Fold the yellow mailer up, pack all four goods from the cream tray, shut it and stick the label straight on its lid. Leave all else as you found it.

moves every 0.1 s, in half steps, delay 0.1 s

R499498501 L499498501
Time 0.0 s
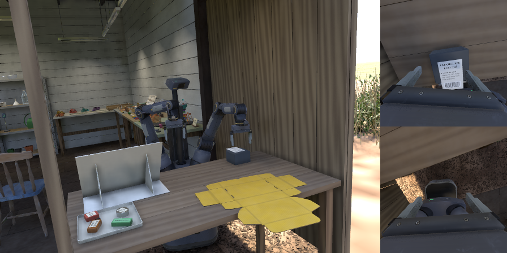C511 R469604693500600500401500484110e410558743 L576618677500600500401500484110e554566752

R499496501 L499496501
R499492501e500492500 L499490501e500492500
R499482501e500482500 L499482501e500482500
R499474501e500472500 L499472501e500472500
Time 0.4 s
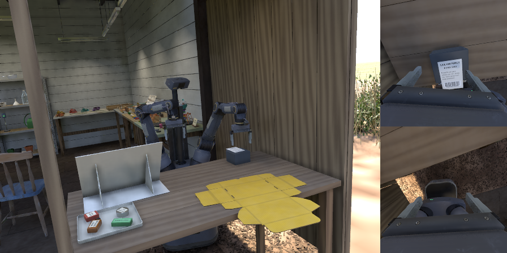C511 R469603693500600500401500484110e410558743 L576617677500600500401500484110e554566752

R499466501e500466500 L499466501e500466500
R499458501e500460500 L499458501e500460500
R497452503e501458499 L499452501e499458499
R499444501e501458499 L499444501e499458499
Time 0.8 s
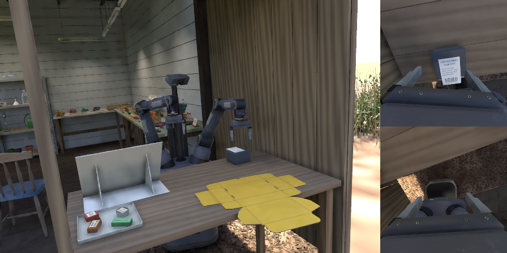C511 R468594693500600500401500484110e410549743 L576608677500600500401500484110e554557752

R499448501e501458499 L499446501e500458497
R500454503e501456499 L499452501e500458500
R500460503e500458500 L500458503e500458500
R499456501e500458500 L500456503e500458500
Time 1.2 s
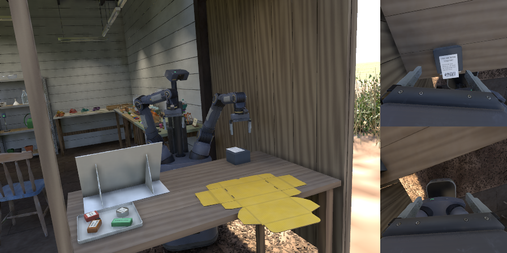C511 R469585693500600500401500484110e410542743 L576599677500600500401500484110e554550752

R499456501e500458500 L499456501e500458500
R499454501e500456500 L497454503e499456499
R499458501e500458500 L497458503e500458500
R497460503e500460500 L499460501e501460499
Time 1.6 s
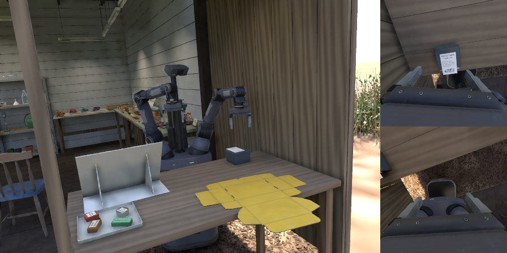C511 R469575693500600500401500484110e410533743 L576590677500600500401500484110e554540752

R497458503e500460500 L499456501e500460497
R499456501e500458500 L499456501e500458497
R499456501e501458499 L499454501e499458499
R499456501e501458499 L499456501e501458499
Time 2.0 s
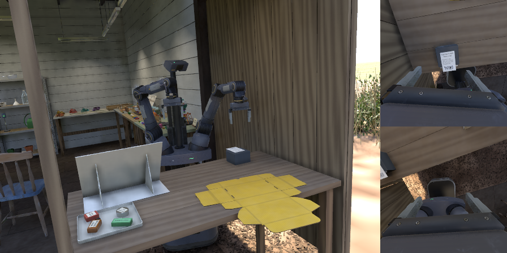C511 R468565693500600500401500484110e410522743 L576580677500600500401500484110e554529752

R500458503e499458499 L499458501e501458499
R499456501e500456500 L499456501e500456500
R499456501e500456500 L499454501e499456499
R497458503e500458500 L497458503e500458500
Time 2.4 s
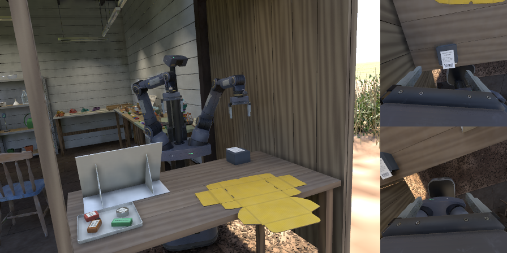C511 R469556693500600500401500484110e410512743 L576571677500600500401500484110e554520752

R497458503e500458500 L497456503e500458500
R499458501e500458500 L500456503e500458500
R500454503e501458499 L499454501e500458497
R500456503e501456499 L499456501e500458497
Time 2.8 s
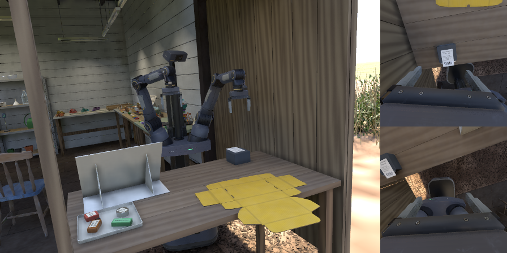C511 R469549693500600500401500484110e410506743 L576563677500600500401500484110e554514752

R497456503e500458500 L499456501e500458500
R497456503e500458500 L499456501e500458500
R499456501e500458500 L497454503e500458500
R499458501e501458499 L497456503e500458500
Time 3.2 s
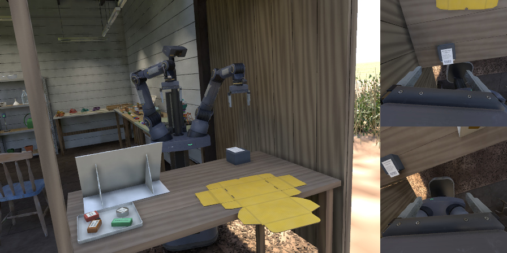C511 R469539693500600500401500484110e410497743 L576554677500600500401500484110e554505752

R499460501e500458497 L500460503e500458500
R497464503e499458499 L500466503e500458500
R497472503e499460501 L499470501e500462500
R497480503e500474500 L497478503e500474500
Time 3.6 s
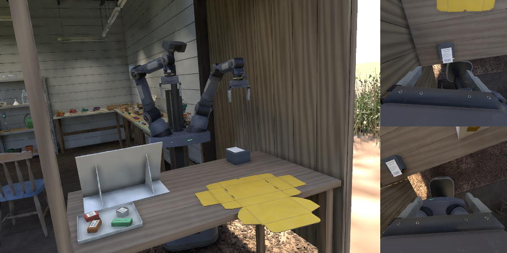C511 R468531693500600500401500484110e410486743 L576545677500600500401500484110e554494752

L497488503
R499496501
hold
hold
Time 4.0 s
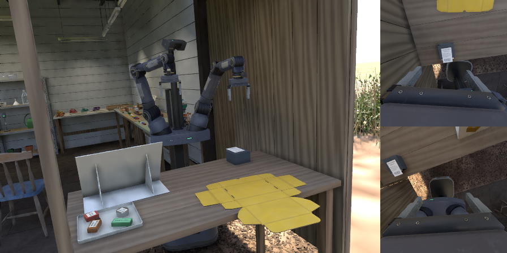C511 R468530693500600500401500484110e410484743 L576544677500600500401500484110e554492752

hold
B503500501
B509501502
B518503504
B528504506
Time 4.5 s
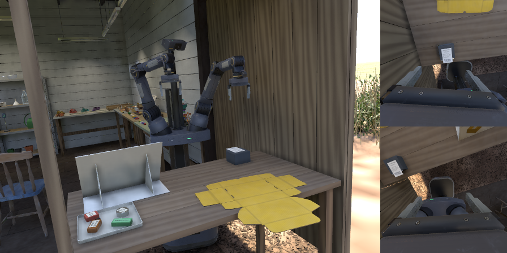C511 R470530690500600500401500484110e411484739 L578544675500600500401500484110e555492749

B538505508
B546506510
B551507512
B557508513
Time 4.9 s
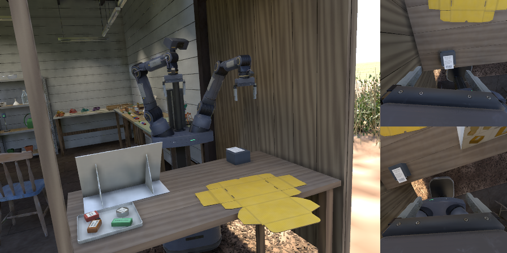C511 R477530674500600500402500482110e416484726 L585544662500600500402500481110e559492738

B562508514
B566509514
B569510515
B570510515
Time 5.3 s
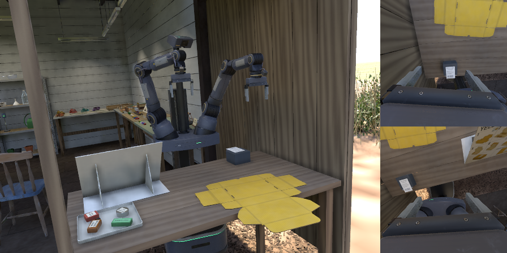C511 R491530645500600500403500477110e429484691 L600544638500600500403500477110e572492711

B570510516
B567509515
B563508514
B559508513
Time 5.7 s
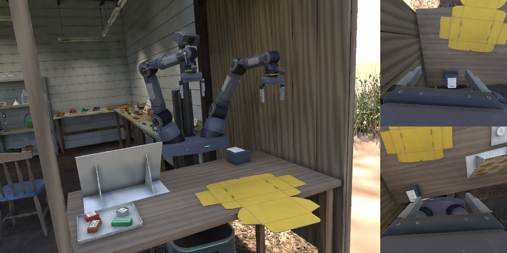C511 R506530619500600500404500473110e442484662 L615544616500600500404500472110e584492688

B553508512
B547506510
B539505509
B530504507
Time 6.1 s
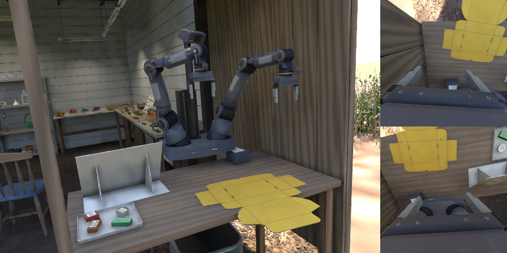C511 R517530602500600500405500470110e450484646 L626544603500600500405500470110e591492676

B522503505
B512502503
hold
hold
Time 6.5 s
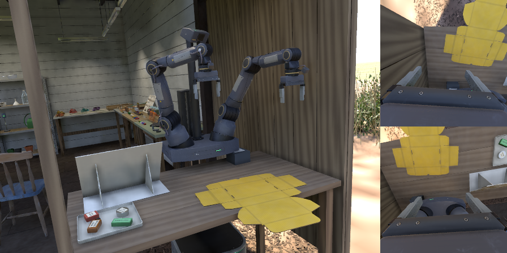C511 R522530595500600500405500469110e455484636 L630544597500600500405500468110e596492668

hold
R499500498
hold
hold
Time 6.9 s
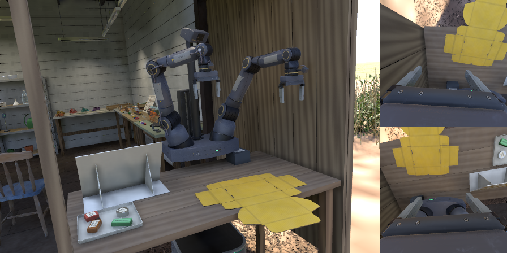C511 R521530595500600500405500469110e456484636 L630544597500600500405500468110e596492668

hold
E499501
E484509
E456525
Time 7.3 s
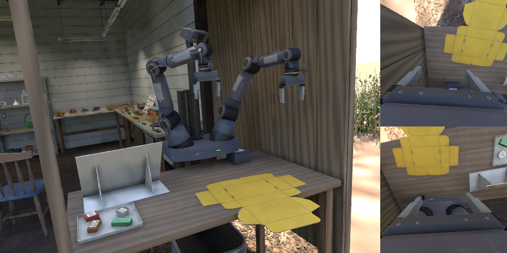C511 R521530595500600500405500469110e455484636 L630544598500600500405500468110e596492668

E422544
E397558
E387563
E398557
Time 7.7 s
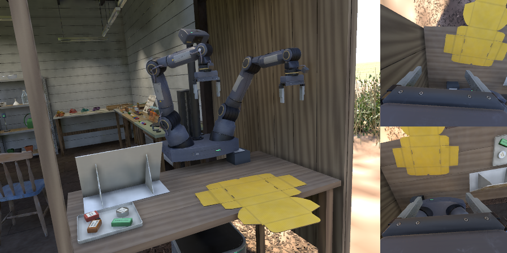C511 R521530595500600500405500469110e455484636 L630544598500600500405500468110e596492668

E427541
hold
hold
hold
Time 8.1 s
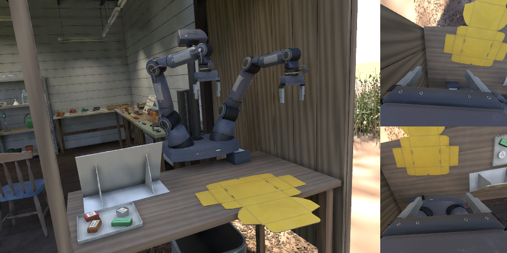C511 R521530595500600500405500469110e455484636 L630544598500600500405500468110e596492668

hold
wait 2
R501506498500498500460 L493504502500502500460
R514536482498484499460 L470526507500516500460
R529570463494470498460 L445552514500530500460
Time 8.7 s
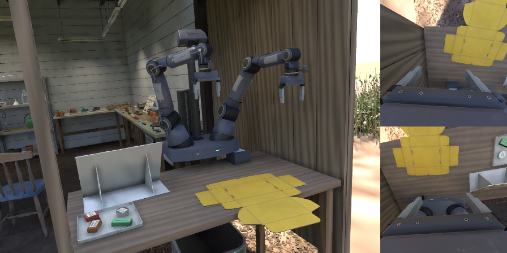C511 R522530595500600500405500468110e456484635 L630545598500600500405500469110e596492668

R535588457492464498500 L434564516500536500500
R538590456492464498500 L431566517500536500460
R540590454492462498460 L431566517500536500460
R540590454492462498460 L429566517500536500460
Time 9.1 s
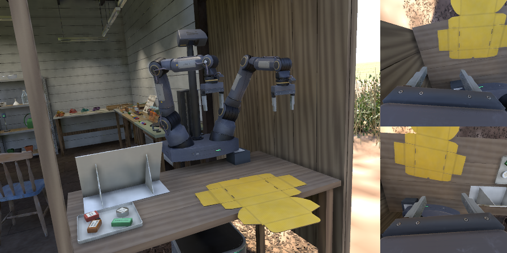C511 R530550585501600496417499444075e463487627 L616559601500600501400500496068e593489676

R538588456492462498460 L432564516500536500460
R537588457493462496460 L433564518498538499460
R540590456493462496461 L431566517499538502467
R539586458492464498500 L432564516499536502500
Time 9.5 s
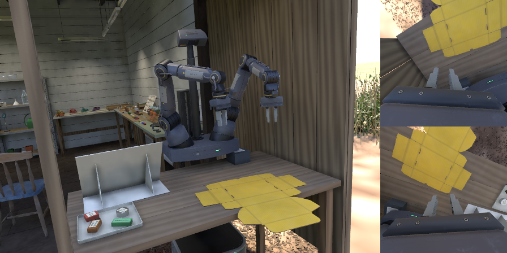C511 R537567576504600493434497425024e469490620 L603572603501600500402501520018e592488677

R538588456492462498500 L432566516500536500500
R538588456492462498500 L431566517500536500500
R538590456492462498500 L431566517500536500500
R539588458493464496500 L432566516500536500500
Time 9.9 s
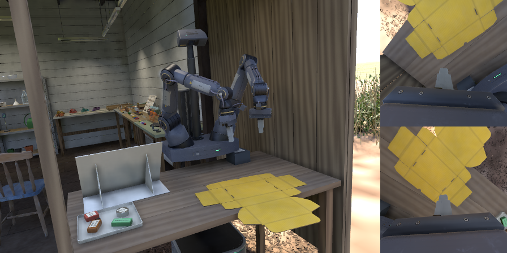C511 R547588566508599490460494409000e480501607 L587588607500600500412500548000e592489673

R539588458493464496500 L432566516500536500500
R537588457492462498500 L431566517500538500500
R537588457492462498500 L433566518499536502500
R538588460492462498500 L431566517499536502500
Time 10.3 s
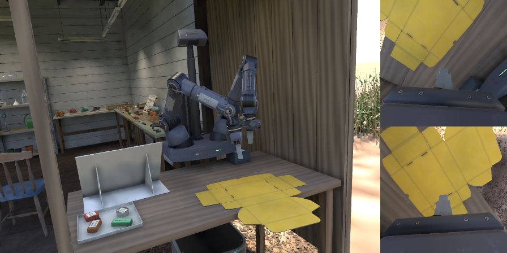C511 R554605558513598488483491402000e486510598 L575601610501600500426500567000e591490666

R540590467490462497500 L432566516500536500500
R542590476491462495500 L430566515498538499500
R542592493493464496500 L432566516498538499500
R542588505492466498500 L432568516500538500500
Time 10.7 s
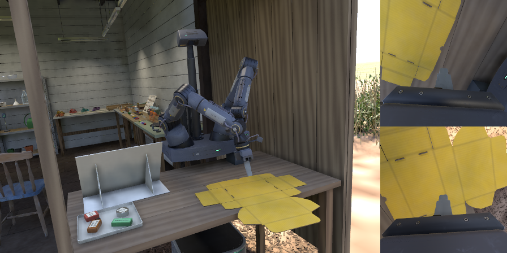C511 R564627550519597488513485402000e495530588 L559617613500600500450500586000e585496649

R529554509494478498500 L443572507500536500500
L451572501499534502500
L471546499499520502500
hold
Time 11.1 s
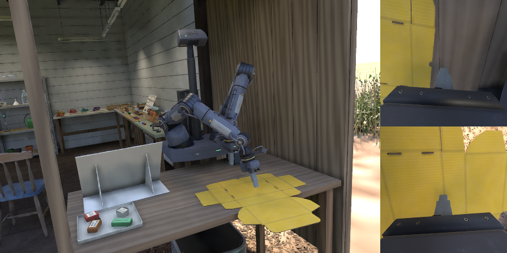C511 R569637551521597488526482405000e498535587 L548630614500600500471500596000e577502637

L500500500
L499498502500500500500
hold
hold
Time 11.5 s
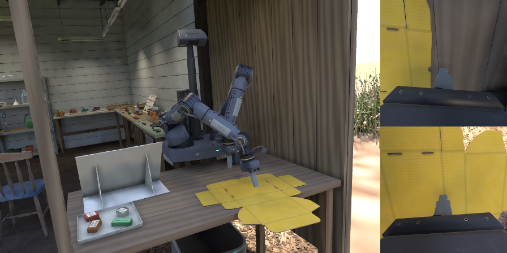C511 R569637551521597487526482405000e498535587 L547632614500600500474500597000e576504635

L499498502
R499498504
hold
L499498502
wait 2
R506526502
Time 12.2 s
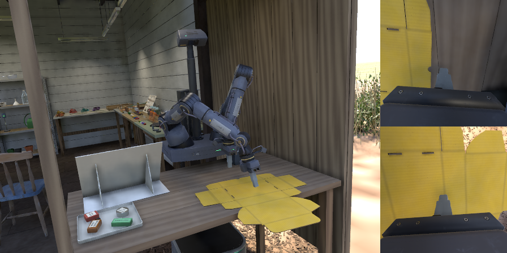C511 R569637552521597487526482405000e498535587 L547632614500600500474500597000e576504635

R513552504502500501500
R511556506
R499534502
R470516507
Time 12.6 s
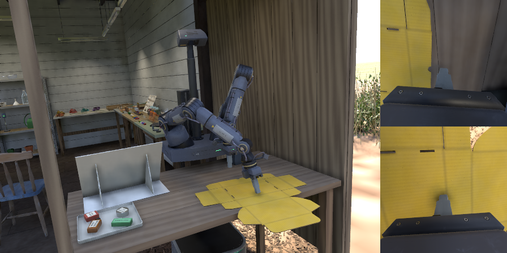C511 R571646552521597489526483405000e502542586 L547632614500600500474500597000e576504635

R442506510
R422506512
R422506512
R448506510
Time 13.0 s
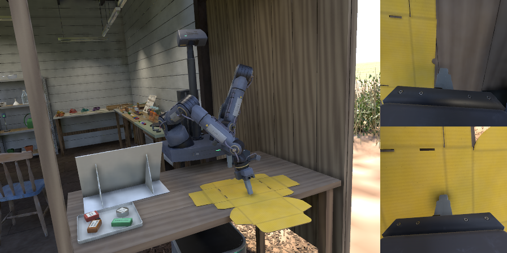C511 R559646554522597488525482405000e494535585 L547632614500600500474500597000e576504635

R475504505
R491488503 L499498502
R492470504502500501540
R487466513509500499540
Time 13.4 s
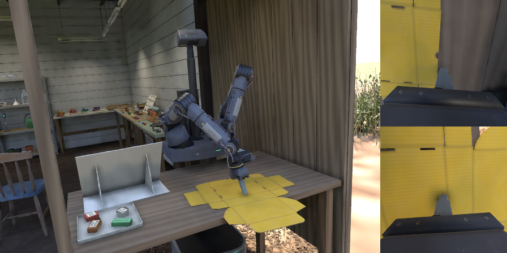C511 R556644554522597489525483405000e491533585 L547632614500600500474500597000e576504635

R478476522520500498540 L499502502
R472484527525500495540 L499524502
R473484525525498494540 L501544503
R482490517516498495540 L499534502
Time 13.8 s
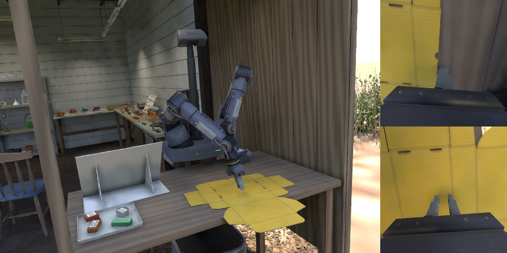C511 R551640559524597504526498403036e481533582 L547637614500600500474500597000e573506631

R493496508507500498534
R501498504
hold
hold
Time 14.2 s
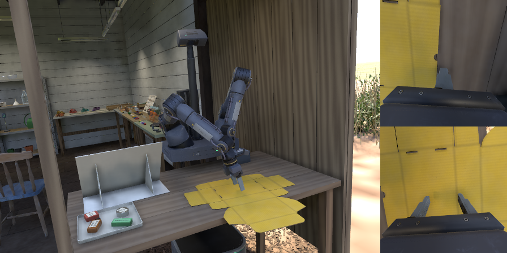C511 R550639560525597507526500403070e479534581 L547638614500600500474500597000e572507630

L499500502
R501512503e502516494 L500510500
R508534502e511530491 L503526499
R510548501e518538489 L503532499
R506542502e515532492 L503528499
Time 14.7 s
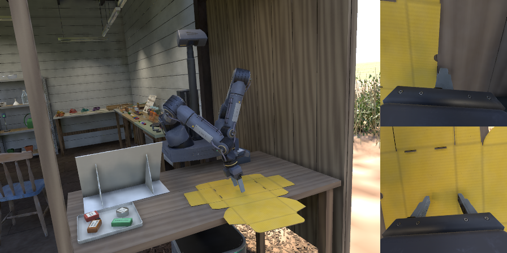C511 R550643560525597507526501403070e480537581 L547641614500600500474500597000e571509628

R501528503e510522495 L501524498
R499524502e506520496 L501522498
R499524504499500502500e506518496 L502516492
Re505514497 L506508483
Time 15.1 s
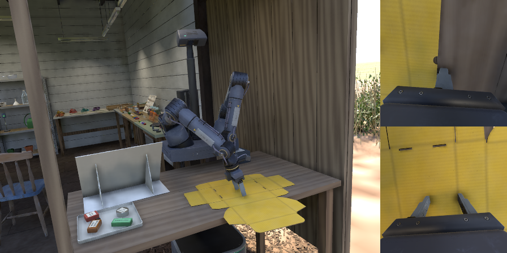C511 R551646560525596507526500403070e481540580 L547647613500600500474500597000e568513624

L506502483498500499500
L504502487
hold
hold
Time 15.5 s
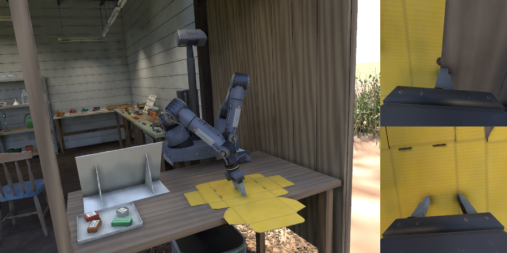C511 R551646560525597507526500403070e482540580 L548647611500600500474500597000e569514623

L502490492
L503478490
R499524504 L504470489
L502466486
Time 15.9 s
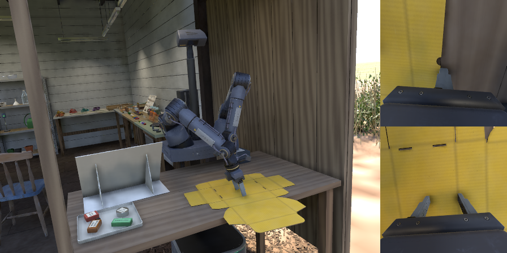C511 R551646560525597507526500403070e482540580 L548646611500600500474500597000e571513624

L504464482
L506462477
R498524506500498500500 L506460468
L509460461
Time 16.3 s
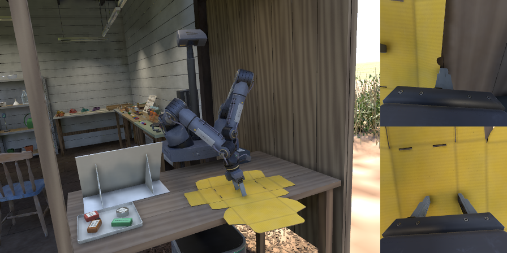C511 R552646559525597506525500403070e482540580 L549639609500600501474499597000e576510628

L512462451
L512470443493500502500
L509486440483500507500
L503502440469502511500
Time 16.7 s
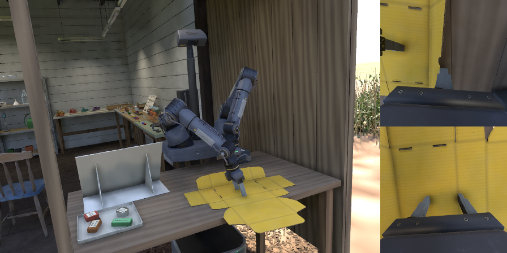C511 R552646559525597506525500403070e482540580 L551631600499600499474501597000e583508633

L500510448463502515500
L500508456463502515500
L502512461465504516500
L502516469468506515500
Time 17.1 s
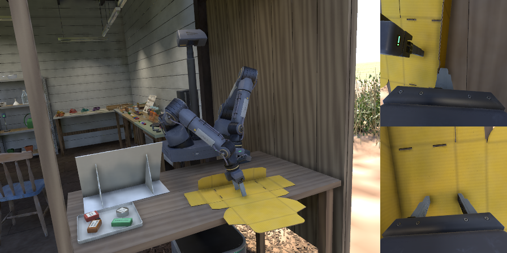C511 R552646559525597507525500403070e482540580 L552633591491597478474519595000e580507633

L504524468468508515500e366514467
L509532461467508512500e391546454
L511528466474506508500e440548459
Le477526480
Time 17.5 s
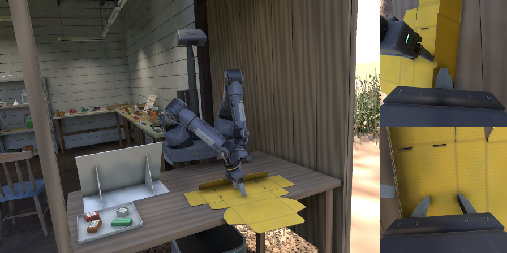C511 R552646559525597507525500403070e482540580 L553637584479588457476538589000e559510626

L505506491
hold
hold
hold
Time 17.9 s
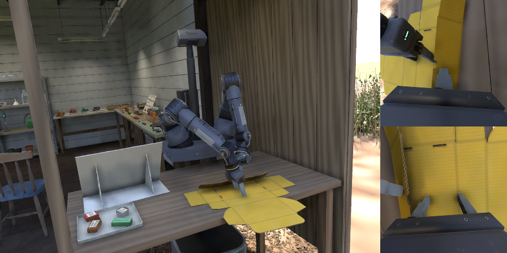C511 R552646559525597507525500403070e482540580 L553639582477585453477542588000e556513624

hold
hold
hold
hold
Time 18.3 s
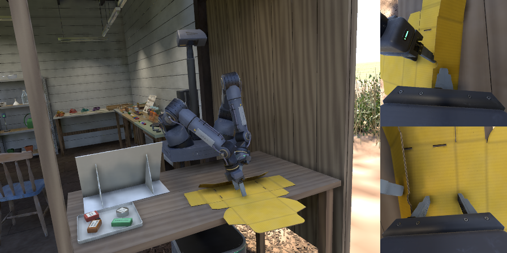C511 R552646559525597507525500403070e482540580 L553639582477585453477542588000e556513624

L504502495498498499500
L503502497499498497500
L504488508504494489500
L505470525510488476500
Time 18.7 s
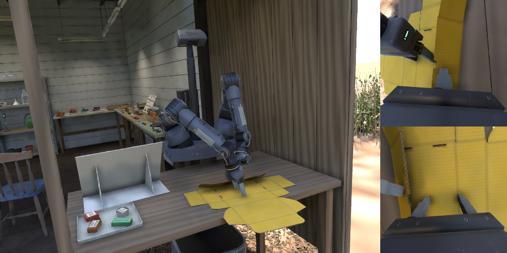C511 R552646559525597507525500403070e482540580 L553639582477585453477542588000e555513624

L505458535514484469500
L503456541515486467500
L507464551522488471500
L513478563528490480500
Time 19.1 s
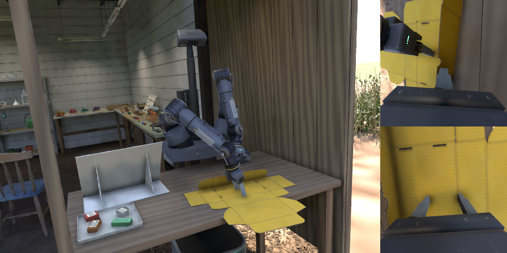C511 R552646559525597507525500403070e482540580 L554631588498591460477539589000e544504635

L522488568532492485500
L527496572535494488500
L545512563530498497500
L565530553525500506500
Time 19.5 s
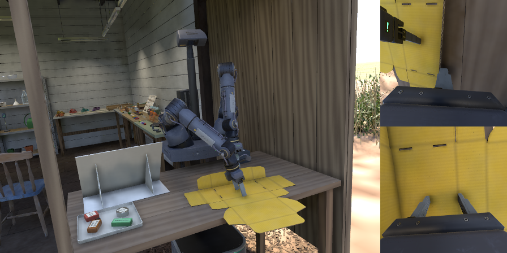C511 R552646559525597507525500403070e482540580 L558629603512598484476519595000e561498639

L577540542517500512500
L581544535515500513500
L581544522511500512500
L582542508510500509500
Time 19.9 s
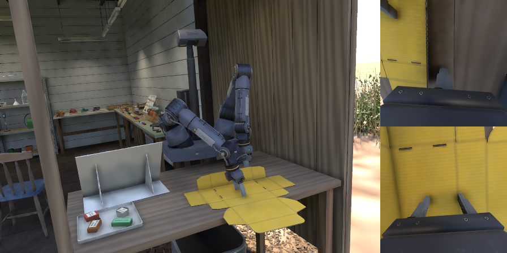C511 R552646559525597507525500403070e481540580 L574637612504600496475504597000e585505636

L565526475
L543508445
L518494426500500500500
L496486421
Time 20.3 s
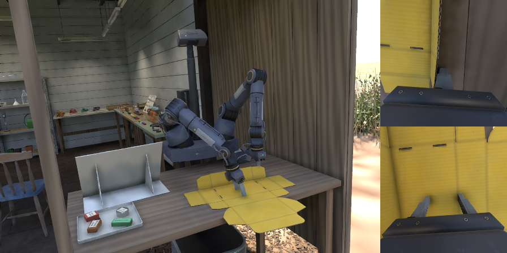C511 R552646559525597506525500403070e481540580 L586642606500600499475501597000e596511636

L472482426
L449486437
L422492443
L400502452
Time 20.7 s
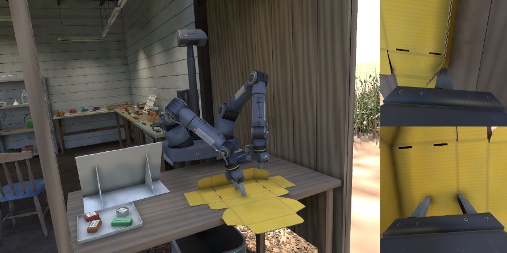C511 R550645558523597506526500403069e481539580 L583639592502600502474499596000e593515631

L404514479
L406518497
R498500499500500500500 L502498501500500500500
hold
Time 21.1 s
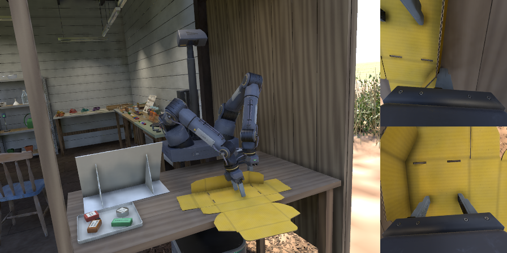C511 R550646558523597506527500404070e481540580 L568642589501600500474500597000e585516627

hold
hold
hold
hold
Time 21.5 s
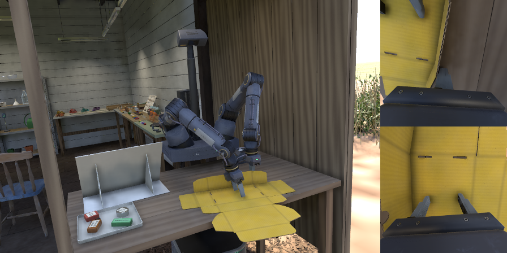C511 R549646558522597506527500404070e481539580 L573640589501600501474499596000e588515628

hold
R499504502 L508500528
R501508504 L514500553
R509510518500496500500 L519500563
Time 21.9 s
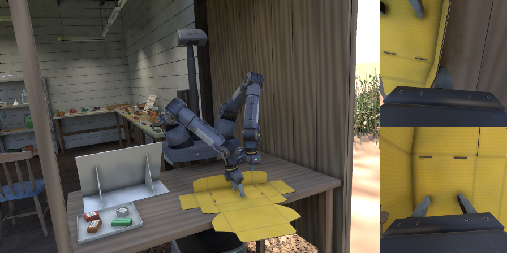C511 R550646558523597506527500404070e481539580 L574640593501600501474499596000e589513630

R516510535500492500500 L517500556
R522510547500492500500 L518500554499502502500
R524510550500492500500 L517500552
R526510549499492497500 L519502550
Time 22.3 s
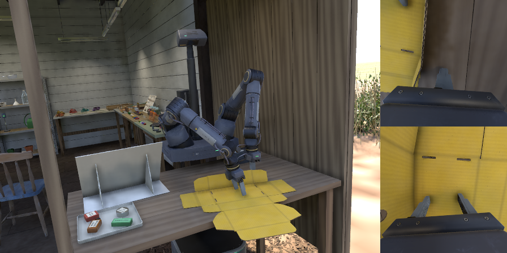C511 R552646563522597507531500405070e484538581 L578640605500600500474500597000e591510634

R525510546501492498500 L524502548500502500500
R515510532 L527502545
R507506517 L529502541
R503492509 L518500527
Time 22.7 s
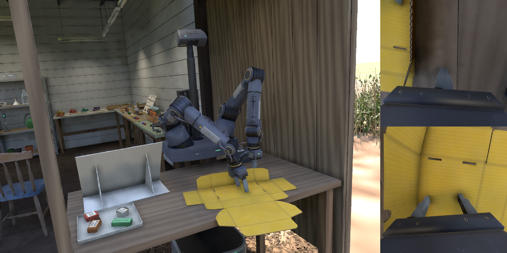C511 R556646570521597508535500406070e487537582 L583641614500600500475500597000e593508638

R496476505501500498540
R467462498499510496500 L499498502
R439462495500522494500
R451476496502518494500
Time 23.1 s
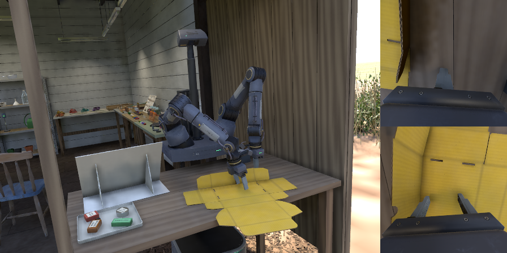C511 R552641570524597507530500405071e480530584 L585641617500600500475500597000e594508639

hold
R497500501
hold
hold
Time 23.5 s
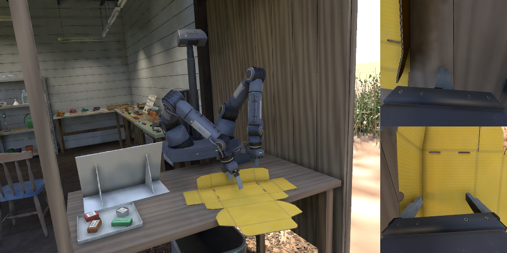C511 R548639570526596507525500403110e478529583 L585641616500600500475500597000e594508639

hold
R499520497499512502500 L514506469498506499500
R497542495499522502500 L531510438498512499500
R499550497499516502500 L536510430500514500500
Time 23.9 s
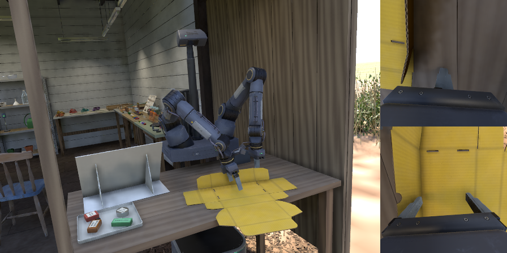C511 R547644569525597505517500402110e481530583 L588642610501600500480500598000e597511638

R500540500500506500500 L530504434500512500500
R497524501 L519496437
L509492440
L497488444
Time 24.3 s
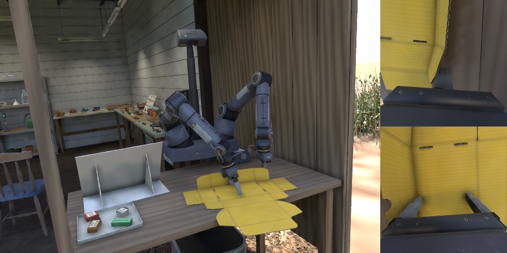C511 R548646569526597504515500401110e482532583 L592642598500600500485500599000e602515637

L484486446
L468486450
L458488455
L447490462
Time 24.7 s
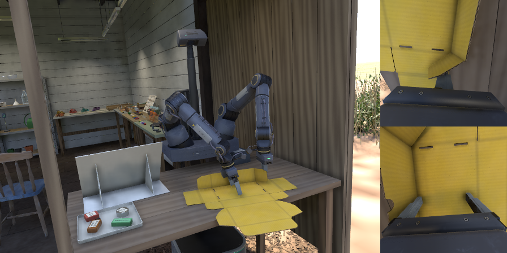C511 R548646569526597504515500401110e482532583 L588640587500600500485500599000e600518633

L438494471
L430502483
L425510497
L435516512
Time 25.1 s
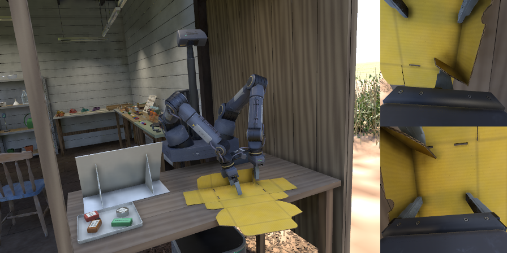C511 R548646569525597504515500401110e482532583 L573640582501600500485500599000e591519626

L450518524
L472512520
L494504504
L528498473
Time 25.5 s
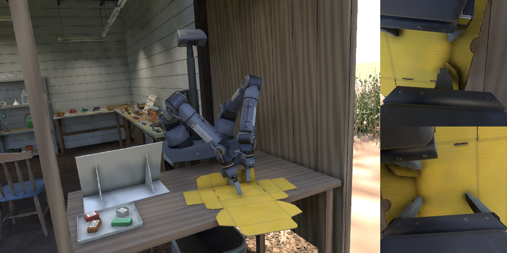C511 R548646569526597504515500401110e482532583 L566643585501600500485501599000e586519624

L557494449
L579494450
L590496464
L592498463496492501500
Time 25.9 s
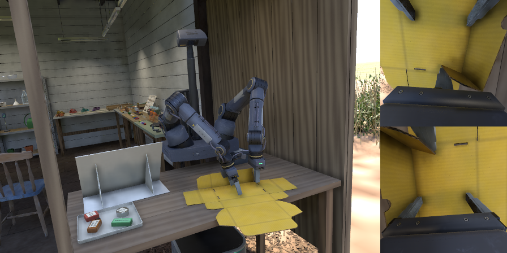C511 R548646569526597504515500401110e482532583 L581642575500600500485500599000e595524625

L587498453492482499500
L582498443489476496500
L575498438489476494500
L561500436489478496500
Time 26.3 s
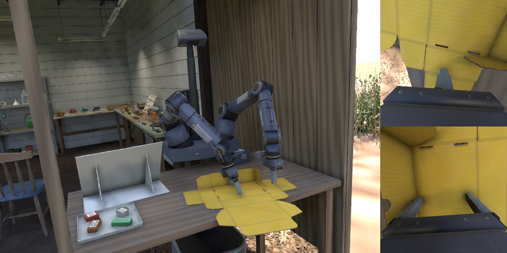C511 R548646569526597504515500401110e482532583 L599642564503600494470507595000e601530625

L549502434490478497500
L531506438490480497500
L521512444492482498500
L509522461494490498500
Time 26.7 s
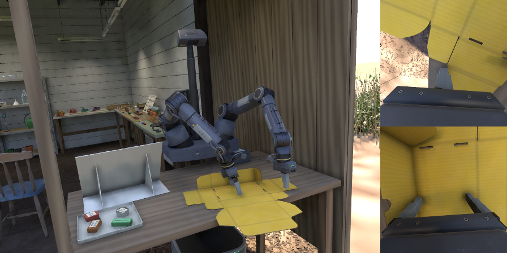C511 R548646569525597504515500401110e482532583 L606643552505599488458513590000e601536622

L499528483
L487518494
L482504496
L484498497
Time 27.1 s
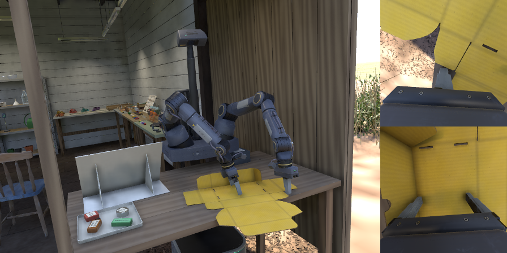C511 R548646569525597504515500401110e482532583 L606647548506599487456514589000e599542619

hold
hold
R499524502
L492496499
L490484499
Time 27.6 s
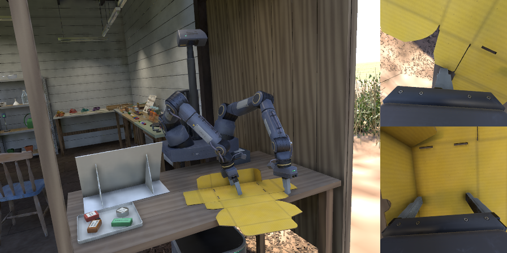C511 R548646569525597504515500401110e482532583 L605647548507599487456515589000e598542619

L487470500
L484466499
L480464498
L472460497
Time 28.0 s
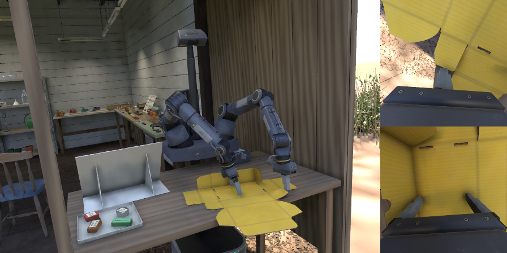C511 R548646569525597504515500401110e482532583 L604641548507599487456515588000e597539619

L459456495
L451458495
L449462494
L444470492
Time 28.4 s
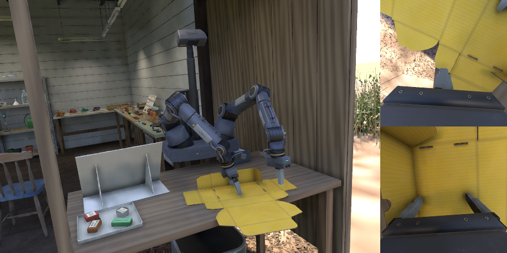C511 R548646569525597504515500401110e482532583 L595632547506599487456515589000e593531620

L439482493
L437498492499504504500
L442512491498508508500
L446524491496518513500
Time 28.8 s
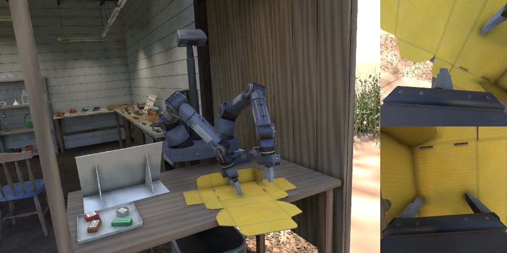C511 R548646569526597504515500401110e482532583 L583630545505599486457514589000e588530619

L453530491494526517500
L465536493495530522500
L473540493493530521500
L480544496493528521500
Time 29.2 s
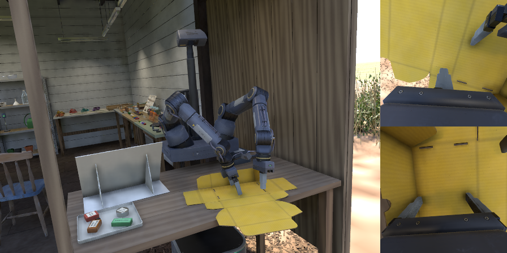C511 R548646569525597504515500401110e482532583 L574638543487598483475513596000e593539617

L482542496494524517500
L490528497496514511500
L498506499
L512472502502500494500
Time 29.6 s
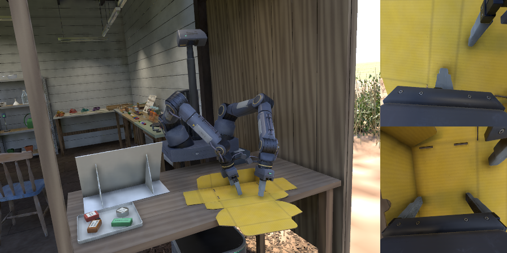C511 R548646569525597504515500401110e482532583 L571644542477596483485514598000e598546617

R496518501500502500460 L523446506506498487500
R484486497499502504460 L531432508508498484500
R467450491498502508460 L534432513508498484540
R451426496498500508500 L530432518507498485540
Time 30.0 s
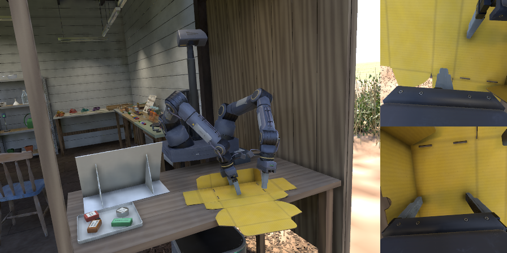C511 R546644568523597504515500401105e481531583 L577634543485598486485511598000e596539619

R437424507499500508460 L529436522506498487540
R427432512499500508460 L518460516505500491540
R426438514499500508460 L503488511503500497540
R424446521499500510460 L479498533506500496540
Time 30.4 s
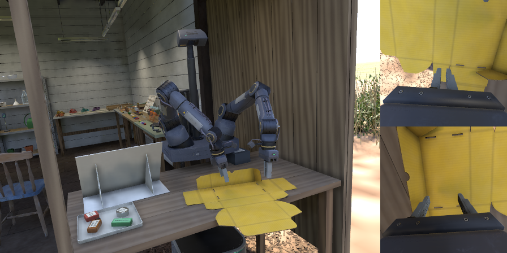C511 R530627569517598502514500401066e469515591 L581623546493599490485509599026e594530622

R427454537499500510460 L457496562511500493540
R436476561499500508460 L445498577512500489540
R445494579499500508463 L447510577512498489540
R452504588499500510500 L454532569508498494540
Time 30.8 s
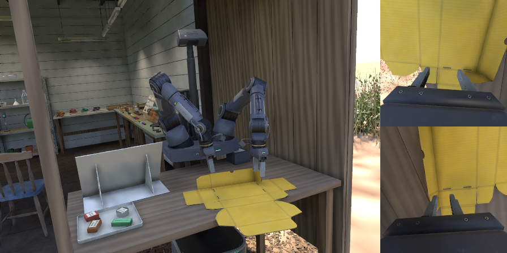C511 R516622580511599501514500401023e462504600 L571624560500600498485502599083e589521624

R456508582499500510500 L460552558503500499526
R462530570499500510500 L467570548
R469554549499498508500 L472576535
R474580527499498508500e564534466 L481576519
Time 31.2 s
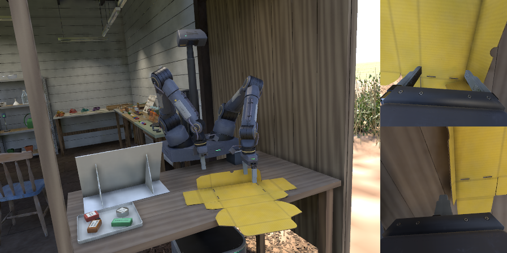C511 R509626594505600500514499401000e465500605 L565635570500600499485501599109e586521623

R480586504499500508500 L490564505
R471570478500500506500 L496554501
R464542455 L499540502
R473516441 L499526502500500500500
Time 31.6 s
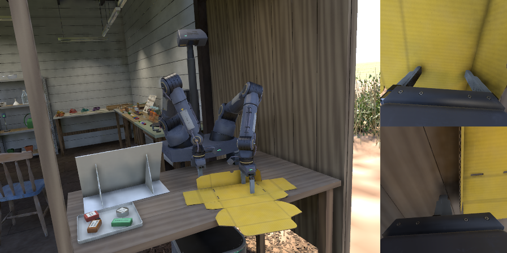C511 R502642591500600500515500401000e475510595 L563647571500600500485500599110e584529618

R495500439
R515490442
R530486447
R542484457
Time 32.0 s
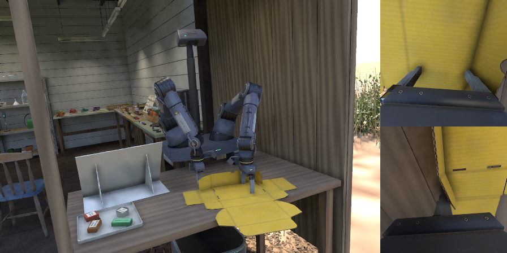C511 R504641579500600500515500401000e468514592 L563647571500600500485500599110e584529618

R551484466
R562488476
R570494487
R575502502
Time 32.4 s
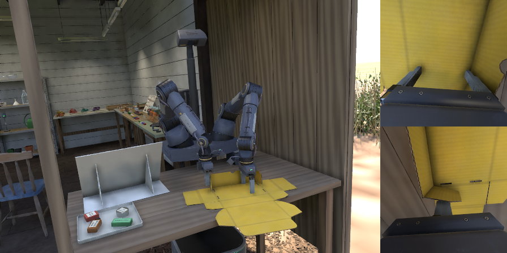C511 R514639573500600500515500401000e471516590 L563647571500600500485500599110e584529618

R575510516
R562516531
R544518538
R523512526
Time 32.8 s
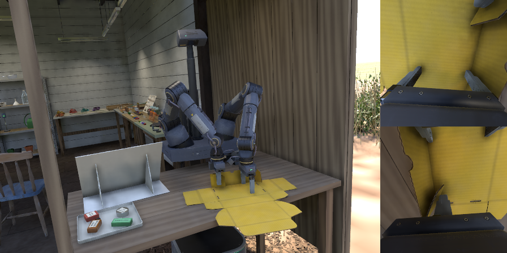C511 R529642579500600500515500401000e485520590 L563647571500600500485500599110e584529618

R504504506
R480498464
R459496434
R435496428
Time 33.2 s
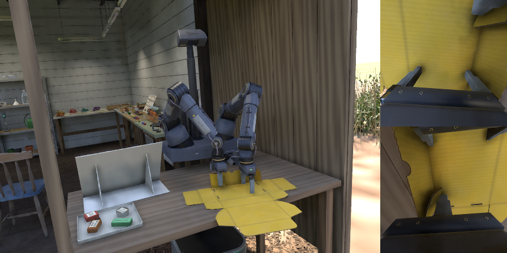C511 R528642575500600500515500401000e484520590 L563647571500600500485500599110e584529618

R424496437500502500500
R424498437500510500500
R431498429500520500500
R438500421499526502500
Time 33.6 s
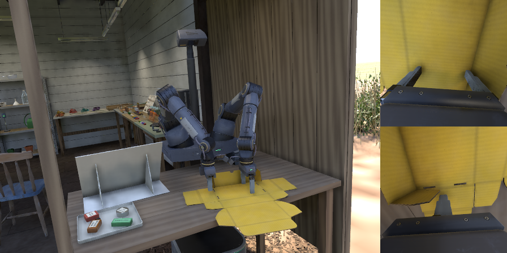C511 R511642559500600500508500400000e469523586 L563647571500600500485500599110e584529618

R445500419499526502500
R460502424500526500500
R472504424498524499500
R487508430498522499500
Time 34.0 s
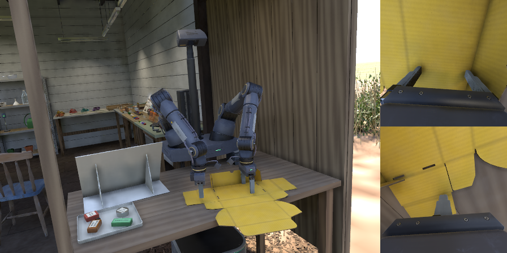C511 R502642544500600500491500400000e464527583 L563647571500600500485500599110e584529618

R496512442500518500500
R502522463500512500500
R508528484
R513518498
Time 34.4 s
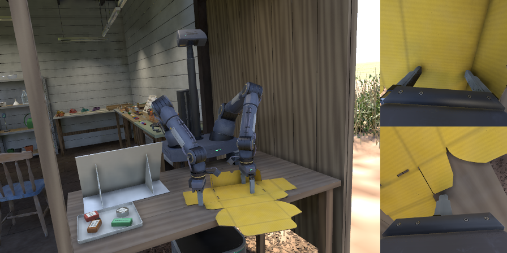C511 R501646533500600501480501402000e465535580 L563647571500600500485500599110e584529618

R518504502
R518498504
hold
hold
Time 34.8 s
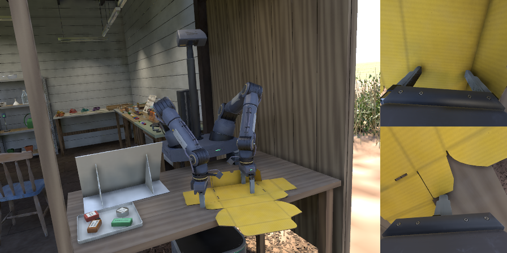C511 R503647533499600500480500402000e467537579 L563647571500600500485500599110e584529618

R510484503
R510470503
R514462502
R518464504
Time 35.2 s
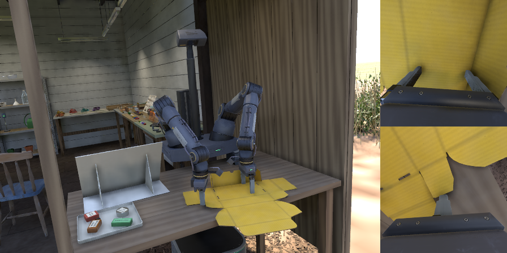C511 R504644533499600500480500402000e467535580 L563647571500600500485500599110e584529618

R528460505
R538454506
R552456509
R560464509e521490507
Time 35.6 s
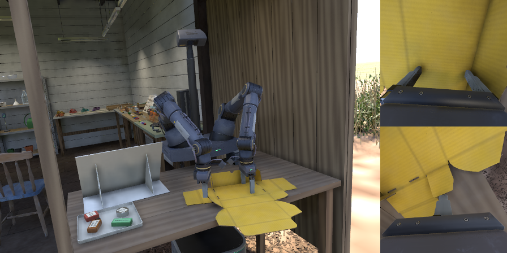C511 R508635534499600500480500402000e468530582 L563647571500600500485500599110e584529618

R568474512
R566486511
R564498510499496497500
R560512509500490494500
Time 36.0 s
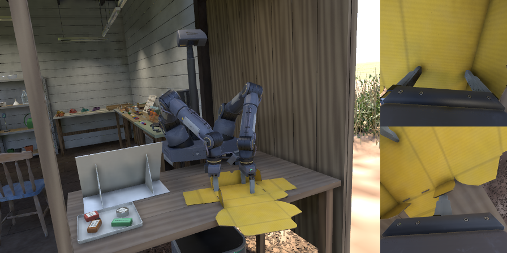C511 R523630536500600500481500402000e476530583 L563647571500600500485500599110e584529618

R554524507501482485500
R549532505499476479500
R537536502499472477500
R529538501499470479500
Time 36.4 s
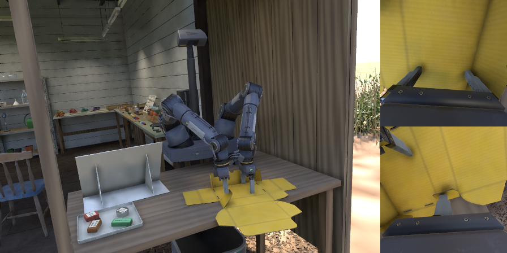C511 R533636537511599500494501400000e477534581 L563647571500600500485500599110e584529618

R523544501499472479500
R518546502498476480500
R510530501500486487500
R500506500499494497500
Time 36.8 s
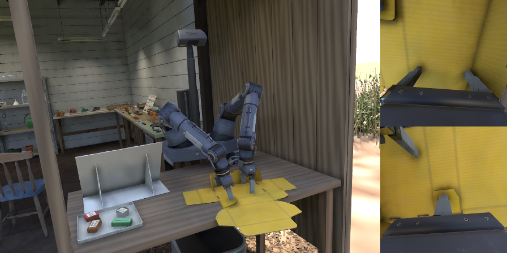C511 R537644538525597503513500401000e473544577 L563647571500600500485500599110e584529618

R489474496498498506500
R476446496498500514500 L499522502500500500460
R465430497497500516500 L499498502500500500460
R464430501499500516540 L501472496500498500460
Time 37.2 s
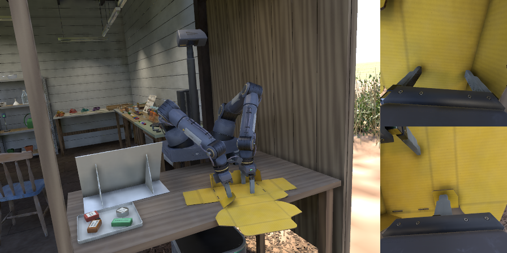C511 R533636537518598502515500401000e472537579 L563647571500600500485500599108e584529618

R462430507499500516540 L516458471498492499460
R467436519497500516540 L533460444497486501460
R490458543498500514540 L551474433499484502460
R518484567500500513540 L562484434500482500460
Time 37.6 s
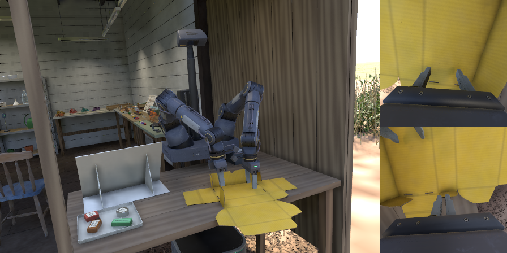C511 R527624539509600501515499401016e471528583 L567640563500600500478500598057e585528619

R533502580498500512540 L570492441500482500460
R533514580498500512540 L576498449500482500465
R529536571500500506538e537502504 L584502462498482499500
R525558559e532520494 L588502476498480499500
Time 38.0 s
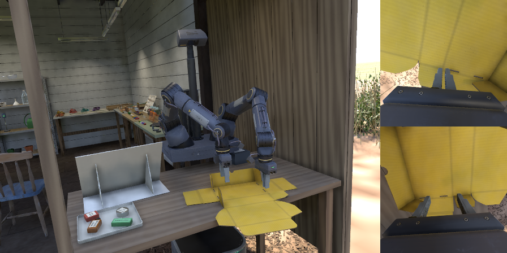C511 R533625554500600500515500401074e477521588 L583639550500600500466500594000e589536617

R519574544e533534488 L592504488498480499500
R516576528e536542487 L588508495500484500500
R511570516e530546485 L574520499500488500500
R506560506e521542486 L550532502
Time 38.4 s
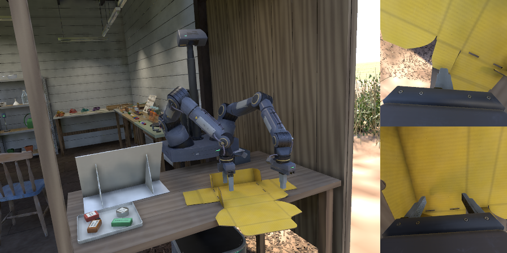C511 R538642563500600500515500401090e486528586 L603641548499600500453500588000e597545617

R501548503e517538487 L525536502
R497538501e512530489 L504532499
R498526499e507522492 L488520498
Re506520494 L480508498
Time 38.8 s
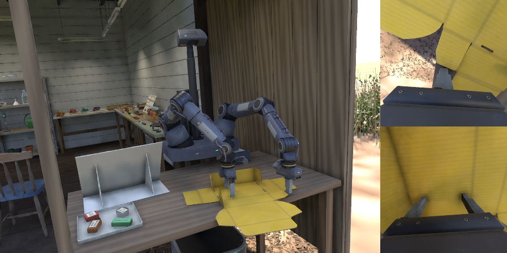C511 R538647563500600500515500401090e488532584 L605647548500600500453500588000e598551616

L484500497
hold
hold
hold
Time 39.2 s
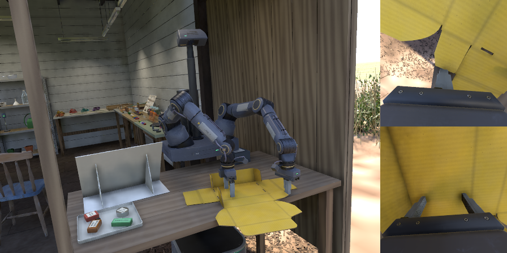C511 R538647563500600500515500401090e488532584 L605647548501600500452500588000e597551616

L488484498
L486470498
L484462497
L480462498
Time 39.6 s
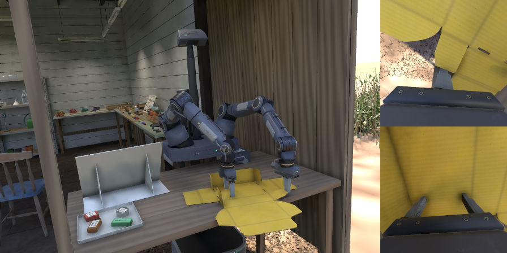C511 R538647563500600500515500401090e488532584 L604644548501600500452500588000e597549616

L472460495
L464456494
L452456493
L444462492
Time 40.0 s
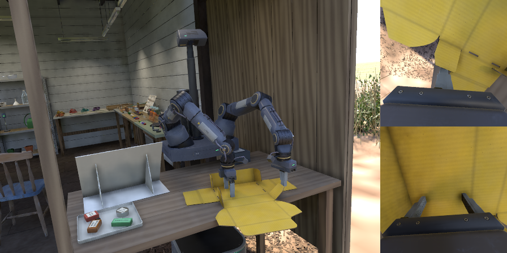C511 R538647563500600500515500401090e488532584 L598634547500600500452500588000e594541617

L436472490
L435482491
L434496491499502504500
L440510491498508506500
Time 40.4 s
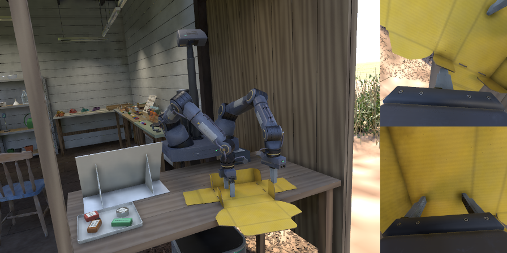C511 R538647563500600500515500401090e488532584 L586630545500600500453500588000e589538616

L444522490496518513500
L453530491494526519500
L463536492493528521500
L473540493493528521500
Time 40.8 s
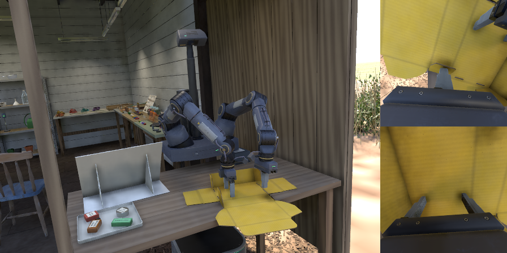C511 R538647563500600500515500401090e488532584 L575635543489599497466499594000e588541614

L478544495493528521500
L484544497492524518500
L490528497494514511500
L498510499499506504540
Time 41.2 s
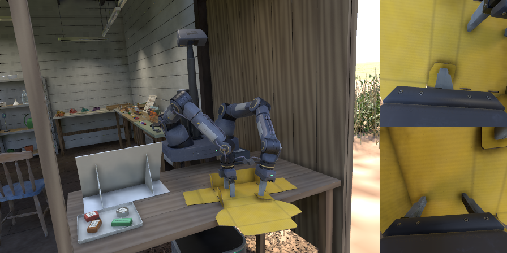C511 R538647563500600500515500401090e488532584 L571645542475597496484500599000e593552614

L506486506501502496540
L515472513501500490540
L523464514502500486540
L525466513504500487540
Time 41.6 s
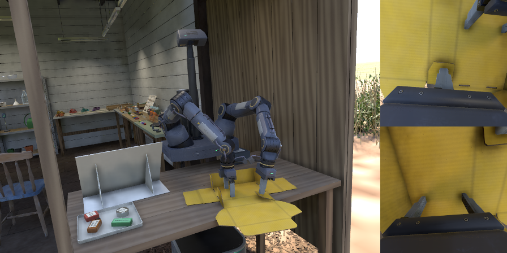C511 R538647563500600500515500401090e488532584 L573641543479598496485501599006e593549614

L530472510509500484540
L537476510515500480540
L540482507518502478540
L537484504514502482540
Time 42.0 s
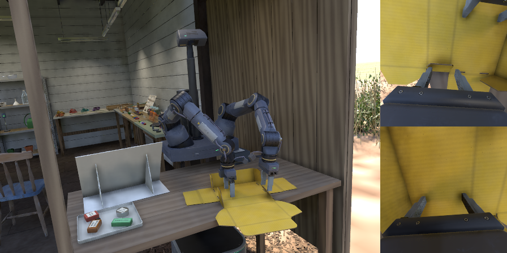C511 R538647563500600500515500401090e488532584 L580635545491600504485495599063e590544614

L524490504510500489539
L508496502504500495500
hold
hold
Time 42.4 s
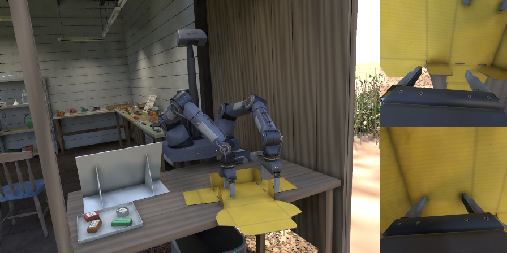C511 R538647563500600500515500401090e488532584 L584634546499599510485490598109e587546612

hold
hold
hold
L502502501
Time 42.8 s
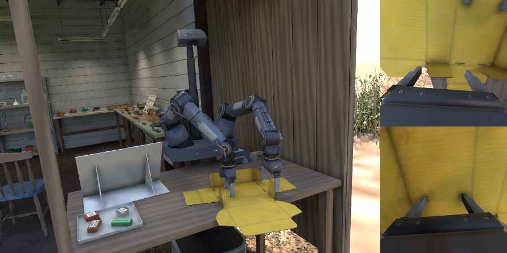C511 R538647563500600500515500401090e488532584 L584634546499599510485490598109e587546612

hold
hold
hold
L498494514
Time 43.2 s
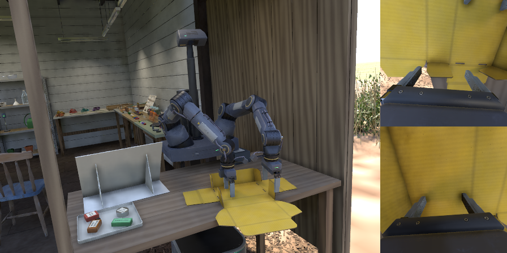C511 R538647563500600500515500401090e488532584 L584634546499599510485490598109e587546612

L495488528
L496480537
L496476537
L495476542
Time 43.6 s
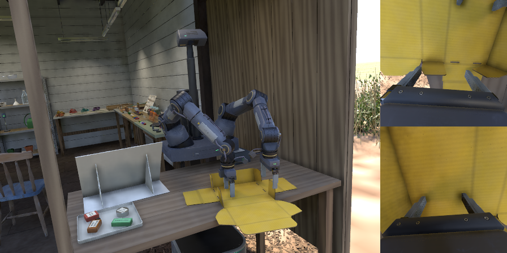C511 R538647563500600500515500401090e488532584 L584630551499600508485492598110e590537616

L491480546e519462525
L492488550
L491494554
L492500556
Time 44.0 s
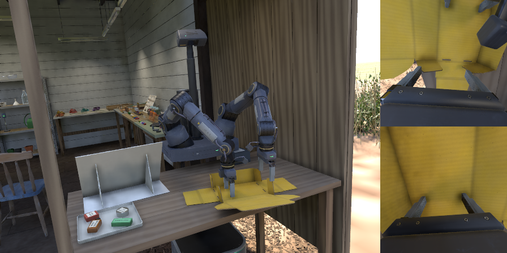C511 R538647563500600500515500401090e488532584 L582625559499600507485493599110e593528622

L491506558
L492512556
L493518553506500500475
L496528537500500500500
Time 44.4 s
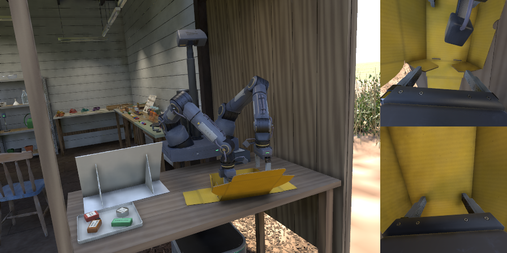C511 R538647563500600500515500401090e488532584 L581624569499600506485494599110e595521627

L498534518496500501500
L499532508498500499500
L499530508
L499532508508500502500
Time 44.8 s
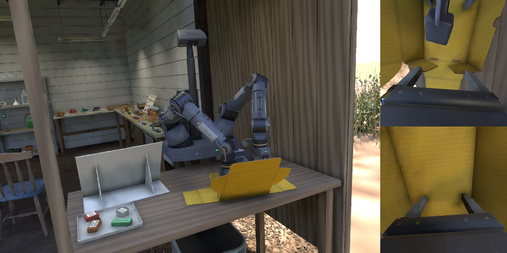C511 R538647563500600500515500401090e488532584 L580626570501600498485502599109e595518630

L501538509506500502500
L501538509
L501534509512500502464
hold
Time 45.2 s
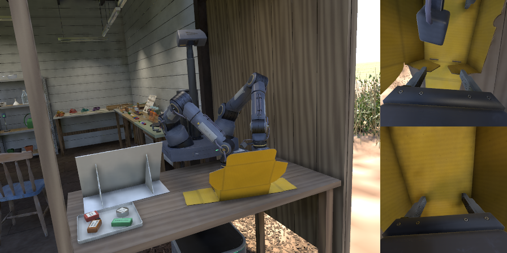C511 R538647563500600500515500401090e488533584 L580627571501600496485504599077e595518630

L501524503
hold
hold
R495502503500500500460 L501522503506500502480
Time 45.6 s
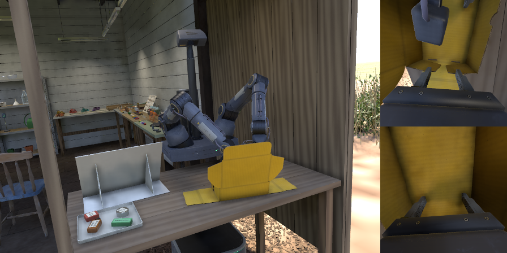C511 R538647563500600500515500401090e488532584 L580628571500600498485502599061e595519629

R492478504500500500460 L501526504
R492452506500500500460 L499522508
R491436508498502499500 L499520510503500499500
R486432510500516500460 L498524512
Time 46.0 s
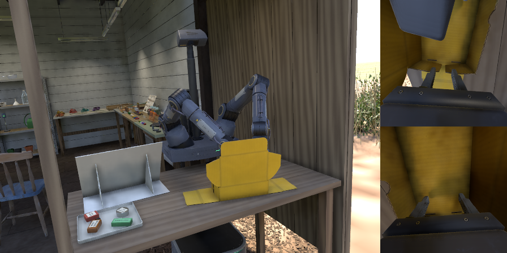C511 R537640563500600500515500401068e486528586 L581630571500600498485502599039e596519629

R480436510500530500460 L498526514
R473436510500538500460 L498526514
R467444510500540500460
R456456505500540500468
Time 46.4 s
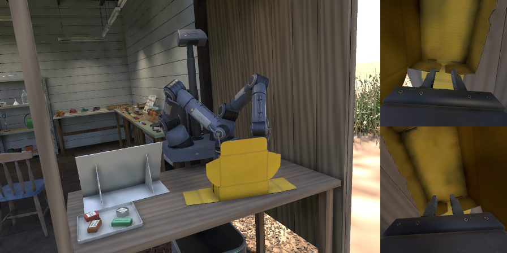C511 R531626565500600500489500401018e479515592 L581630571501600498485502599038e595519629

R447470502502540501500
R437484498502540501500
R432494495500538500500
R430498494500538500500
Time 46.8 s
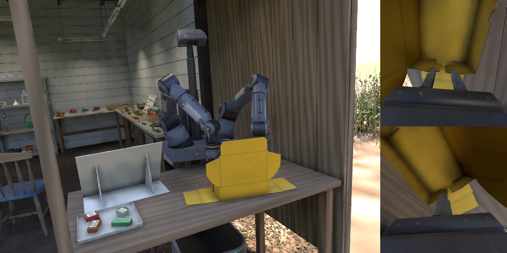C511 R519622565500600500461500408000e472508596 L581630572501600498485502599038e595519629

R429500492500538500500
R429502492499540502500
R430504490499540502500
R430506488500538500500
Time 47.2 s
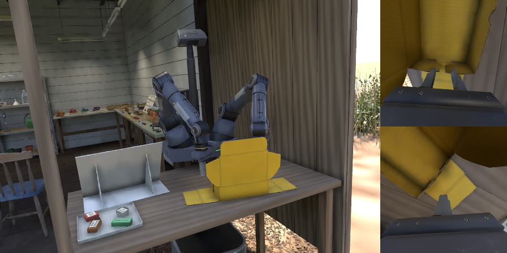C511 R504622562500600500436499423000e465505599 L581630572501600498485502599038e595519629

R430508488500538500500
R434514489500538500500
R439522488500538500500
R441534487500540500500
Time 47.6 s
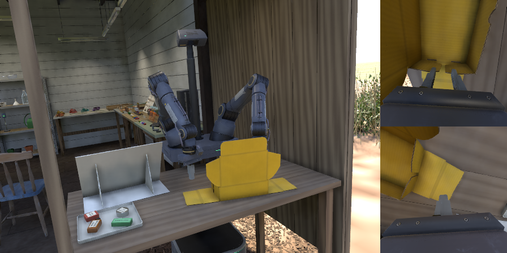C511 R491624560500600500419500441000e461505599 L581630572501600498485502599038e595519629

R449542488500540500500
R459548491500538500500
R465554491500538500500
R475560492500538500500
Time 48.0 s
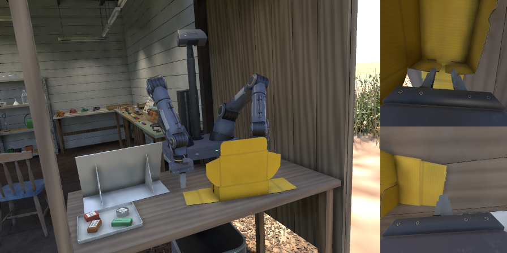C511 R481634557500600500406500466000e459509596 L581630572501600498485502599038e595519629

R485560495499534502500
R494550498499520502500
R500540500
R510522503
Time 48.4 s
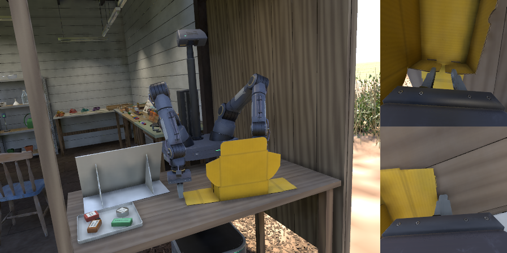C511 R478647556499600500401500486000e462518588 L581630572501600498485502599038e595519629

R520506504
R520500504
hold
hold
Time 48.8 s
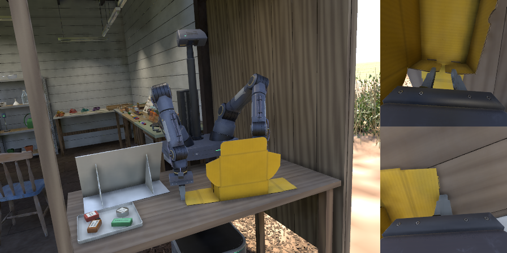C511 R480647556499600500401499485000e464519588 L581630572501600498485502599038e595519629

R506500502 L496526511
R508500502499500496500
R508492502501500484500
R508484502505500472500
R510478503505498466500 L496524511
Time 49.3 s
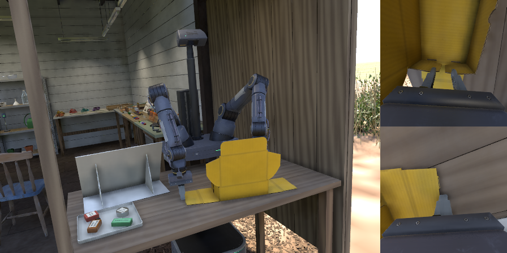C511 R480646556509600502401509486000e456519588 L581630572501600498485502599038e595519629

R510474503504498461500
R511472504504500461500
R514470502506500462500
R516470503506500462500e407536522
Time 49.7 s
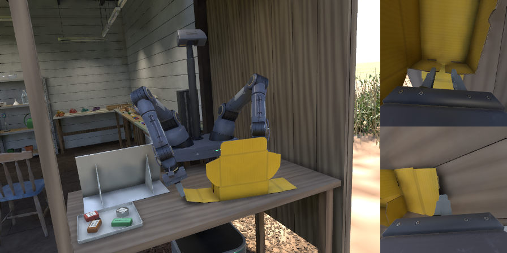C511 R481642556532595505406532486000e439522591 L581630572501600498485502599038e595519629

R518472504505500459500e413542522
R520476504504498461500e427546518
R525478506503498465500
R537478508503500478500
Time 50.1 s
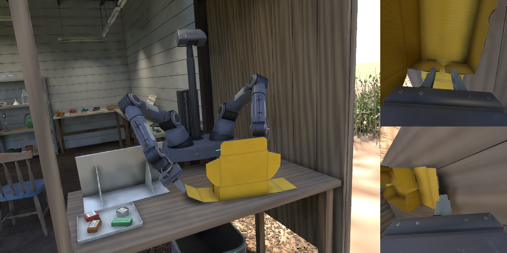C511 R484637557555583508418556488000e422529595 L581630572501600498485502599038e595519629

R547476509
R560474511499498502500
R566474511498498512500
R564476510497500522500
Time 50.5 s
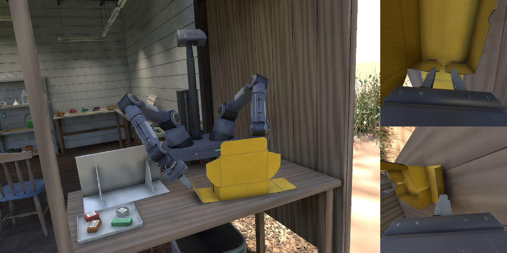C511 R493632558559580509420559488000e421530595 L580630572501600498485502599038e595519629

R556470510494500530500
R551468511493500534500
R547470509494500536515
R542476507494500536500
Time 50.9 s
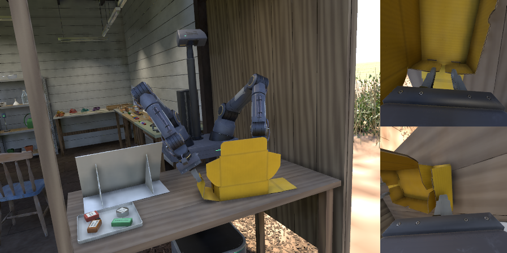C511 R504626560540591506410541487000e440517594 L580630571501600498485502599038e595519629

R537478508494500536535
R534476507495500534500
R535476507495500534540
R535480507494500532540
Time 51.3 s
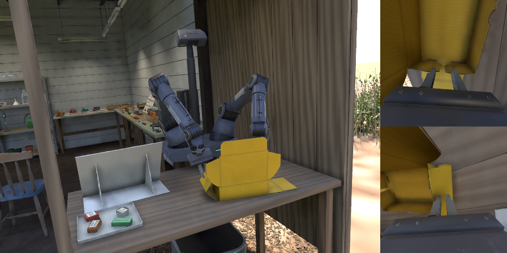C511 R512621561513599502402513486026e466506598 L580630572501600498485502599038e595519629

R532488504493500527540
R528506503484500516534
R529522501473500504520
R527536500468500496500
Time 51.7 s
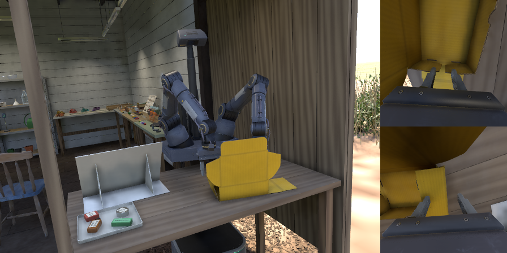C511 R518622561501600490401499486075e481504602 L580630572501600498485502599038e595519629

R528542499466500495500
R520544498468500496500
R509546499468498496496
R494544498468498496500
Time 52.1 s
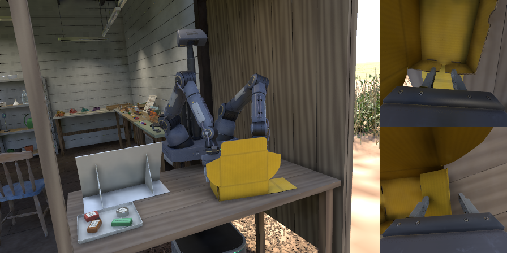C511 R523630561504595470401500486075e495505608 L580630572501600498485502599038e595519629

R488540498470500496472
R491534495468500496500
R494530492468500496460e638612600
R496518494477500499460e584584565
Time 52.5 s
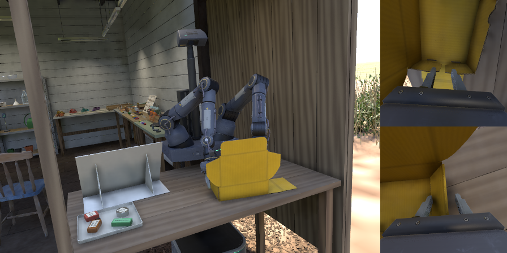C511 R522638560508585449401500485050e525518625 L581630572501600498485502599038e595519629

R497514497492500499460e534542524
R490510497499502502471
hold
R502502501
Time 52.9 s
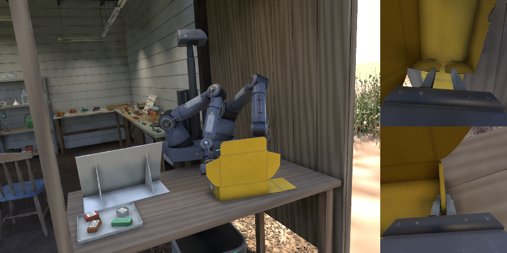C511 R521640559509582443401500485009e536529634 L581630572501600499485502599038e595519629

R502500501
R502496501
R502494501
R502494501
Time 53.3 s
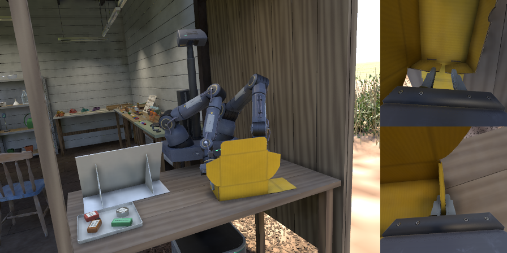C511 R521640559508582443401499485009e536528634 L581630572501600499485502599038e595519629

R502494501
hold
hold
hold
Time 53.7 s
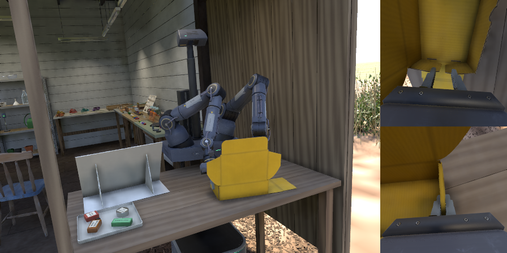C511 R521639559507582443401498485009e536527634 L581630572501600498485502599038e595519629

R500506500500502500508
R499512497499504502500
R499518497500506506500
R497520495499506510500
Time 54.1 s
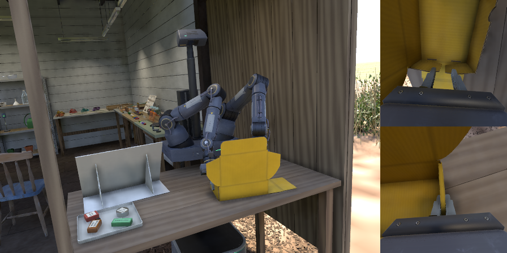C511 R521640559508582443401499485009e536529634 L581630572501600498485502599038e595519629

R497528495
R499534497500506506508
R499540497500506506508
R499540497499504504508
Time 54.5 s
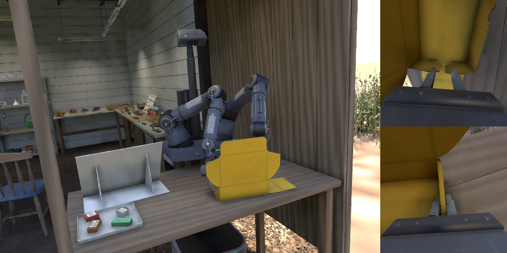C511 R520643559504582444401496487013e537530633 L581630572501600498485502599038e595519629

R499536496495502503508
R499534496
hold
R502530494493502502510
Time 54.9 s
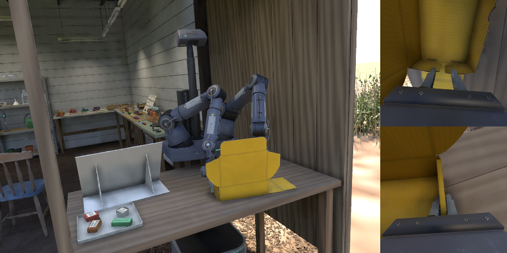C511 R520644559503583445401496487013e536530631 L581630572501600498485502599038e595519629

R502514494493498496500
R504498495493494489500
R502496494492496493500
hold
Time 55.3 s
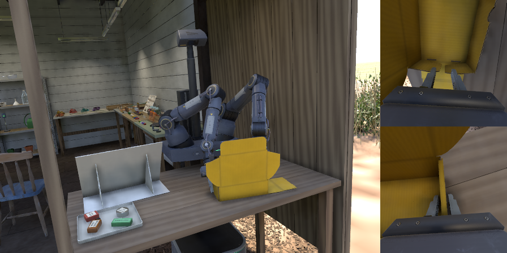C511 R521643559509583445401500484023e535529630 L581630572501600499485501599037e595519629

R499504497494500500497
hold
hold
R497504501500500500496
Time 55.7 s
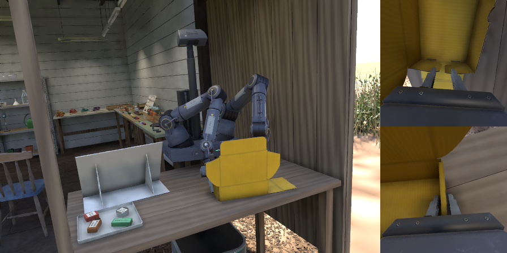C511 R521642559509582443401500484020e537531632 L581630572501600499485501599037e595519629

hold
R498504499500500500497
hold
R498504499
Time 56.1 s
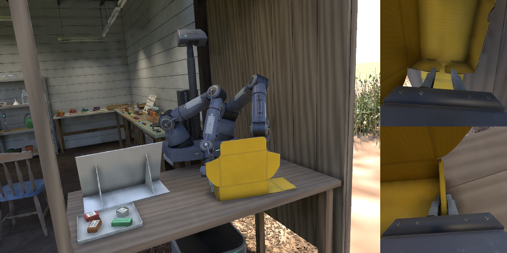C511 R521642559509582444401500484016e536530631 L581630572501600499485501599037e595519629

hold
R498504499498500499484 L497520510
R498506499 L497498510
L499474510501496503462
L512464508499484502500
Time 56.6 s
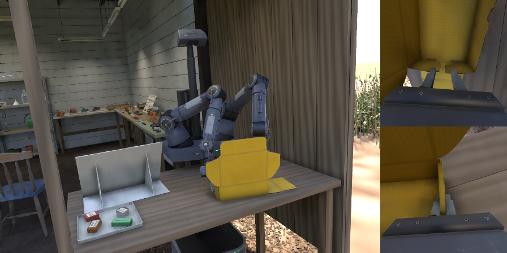C511 R521642558509582444401500484009e536530632 L580629573501600500485500599041e596518630

L528466511500470500500
L537480514500462500500
L539486511500460500500
L542494507500460500500
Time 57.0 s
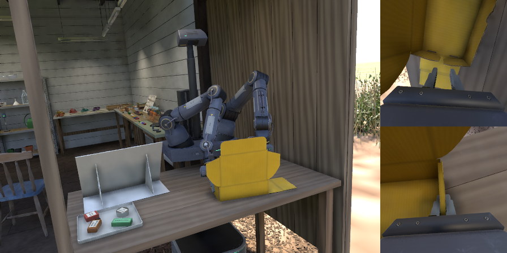C511 R521642558509582444401500484009e536530632 L586624575500600500467500594024e597514634

L544500506500462500500
L546504509500462500500
L544504506500462500500
L544504506500460500500
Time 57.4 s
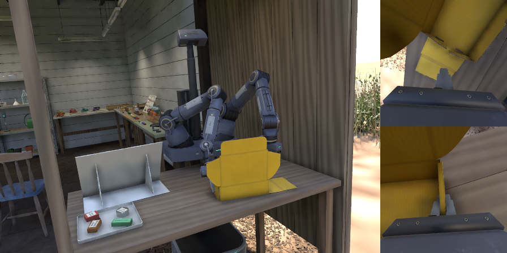C511 R521642558509582443401500484009e537530632 L595623576500600500442500581000e599513636

L544506506500462500500
L544508506500462500500
L542510505500460500500
L539514504500460500500
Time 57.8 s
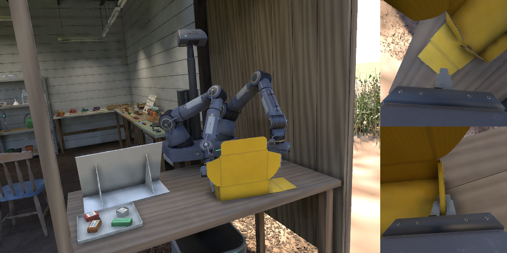C511 R521642558510582443401500484009e537530632 L606625577500600500419500558000e602515637

L539518504501460498500
L537522504501462498500
L535526503498462499500
L531530502498460499500
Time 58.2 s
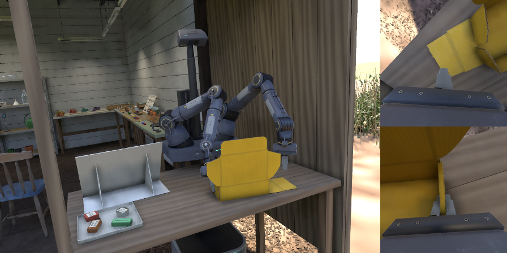C511 R521642558510582443401500484009e537531632 L615629578500600500405500533000e603518635

L525534500500460500500
L519538500500462500500
L515540501500462500500
L511540499500462500500
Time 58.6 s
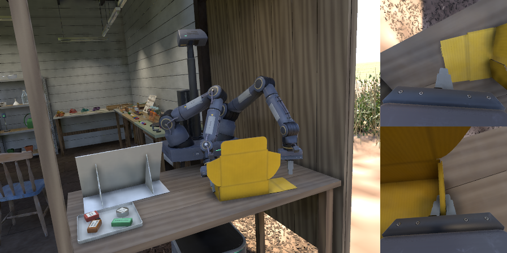C511 R521642558510582443401500484009e537531632 L620637578500600500400500504000e604524631

L508540501500466500500
L504540501500478500500
L498534499
L486520498
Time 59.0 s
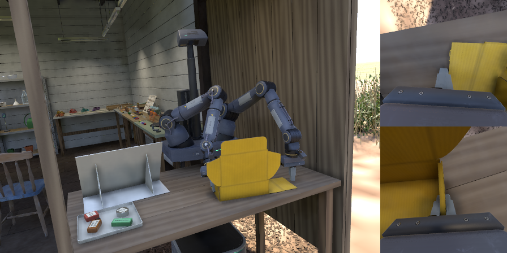C511 R521642558510582443401500484009e537531632 L622646578499600500401499484000e605530628

L480506498
L480502498
L487502500500500500500
hold
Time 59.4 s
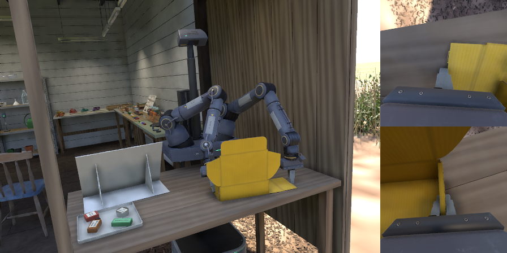C511 R521642558509582443401500484009e537531632 L621647578500600500401500484000e603530627

hold
L489494501497500516500
L491486503495500528500
L495476503494500536500
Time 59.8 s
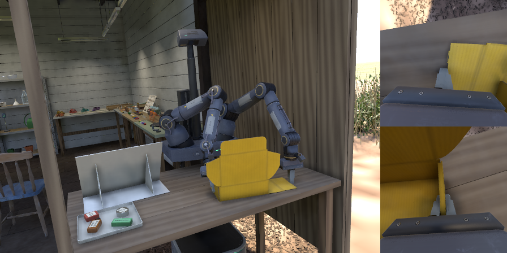C511 R521642558509582443401500484009e537531632 L620647578494600499402494483000e608531630

L494474500494502538500
L492472499493502540500
L489472501494500538500
L487472500494500538500
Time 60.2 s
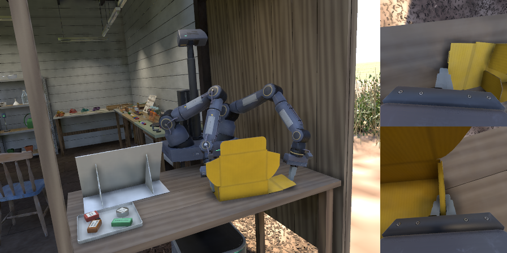C511 R521642558509582443401500484009e537531632 L619642578467594495407467485000e619536638

L485474499495500536500
L482476498493500535500
L477480499494500532500
L467480498498500520500
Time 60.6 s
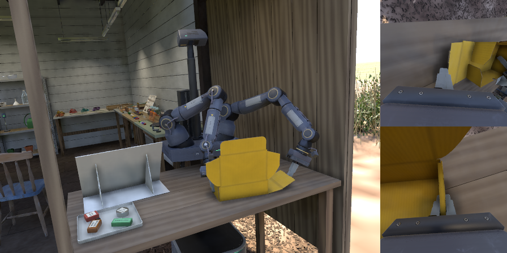C511 R521642558509582443401500484009e537531632 L617637577447584491417446486000e624541641

L456478494
L444476492500500494500
L439474493502500486500
L443472494503500478500
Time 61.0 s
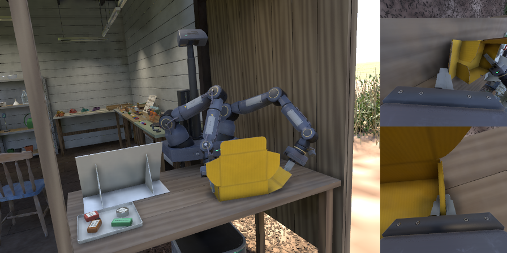C511 R521642558509582443401500484009e537531632 L609633576440580490421440487000e624539642

L446472493505500472500
L441474493505500466500
L441478493506502464515
L454478493506500464500
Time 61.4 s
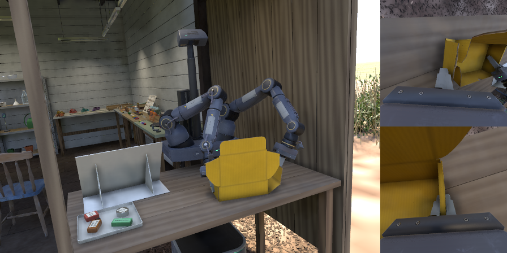C511 R521642558509582443401500484009e537531632 L597626574460591493410460485000e610521638

L464482495507500466535
L466482495507500466500
L466478495505500466540
L463480496503500465536
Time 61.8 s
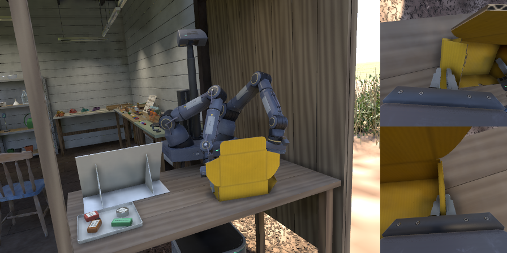C511 R521642558509582443401500484009e537530632 L590622573483599498403483484027e594512634

L468488496502500469539
L470508494490500480500
L473524491476500490512
L473534491468500494500
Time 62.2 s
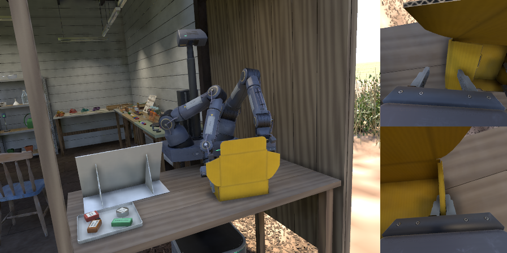C511 R521642558509582443401500484009e537530632 L584621572500600496401500484073e584509632

L474540489466500493500
L480544491466500495500
L492544493466500495496
L503544497466500495500
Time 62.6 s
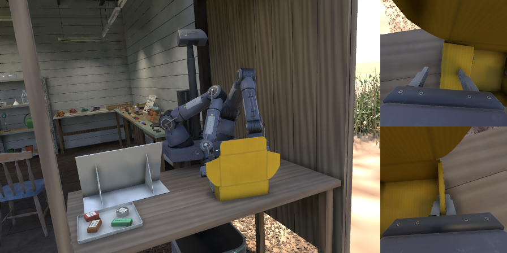C511 R521642558509582443401500484009e537530632 L579630570505595470401500484075e575509629

L509536499470500494500
L511522499482500496500
Le494510492
Le509504499
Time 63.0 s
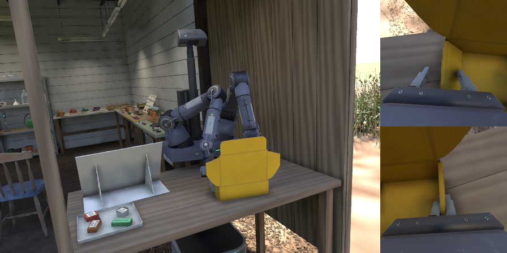C511 R521642558509582443401500484009e537530632 L580636569507588454401499484071e568512625

L502500501499500497476
L501510498489500496500e499514489
L501522498477500494460
L503522499480500496460
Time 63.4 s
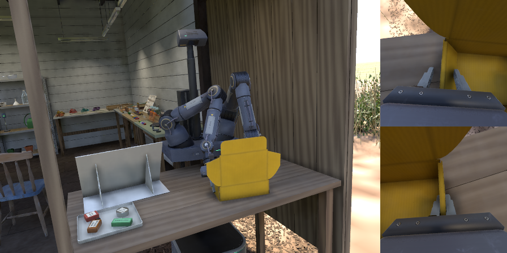C511 R521642558509582444401500484009e536530632 L580638569508585449401500484041e568515623

L502518501490500497466
hold
hold
hold
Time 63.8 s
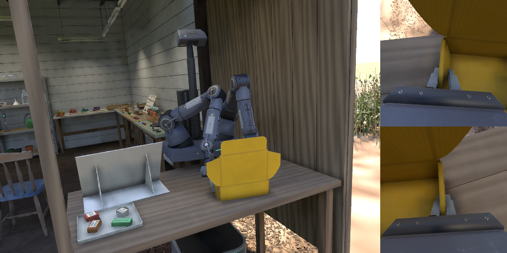C511 R522642558509582444401500484009e536530632 L579639568507581442401498485021e570516623

L508512502
L508510502
L508508502
L508504502
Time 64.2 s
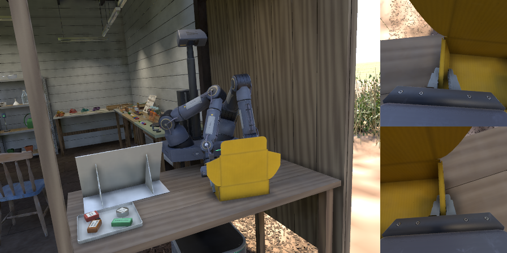C511 R522642558509582444401500484009e536530632 L580639568507581442401498485020e570516623

L508502502
hold
hold
L506502502502498494500
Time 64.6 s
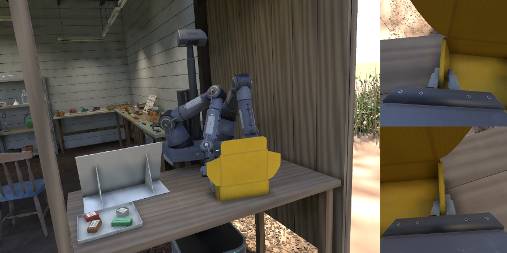C511 R522642558509582444401500484009e536530632 L580639568507581442401497485019e570515623

hold
hold
hold
L504500501
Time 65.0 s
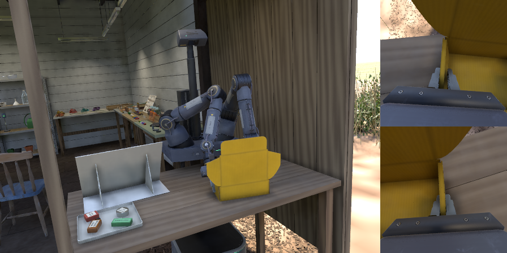C511 R522642558509582444401500484009e536530632 L580639568507581442401497484017e570515623

L504498501
hold
hold
hold
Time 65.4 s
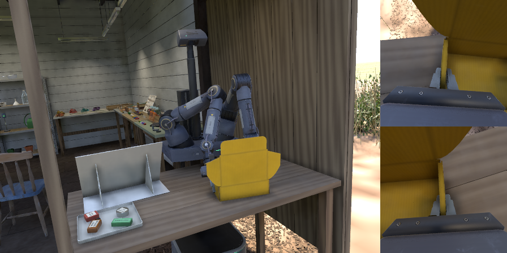C511 R521642558509582444401500484009e536530632 L581638568508581443401498484009e569515623

hold
hold
L497500501500500500497
Le516502501
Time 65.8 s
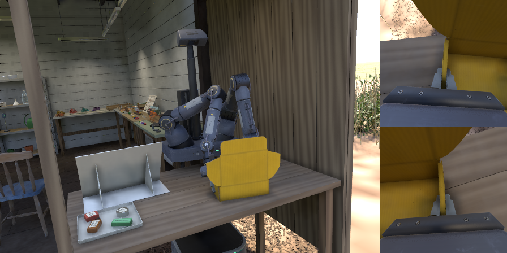C511 R521642558509582444401500484009e536530632 L581638568509581443401500484008e568515623

Le528500503
Le532502504
L500504500501498498500e521506501
L503512499502496494508
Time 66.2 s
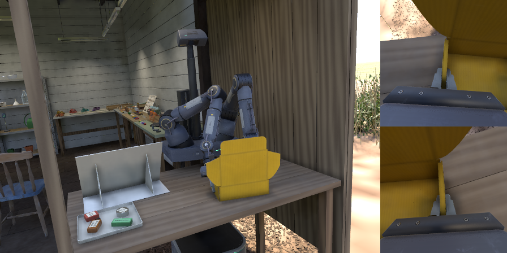C511 R521643558509582444401500484009e536530632 L581638569509581443401500484009e573515624

L504520499502496492500
L507526498502494492508
L507532498502492492508e472528476
L506532500502494494508e480530477
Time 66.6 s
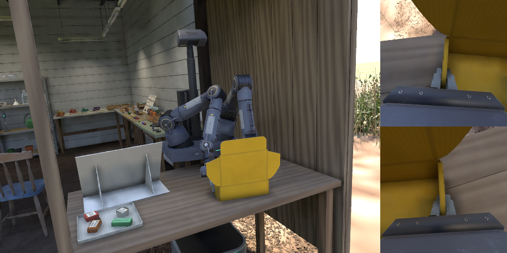C511 R521643558509582444401500484009e536530631 L581640568512582443402503483011e571517622

L506534500501496496508e486530479
L506536502501496496508e488530479
L506538502
hold
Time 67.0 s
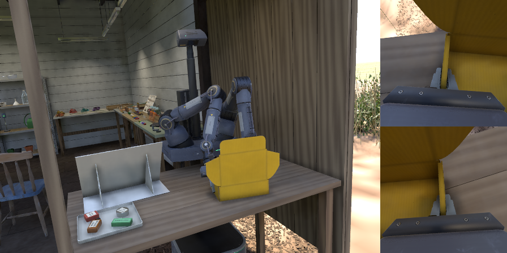C511 R521643558509582444401500484009e536530631 L581643568514582445402504482012e570519620

hold
hold
L505524497492498499510
L503508497492502506500
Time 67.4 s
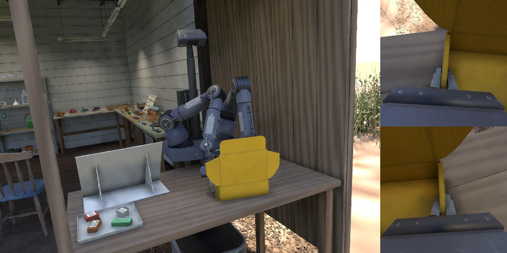C511 R521643558509582444401500484009e536530631 L581644569514584447402505482019e571519620

L501498496489506507500
L503496497
hold
L503504499496502501497
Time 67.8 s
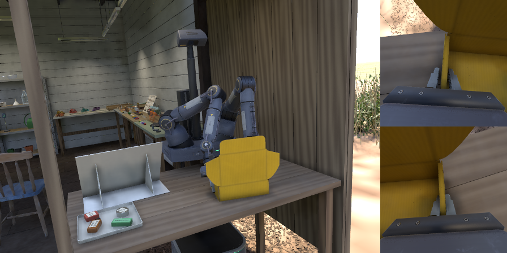C511 R521643558509582444401500484009e536530632 L581643568509583445401500484022e576519622

L502502501496500501496
L502502501
hold
L501504503498502499497
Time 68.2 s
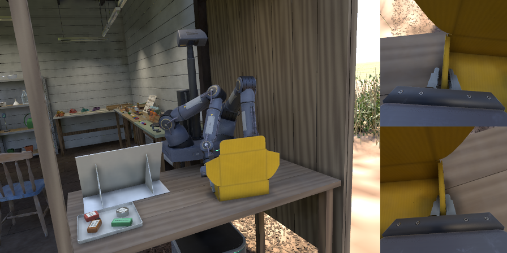C511 R521643558509582444401500484009e536530631 L581643568509582443401500484018e576519622

hold
hold
R497506501 L501504503498500499485
R497508501 L501506503
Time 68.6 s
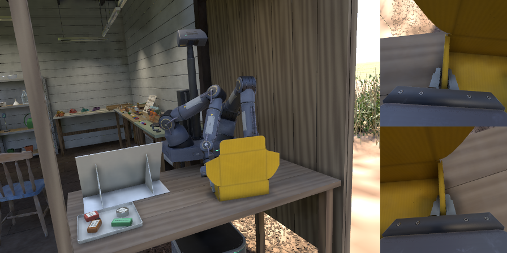C511 R521643558509582444401500484009e536530631 L581643568509582444401500484010e576519622

hold
R496508499 L502506501498498499500
R495508482497492501500 L500506500498492499500
R497508463498482499500e492516461 L496506499498482499500
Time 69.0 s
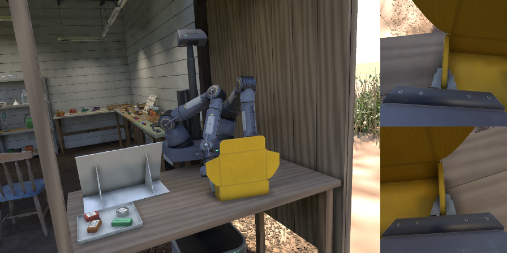C511 R521643558509582444401500484009e536530631 L581643568509582444401500484009e576519622

R495508450498478499500e485516449 L492506498498478499500
R496508454498478499500e484514453 L490506497498480499500
R495508469e490516467 L494506500498486499500
R496508488498494499500
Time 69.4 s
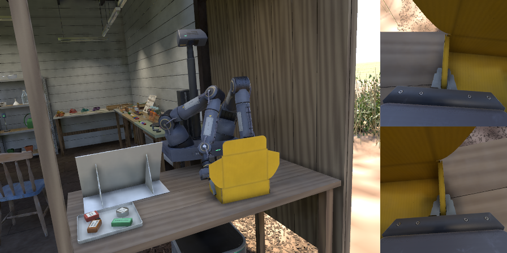C511 R522643550517582446405500469009e532530621 L579643568517582446405500470009e565519620

R495508496
hold
hold
B500495501
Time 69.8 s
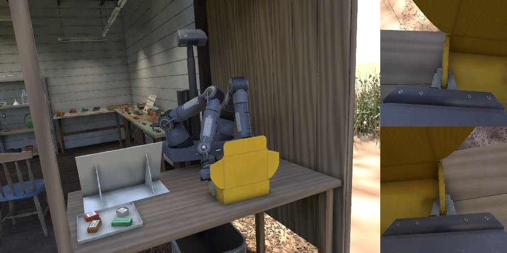C511 R522643549518582446405500469009e531530621 L579643568518582446405500469009e565519620

B500486502
B500475504
B500464505
B500455506
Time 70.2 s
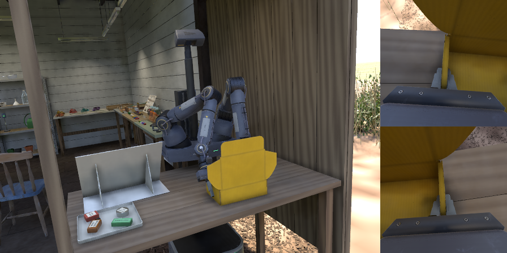C511 R517643547518582447405500468009e527530619 L574643566518582446405500468009e560519619

B500448507
B500441509
B500437509
B500433510
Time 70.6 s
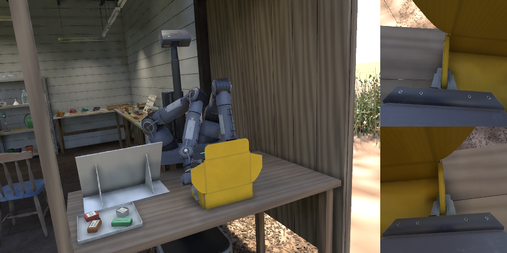C511 R495643539520583447406500465009e502530610 L552643559520582447406500465009e535519611

B500431510
B500430510
L500506500 B500432509
B500435509
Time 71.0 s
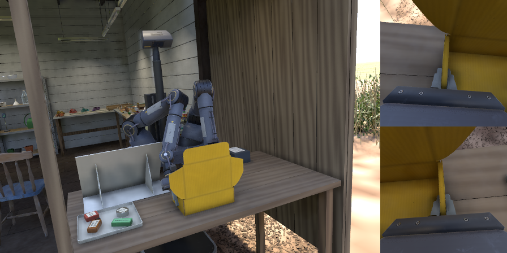C511 R474643530521583448407500463009e482530603 L530643552521582447407500463009e516519605

B501441509
B501446508
B500453507
B499463505
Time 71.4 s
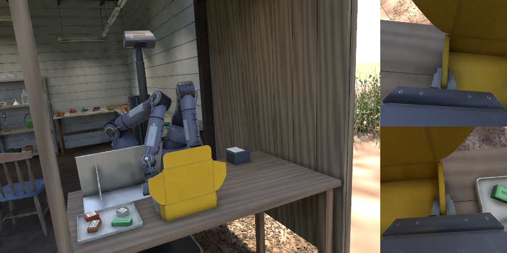C511 R453643520522583448408500460009e456530593 L509643544522582448408500461009e490519595

B500473504
B500483502
B500492501
hold
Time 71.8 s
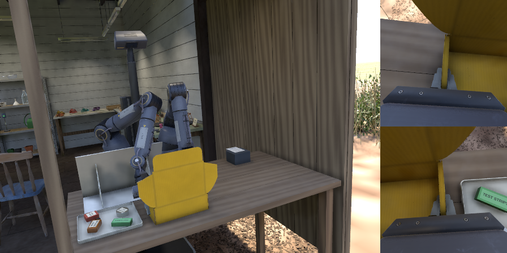C511 R447643517523583448408500460009e449530590 L502643541523582448408500460009e483519592

hold
hold
R485500504500502500500 L487500499500502500500
R472498505500504500500 L476500496500504500500
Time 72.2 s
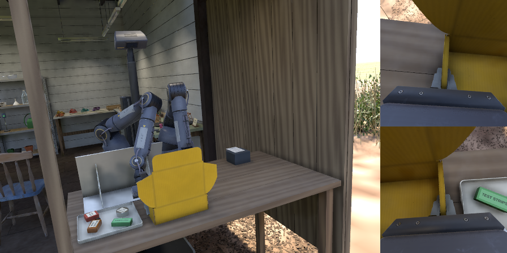C511 R447643517523583448408500460009e449530589 L502643541523582448408500460009e483519592

R476498505500504500500 L479500497500504500500
R488498503 L489500500
hold
hold
R499500502500500500525 L499498502500500500525
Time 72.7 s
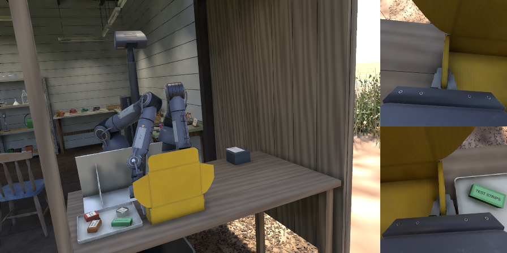C511 R443643518521583448408500462009e449530589 L499643541521582447408500462009e481519592

hold
hold
hold
hold
hold
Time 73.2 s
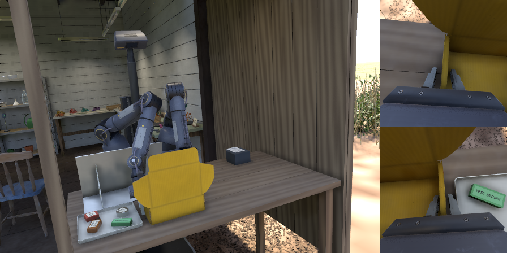C511 R443642518521583448408500462030e449530589 L499643541521582448408500462034e481518592

R498496504 L499496502
R494476513509500504500 L493476512509500504500
R490456524518502508500 L488452523519500506500
R488446523521502507500 L488442523521500507500
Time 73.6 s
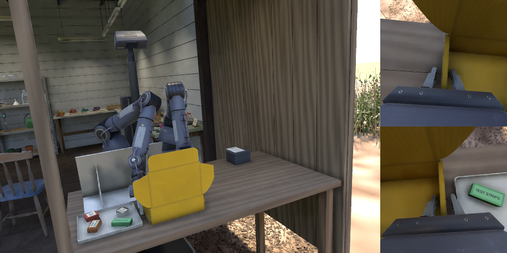C511 R443639520520586452408500462034e440519586 L498639542520585451408500462034e478513596

R488454517519500506500 L490452518518500508500
R492454509516500507500 L494456513516500507500
R494450504515500506500 L498454510516500507500
R494448504515500506500e357480442 L500452509517500505500
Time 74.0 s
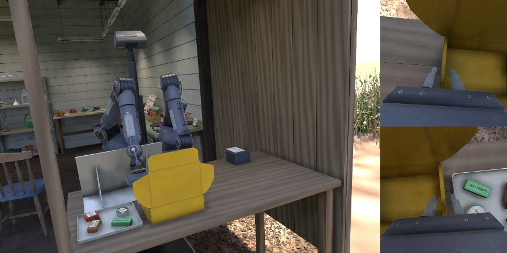C511 R441630523515592464407500463034e408504570 L496629546515592463407500462034e473505602

R480454502518500508526e388494462 L504456506515506505466
R451470498521498507500 L511466505513520501500
R422482490521498507500 L520474504510532498500
R406486485521500507500 L521474503508538497500
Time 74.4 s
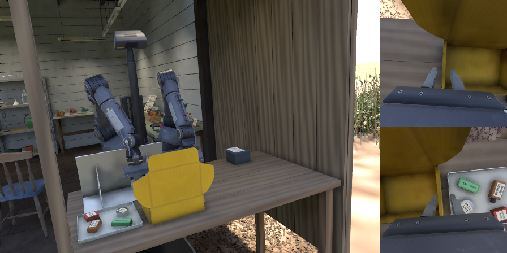C511 R433621522510597476407500462034e385503564 L498621547510595472404501471034e475501607

R408486486520500509500 L521476503508540497500
R408486486520500509500 L523476503508540497500
R408486486520500509500 L523476503508538497500
R406484485520500509500 L520476504508538497500
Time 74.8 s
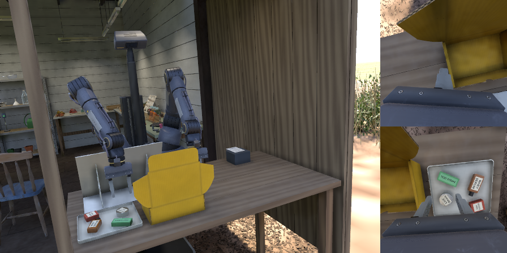C511 R413618518504599491407500462060e370505563 L503616547504597476400504500000e483499610

R421486487516500507500 L521476503508538497500
R457492494 L521476503508538497500
L521476503509538495500
R501498503 L523476503507538494500
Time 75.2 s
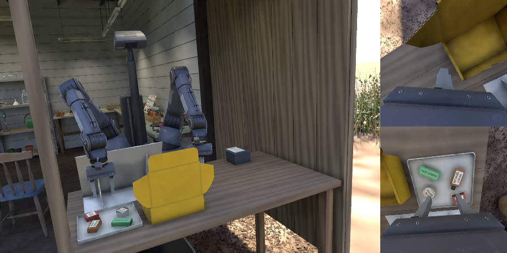C511 R400616516500600500407500462060e365505563 L507611547501598481404506528000e490499613

L521474503506538496500
R499500502500500500500 L520474504508538497500
L521476503508538497500e515504500
L521476503508538497500
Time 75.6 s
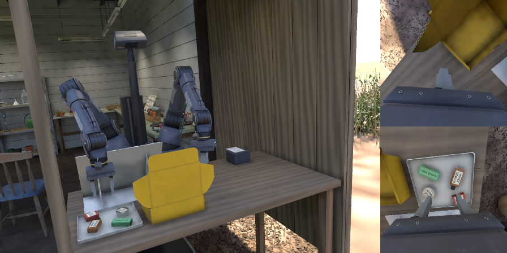C511 R400616516500600500407500462060e365505563 L511606547499599487416507554000e494499615

L521476503508538497500
R501498503 L521474503508538497500
L520476504508538497500
L520476504508538497500
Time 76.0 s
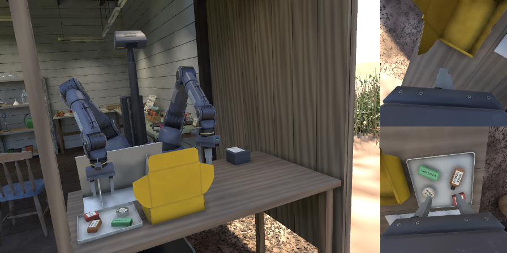C511 R400616516500600500407500462060e365505563 L515601547498600492432505573000e496499615

L521476503508536497500
L521476503506538496500
L516480503506532496500
L509488504503518497500
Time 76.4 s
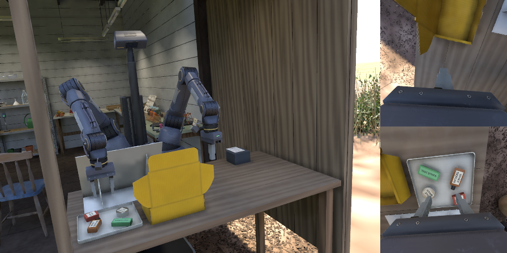C511 R400616516500600500407500462060e365505563 L520596548500600499458501591000e500501615

hold
L501498503
hold
R506506507500500500510
R522526520
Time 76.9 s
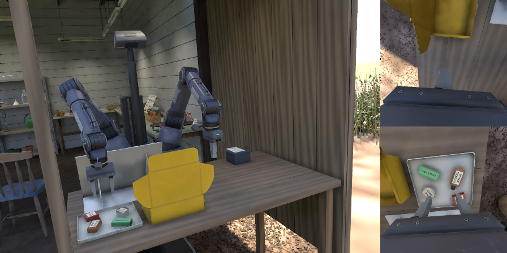C511 R401616516500600500407500462060e365505563 L521595548500600500462500593000e500501615

R538546534
R541552540
R543554541
R543552541
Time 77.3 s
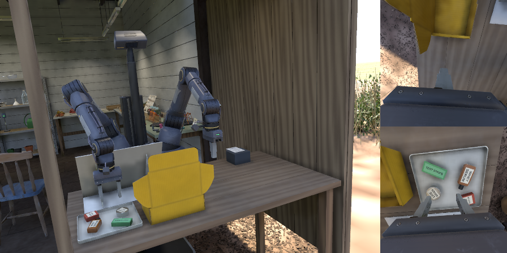C511 R408626522500600500407500462070e372509559 L521595548500600500462500593000e500501615

R535556535e538528473
R518558519e528536471
R504558506500500500496
R499550502
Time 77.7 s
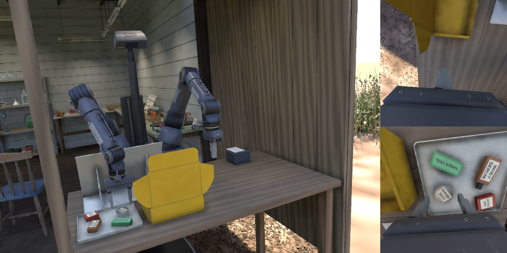C511 R414638528500600500407500462070e379515553 L521595548500600500462500593000e500501615

R500536500
R499518502
R499504502500500500496
hold
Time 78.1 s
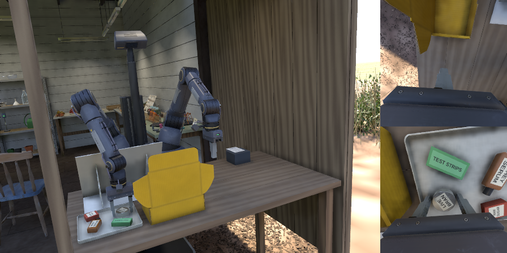C511 R414645528500600500407500462062e381519551 L521595548500600500462500593000e500501615

R501498503500500500496
hold
R499498502500500500496
hold
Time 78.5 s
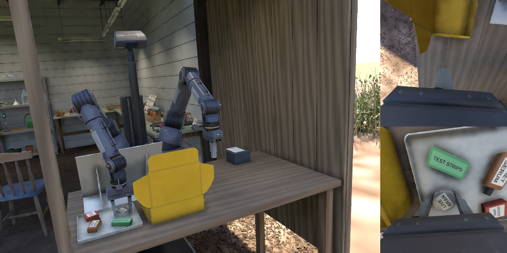C511 R414645528500600500407500462058e381519551 L521595548500600500462500593000e500501615

R499498502500500500496
hold
hold
R499468502
R499434502
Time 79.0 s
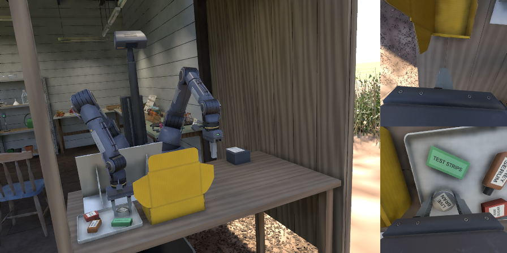C511 R414645528500600500407500462055e381519551 L521595548500600500462500593000e500501615

R502406501
R508402506
R533418519
R562442529
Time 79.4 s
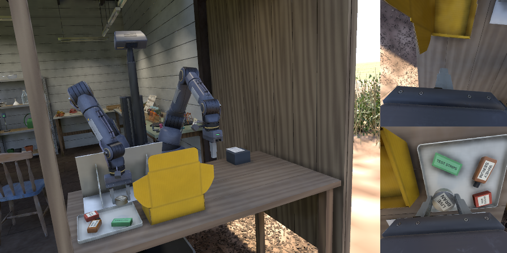C511 R415626528500600500407500462055e376506561 L521595548500600500462500593000e500501615

R584470532500500500500
R596490529e555508494
R604498517e564520484
R607498501e567528481
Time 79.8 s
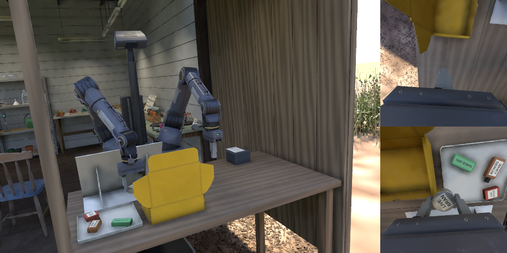C511 R433620534500600500407500462055e387506561 L521595548500600500462500593000e500501615

R604498491
R606500487
R604500487
R603498488
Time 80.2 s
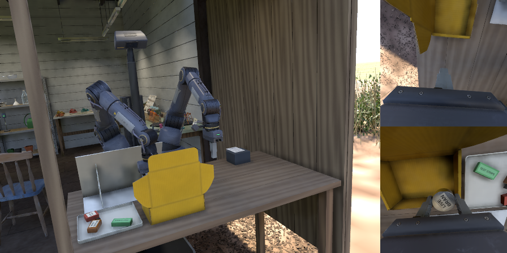C511 R456620532499600501407500462055e402514558 L521595548500600500462500593000e500501615

R605498494
R605502500
R591518502
R570532504
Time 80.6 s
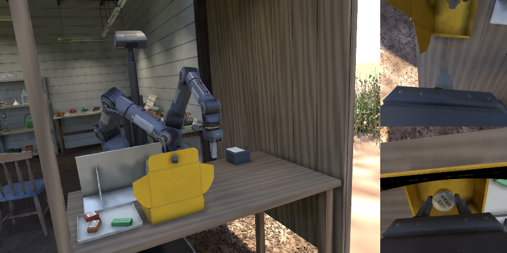C511 R475621531499600501407500462055e414521558 L521595548500600500462500593000e500501615

R538526503
hold
hold
R497498501
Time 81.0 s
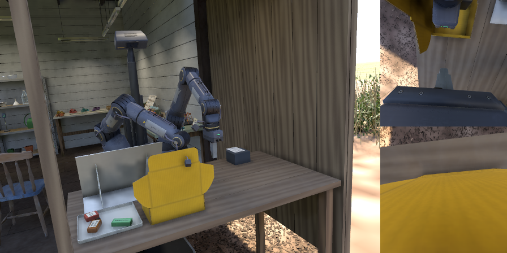C511 R485626531500600500407500462055e422528559 L521595548500600500462500593000e500501615

hold
R497506501
R497538501
R498570499
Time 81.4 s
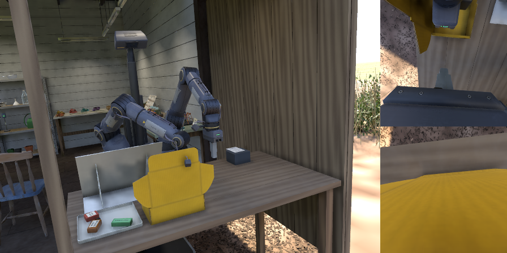C511 R485626531500600500407500462055e422528559 L521595548500600500462500593000e500501615

R500580500
R498568499e512546488
R497546501e507536490
R497528501498500499512
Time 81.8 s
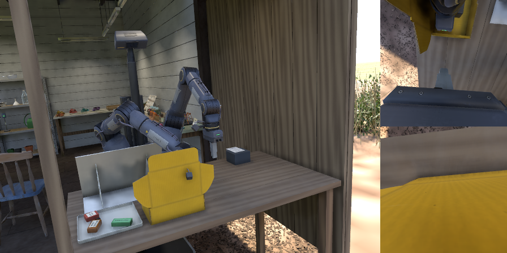C511 R485641531500600500407500462055e426537557 L521595548500600500462500593000e500501615

R499514502
hold
hold
hold
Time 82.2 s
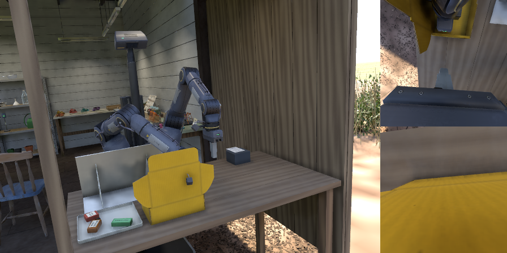C511 R485645531500600500407500462067e427540556 L521595548500600500462500593000e500501615

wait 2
R497468501
R497438501
R499420502
R497422503500502500496
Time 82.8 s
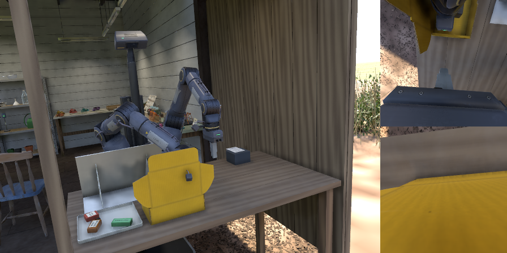C511 R485637531500600499407500462067e424533557 L521595548500600500462500593000e500501615

R482420501500506500500
R462426503502508501500
R429450504502510501500
R403482503500510500496
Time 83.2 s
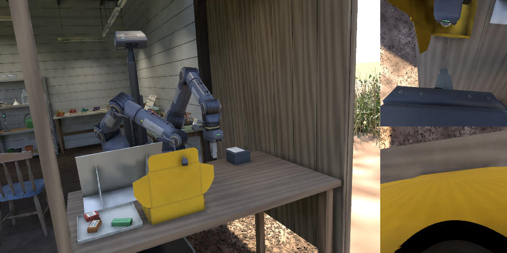C511 R481623531500600500406500466063e419524559 L521595548500600500462500593000e500501615

R390498498500512500500e423460491
R389500493500512500497
R392500488500510500500
R393498480500510500500
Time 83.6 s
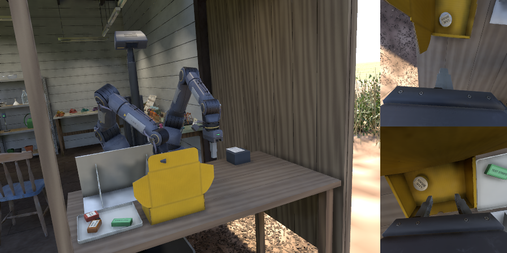C511 R457621530500600500403500474056e400512558 L521595548500600500462500593000e500501615

R395498476502510501500
R394498473502510501500
R393500471500510500500
R395498471500512500500
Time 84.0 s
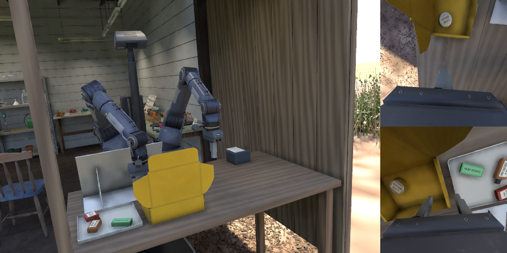C511 R435620525500600500402500481056e385508559 L521595548500600500462500593000e500501615

R397498470499512502500
R398498469499510502500
R399500460500510500500
R403500453500510500500e446512494
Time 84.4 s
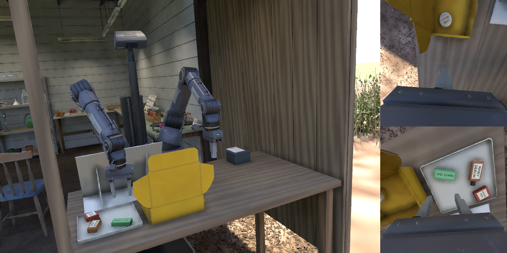C511 R413620518500600500401500489056e374507560 L521595548500600500462500593000e500501615

R404500445500510500500
R414504447500510500500
R434534460499508502500
R458562475499506502500
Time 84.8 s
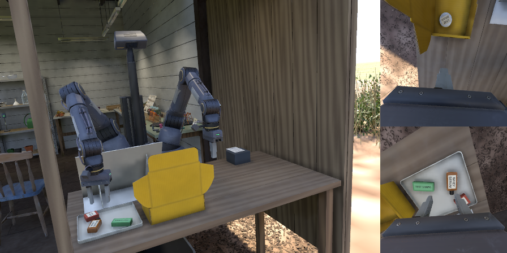C511 R396621507501600500400501496056e366510558 L521595548500600500462500593000e500501615

R482550490
hold
hold
hold
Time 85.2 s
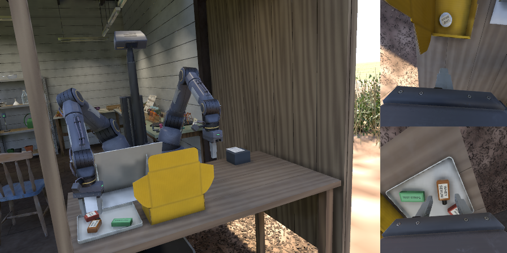C511 R390630504500600500400500498056e365516554 L521595548500600500462500593000e500501615

hold
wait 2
R502498501
hold
hold
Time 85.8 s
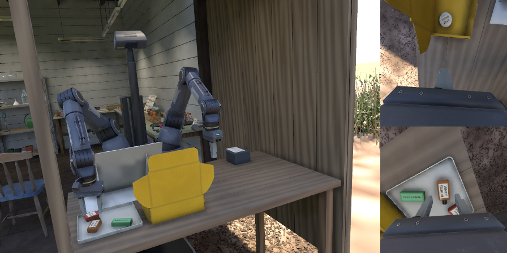C511 R391630504500600500400500498056e365516554 L521595548500600500462500593000e500501615

hold
R499534502500502500496
R498568499500504500500
R498576499
R499556502
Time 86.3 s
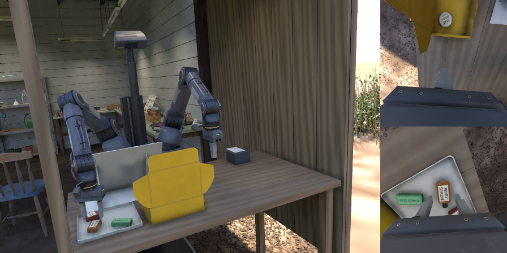C511 R390637504500600500400500500056e367520551 L521595548500600500462500593000e500501615

R498530504
hold
R500498500498500499496
hold
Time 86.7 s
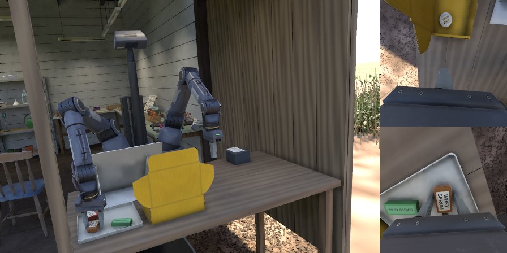C511 R390645504500600500400500500052e368525547 L521595548500600500462500593000e500501615

R501498503500500500496
hold
R501498503500500500496
hold
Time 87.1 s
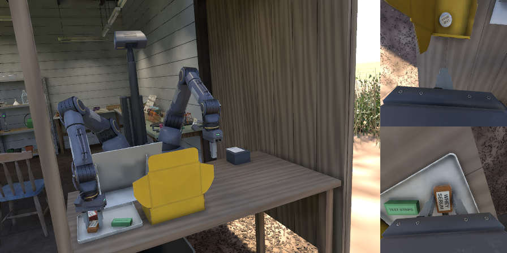C511 R390645504500600500400500500040e368525548 L521595548500600500462500593000e500501615

R499492502500500500496
R499466502
R502436501
R503410503500496500500
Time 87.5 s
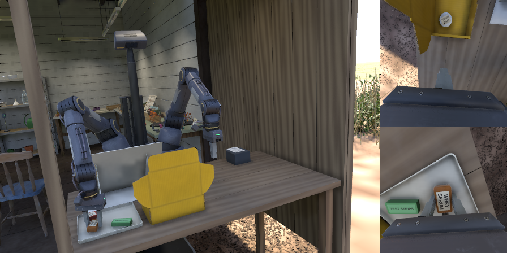C511 R390641503500600500400500500040e367521550 L521595548500600500462500593000e500501615

R508400506500490500500e483450538
R533416514500486500500
R561442525500486500500
R589466532500486500500
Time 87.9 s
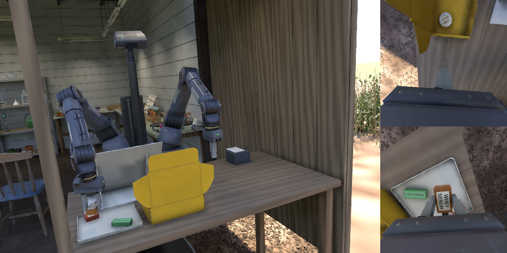C511 R395623505500600500400500493040e367511557 L521595548500600500462500593000e500501615

R594484535500488500500
R599488539500488500500
R599486539500488500500
R599482539500488500500
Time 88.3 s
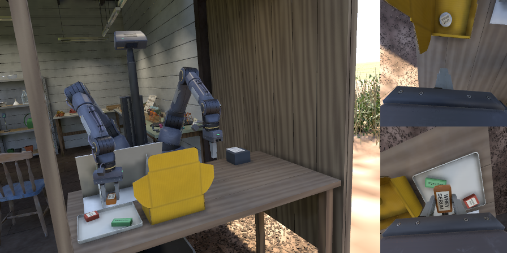C511 R415619512500600500401500484040e377509558 L521595548500600500462500593000e500501615

R598480536501488498500
R598478536501488498500
R600482537500488500500
R597490538500488500500e556512496
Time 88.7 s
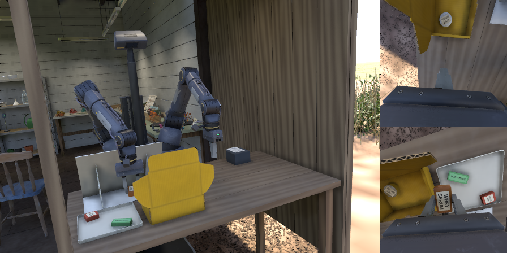C511 R436615520500600500403500475040e388509559 L521595548500600500462500593000e500501615

R599498539500488500500e559518495
R595512537500488500500e564526493
R591526536498488499500
R577544529499490497500
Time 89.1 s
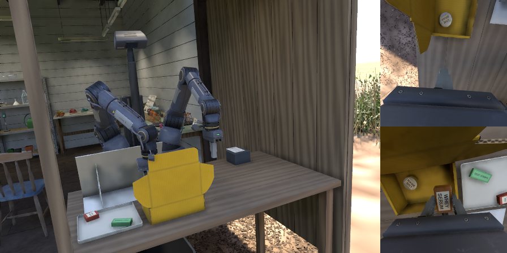C511 R454616527500600500405500468040e398512558 L521595548500600500462500593000e500501615

R562556523501492498500
R532538512
R508512506
R499498502498500499500
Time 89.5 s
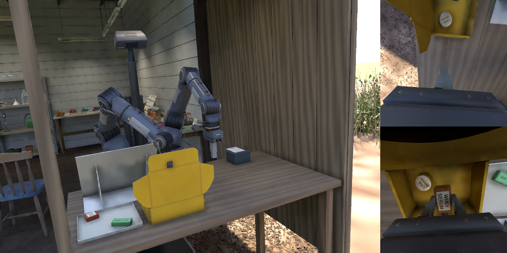C511 R467625531500600500407500462040e409519557 L521595548500600500462500593000e500501615

hold
R497504501
R497538501
R498572499
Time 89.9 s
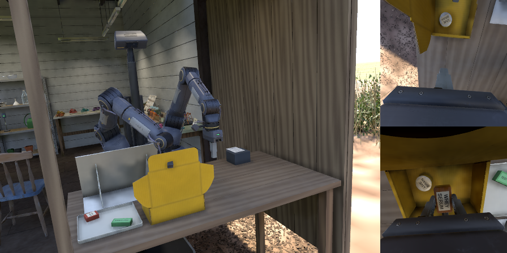C511 R467627531500600500407500462040e410521556 L521595548500600500462500593000e500501615

R498578499
R498564499
R497546501
R497528501500500500511
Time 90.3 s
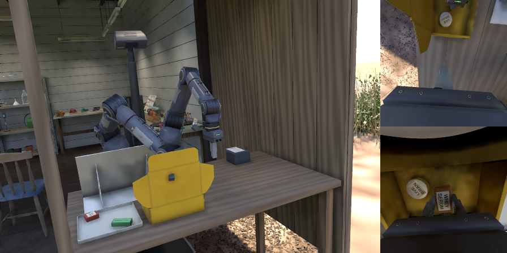C511 R467642531500600500407500462040e415529553 L521595548500600500462500593000e500501615

R499514502
R499504502
hold
hold
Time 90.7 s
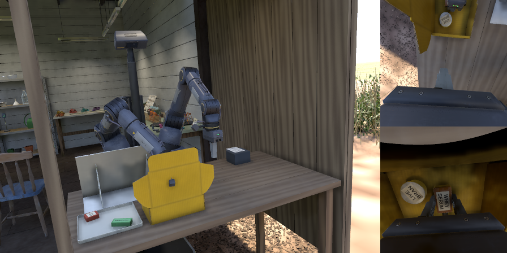C511 R467645531500600500407500462045e416531553 L521595548500600500462500593000e500501615

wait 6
R497500501
hold
hold
R497498501
hold
R497492501
R499468502
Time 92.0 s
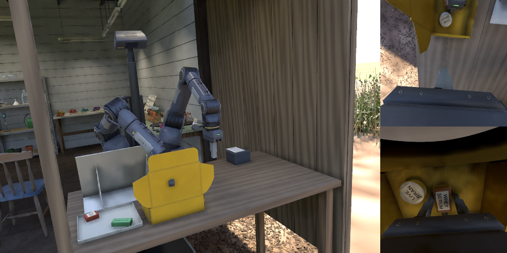C511 R466645531500600500407500462051e415531553 L521595548500600500462500593000e500501615

R499440502
R499424502
R497422501500498500500e474462510
R495424502500486500500e468466508
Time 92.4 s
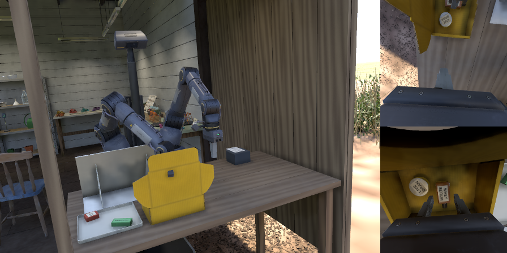C511 R467633531500600500407500462051e412524555 L521595548500600500462500593000e500501615

R486430503500472500500
R462452503500466500500
R437476503500464500500
R420492504500462500500
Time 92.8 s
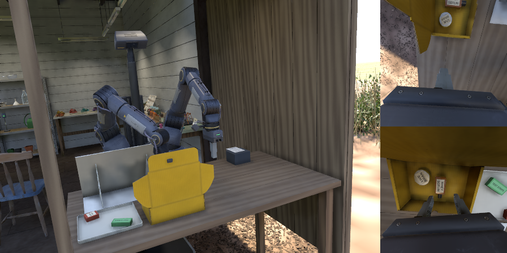C511 R459621531500600500419500442051e401515557 L521595548500600500462500593000e500501615

R417498501500464500500
R417500496500464500500
R418500493499464502500
R418498488499464502500
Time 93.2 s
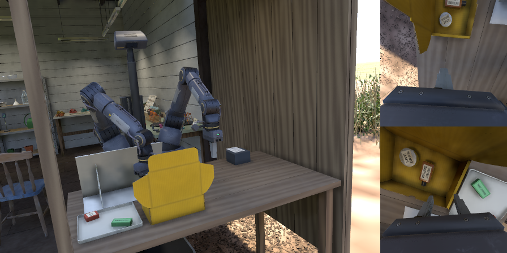C511 R444621531501600500435500424051e390512557 L521595548500600500462500593000e500501615

R417498485500462500500
R425498478500464500500
R432500470500464500500
R443500455501462503500
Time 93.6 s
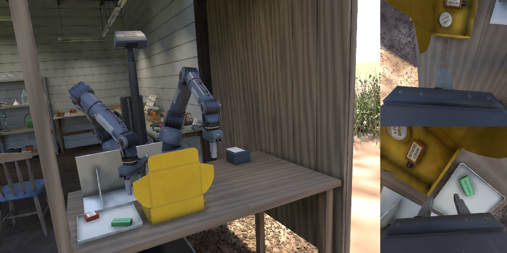C511 R428620526500600500457500410051e378510557 L521595548500600500462500593000e500501615

R455498443499462502500e462528481
R466500433500464500500e469534476
R473508432500466500500
R484536447500474500500
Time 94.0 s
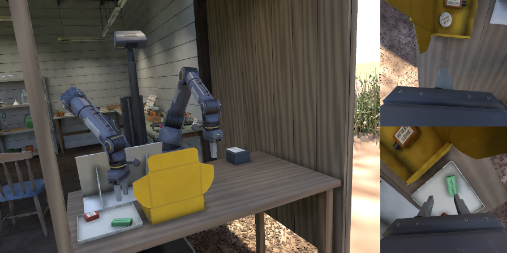C511 R418621512500600500486500401051e369517552 L521595548500600500462500593000e500501615

R489562469500484500500
R497548488
hold
hold
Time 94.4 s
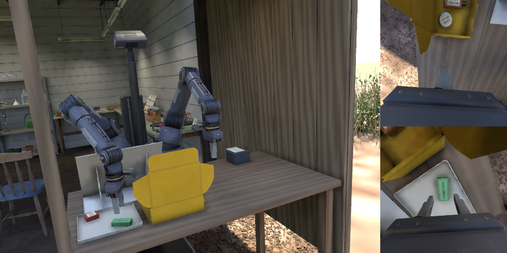C511 R417630507500600501493501400051e369524548 L521595548500600500462500593000e500501615

hold
R499498502
hold
R499518502498500499496
R501552503
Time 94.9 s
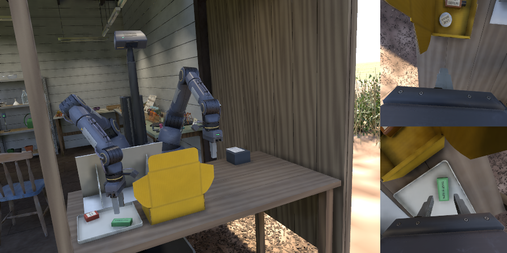C511 R417630507500600500493500400051e370524548 L521595548500600500462500593000e500501615

R499572502500502500500
R499568502
R499542502500500500496
R499518502
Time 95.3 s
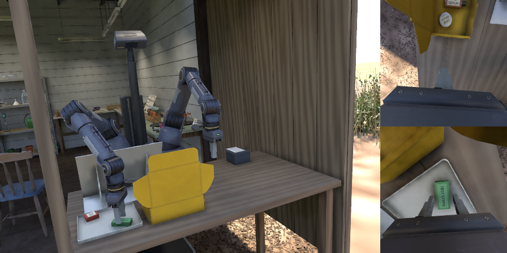C511 R417642507500600500492500400047e372530544 L521595548500600500462500593000e500501615

R501502503497500501496
hold
R501498503500500500496
R499498502
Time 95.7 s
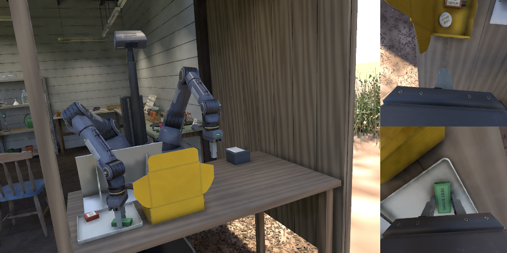C511 R417645508500600499492499400035e373532544 L521595548500600500462500593000e500501615

R499498502500500500496
hold
hold
R499466502500502500500
R499434502500506500506
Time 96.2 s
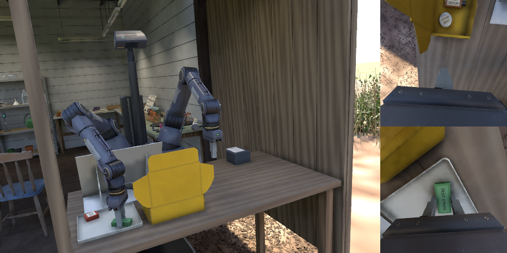C511 R417645508500600500492500400034e373532544 L521595548500600500462500593000e500501615

R501418503500518500500e485456524
R502420505500530500500
R501426507500538500500
R507438514500538500500
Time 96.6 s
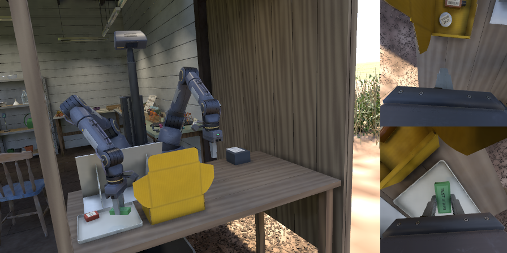C511 R417630508500600499479499402034e370523549 L521595548500600500462500593000e500501615

R517458531500540500500
R527476549500538500500
R537490555500538500500
R547496553501538498500
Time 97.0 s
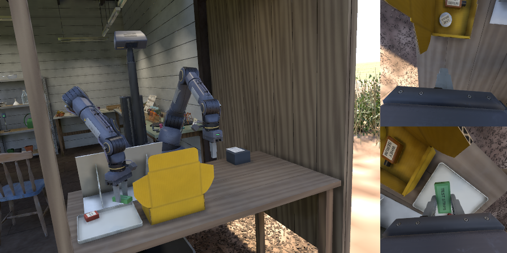C511 R421620515500600499450499414034e374513555 L521595548500600500462500593000e500501615

R556500546503540499500
R564498539502538501500
R568498534500538500500
R570498529498538499500
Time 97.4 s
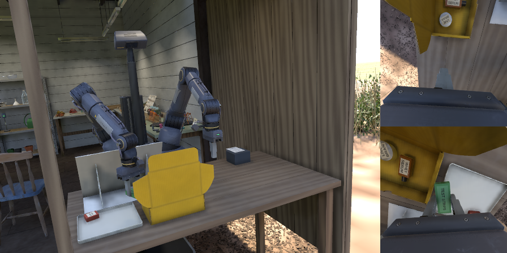C511 R434620524500600500427500431034e384511556 L521595548500600500462500593000e500501615

R570500515500538500500
R572502505501538498500
R560518498501532498500e550528489
R550532496498526499500e546536485
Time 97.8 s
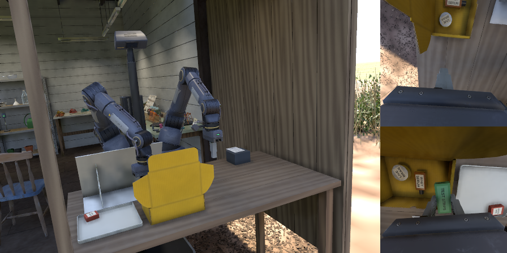C511 R447621527500600500413500451034e394512557 L521595548500600500462500593000e500501615

R528526497498514499500e529526489
hold
hold
R497498501500500500500
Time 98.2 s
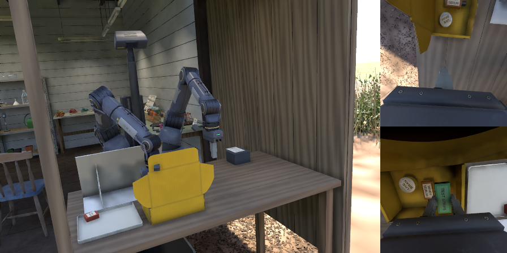C511 R454625526500600500408500462034e400517555 L521595548500600500462500593000e500501615

hold
R497506501
R497538501
R497572501
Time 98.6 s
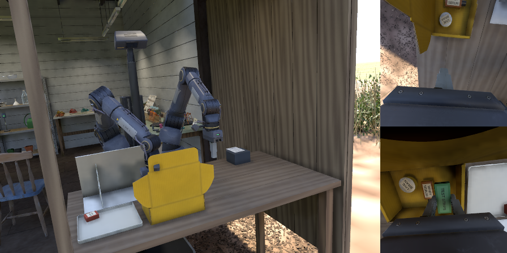C511 R454627526500600500408500462034e401519554 L521595548500600500462500593000e500501615

R498580499
R500568500
R499546502
R498528504500502500512
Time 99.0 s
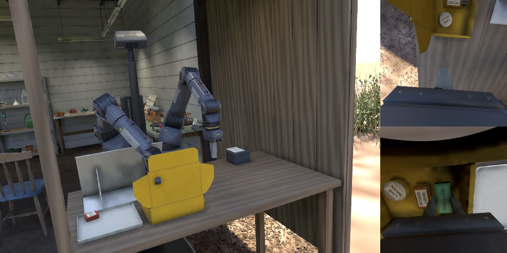C511 R454642526500600500408500462034e406527550 L521595548500600500462500593000e500501615

R499512502
R499504502500500500500
hold
hold
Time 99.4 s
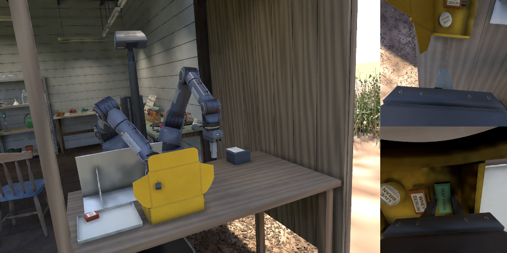C511 R454645526500600500407500462041e406528550 L521595548500600500462500593000e500501615

hold
hold
hold
R499468502
R499436502
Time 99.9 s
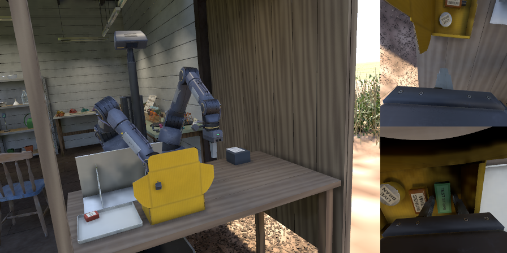C511 R454643526500600500407500462046e406527551 L521595548500600500462500593000e500501615

R499418502
R497418501500504500513
R493424501500518500500e474460519
R484434502500530500500
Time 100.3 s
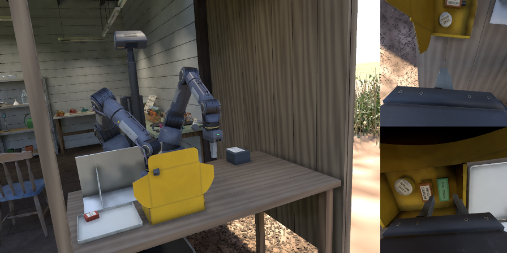C511 R453626526500600500405500468046e400517555 L521595548500600500462500593000e500501615

R458456501500536500500
R434480502500538500500
R419494502500540500500
R416498503500540500500
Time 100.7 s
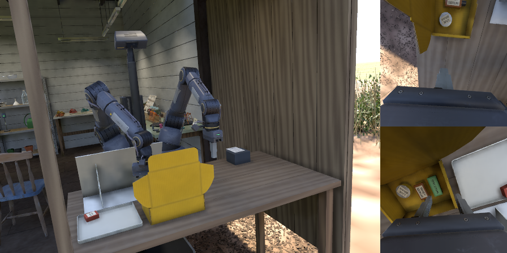C511 R441620526500600500400500495059e393509559 L521595548500600500462500593000e500501615

R414500502500538500500
R414500502502538501500
R414498502502538501500
R414498502500538500500
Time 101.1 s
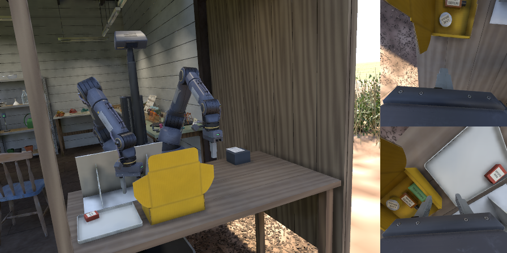C511 R425620526500600500402500520059e386506562 L521595548500600500462500593000e500501615

R419500502500538500500
R417500501500538500500
R414498502500538500500
R416498503500538500500e459490513
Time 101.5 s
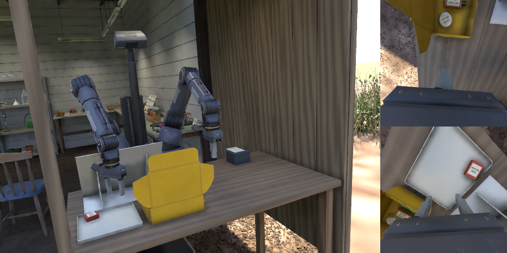C511 R408621525500600500411500546059e377502565 L521595548500600500462500593000e500501615

R414498502499540502500e461492514
R416498503499540502500
R419500502500538500500
R423506501500536500500
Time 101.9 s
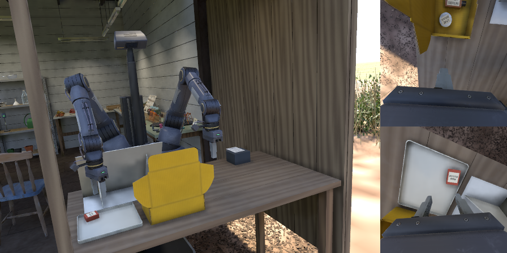C511 R388620525500600500431500572059e367499569 L521595548500600500462500593000e500501615

R440536502500526500500
R464562502500516500500
R484548502
R497516501
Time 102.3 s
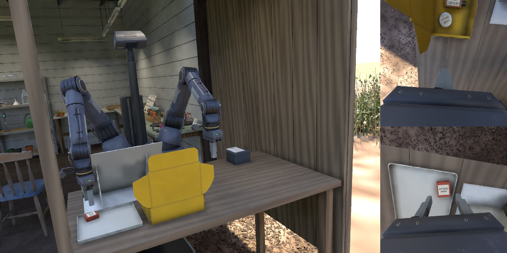C511 R379630525500600500441500581059e366504564 L521595548500600500462500593000e500501615

hold
hold
hold
R499498502
R499514502500500500496
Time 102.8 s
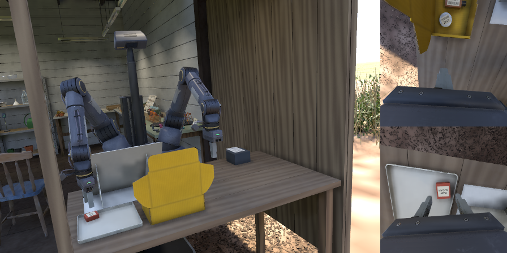C511 R379630525500600500441500581059e366504564 L521595548500600500462500593000e500501615

R499544502500502500500
R502562501
R502558501
R499538502
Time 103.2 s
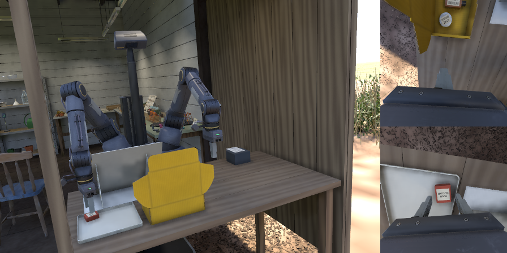C511 R379638525500600500442500581059e368509559 L521595548500600500462500593000e500501615

R499516502498502499496
hold
R501498503500500500496
hold
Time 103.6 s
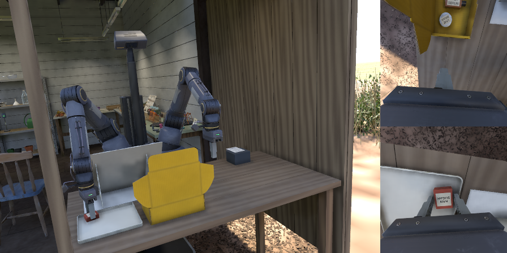C511 R379643525500600500442500582051e369513556 L521595548500600500462500593000e500501615

R499498502500500500496
hold
R499498502500500500496
hold
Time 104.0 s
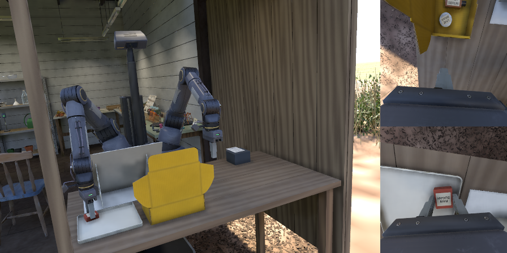C511 R379643525500600500442500582044e369513556 L521595548500600500462500593000e500501615

R502478501500498500500
R502442501500492500500
R505412502499484502500
R509402504499472502500
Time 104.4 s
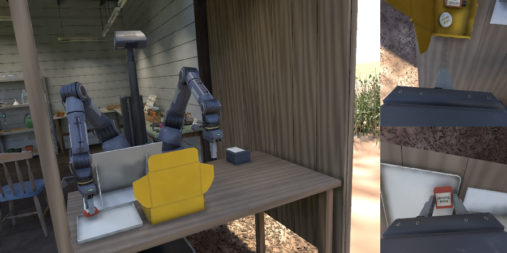C511 R379636525500600500439500579044e368509559 L521595548500600500462500593000e500501615

R533414510500464500500e484458552
R563446515501462498500
R590476520500462500500
R605490520500464500500
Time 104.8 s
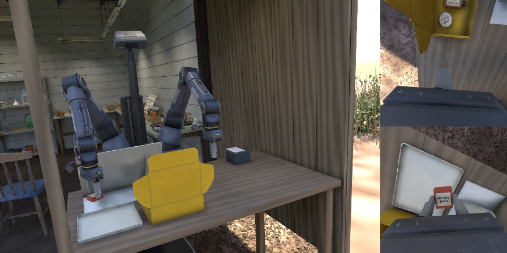C511 R388621527500600500421500562044e366500569 L521595548500600500462500593000e500501615

R612492523500464500500
R610490524500464500500
R610486524500464500500
R611484525501464498500
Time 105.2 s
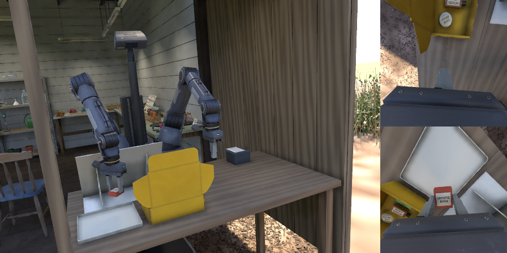C511 R415619532499600500406500535044e379500568 L521595548500600500462500593000e500501615

R610484524500464500500
R609482521500464500500
R606482522500464500500
R608484523499464497500e551520487
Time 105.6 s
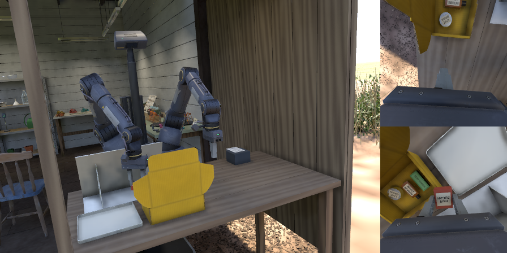C511 R438615537499600500400499509044e390502566 L521595548500600500462500593000e500501615

R610490524499464497500
R610500522501464498500
R607512520500464500500
R606522522500464500500
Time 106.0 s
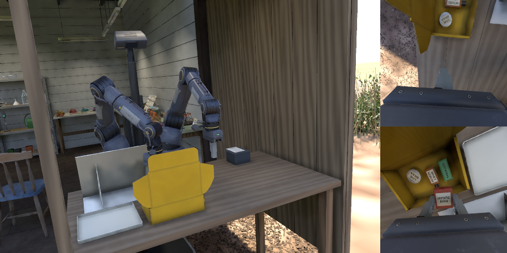C511 R461615541500600500402500483044e404508564 L521595548500600500462500593000e500501615

R598536521498466499500
R578552517498474499500
R553548512501482498500
R522522505501492498500
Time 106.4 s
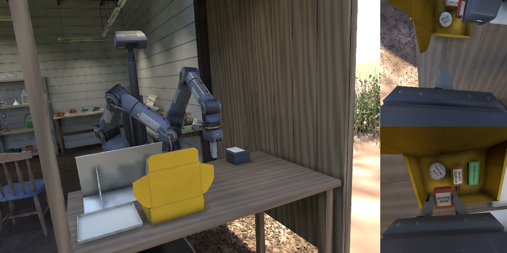C511 R477624545499600500407499464044e416517563 L521595548500600500462500593000e500501615

R504502502
hold
hold
R498534504
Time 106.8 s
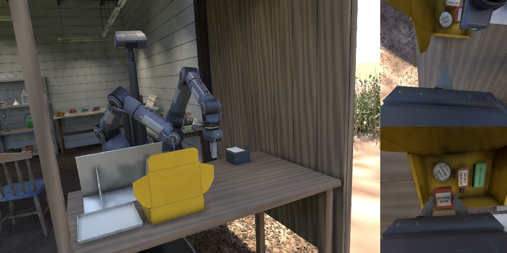C511 R479626545500600500407500462044e419519562 L521595548500600500462500593000e500501615

R498568504
R497578503e522548484
R497558501e517540486
R497540501e513528490
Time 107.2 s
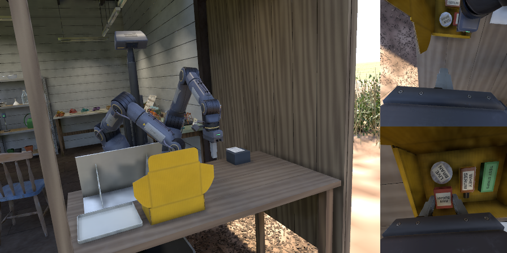C511 R479640545500600500407500462044e423528560 L521595548500600500462500593000e500501615

R497524501498500499511e509518495
R497514501
hold
hold
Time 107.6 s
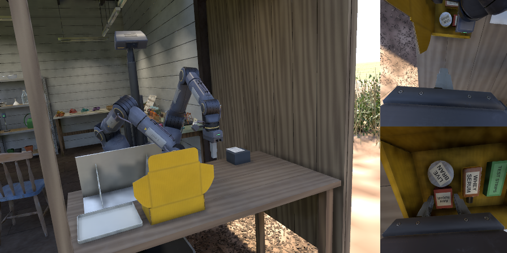C511 R479643545500600500407500462055e424530559 L521595548500600500462500593000e500501615

hold
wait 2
R499452502
R497406501500500500460
R487386494500498500460
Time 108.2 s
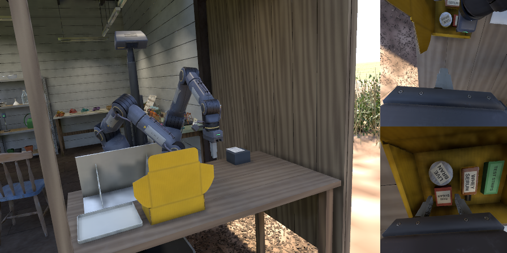C511 R479634545500600500407500462055e421524561 L521595548500600500462500593000e500501615

R469404486500492500460 L494492499
R445430472500480496460 L481462488496500498500
R422456459500468496462 L468430473493500497500
R407472453500462496500 L460410467491500496500
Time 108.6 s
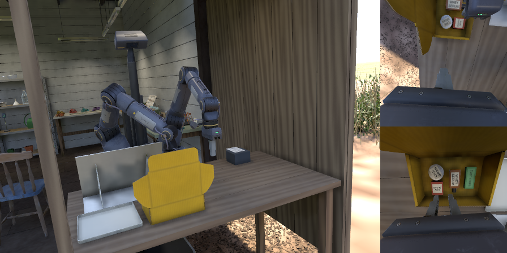C511 R468618539502600500413502450011e407513560 L518588545501600497462503592000e498499617

R404478449501462494500e404488475 L460412467491500496500
R401478448501462494500e398494479 L454418460490500498500
R402480449500462496500 L447436451491500496500
R404480449500462496500 L439458440491500496500
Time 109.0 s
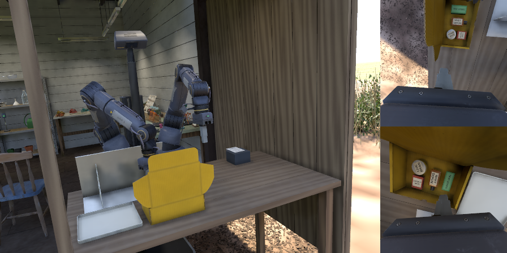C511 R448614528507600501431505428000e386511557 L508571536504599490462510592000e492497618

R403478447499462493500 L433474434491500496500
R408474447499462493500 L432486431491500496500e457522453
R408468445500462496500 L428490429488502497500e454526451
R418460442500462496500 L424504439488502497500e457526459
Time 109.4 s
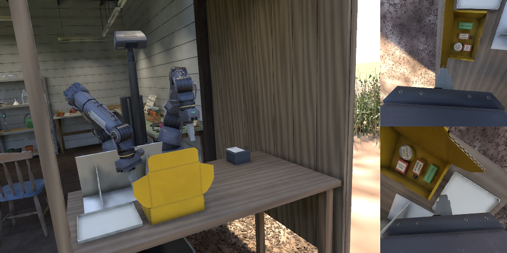C511 R431609518511599503450508413000e372511557 L496567523507599485463517591000e486499611

R427456442500464496500 L425514452491500496500
R455470463500478496500 L452512475495500498500
hold
hold
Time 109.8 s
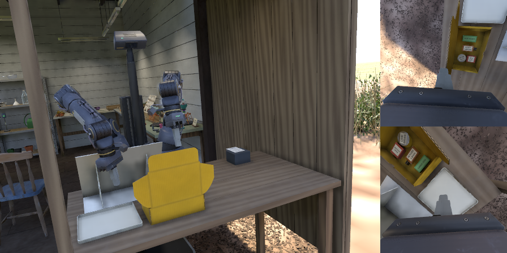C511 R418602508514599505469509405000e361512558 L483569514509597479464522590000e478504604

R505498504499498502500
hold
hold
hold
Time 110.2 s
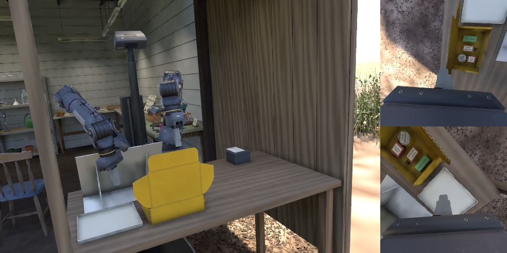C511 R418602508513599505470509405000e362512558 L484569514508597479464522590000e478504604

hold
R503498503
R505498504 L500498504
hold
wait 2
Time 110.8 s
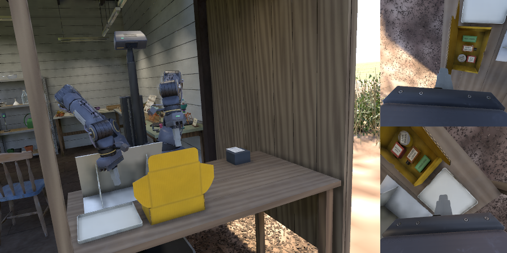C511 R419602508513599505470509405000e362512558 L484569514508597479464522590000e478503605

R505486502497486501500 L503510503500498500500
R511476505496472500500 L504522506
R515470505495464502500 L501524513
R515470506495464502500 L496516520
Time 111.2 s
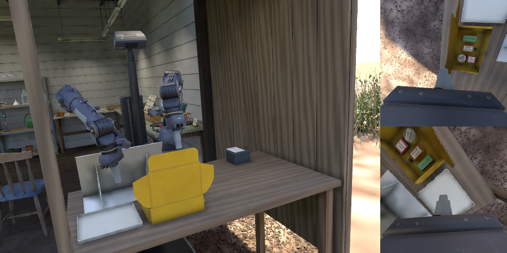C511 R421599508511599505486507401000e363512558 L484573515509598480463522590000e478503605

R515470506495466502500 L491510526
R515472506495466502500 L487512534
R515472505496464500500 L486522537
R515472505496464500500 L484534541
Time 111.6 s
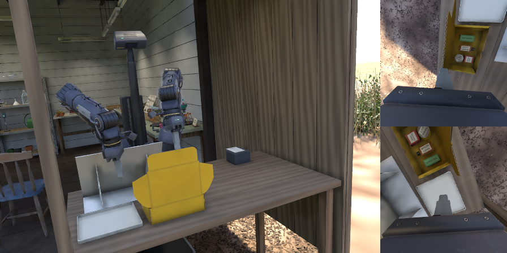C511 R423594509509599504509503400000e364511558 L482574520509597478463523590000e478500608

R514472504495466502500 L484554541
R516470503495464502500 L485570539
R516472503497464503500e504504495 L489586530504500502500
R514472504497466503500 L494580519
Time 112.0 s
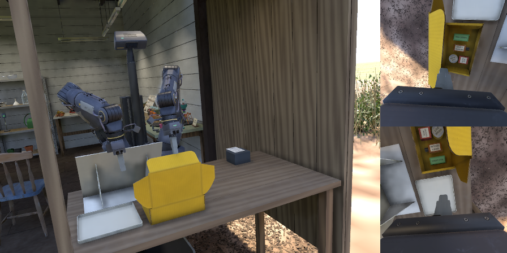C511 R426588510507600503535500406000e365510558 L479583527509597479463523590000e477497613

R507482505497480501500 L498572504
L505570489
L512562473
L517552466
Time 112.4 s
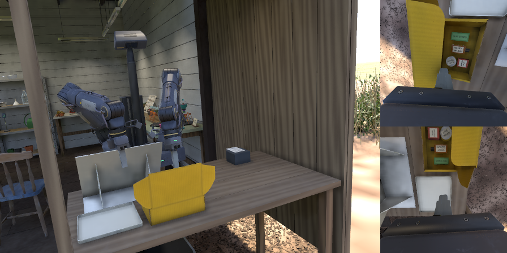C511 R428585510506600503546499411000e365510558 L479600525509597479463523590000e477502606

L512530477
L503506497
L492470527498500505500
L486440553497502512500
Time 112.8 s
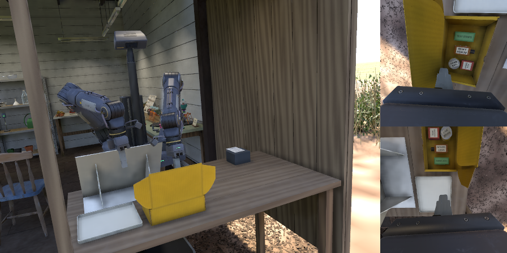C511 R428585510506600503546499411000e365510558 L480603523508597479463522590000e478505602

L493420560498504514500
L512416558497504516500e538454573
L545440546497502516500
L575464539497502516500
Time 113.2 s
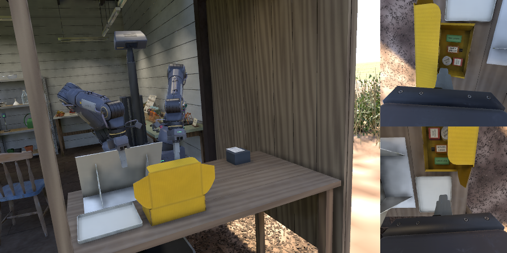C511 R428585510506600503546499411000e365511558 L482586535496597476462520590000e486494620

L591484536497502516500
L594496530498504514500
L594510519498504514500
R505496502 L593522506498502514500
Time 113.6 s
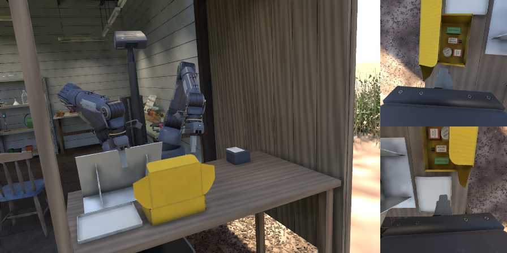C511 R428585510506600503546499411000e365511558 L502585541484596475462518591000e500495626

R534488502499494502500 L588536493496502514500
R565480502499488502500 L590544483496502514500
R583476504497484501500 L580548472496502514500
R585480506497484503500 L570550461498502514500
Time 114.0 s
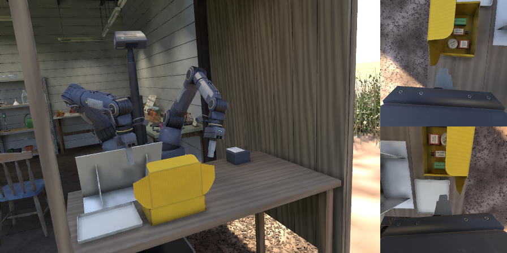C511 R440582510505600502552499415000e374512555 L521594537474593473462516591000e513505620

R581488514498484504500 L547550442498504514500
R583496519498484504500 L527548424496502514540
R586502522497484501500 L498534410497500507540
R584504523497486501500 L479518414497500501540
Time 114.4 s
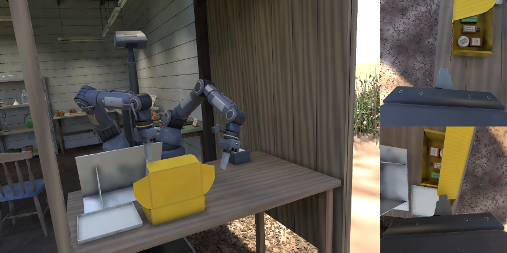C511 R458581513502600501562500421000e389516553 L528604522465590472462513592000e519523607

R582502523497486501500 L476506444498500499540
R581506516499484502500 L490500483498500499540
R572516494498484504500 L499496502500500500540
R557528470497484503500 L499496502500500500539
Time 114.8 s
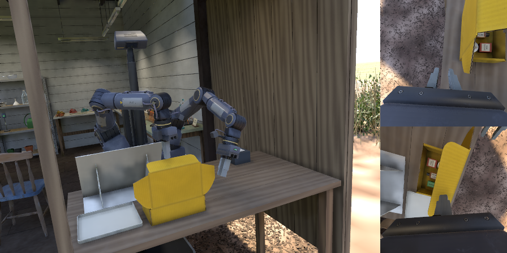C511 R473582516501600501569500428000e401520553 L525605515465589472463514592030e517528601

R532522472
L497498501
hold
hold
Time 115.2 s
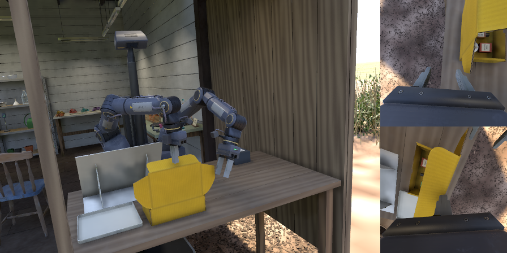C511 R479585512500600500573500432000e412527553 L525605515465590472463514592062e517529601

hold
hold
R496500500 L497500501
R494500499 L496498500
hold
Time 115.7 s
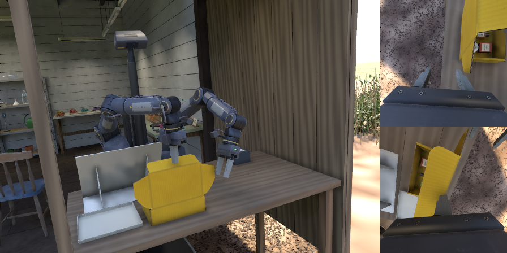C511 R478586511500600499573500432000e411527553 L525605515465590472462514592062e517529601

L497498501
hold
hold
R498510499 L489492504
R500520496 L482486505
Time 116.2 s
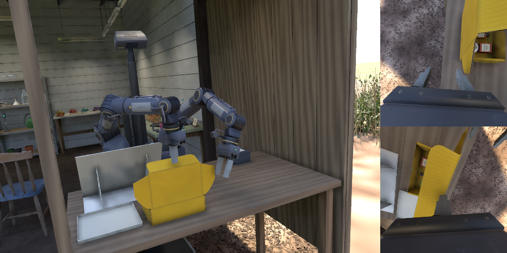C511 R478586511500600499573500432000e411527553 L524605515465590472462514592062e517528601

R497530497 L484488506
R497528501 L492494503
R497520503
L497500503
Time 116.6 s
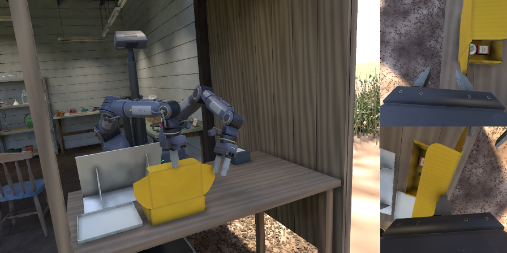C511 R478590511501600499573499432000e411528552 L522603515465590472462514592062e516526602

L489502519500500504500
L480500535502502510500
L473498541503502512500e506478520
Re503516493 L466500538503500514500e504482515
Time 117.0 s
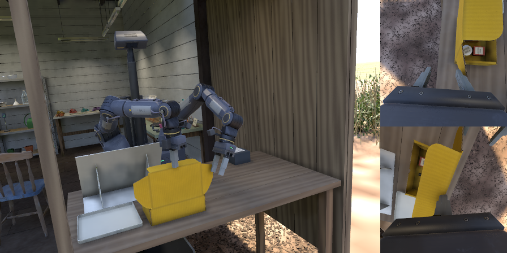C511 R478590511501600499573499432000e411529552 L520603520461588473463512592061e517524604

L459500530503500514500
L451502522504502515500
L450502511504502515500
L450502504503502514500
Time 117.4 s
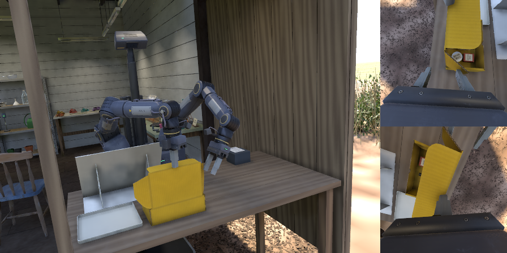C511 R478590511500600500573499432000e411529551 L510604525451584475462505592062e518521607

L450500495503502514500
L452502485503500514500
L455504474503500514500
L460508472503500512460
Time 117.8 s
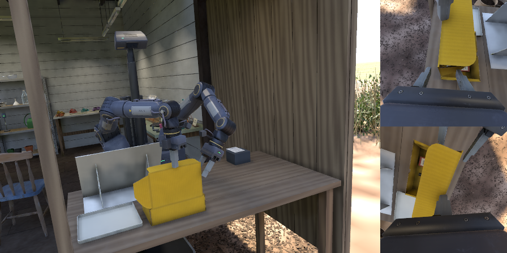C511 R478590511501600499573499432000e411529551 L501605522442579477462499593062e517524604

L476506481501500507460
R495510498502500501500 L490504493500500504460
R482492481505498493500 L499500497499500502460
R463472460506496487500 L503500499498498499460
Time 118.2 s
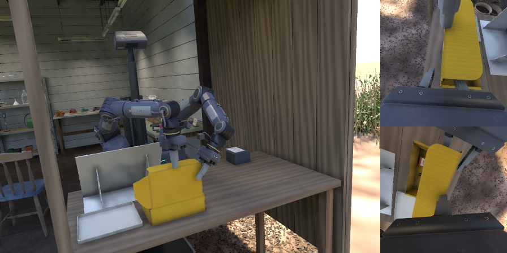C511 R478590509502600501574499432000e410530551 L498606520439576479463497593031e517528602

R436474446505496483500 L500498500499498497469
R421490446506494481500
R415506445506494481500 L497498503500500500500
R414514447506496481500
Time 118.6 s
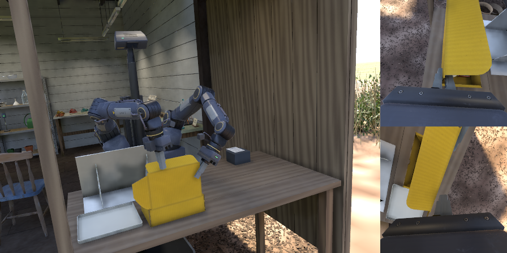C511 R465587499513599505575493435000e399529547 L498606519440577478463497593006e517527602

R423534462505496483500
R428558475505496483500
R433572484505496483500
R437572485505496483500e431546483
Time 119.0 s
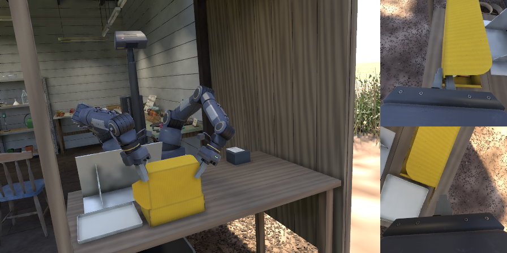C511 R447598490527596511576485436000e379535542 L498606520439577478463497593005e517527602

R459544493e457536488
Re487518494
R500498504
R501498503500500500500
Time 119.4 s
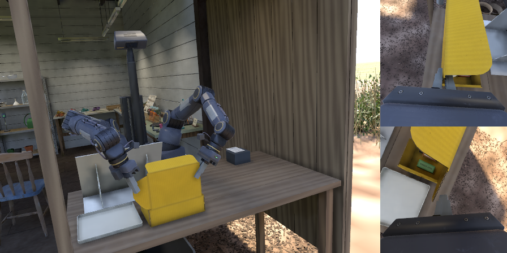C511 R442604489531594512576483437000e373539541 L498606519439577478463497593005e517527602

hold
R498500504
R491500516500498500500 L499502502
R483500530500496500500 L499504502
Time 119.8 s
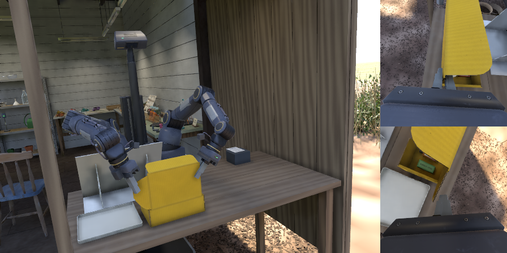C511 R442604489532594513576483437000e373539541 L498606519439577478463497593005e517527602

R483498543500496500500
R493498551
R505500554 L500504504498498499500
R516500559 L499504506495496498500
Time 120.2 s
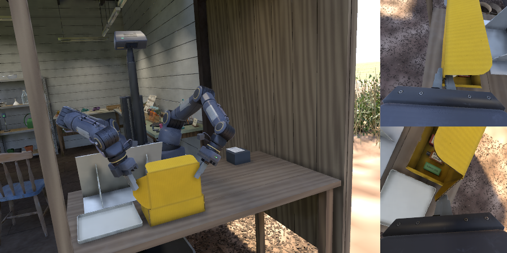C511 R439604499531594513577483439000e365533544 L497606520439576478464498593005e517527602

R525502559 L498506510487496494500
R529506554 L494506515482496492500
R522510540 L492504518476498490500
R516512529 L490502522473498488500
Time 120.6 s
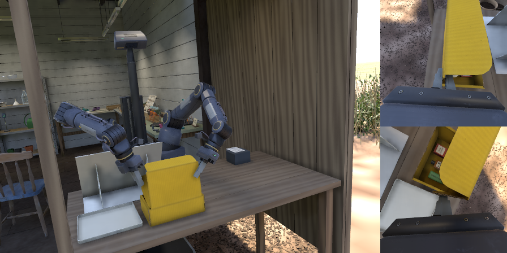C511 R444605509531594513577483439000e364530546 L496606522443576468464511592005e519521608

R506514522 L490504524471498487500
R497516523 L489506526471498487500
R492518523 L487508525471498487500
R492520523 L488510523471500487500
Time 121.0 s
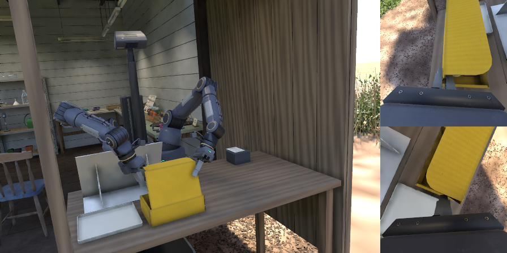C511 R444608513531594513577483439000e363529546 L495607527450573454464531588005e523517615

R493522521 L488512523471500487500
R493522521 L489514521473500488500
R494524519 L490516522472500490500
R493516516501502503540 L491516520474500491500
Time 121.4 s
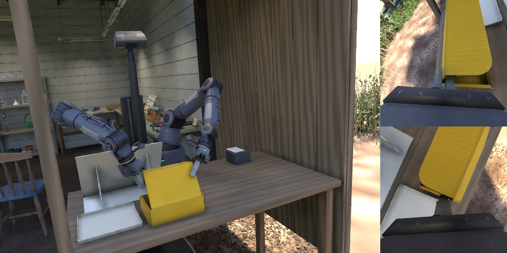C511 R442613517531594513577483439000e361529547 L493610531457566439469553579005e531519624

R480474502504510511540 L494510515483500495500
R467426490506520520540
R477398492508526527540
R501402507511526531540
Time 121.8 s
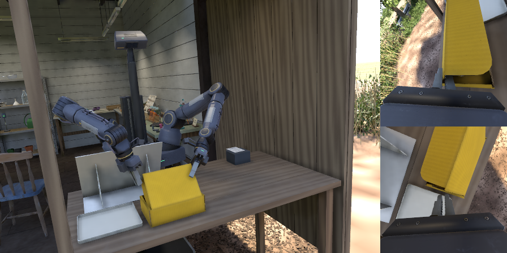C511 R437602517521597514571495429021e363521551 L492611533460561432471562573005e539527630

R540430524511526531540 L499500502
R569464537510526528500
R589492546510524528500e609516485
R599504548510524528500e622530486
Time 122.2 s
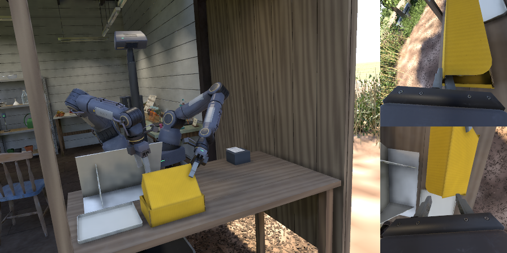C511 R447593522505598518557512419061e375517551 L492611533460561432471562573005e539527630

R600510546510526528500e628538493
R594510543508524526500
R559508530505514518500
hold
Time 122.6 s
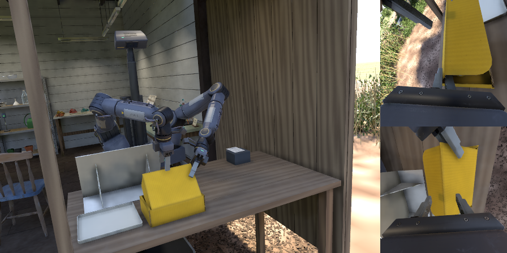C511 R468595532489596525538528412061e404526551 L492611533459561432471562573005e540527630

R497500501500502500500
hold
hold
R494516508495500498500 L499500502500500500530
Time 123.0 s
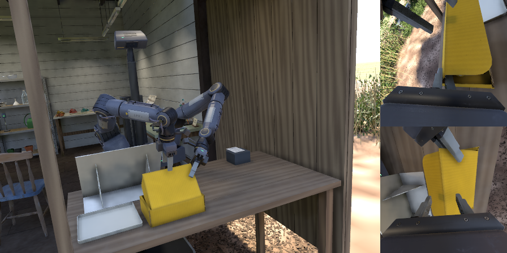C511 R468595532489596526538528412061e405526551 L492611533460561432471562573005e540527630

R492534514493500497500
R492538514493498495500
R493530510
R495514507498500499500
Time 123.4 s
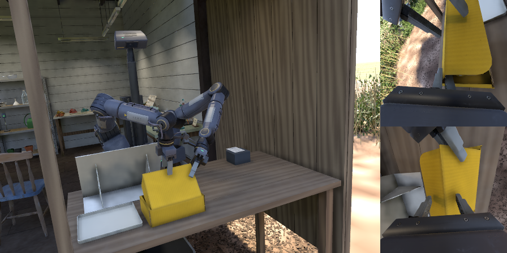C511 R467602534491597521539523411061e402525550 L492611533460561432471562573015e539527630

L503498503
L521494511
L545492517502500501500
L562492514514498502500e475458502
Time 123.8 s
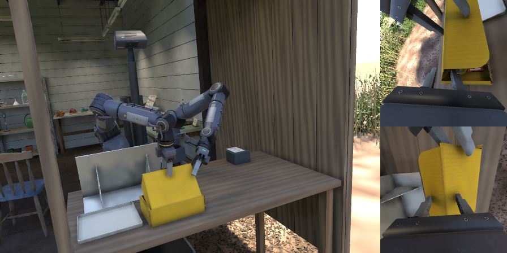C511 R467603534491597521539523411061e401525550 L495611535460561432471562573035e540527632

L567496501527496503464e445440467
L553498469533496504500e430454430
L537508440536496503500
L513524429537496501500
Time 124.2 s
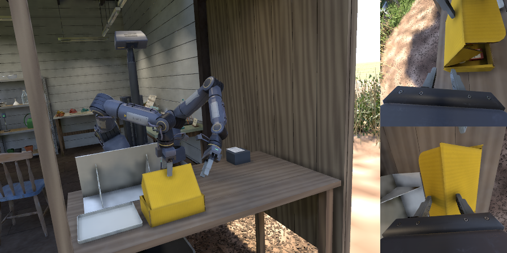C511 R467603535491597521539523411061e401525550 L508611531459572444468546583027e532518627

L495540430535496500500
L475550441534496502500
R499500502 L458552451534494502500
L443550460534494502500
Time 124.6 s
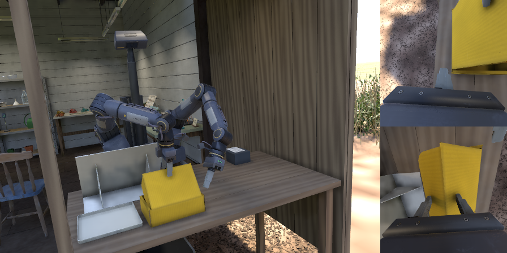C511 R467603534491597521539523411061e401525550 L505621516459585466464519591000e515528600

R498502504498500499500 L435546469534496502500
R498512505489500495500 L430546476534496502500
R496524505478500490500 L428544480531496503500
R495536507471500487500 L437534490523496501500
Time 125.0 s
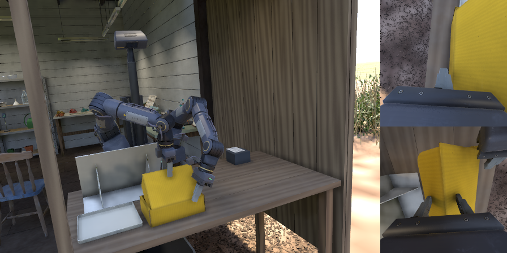C511 R467604535493599516539517410061e401524551 L493630511458590485462498592000e505538589

R495546507467500486500 L450526500513498501500
R498548504471500487500 L473512506
R499546502474500489500 L489504504
R499540502476500490500
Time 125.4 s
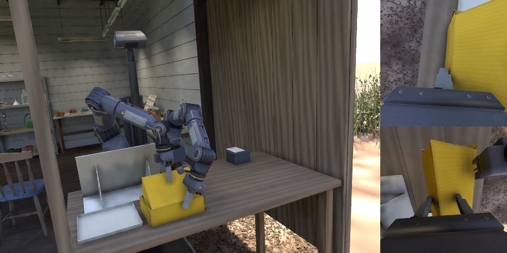C511 R466615536504600492540491409061e397517554 L484635510458590492461490591000e498546584

R498534505476500490500
R497532507474500489500e517486516
R496530509478500490511e521490516
R494524513496500498500e512506499
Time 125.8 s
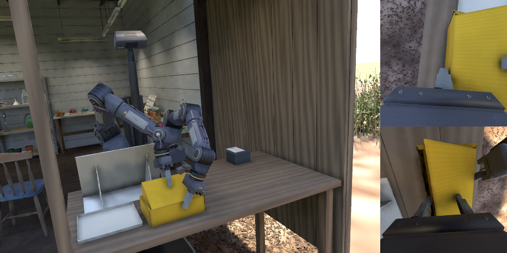C511 R466621537511596476538474411061e399514557 L484635510457590492461490591000e498546584

R492514518518500508524e496526479
R490510522531500514500
R491506520533500514500
R494504515524500510500
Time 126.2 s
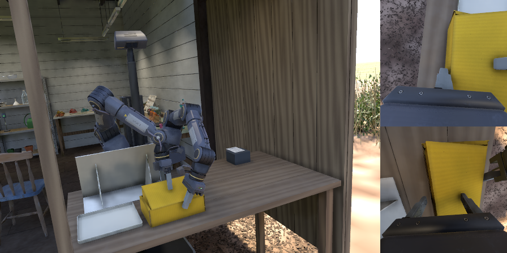C511 R464624540506599487539486409086e399517555 L484635510457590492461490591000e498546584

hold
R499500506504500502500
hold
hold
R497512507507500503500 L535470509
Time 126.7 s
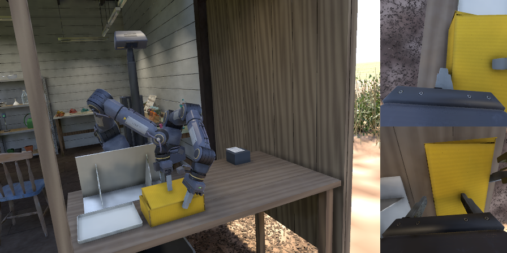C511 R464624541502600494539494408086e399520552 L484635510457590492461490591000e498546584

R493526510511498505500 L570442520
R492530508509498504500 L588430534500498500500
R495526507 L582440547
R496516505 L581442555
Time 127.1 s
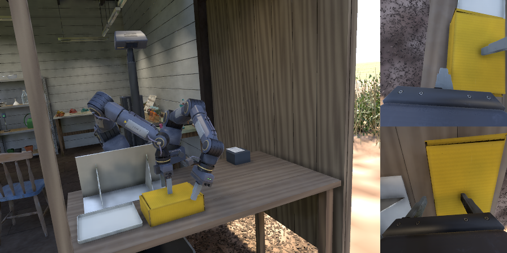C511 R463629542500600499540499409085e400524550 L498624515457590491460490591000e507537591

L577448560502498501540
L563460565503490503540e531452544
R497504503 L548474571504478506540
R497502503 L530488572504468506540
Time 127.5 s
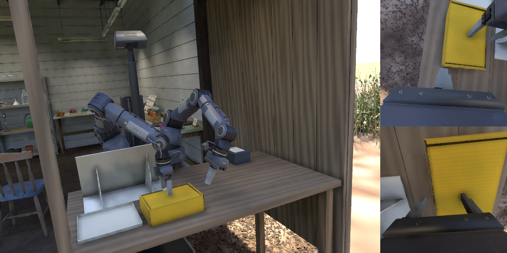C511 R463629542501600498540498409086e400524550 L513615527456589490456488589001e514525601

R497498503 L524496576505464509540
L517500575505464509540
L519500576507462510500
L519500576507462510500
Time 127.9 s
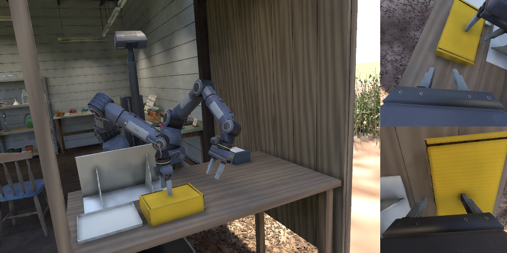C511 R463629542500600499540499408085e400524550 L518614543455587481435482574059e519515614

L520500574505462509500
L520500579505462509500
L519500576505462509500
L519500576504462511500
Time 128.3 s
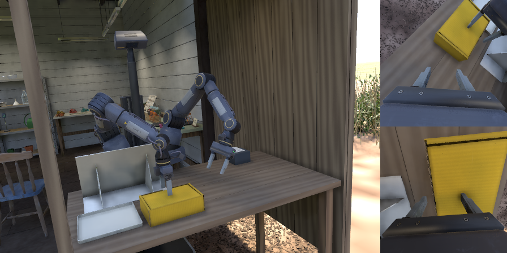C511 R463629542500600499540499408085e400524550 L522614557456585473420476555063e521509623

L520498579504462511500
L521496577507464510500
L522494575507464510500
L523494578505462509500e495478546
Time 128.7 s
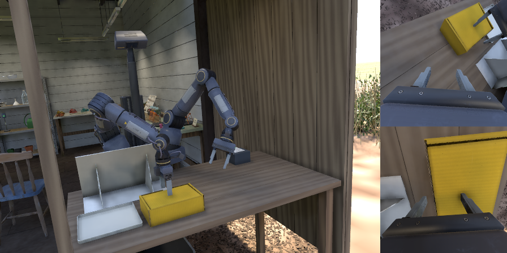C511 R463629542500600499540499408085e400524550 L527614575459583463409467527063e523503638

L522494579505462509500
L521494577505464509500
L521494577505464509500
L521496577505464509500
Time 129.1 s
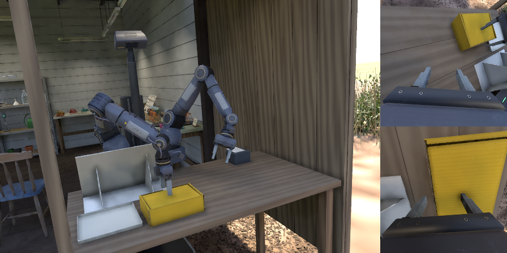C511 R463629542500600499540499408085e400524550 L532613592465582455408460499063e521498648

L521496577504462511500
L523494578504462511500
L522494575505464509500
L521494577507462510500
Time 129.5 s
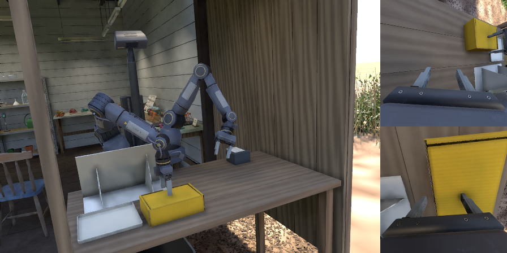C511 R463629542500600499540499408085e400524550 L537612608473581448415454473063e519496657

L521494577507462510500
L521494577505464509500
L523496578505464509500
L523496578505462509500
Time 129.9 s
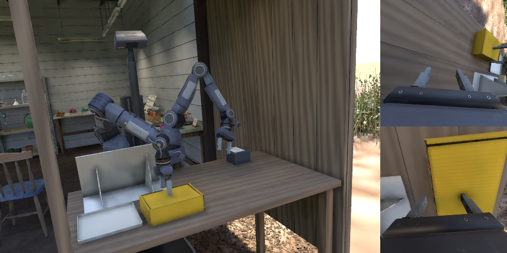C511 R463629542500600499540499408085e400524550 L541611622481582446427451452063e517494661

L521496577505462509500
L519494576505462509500
L522494575505464509500
L522498579506462511500
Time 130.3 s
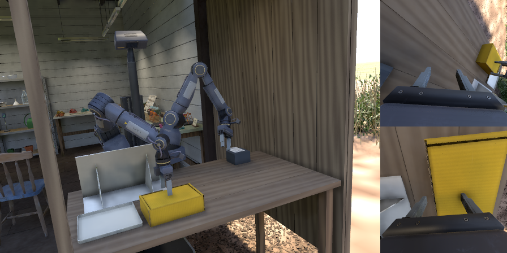C511 R463629542500600499540499408085e400524550 L547611640492583444450449431063e515493666

L520502579504462511500
L520506579505462509500
L522510579505462509500
L524514580505462509500
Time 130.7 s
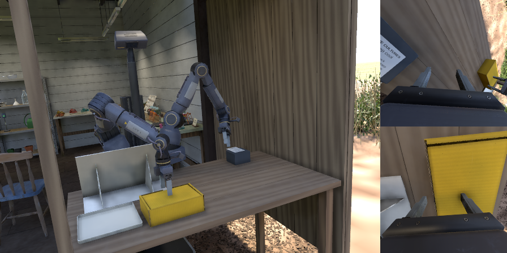C511 R463629542500600499540499408085e400524550 L551611655500584446471448419063e516494668

L521516581505464509500
L521516581507462510500
L521516581507462510500
L522516579505462509500
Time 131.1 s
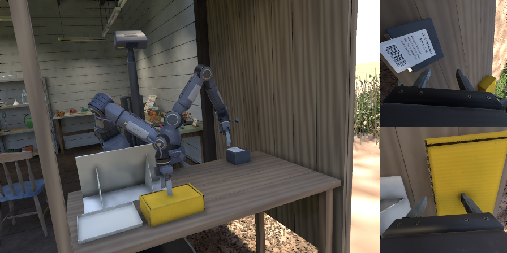C511 R463629542500600499540499408085e400524550 L557615674509587451502451413063e524500670

L521516581505462509500
L521516581505462509500e534532508
L519514576505464509500e532532507
L512508547502478505500
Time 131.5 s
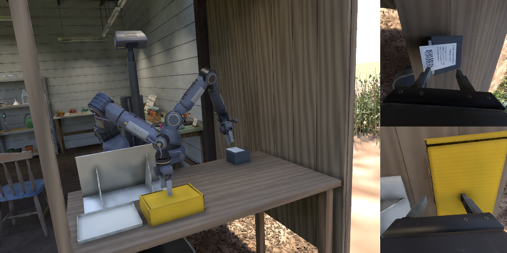C511 R463629542500600499540499408085e400524550 L561619691516589458529455416063e531506672

L503502519502492501500
hold
hold
hold
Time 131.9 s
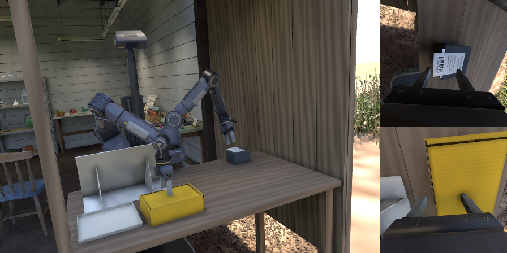C511 R463629542500600499540499408085e400524550 L563619695517590460535456417063e532507672

hold
R498502504 L501516494
R501504503 L506534487500502500500
R507504490 L506540485
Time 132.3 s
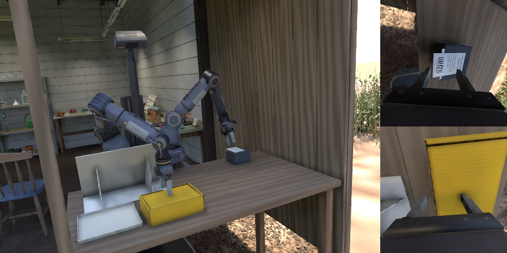C511 R463629542500600499540499408085e400524550 L563623693517590460535456417063e534509672

R513502475 L506532487
R513504464 L504528486
R513502460 L501524487
R513502460 L499504493
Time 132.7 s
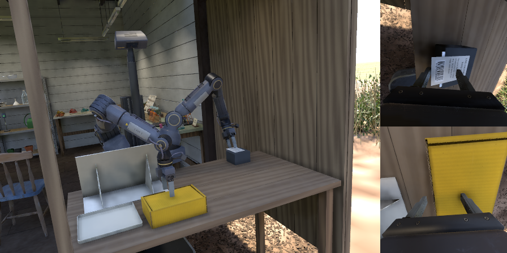C511 R466629536500600499540499409085e402527549 L565630690517590460535456417063e537513672

R512502462 L499484497
R505502478 L497472501
R499496488502502501485 L497472501500500500465
R489464486 L497480501
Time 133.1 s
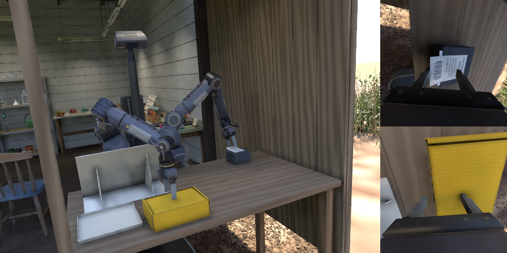C511 R468629531500600500540500408085e403530548 L565626690517590460535456417063e535510671

R477432473 L499490502
R459434449
R442458429e449496491
R434474417e450510485
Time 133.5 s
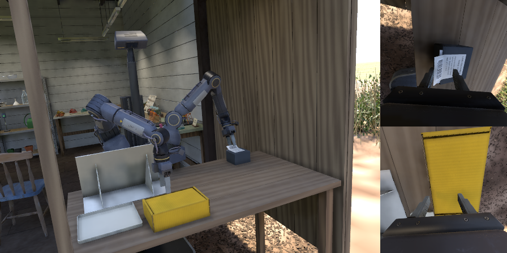C511 R462618523500600500540500408070e398526549 L564624692517590460535457417038e534509671

R433476414 L503502488498500499469
R436478417 L501502492
R436476417 L501506494
R436476417 L499506497
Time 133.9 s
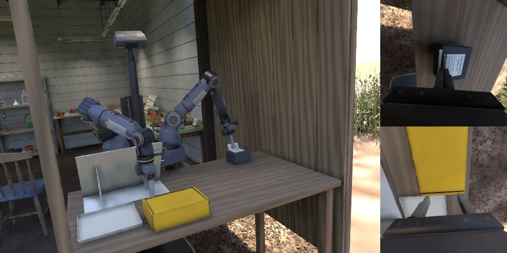C511 R449614505500600500540500408070e388528546 L564624692517591461535457417000e533509671

R439476421498500499500 L500504496
R462486453 L498502499
R485494485 L497500501
hold
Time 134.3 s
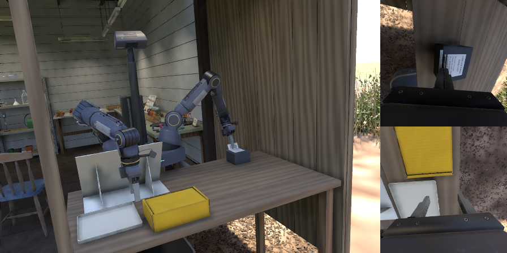C511 R439610492500600500540500408070e384530544 L564624692517590460535457417000e534509672

hold
hold
hold
L500480496
L501458492
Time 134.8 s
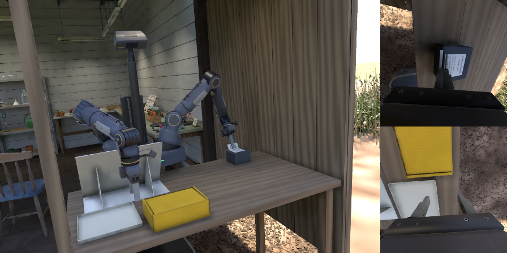C511 R439610492500600500540500408070e384530544 L564624692517590460535457417000e533509671

L505434485
L507424479
R497500501 L510414467
L514414454498500499500
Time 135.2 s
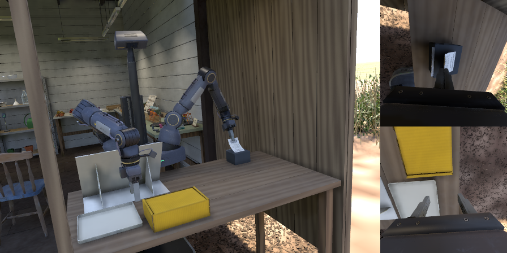C511 R439610492500600500540500408070e384530544 L566610688517590460535457417000e522498669

L519444427
L523478403496500498500
L525498393496500498500
L526500391496500498500
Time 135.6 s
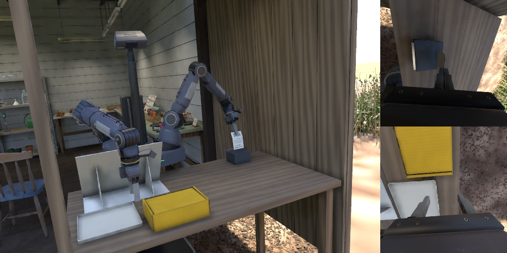C511 R439610492500600500540500408070e384530544 L570600674517590459535455418000e514492667

L525500393496500498500
L526500391495500498500
L525500393
L525500393496500498500
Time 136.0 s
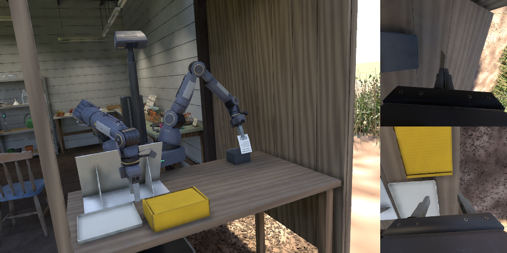C511 R439610492500600500540500408070e384530544 L576601650518588457535453419000e513492664

L524500390496502498500e514510458
L517500392496500498500
L492500394495500498500
L465498400495500496500
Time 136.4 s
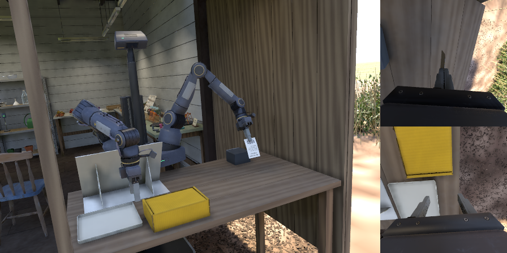C511 R439610492500600500540500408070e384530544 L581601624519587455534451420000e515494655

L444498408495500496500
R497498501 L434498412495500498500
L428500414
L429500412496500498500
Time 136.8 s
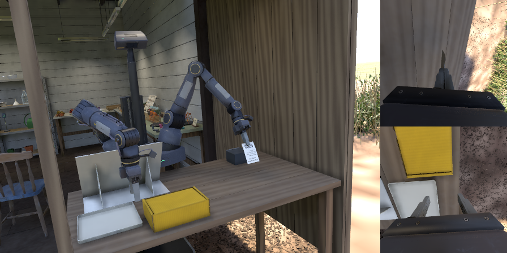C511 R439610492500600500540500408070e384530544 L571602606520585452533448421000e512492654

L429500412495500498500
L427502412495500498500
L429502412495500498500
L429500412
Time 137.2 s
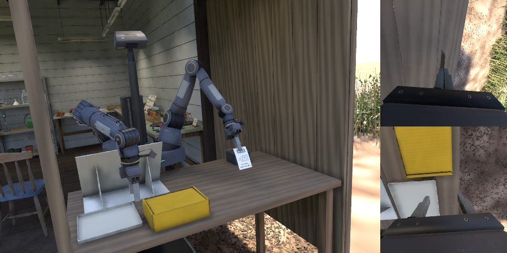C511 R439610492500600500540500408070e384530544 L554602585522583449532445423000e509491648

L430500415496502498500
L429498412495502498500
L429500412494500499500
L429500412494500499500
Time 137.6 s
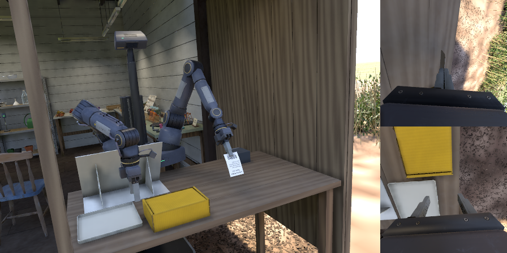C511 R439610492500600500540500408070e384530544 L540603566523581446531442425000e505492638

L429500412495500498500
L429500417495500498500e461510435
L421498422e455510439
L410498430496500498500e450510445
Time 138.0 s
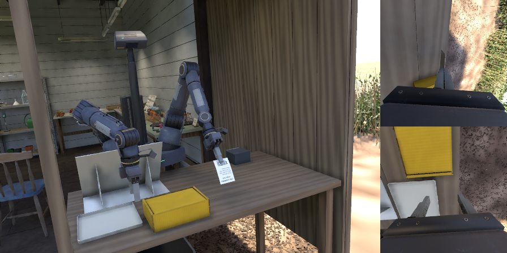C511 R439610492500600500540500408070e384530544 L527603550524579444531439427000e499493628

L406500439495500498500e445510452
L402500444e439512454
L402500449496500498500e439512460
L401498448496500498500e441516461
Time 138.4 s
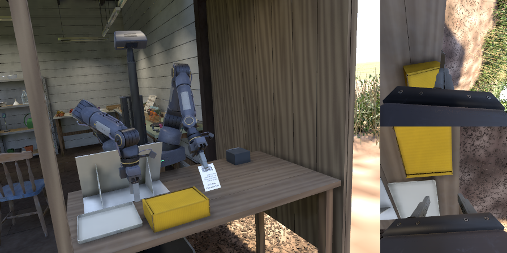C511 R439610492500600500540500408070e384530544 L505603534525577442530437429000e485496615

L399500447495502498500e442520462
L401500446e446522463
L399500447496500500500e451526463
L408500451496500500500
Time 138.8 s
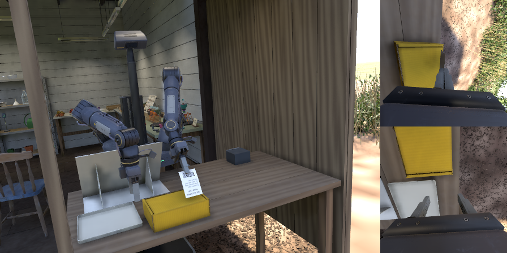C511 R439610492500600500540500408070e384530544 L484604522526576440529434430000e473500608

L443500471496500498500
hold
hold
hold
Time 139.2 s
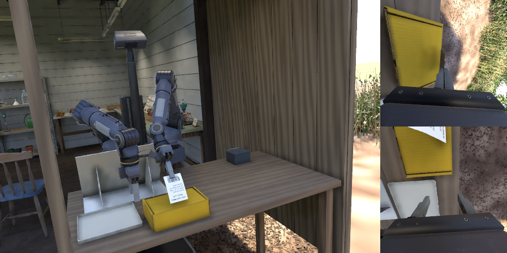C511 R439610492500600500540500408070e384530544 L474604517526574438529433432000e469502605

hold
hold
L503498503
hold
L503498503
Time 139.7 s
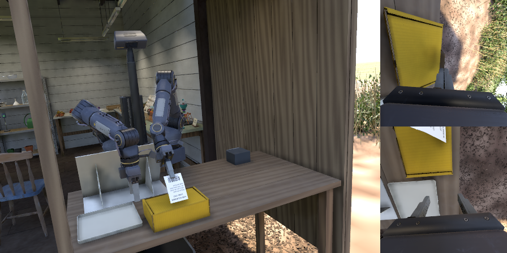C511 R439610492500600500540500408070e384530544 L474604517526574438529433432000e469502605

hold
hold
hold
L501514503
L501528503
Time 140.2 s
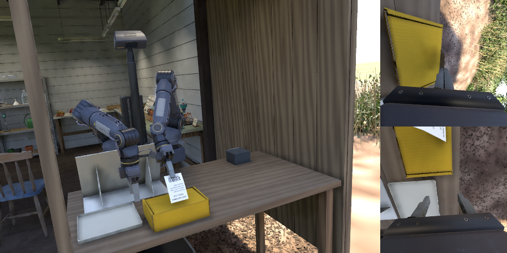C511 R439610492500600500540500408070e384530544 L475604517526574438529433432000e469503605

L495534511
L491530520
L491528526
R505498504500500500460 L490532528
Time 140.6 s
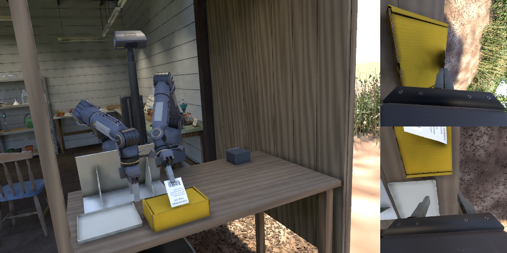C511 R439610492500600500540500408070e384530544 L474611519526574438529433432000e465505603

R524498515500500500460 L491534526
R543498527502500501460 L494538524
R555498535 L496540518
R555498533502500501460 L496540514
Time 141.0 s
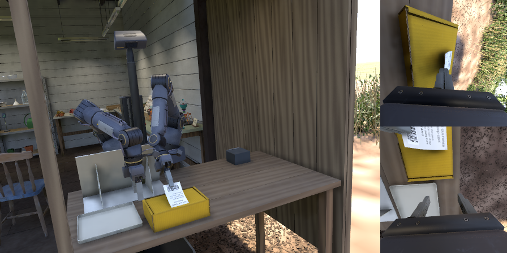C511 R444610495500600501540501408060e388530545 L472619524526574438529433432000e464508599

R555498533502500501473 L497524507
R554498532502502501500 L498508504500500500514
R553498534
R553500534502500501500e538514503
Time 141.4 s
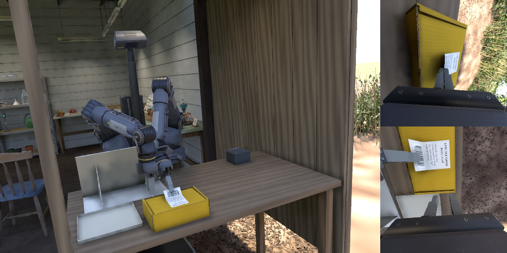C511 R456610501499600502539502408026e396530546 L471623525526574438529433432000e464510598

R554504532502500501500e539520502
R553510530
R551518529
R547528527500500500500 L501498503
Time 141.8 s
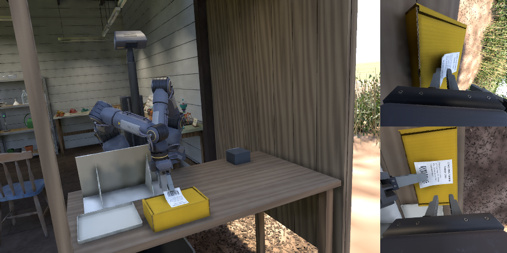C511 R467612508499600503539503408026e404534547 L471623525526574438529433432014e464510598

R542536523
R539538521
R525524513
hold
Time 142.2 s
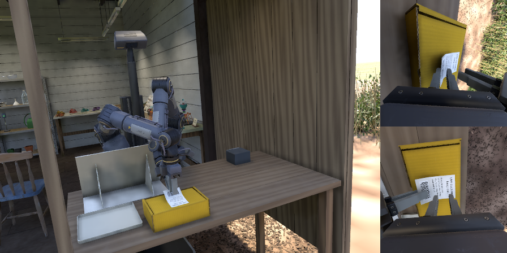C511 R476619512499600503539504408026e411539548 L471623525526574438529433431014e464510598

hold
hold
hold
hold
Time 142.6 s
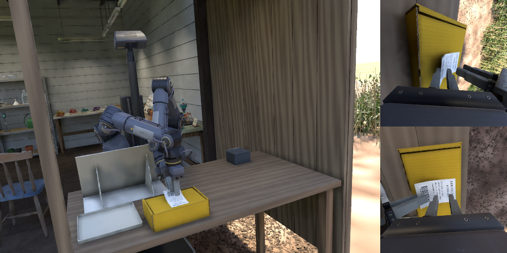C511 R476619512499600503539503408026e411539548 L471623525526574438529433432014e464510598

R501498503
hold
hold
hold
R500526504
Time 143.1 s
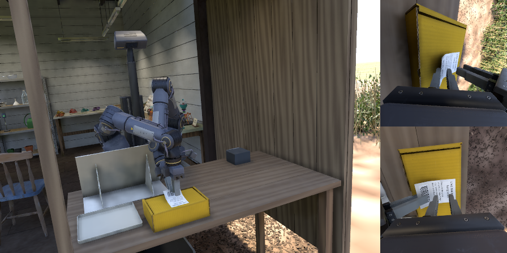C511 R476619512499600503539503408026e411539548 L471623525526574438529433432014e464510598

R501552507
R501554507
R501536503 L499494506
R499518502 L494474528
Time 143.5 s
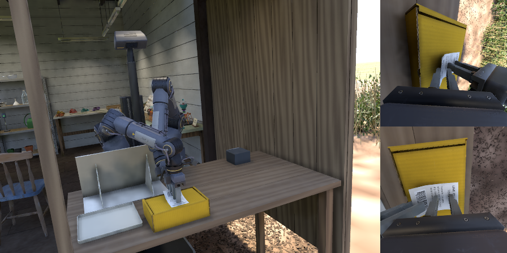C511 R477628513499600503539503408025e413543547 L471623525526574438529433432014e464510598

L495454550500500500506e499456543
L525450563500498500500e519448552
R497508501 L560456563500496500500
R497498503 L587466551500494500500
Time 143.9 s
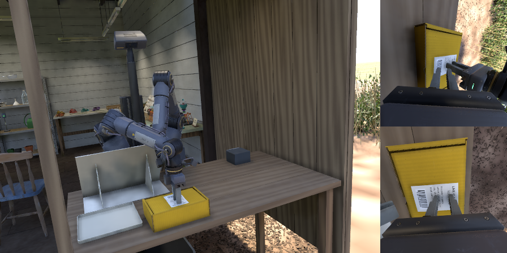C511 R477628513499600502539502408026e413543547 L474614535527574438529433432014e466503605

R497486507 L596472540500494500540
R489480526498500499500 L601472538502494501540
R480482546496500498500 L599470539500494500540
R478496549496500498500 L599468539500494500532
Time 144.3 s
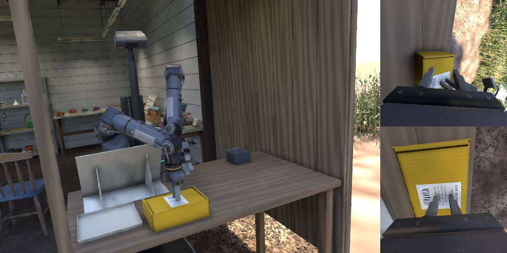C511 R475626518499600501539502408026e409537547 L497607545529574440533433433062e483494617

R483508538496500498500e481484498 L596472535500494500500
R492520523 L560482522500496500500
R497524507 L518494508
R497518501
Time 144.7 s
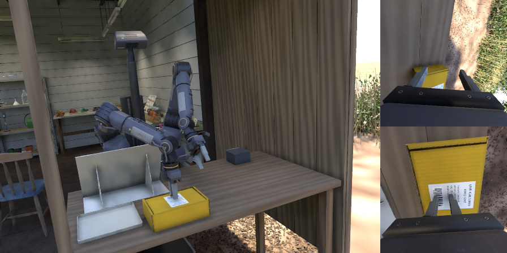C511 R473629523500600500539500408026e407535547 L510604550531574441535433434080e490492624

R497506501
R496482500
R493452497502500501540
R481430489500500500540
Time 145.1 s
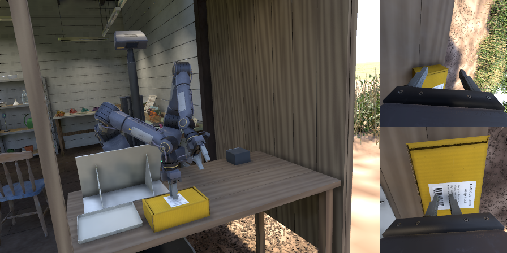C511 R472625522500600500539500408026e406533548 L510604549531574441534433434080e490492624

R461426479500500500540
R446434470500500500540
R438438462500500500536
R434442460
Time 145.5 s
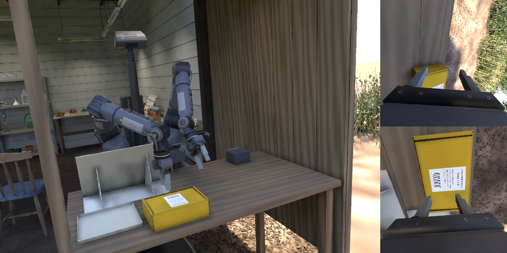C511 R462611516500600500539500408073e396525549 L510604549531574441534433434080e490492624

R434442460
R433440460
R438446462 L499498502
R460464476e474496500
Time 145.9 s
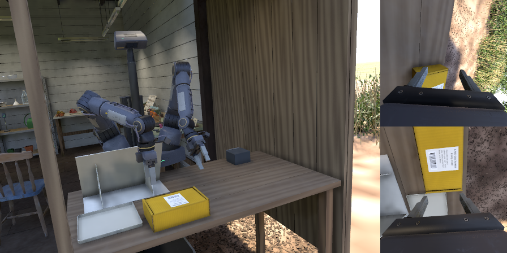C511 R449599507500600500539500408080e386520550 L510604549531574441534433434080e490492624

hold
hold
R501500503
hold
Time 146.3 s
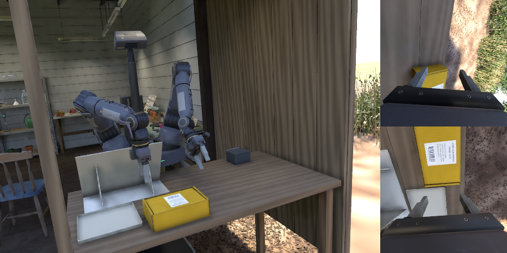C511 R447597506500600500539500408080e385520550 L510604549531574441534433434080e490492624

hold
hold
L497498501
hold
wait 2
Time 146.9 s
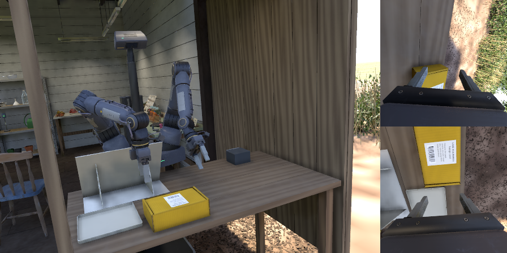C511 R447597506500600500539500408080e385520550 L510604549531574441534433434080e490492624

hold
hold
hold
hold
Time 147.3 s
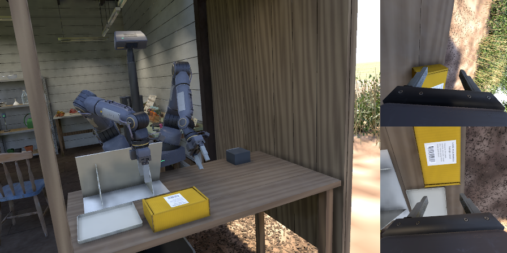C511 R447597506500600500539500408080e385520550 L510604549531574441534433434080e490492624

hold
hold
hold
hold
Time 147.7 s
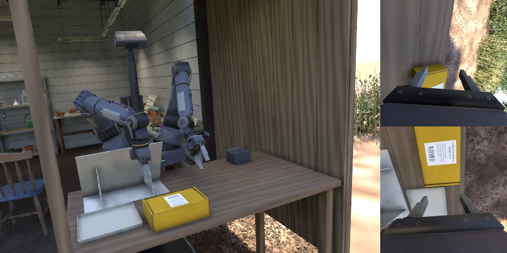C511 R447597506500600500539500408080e385520550 L510604549531574441534433434080e490492624

done
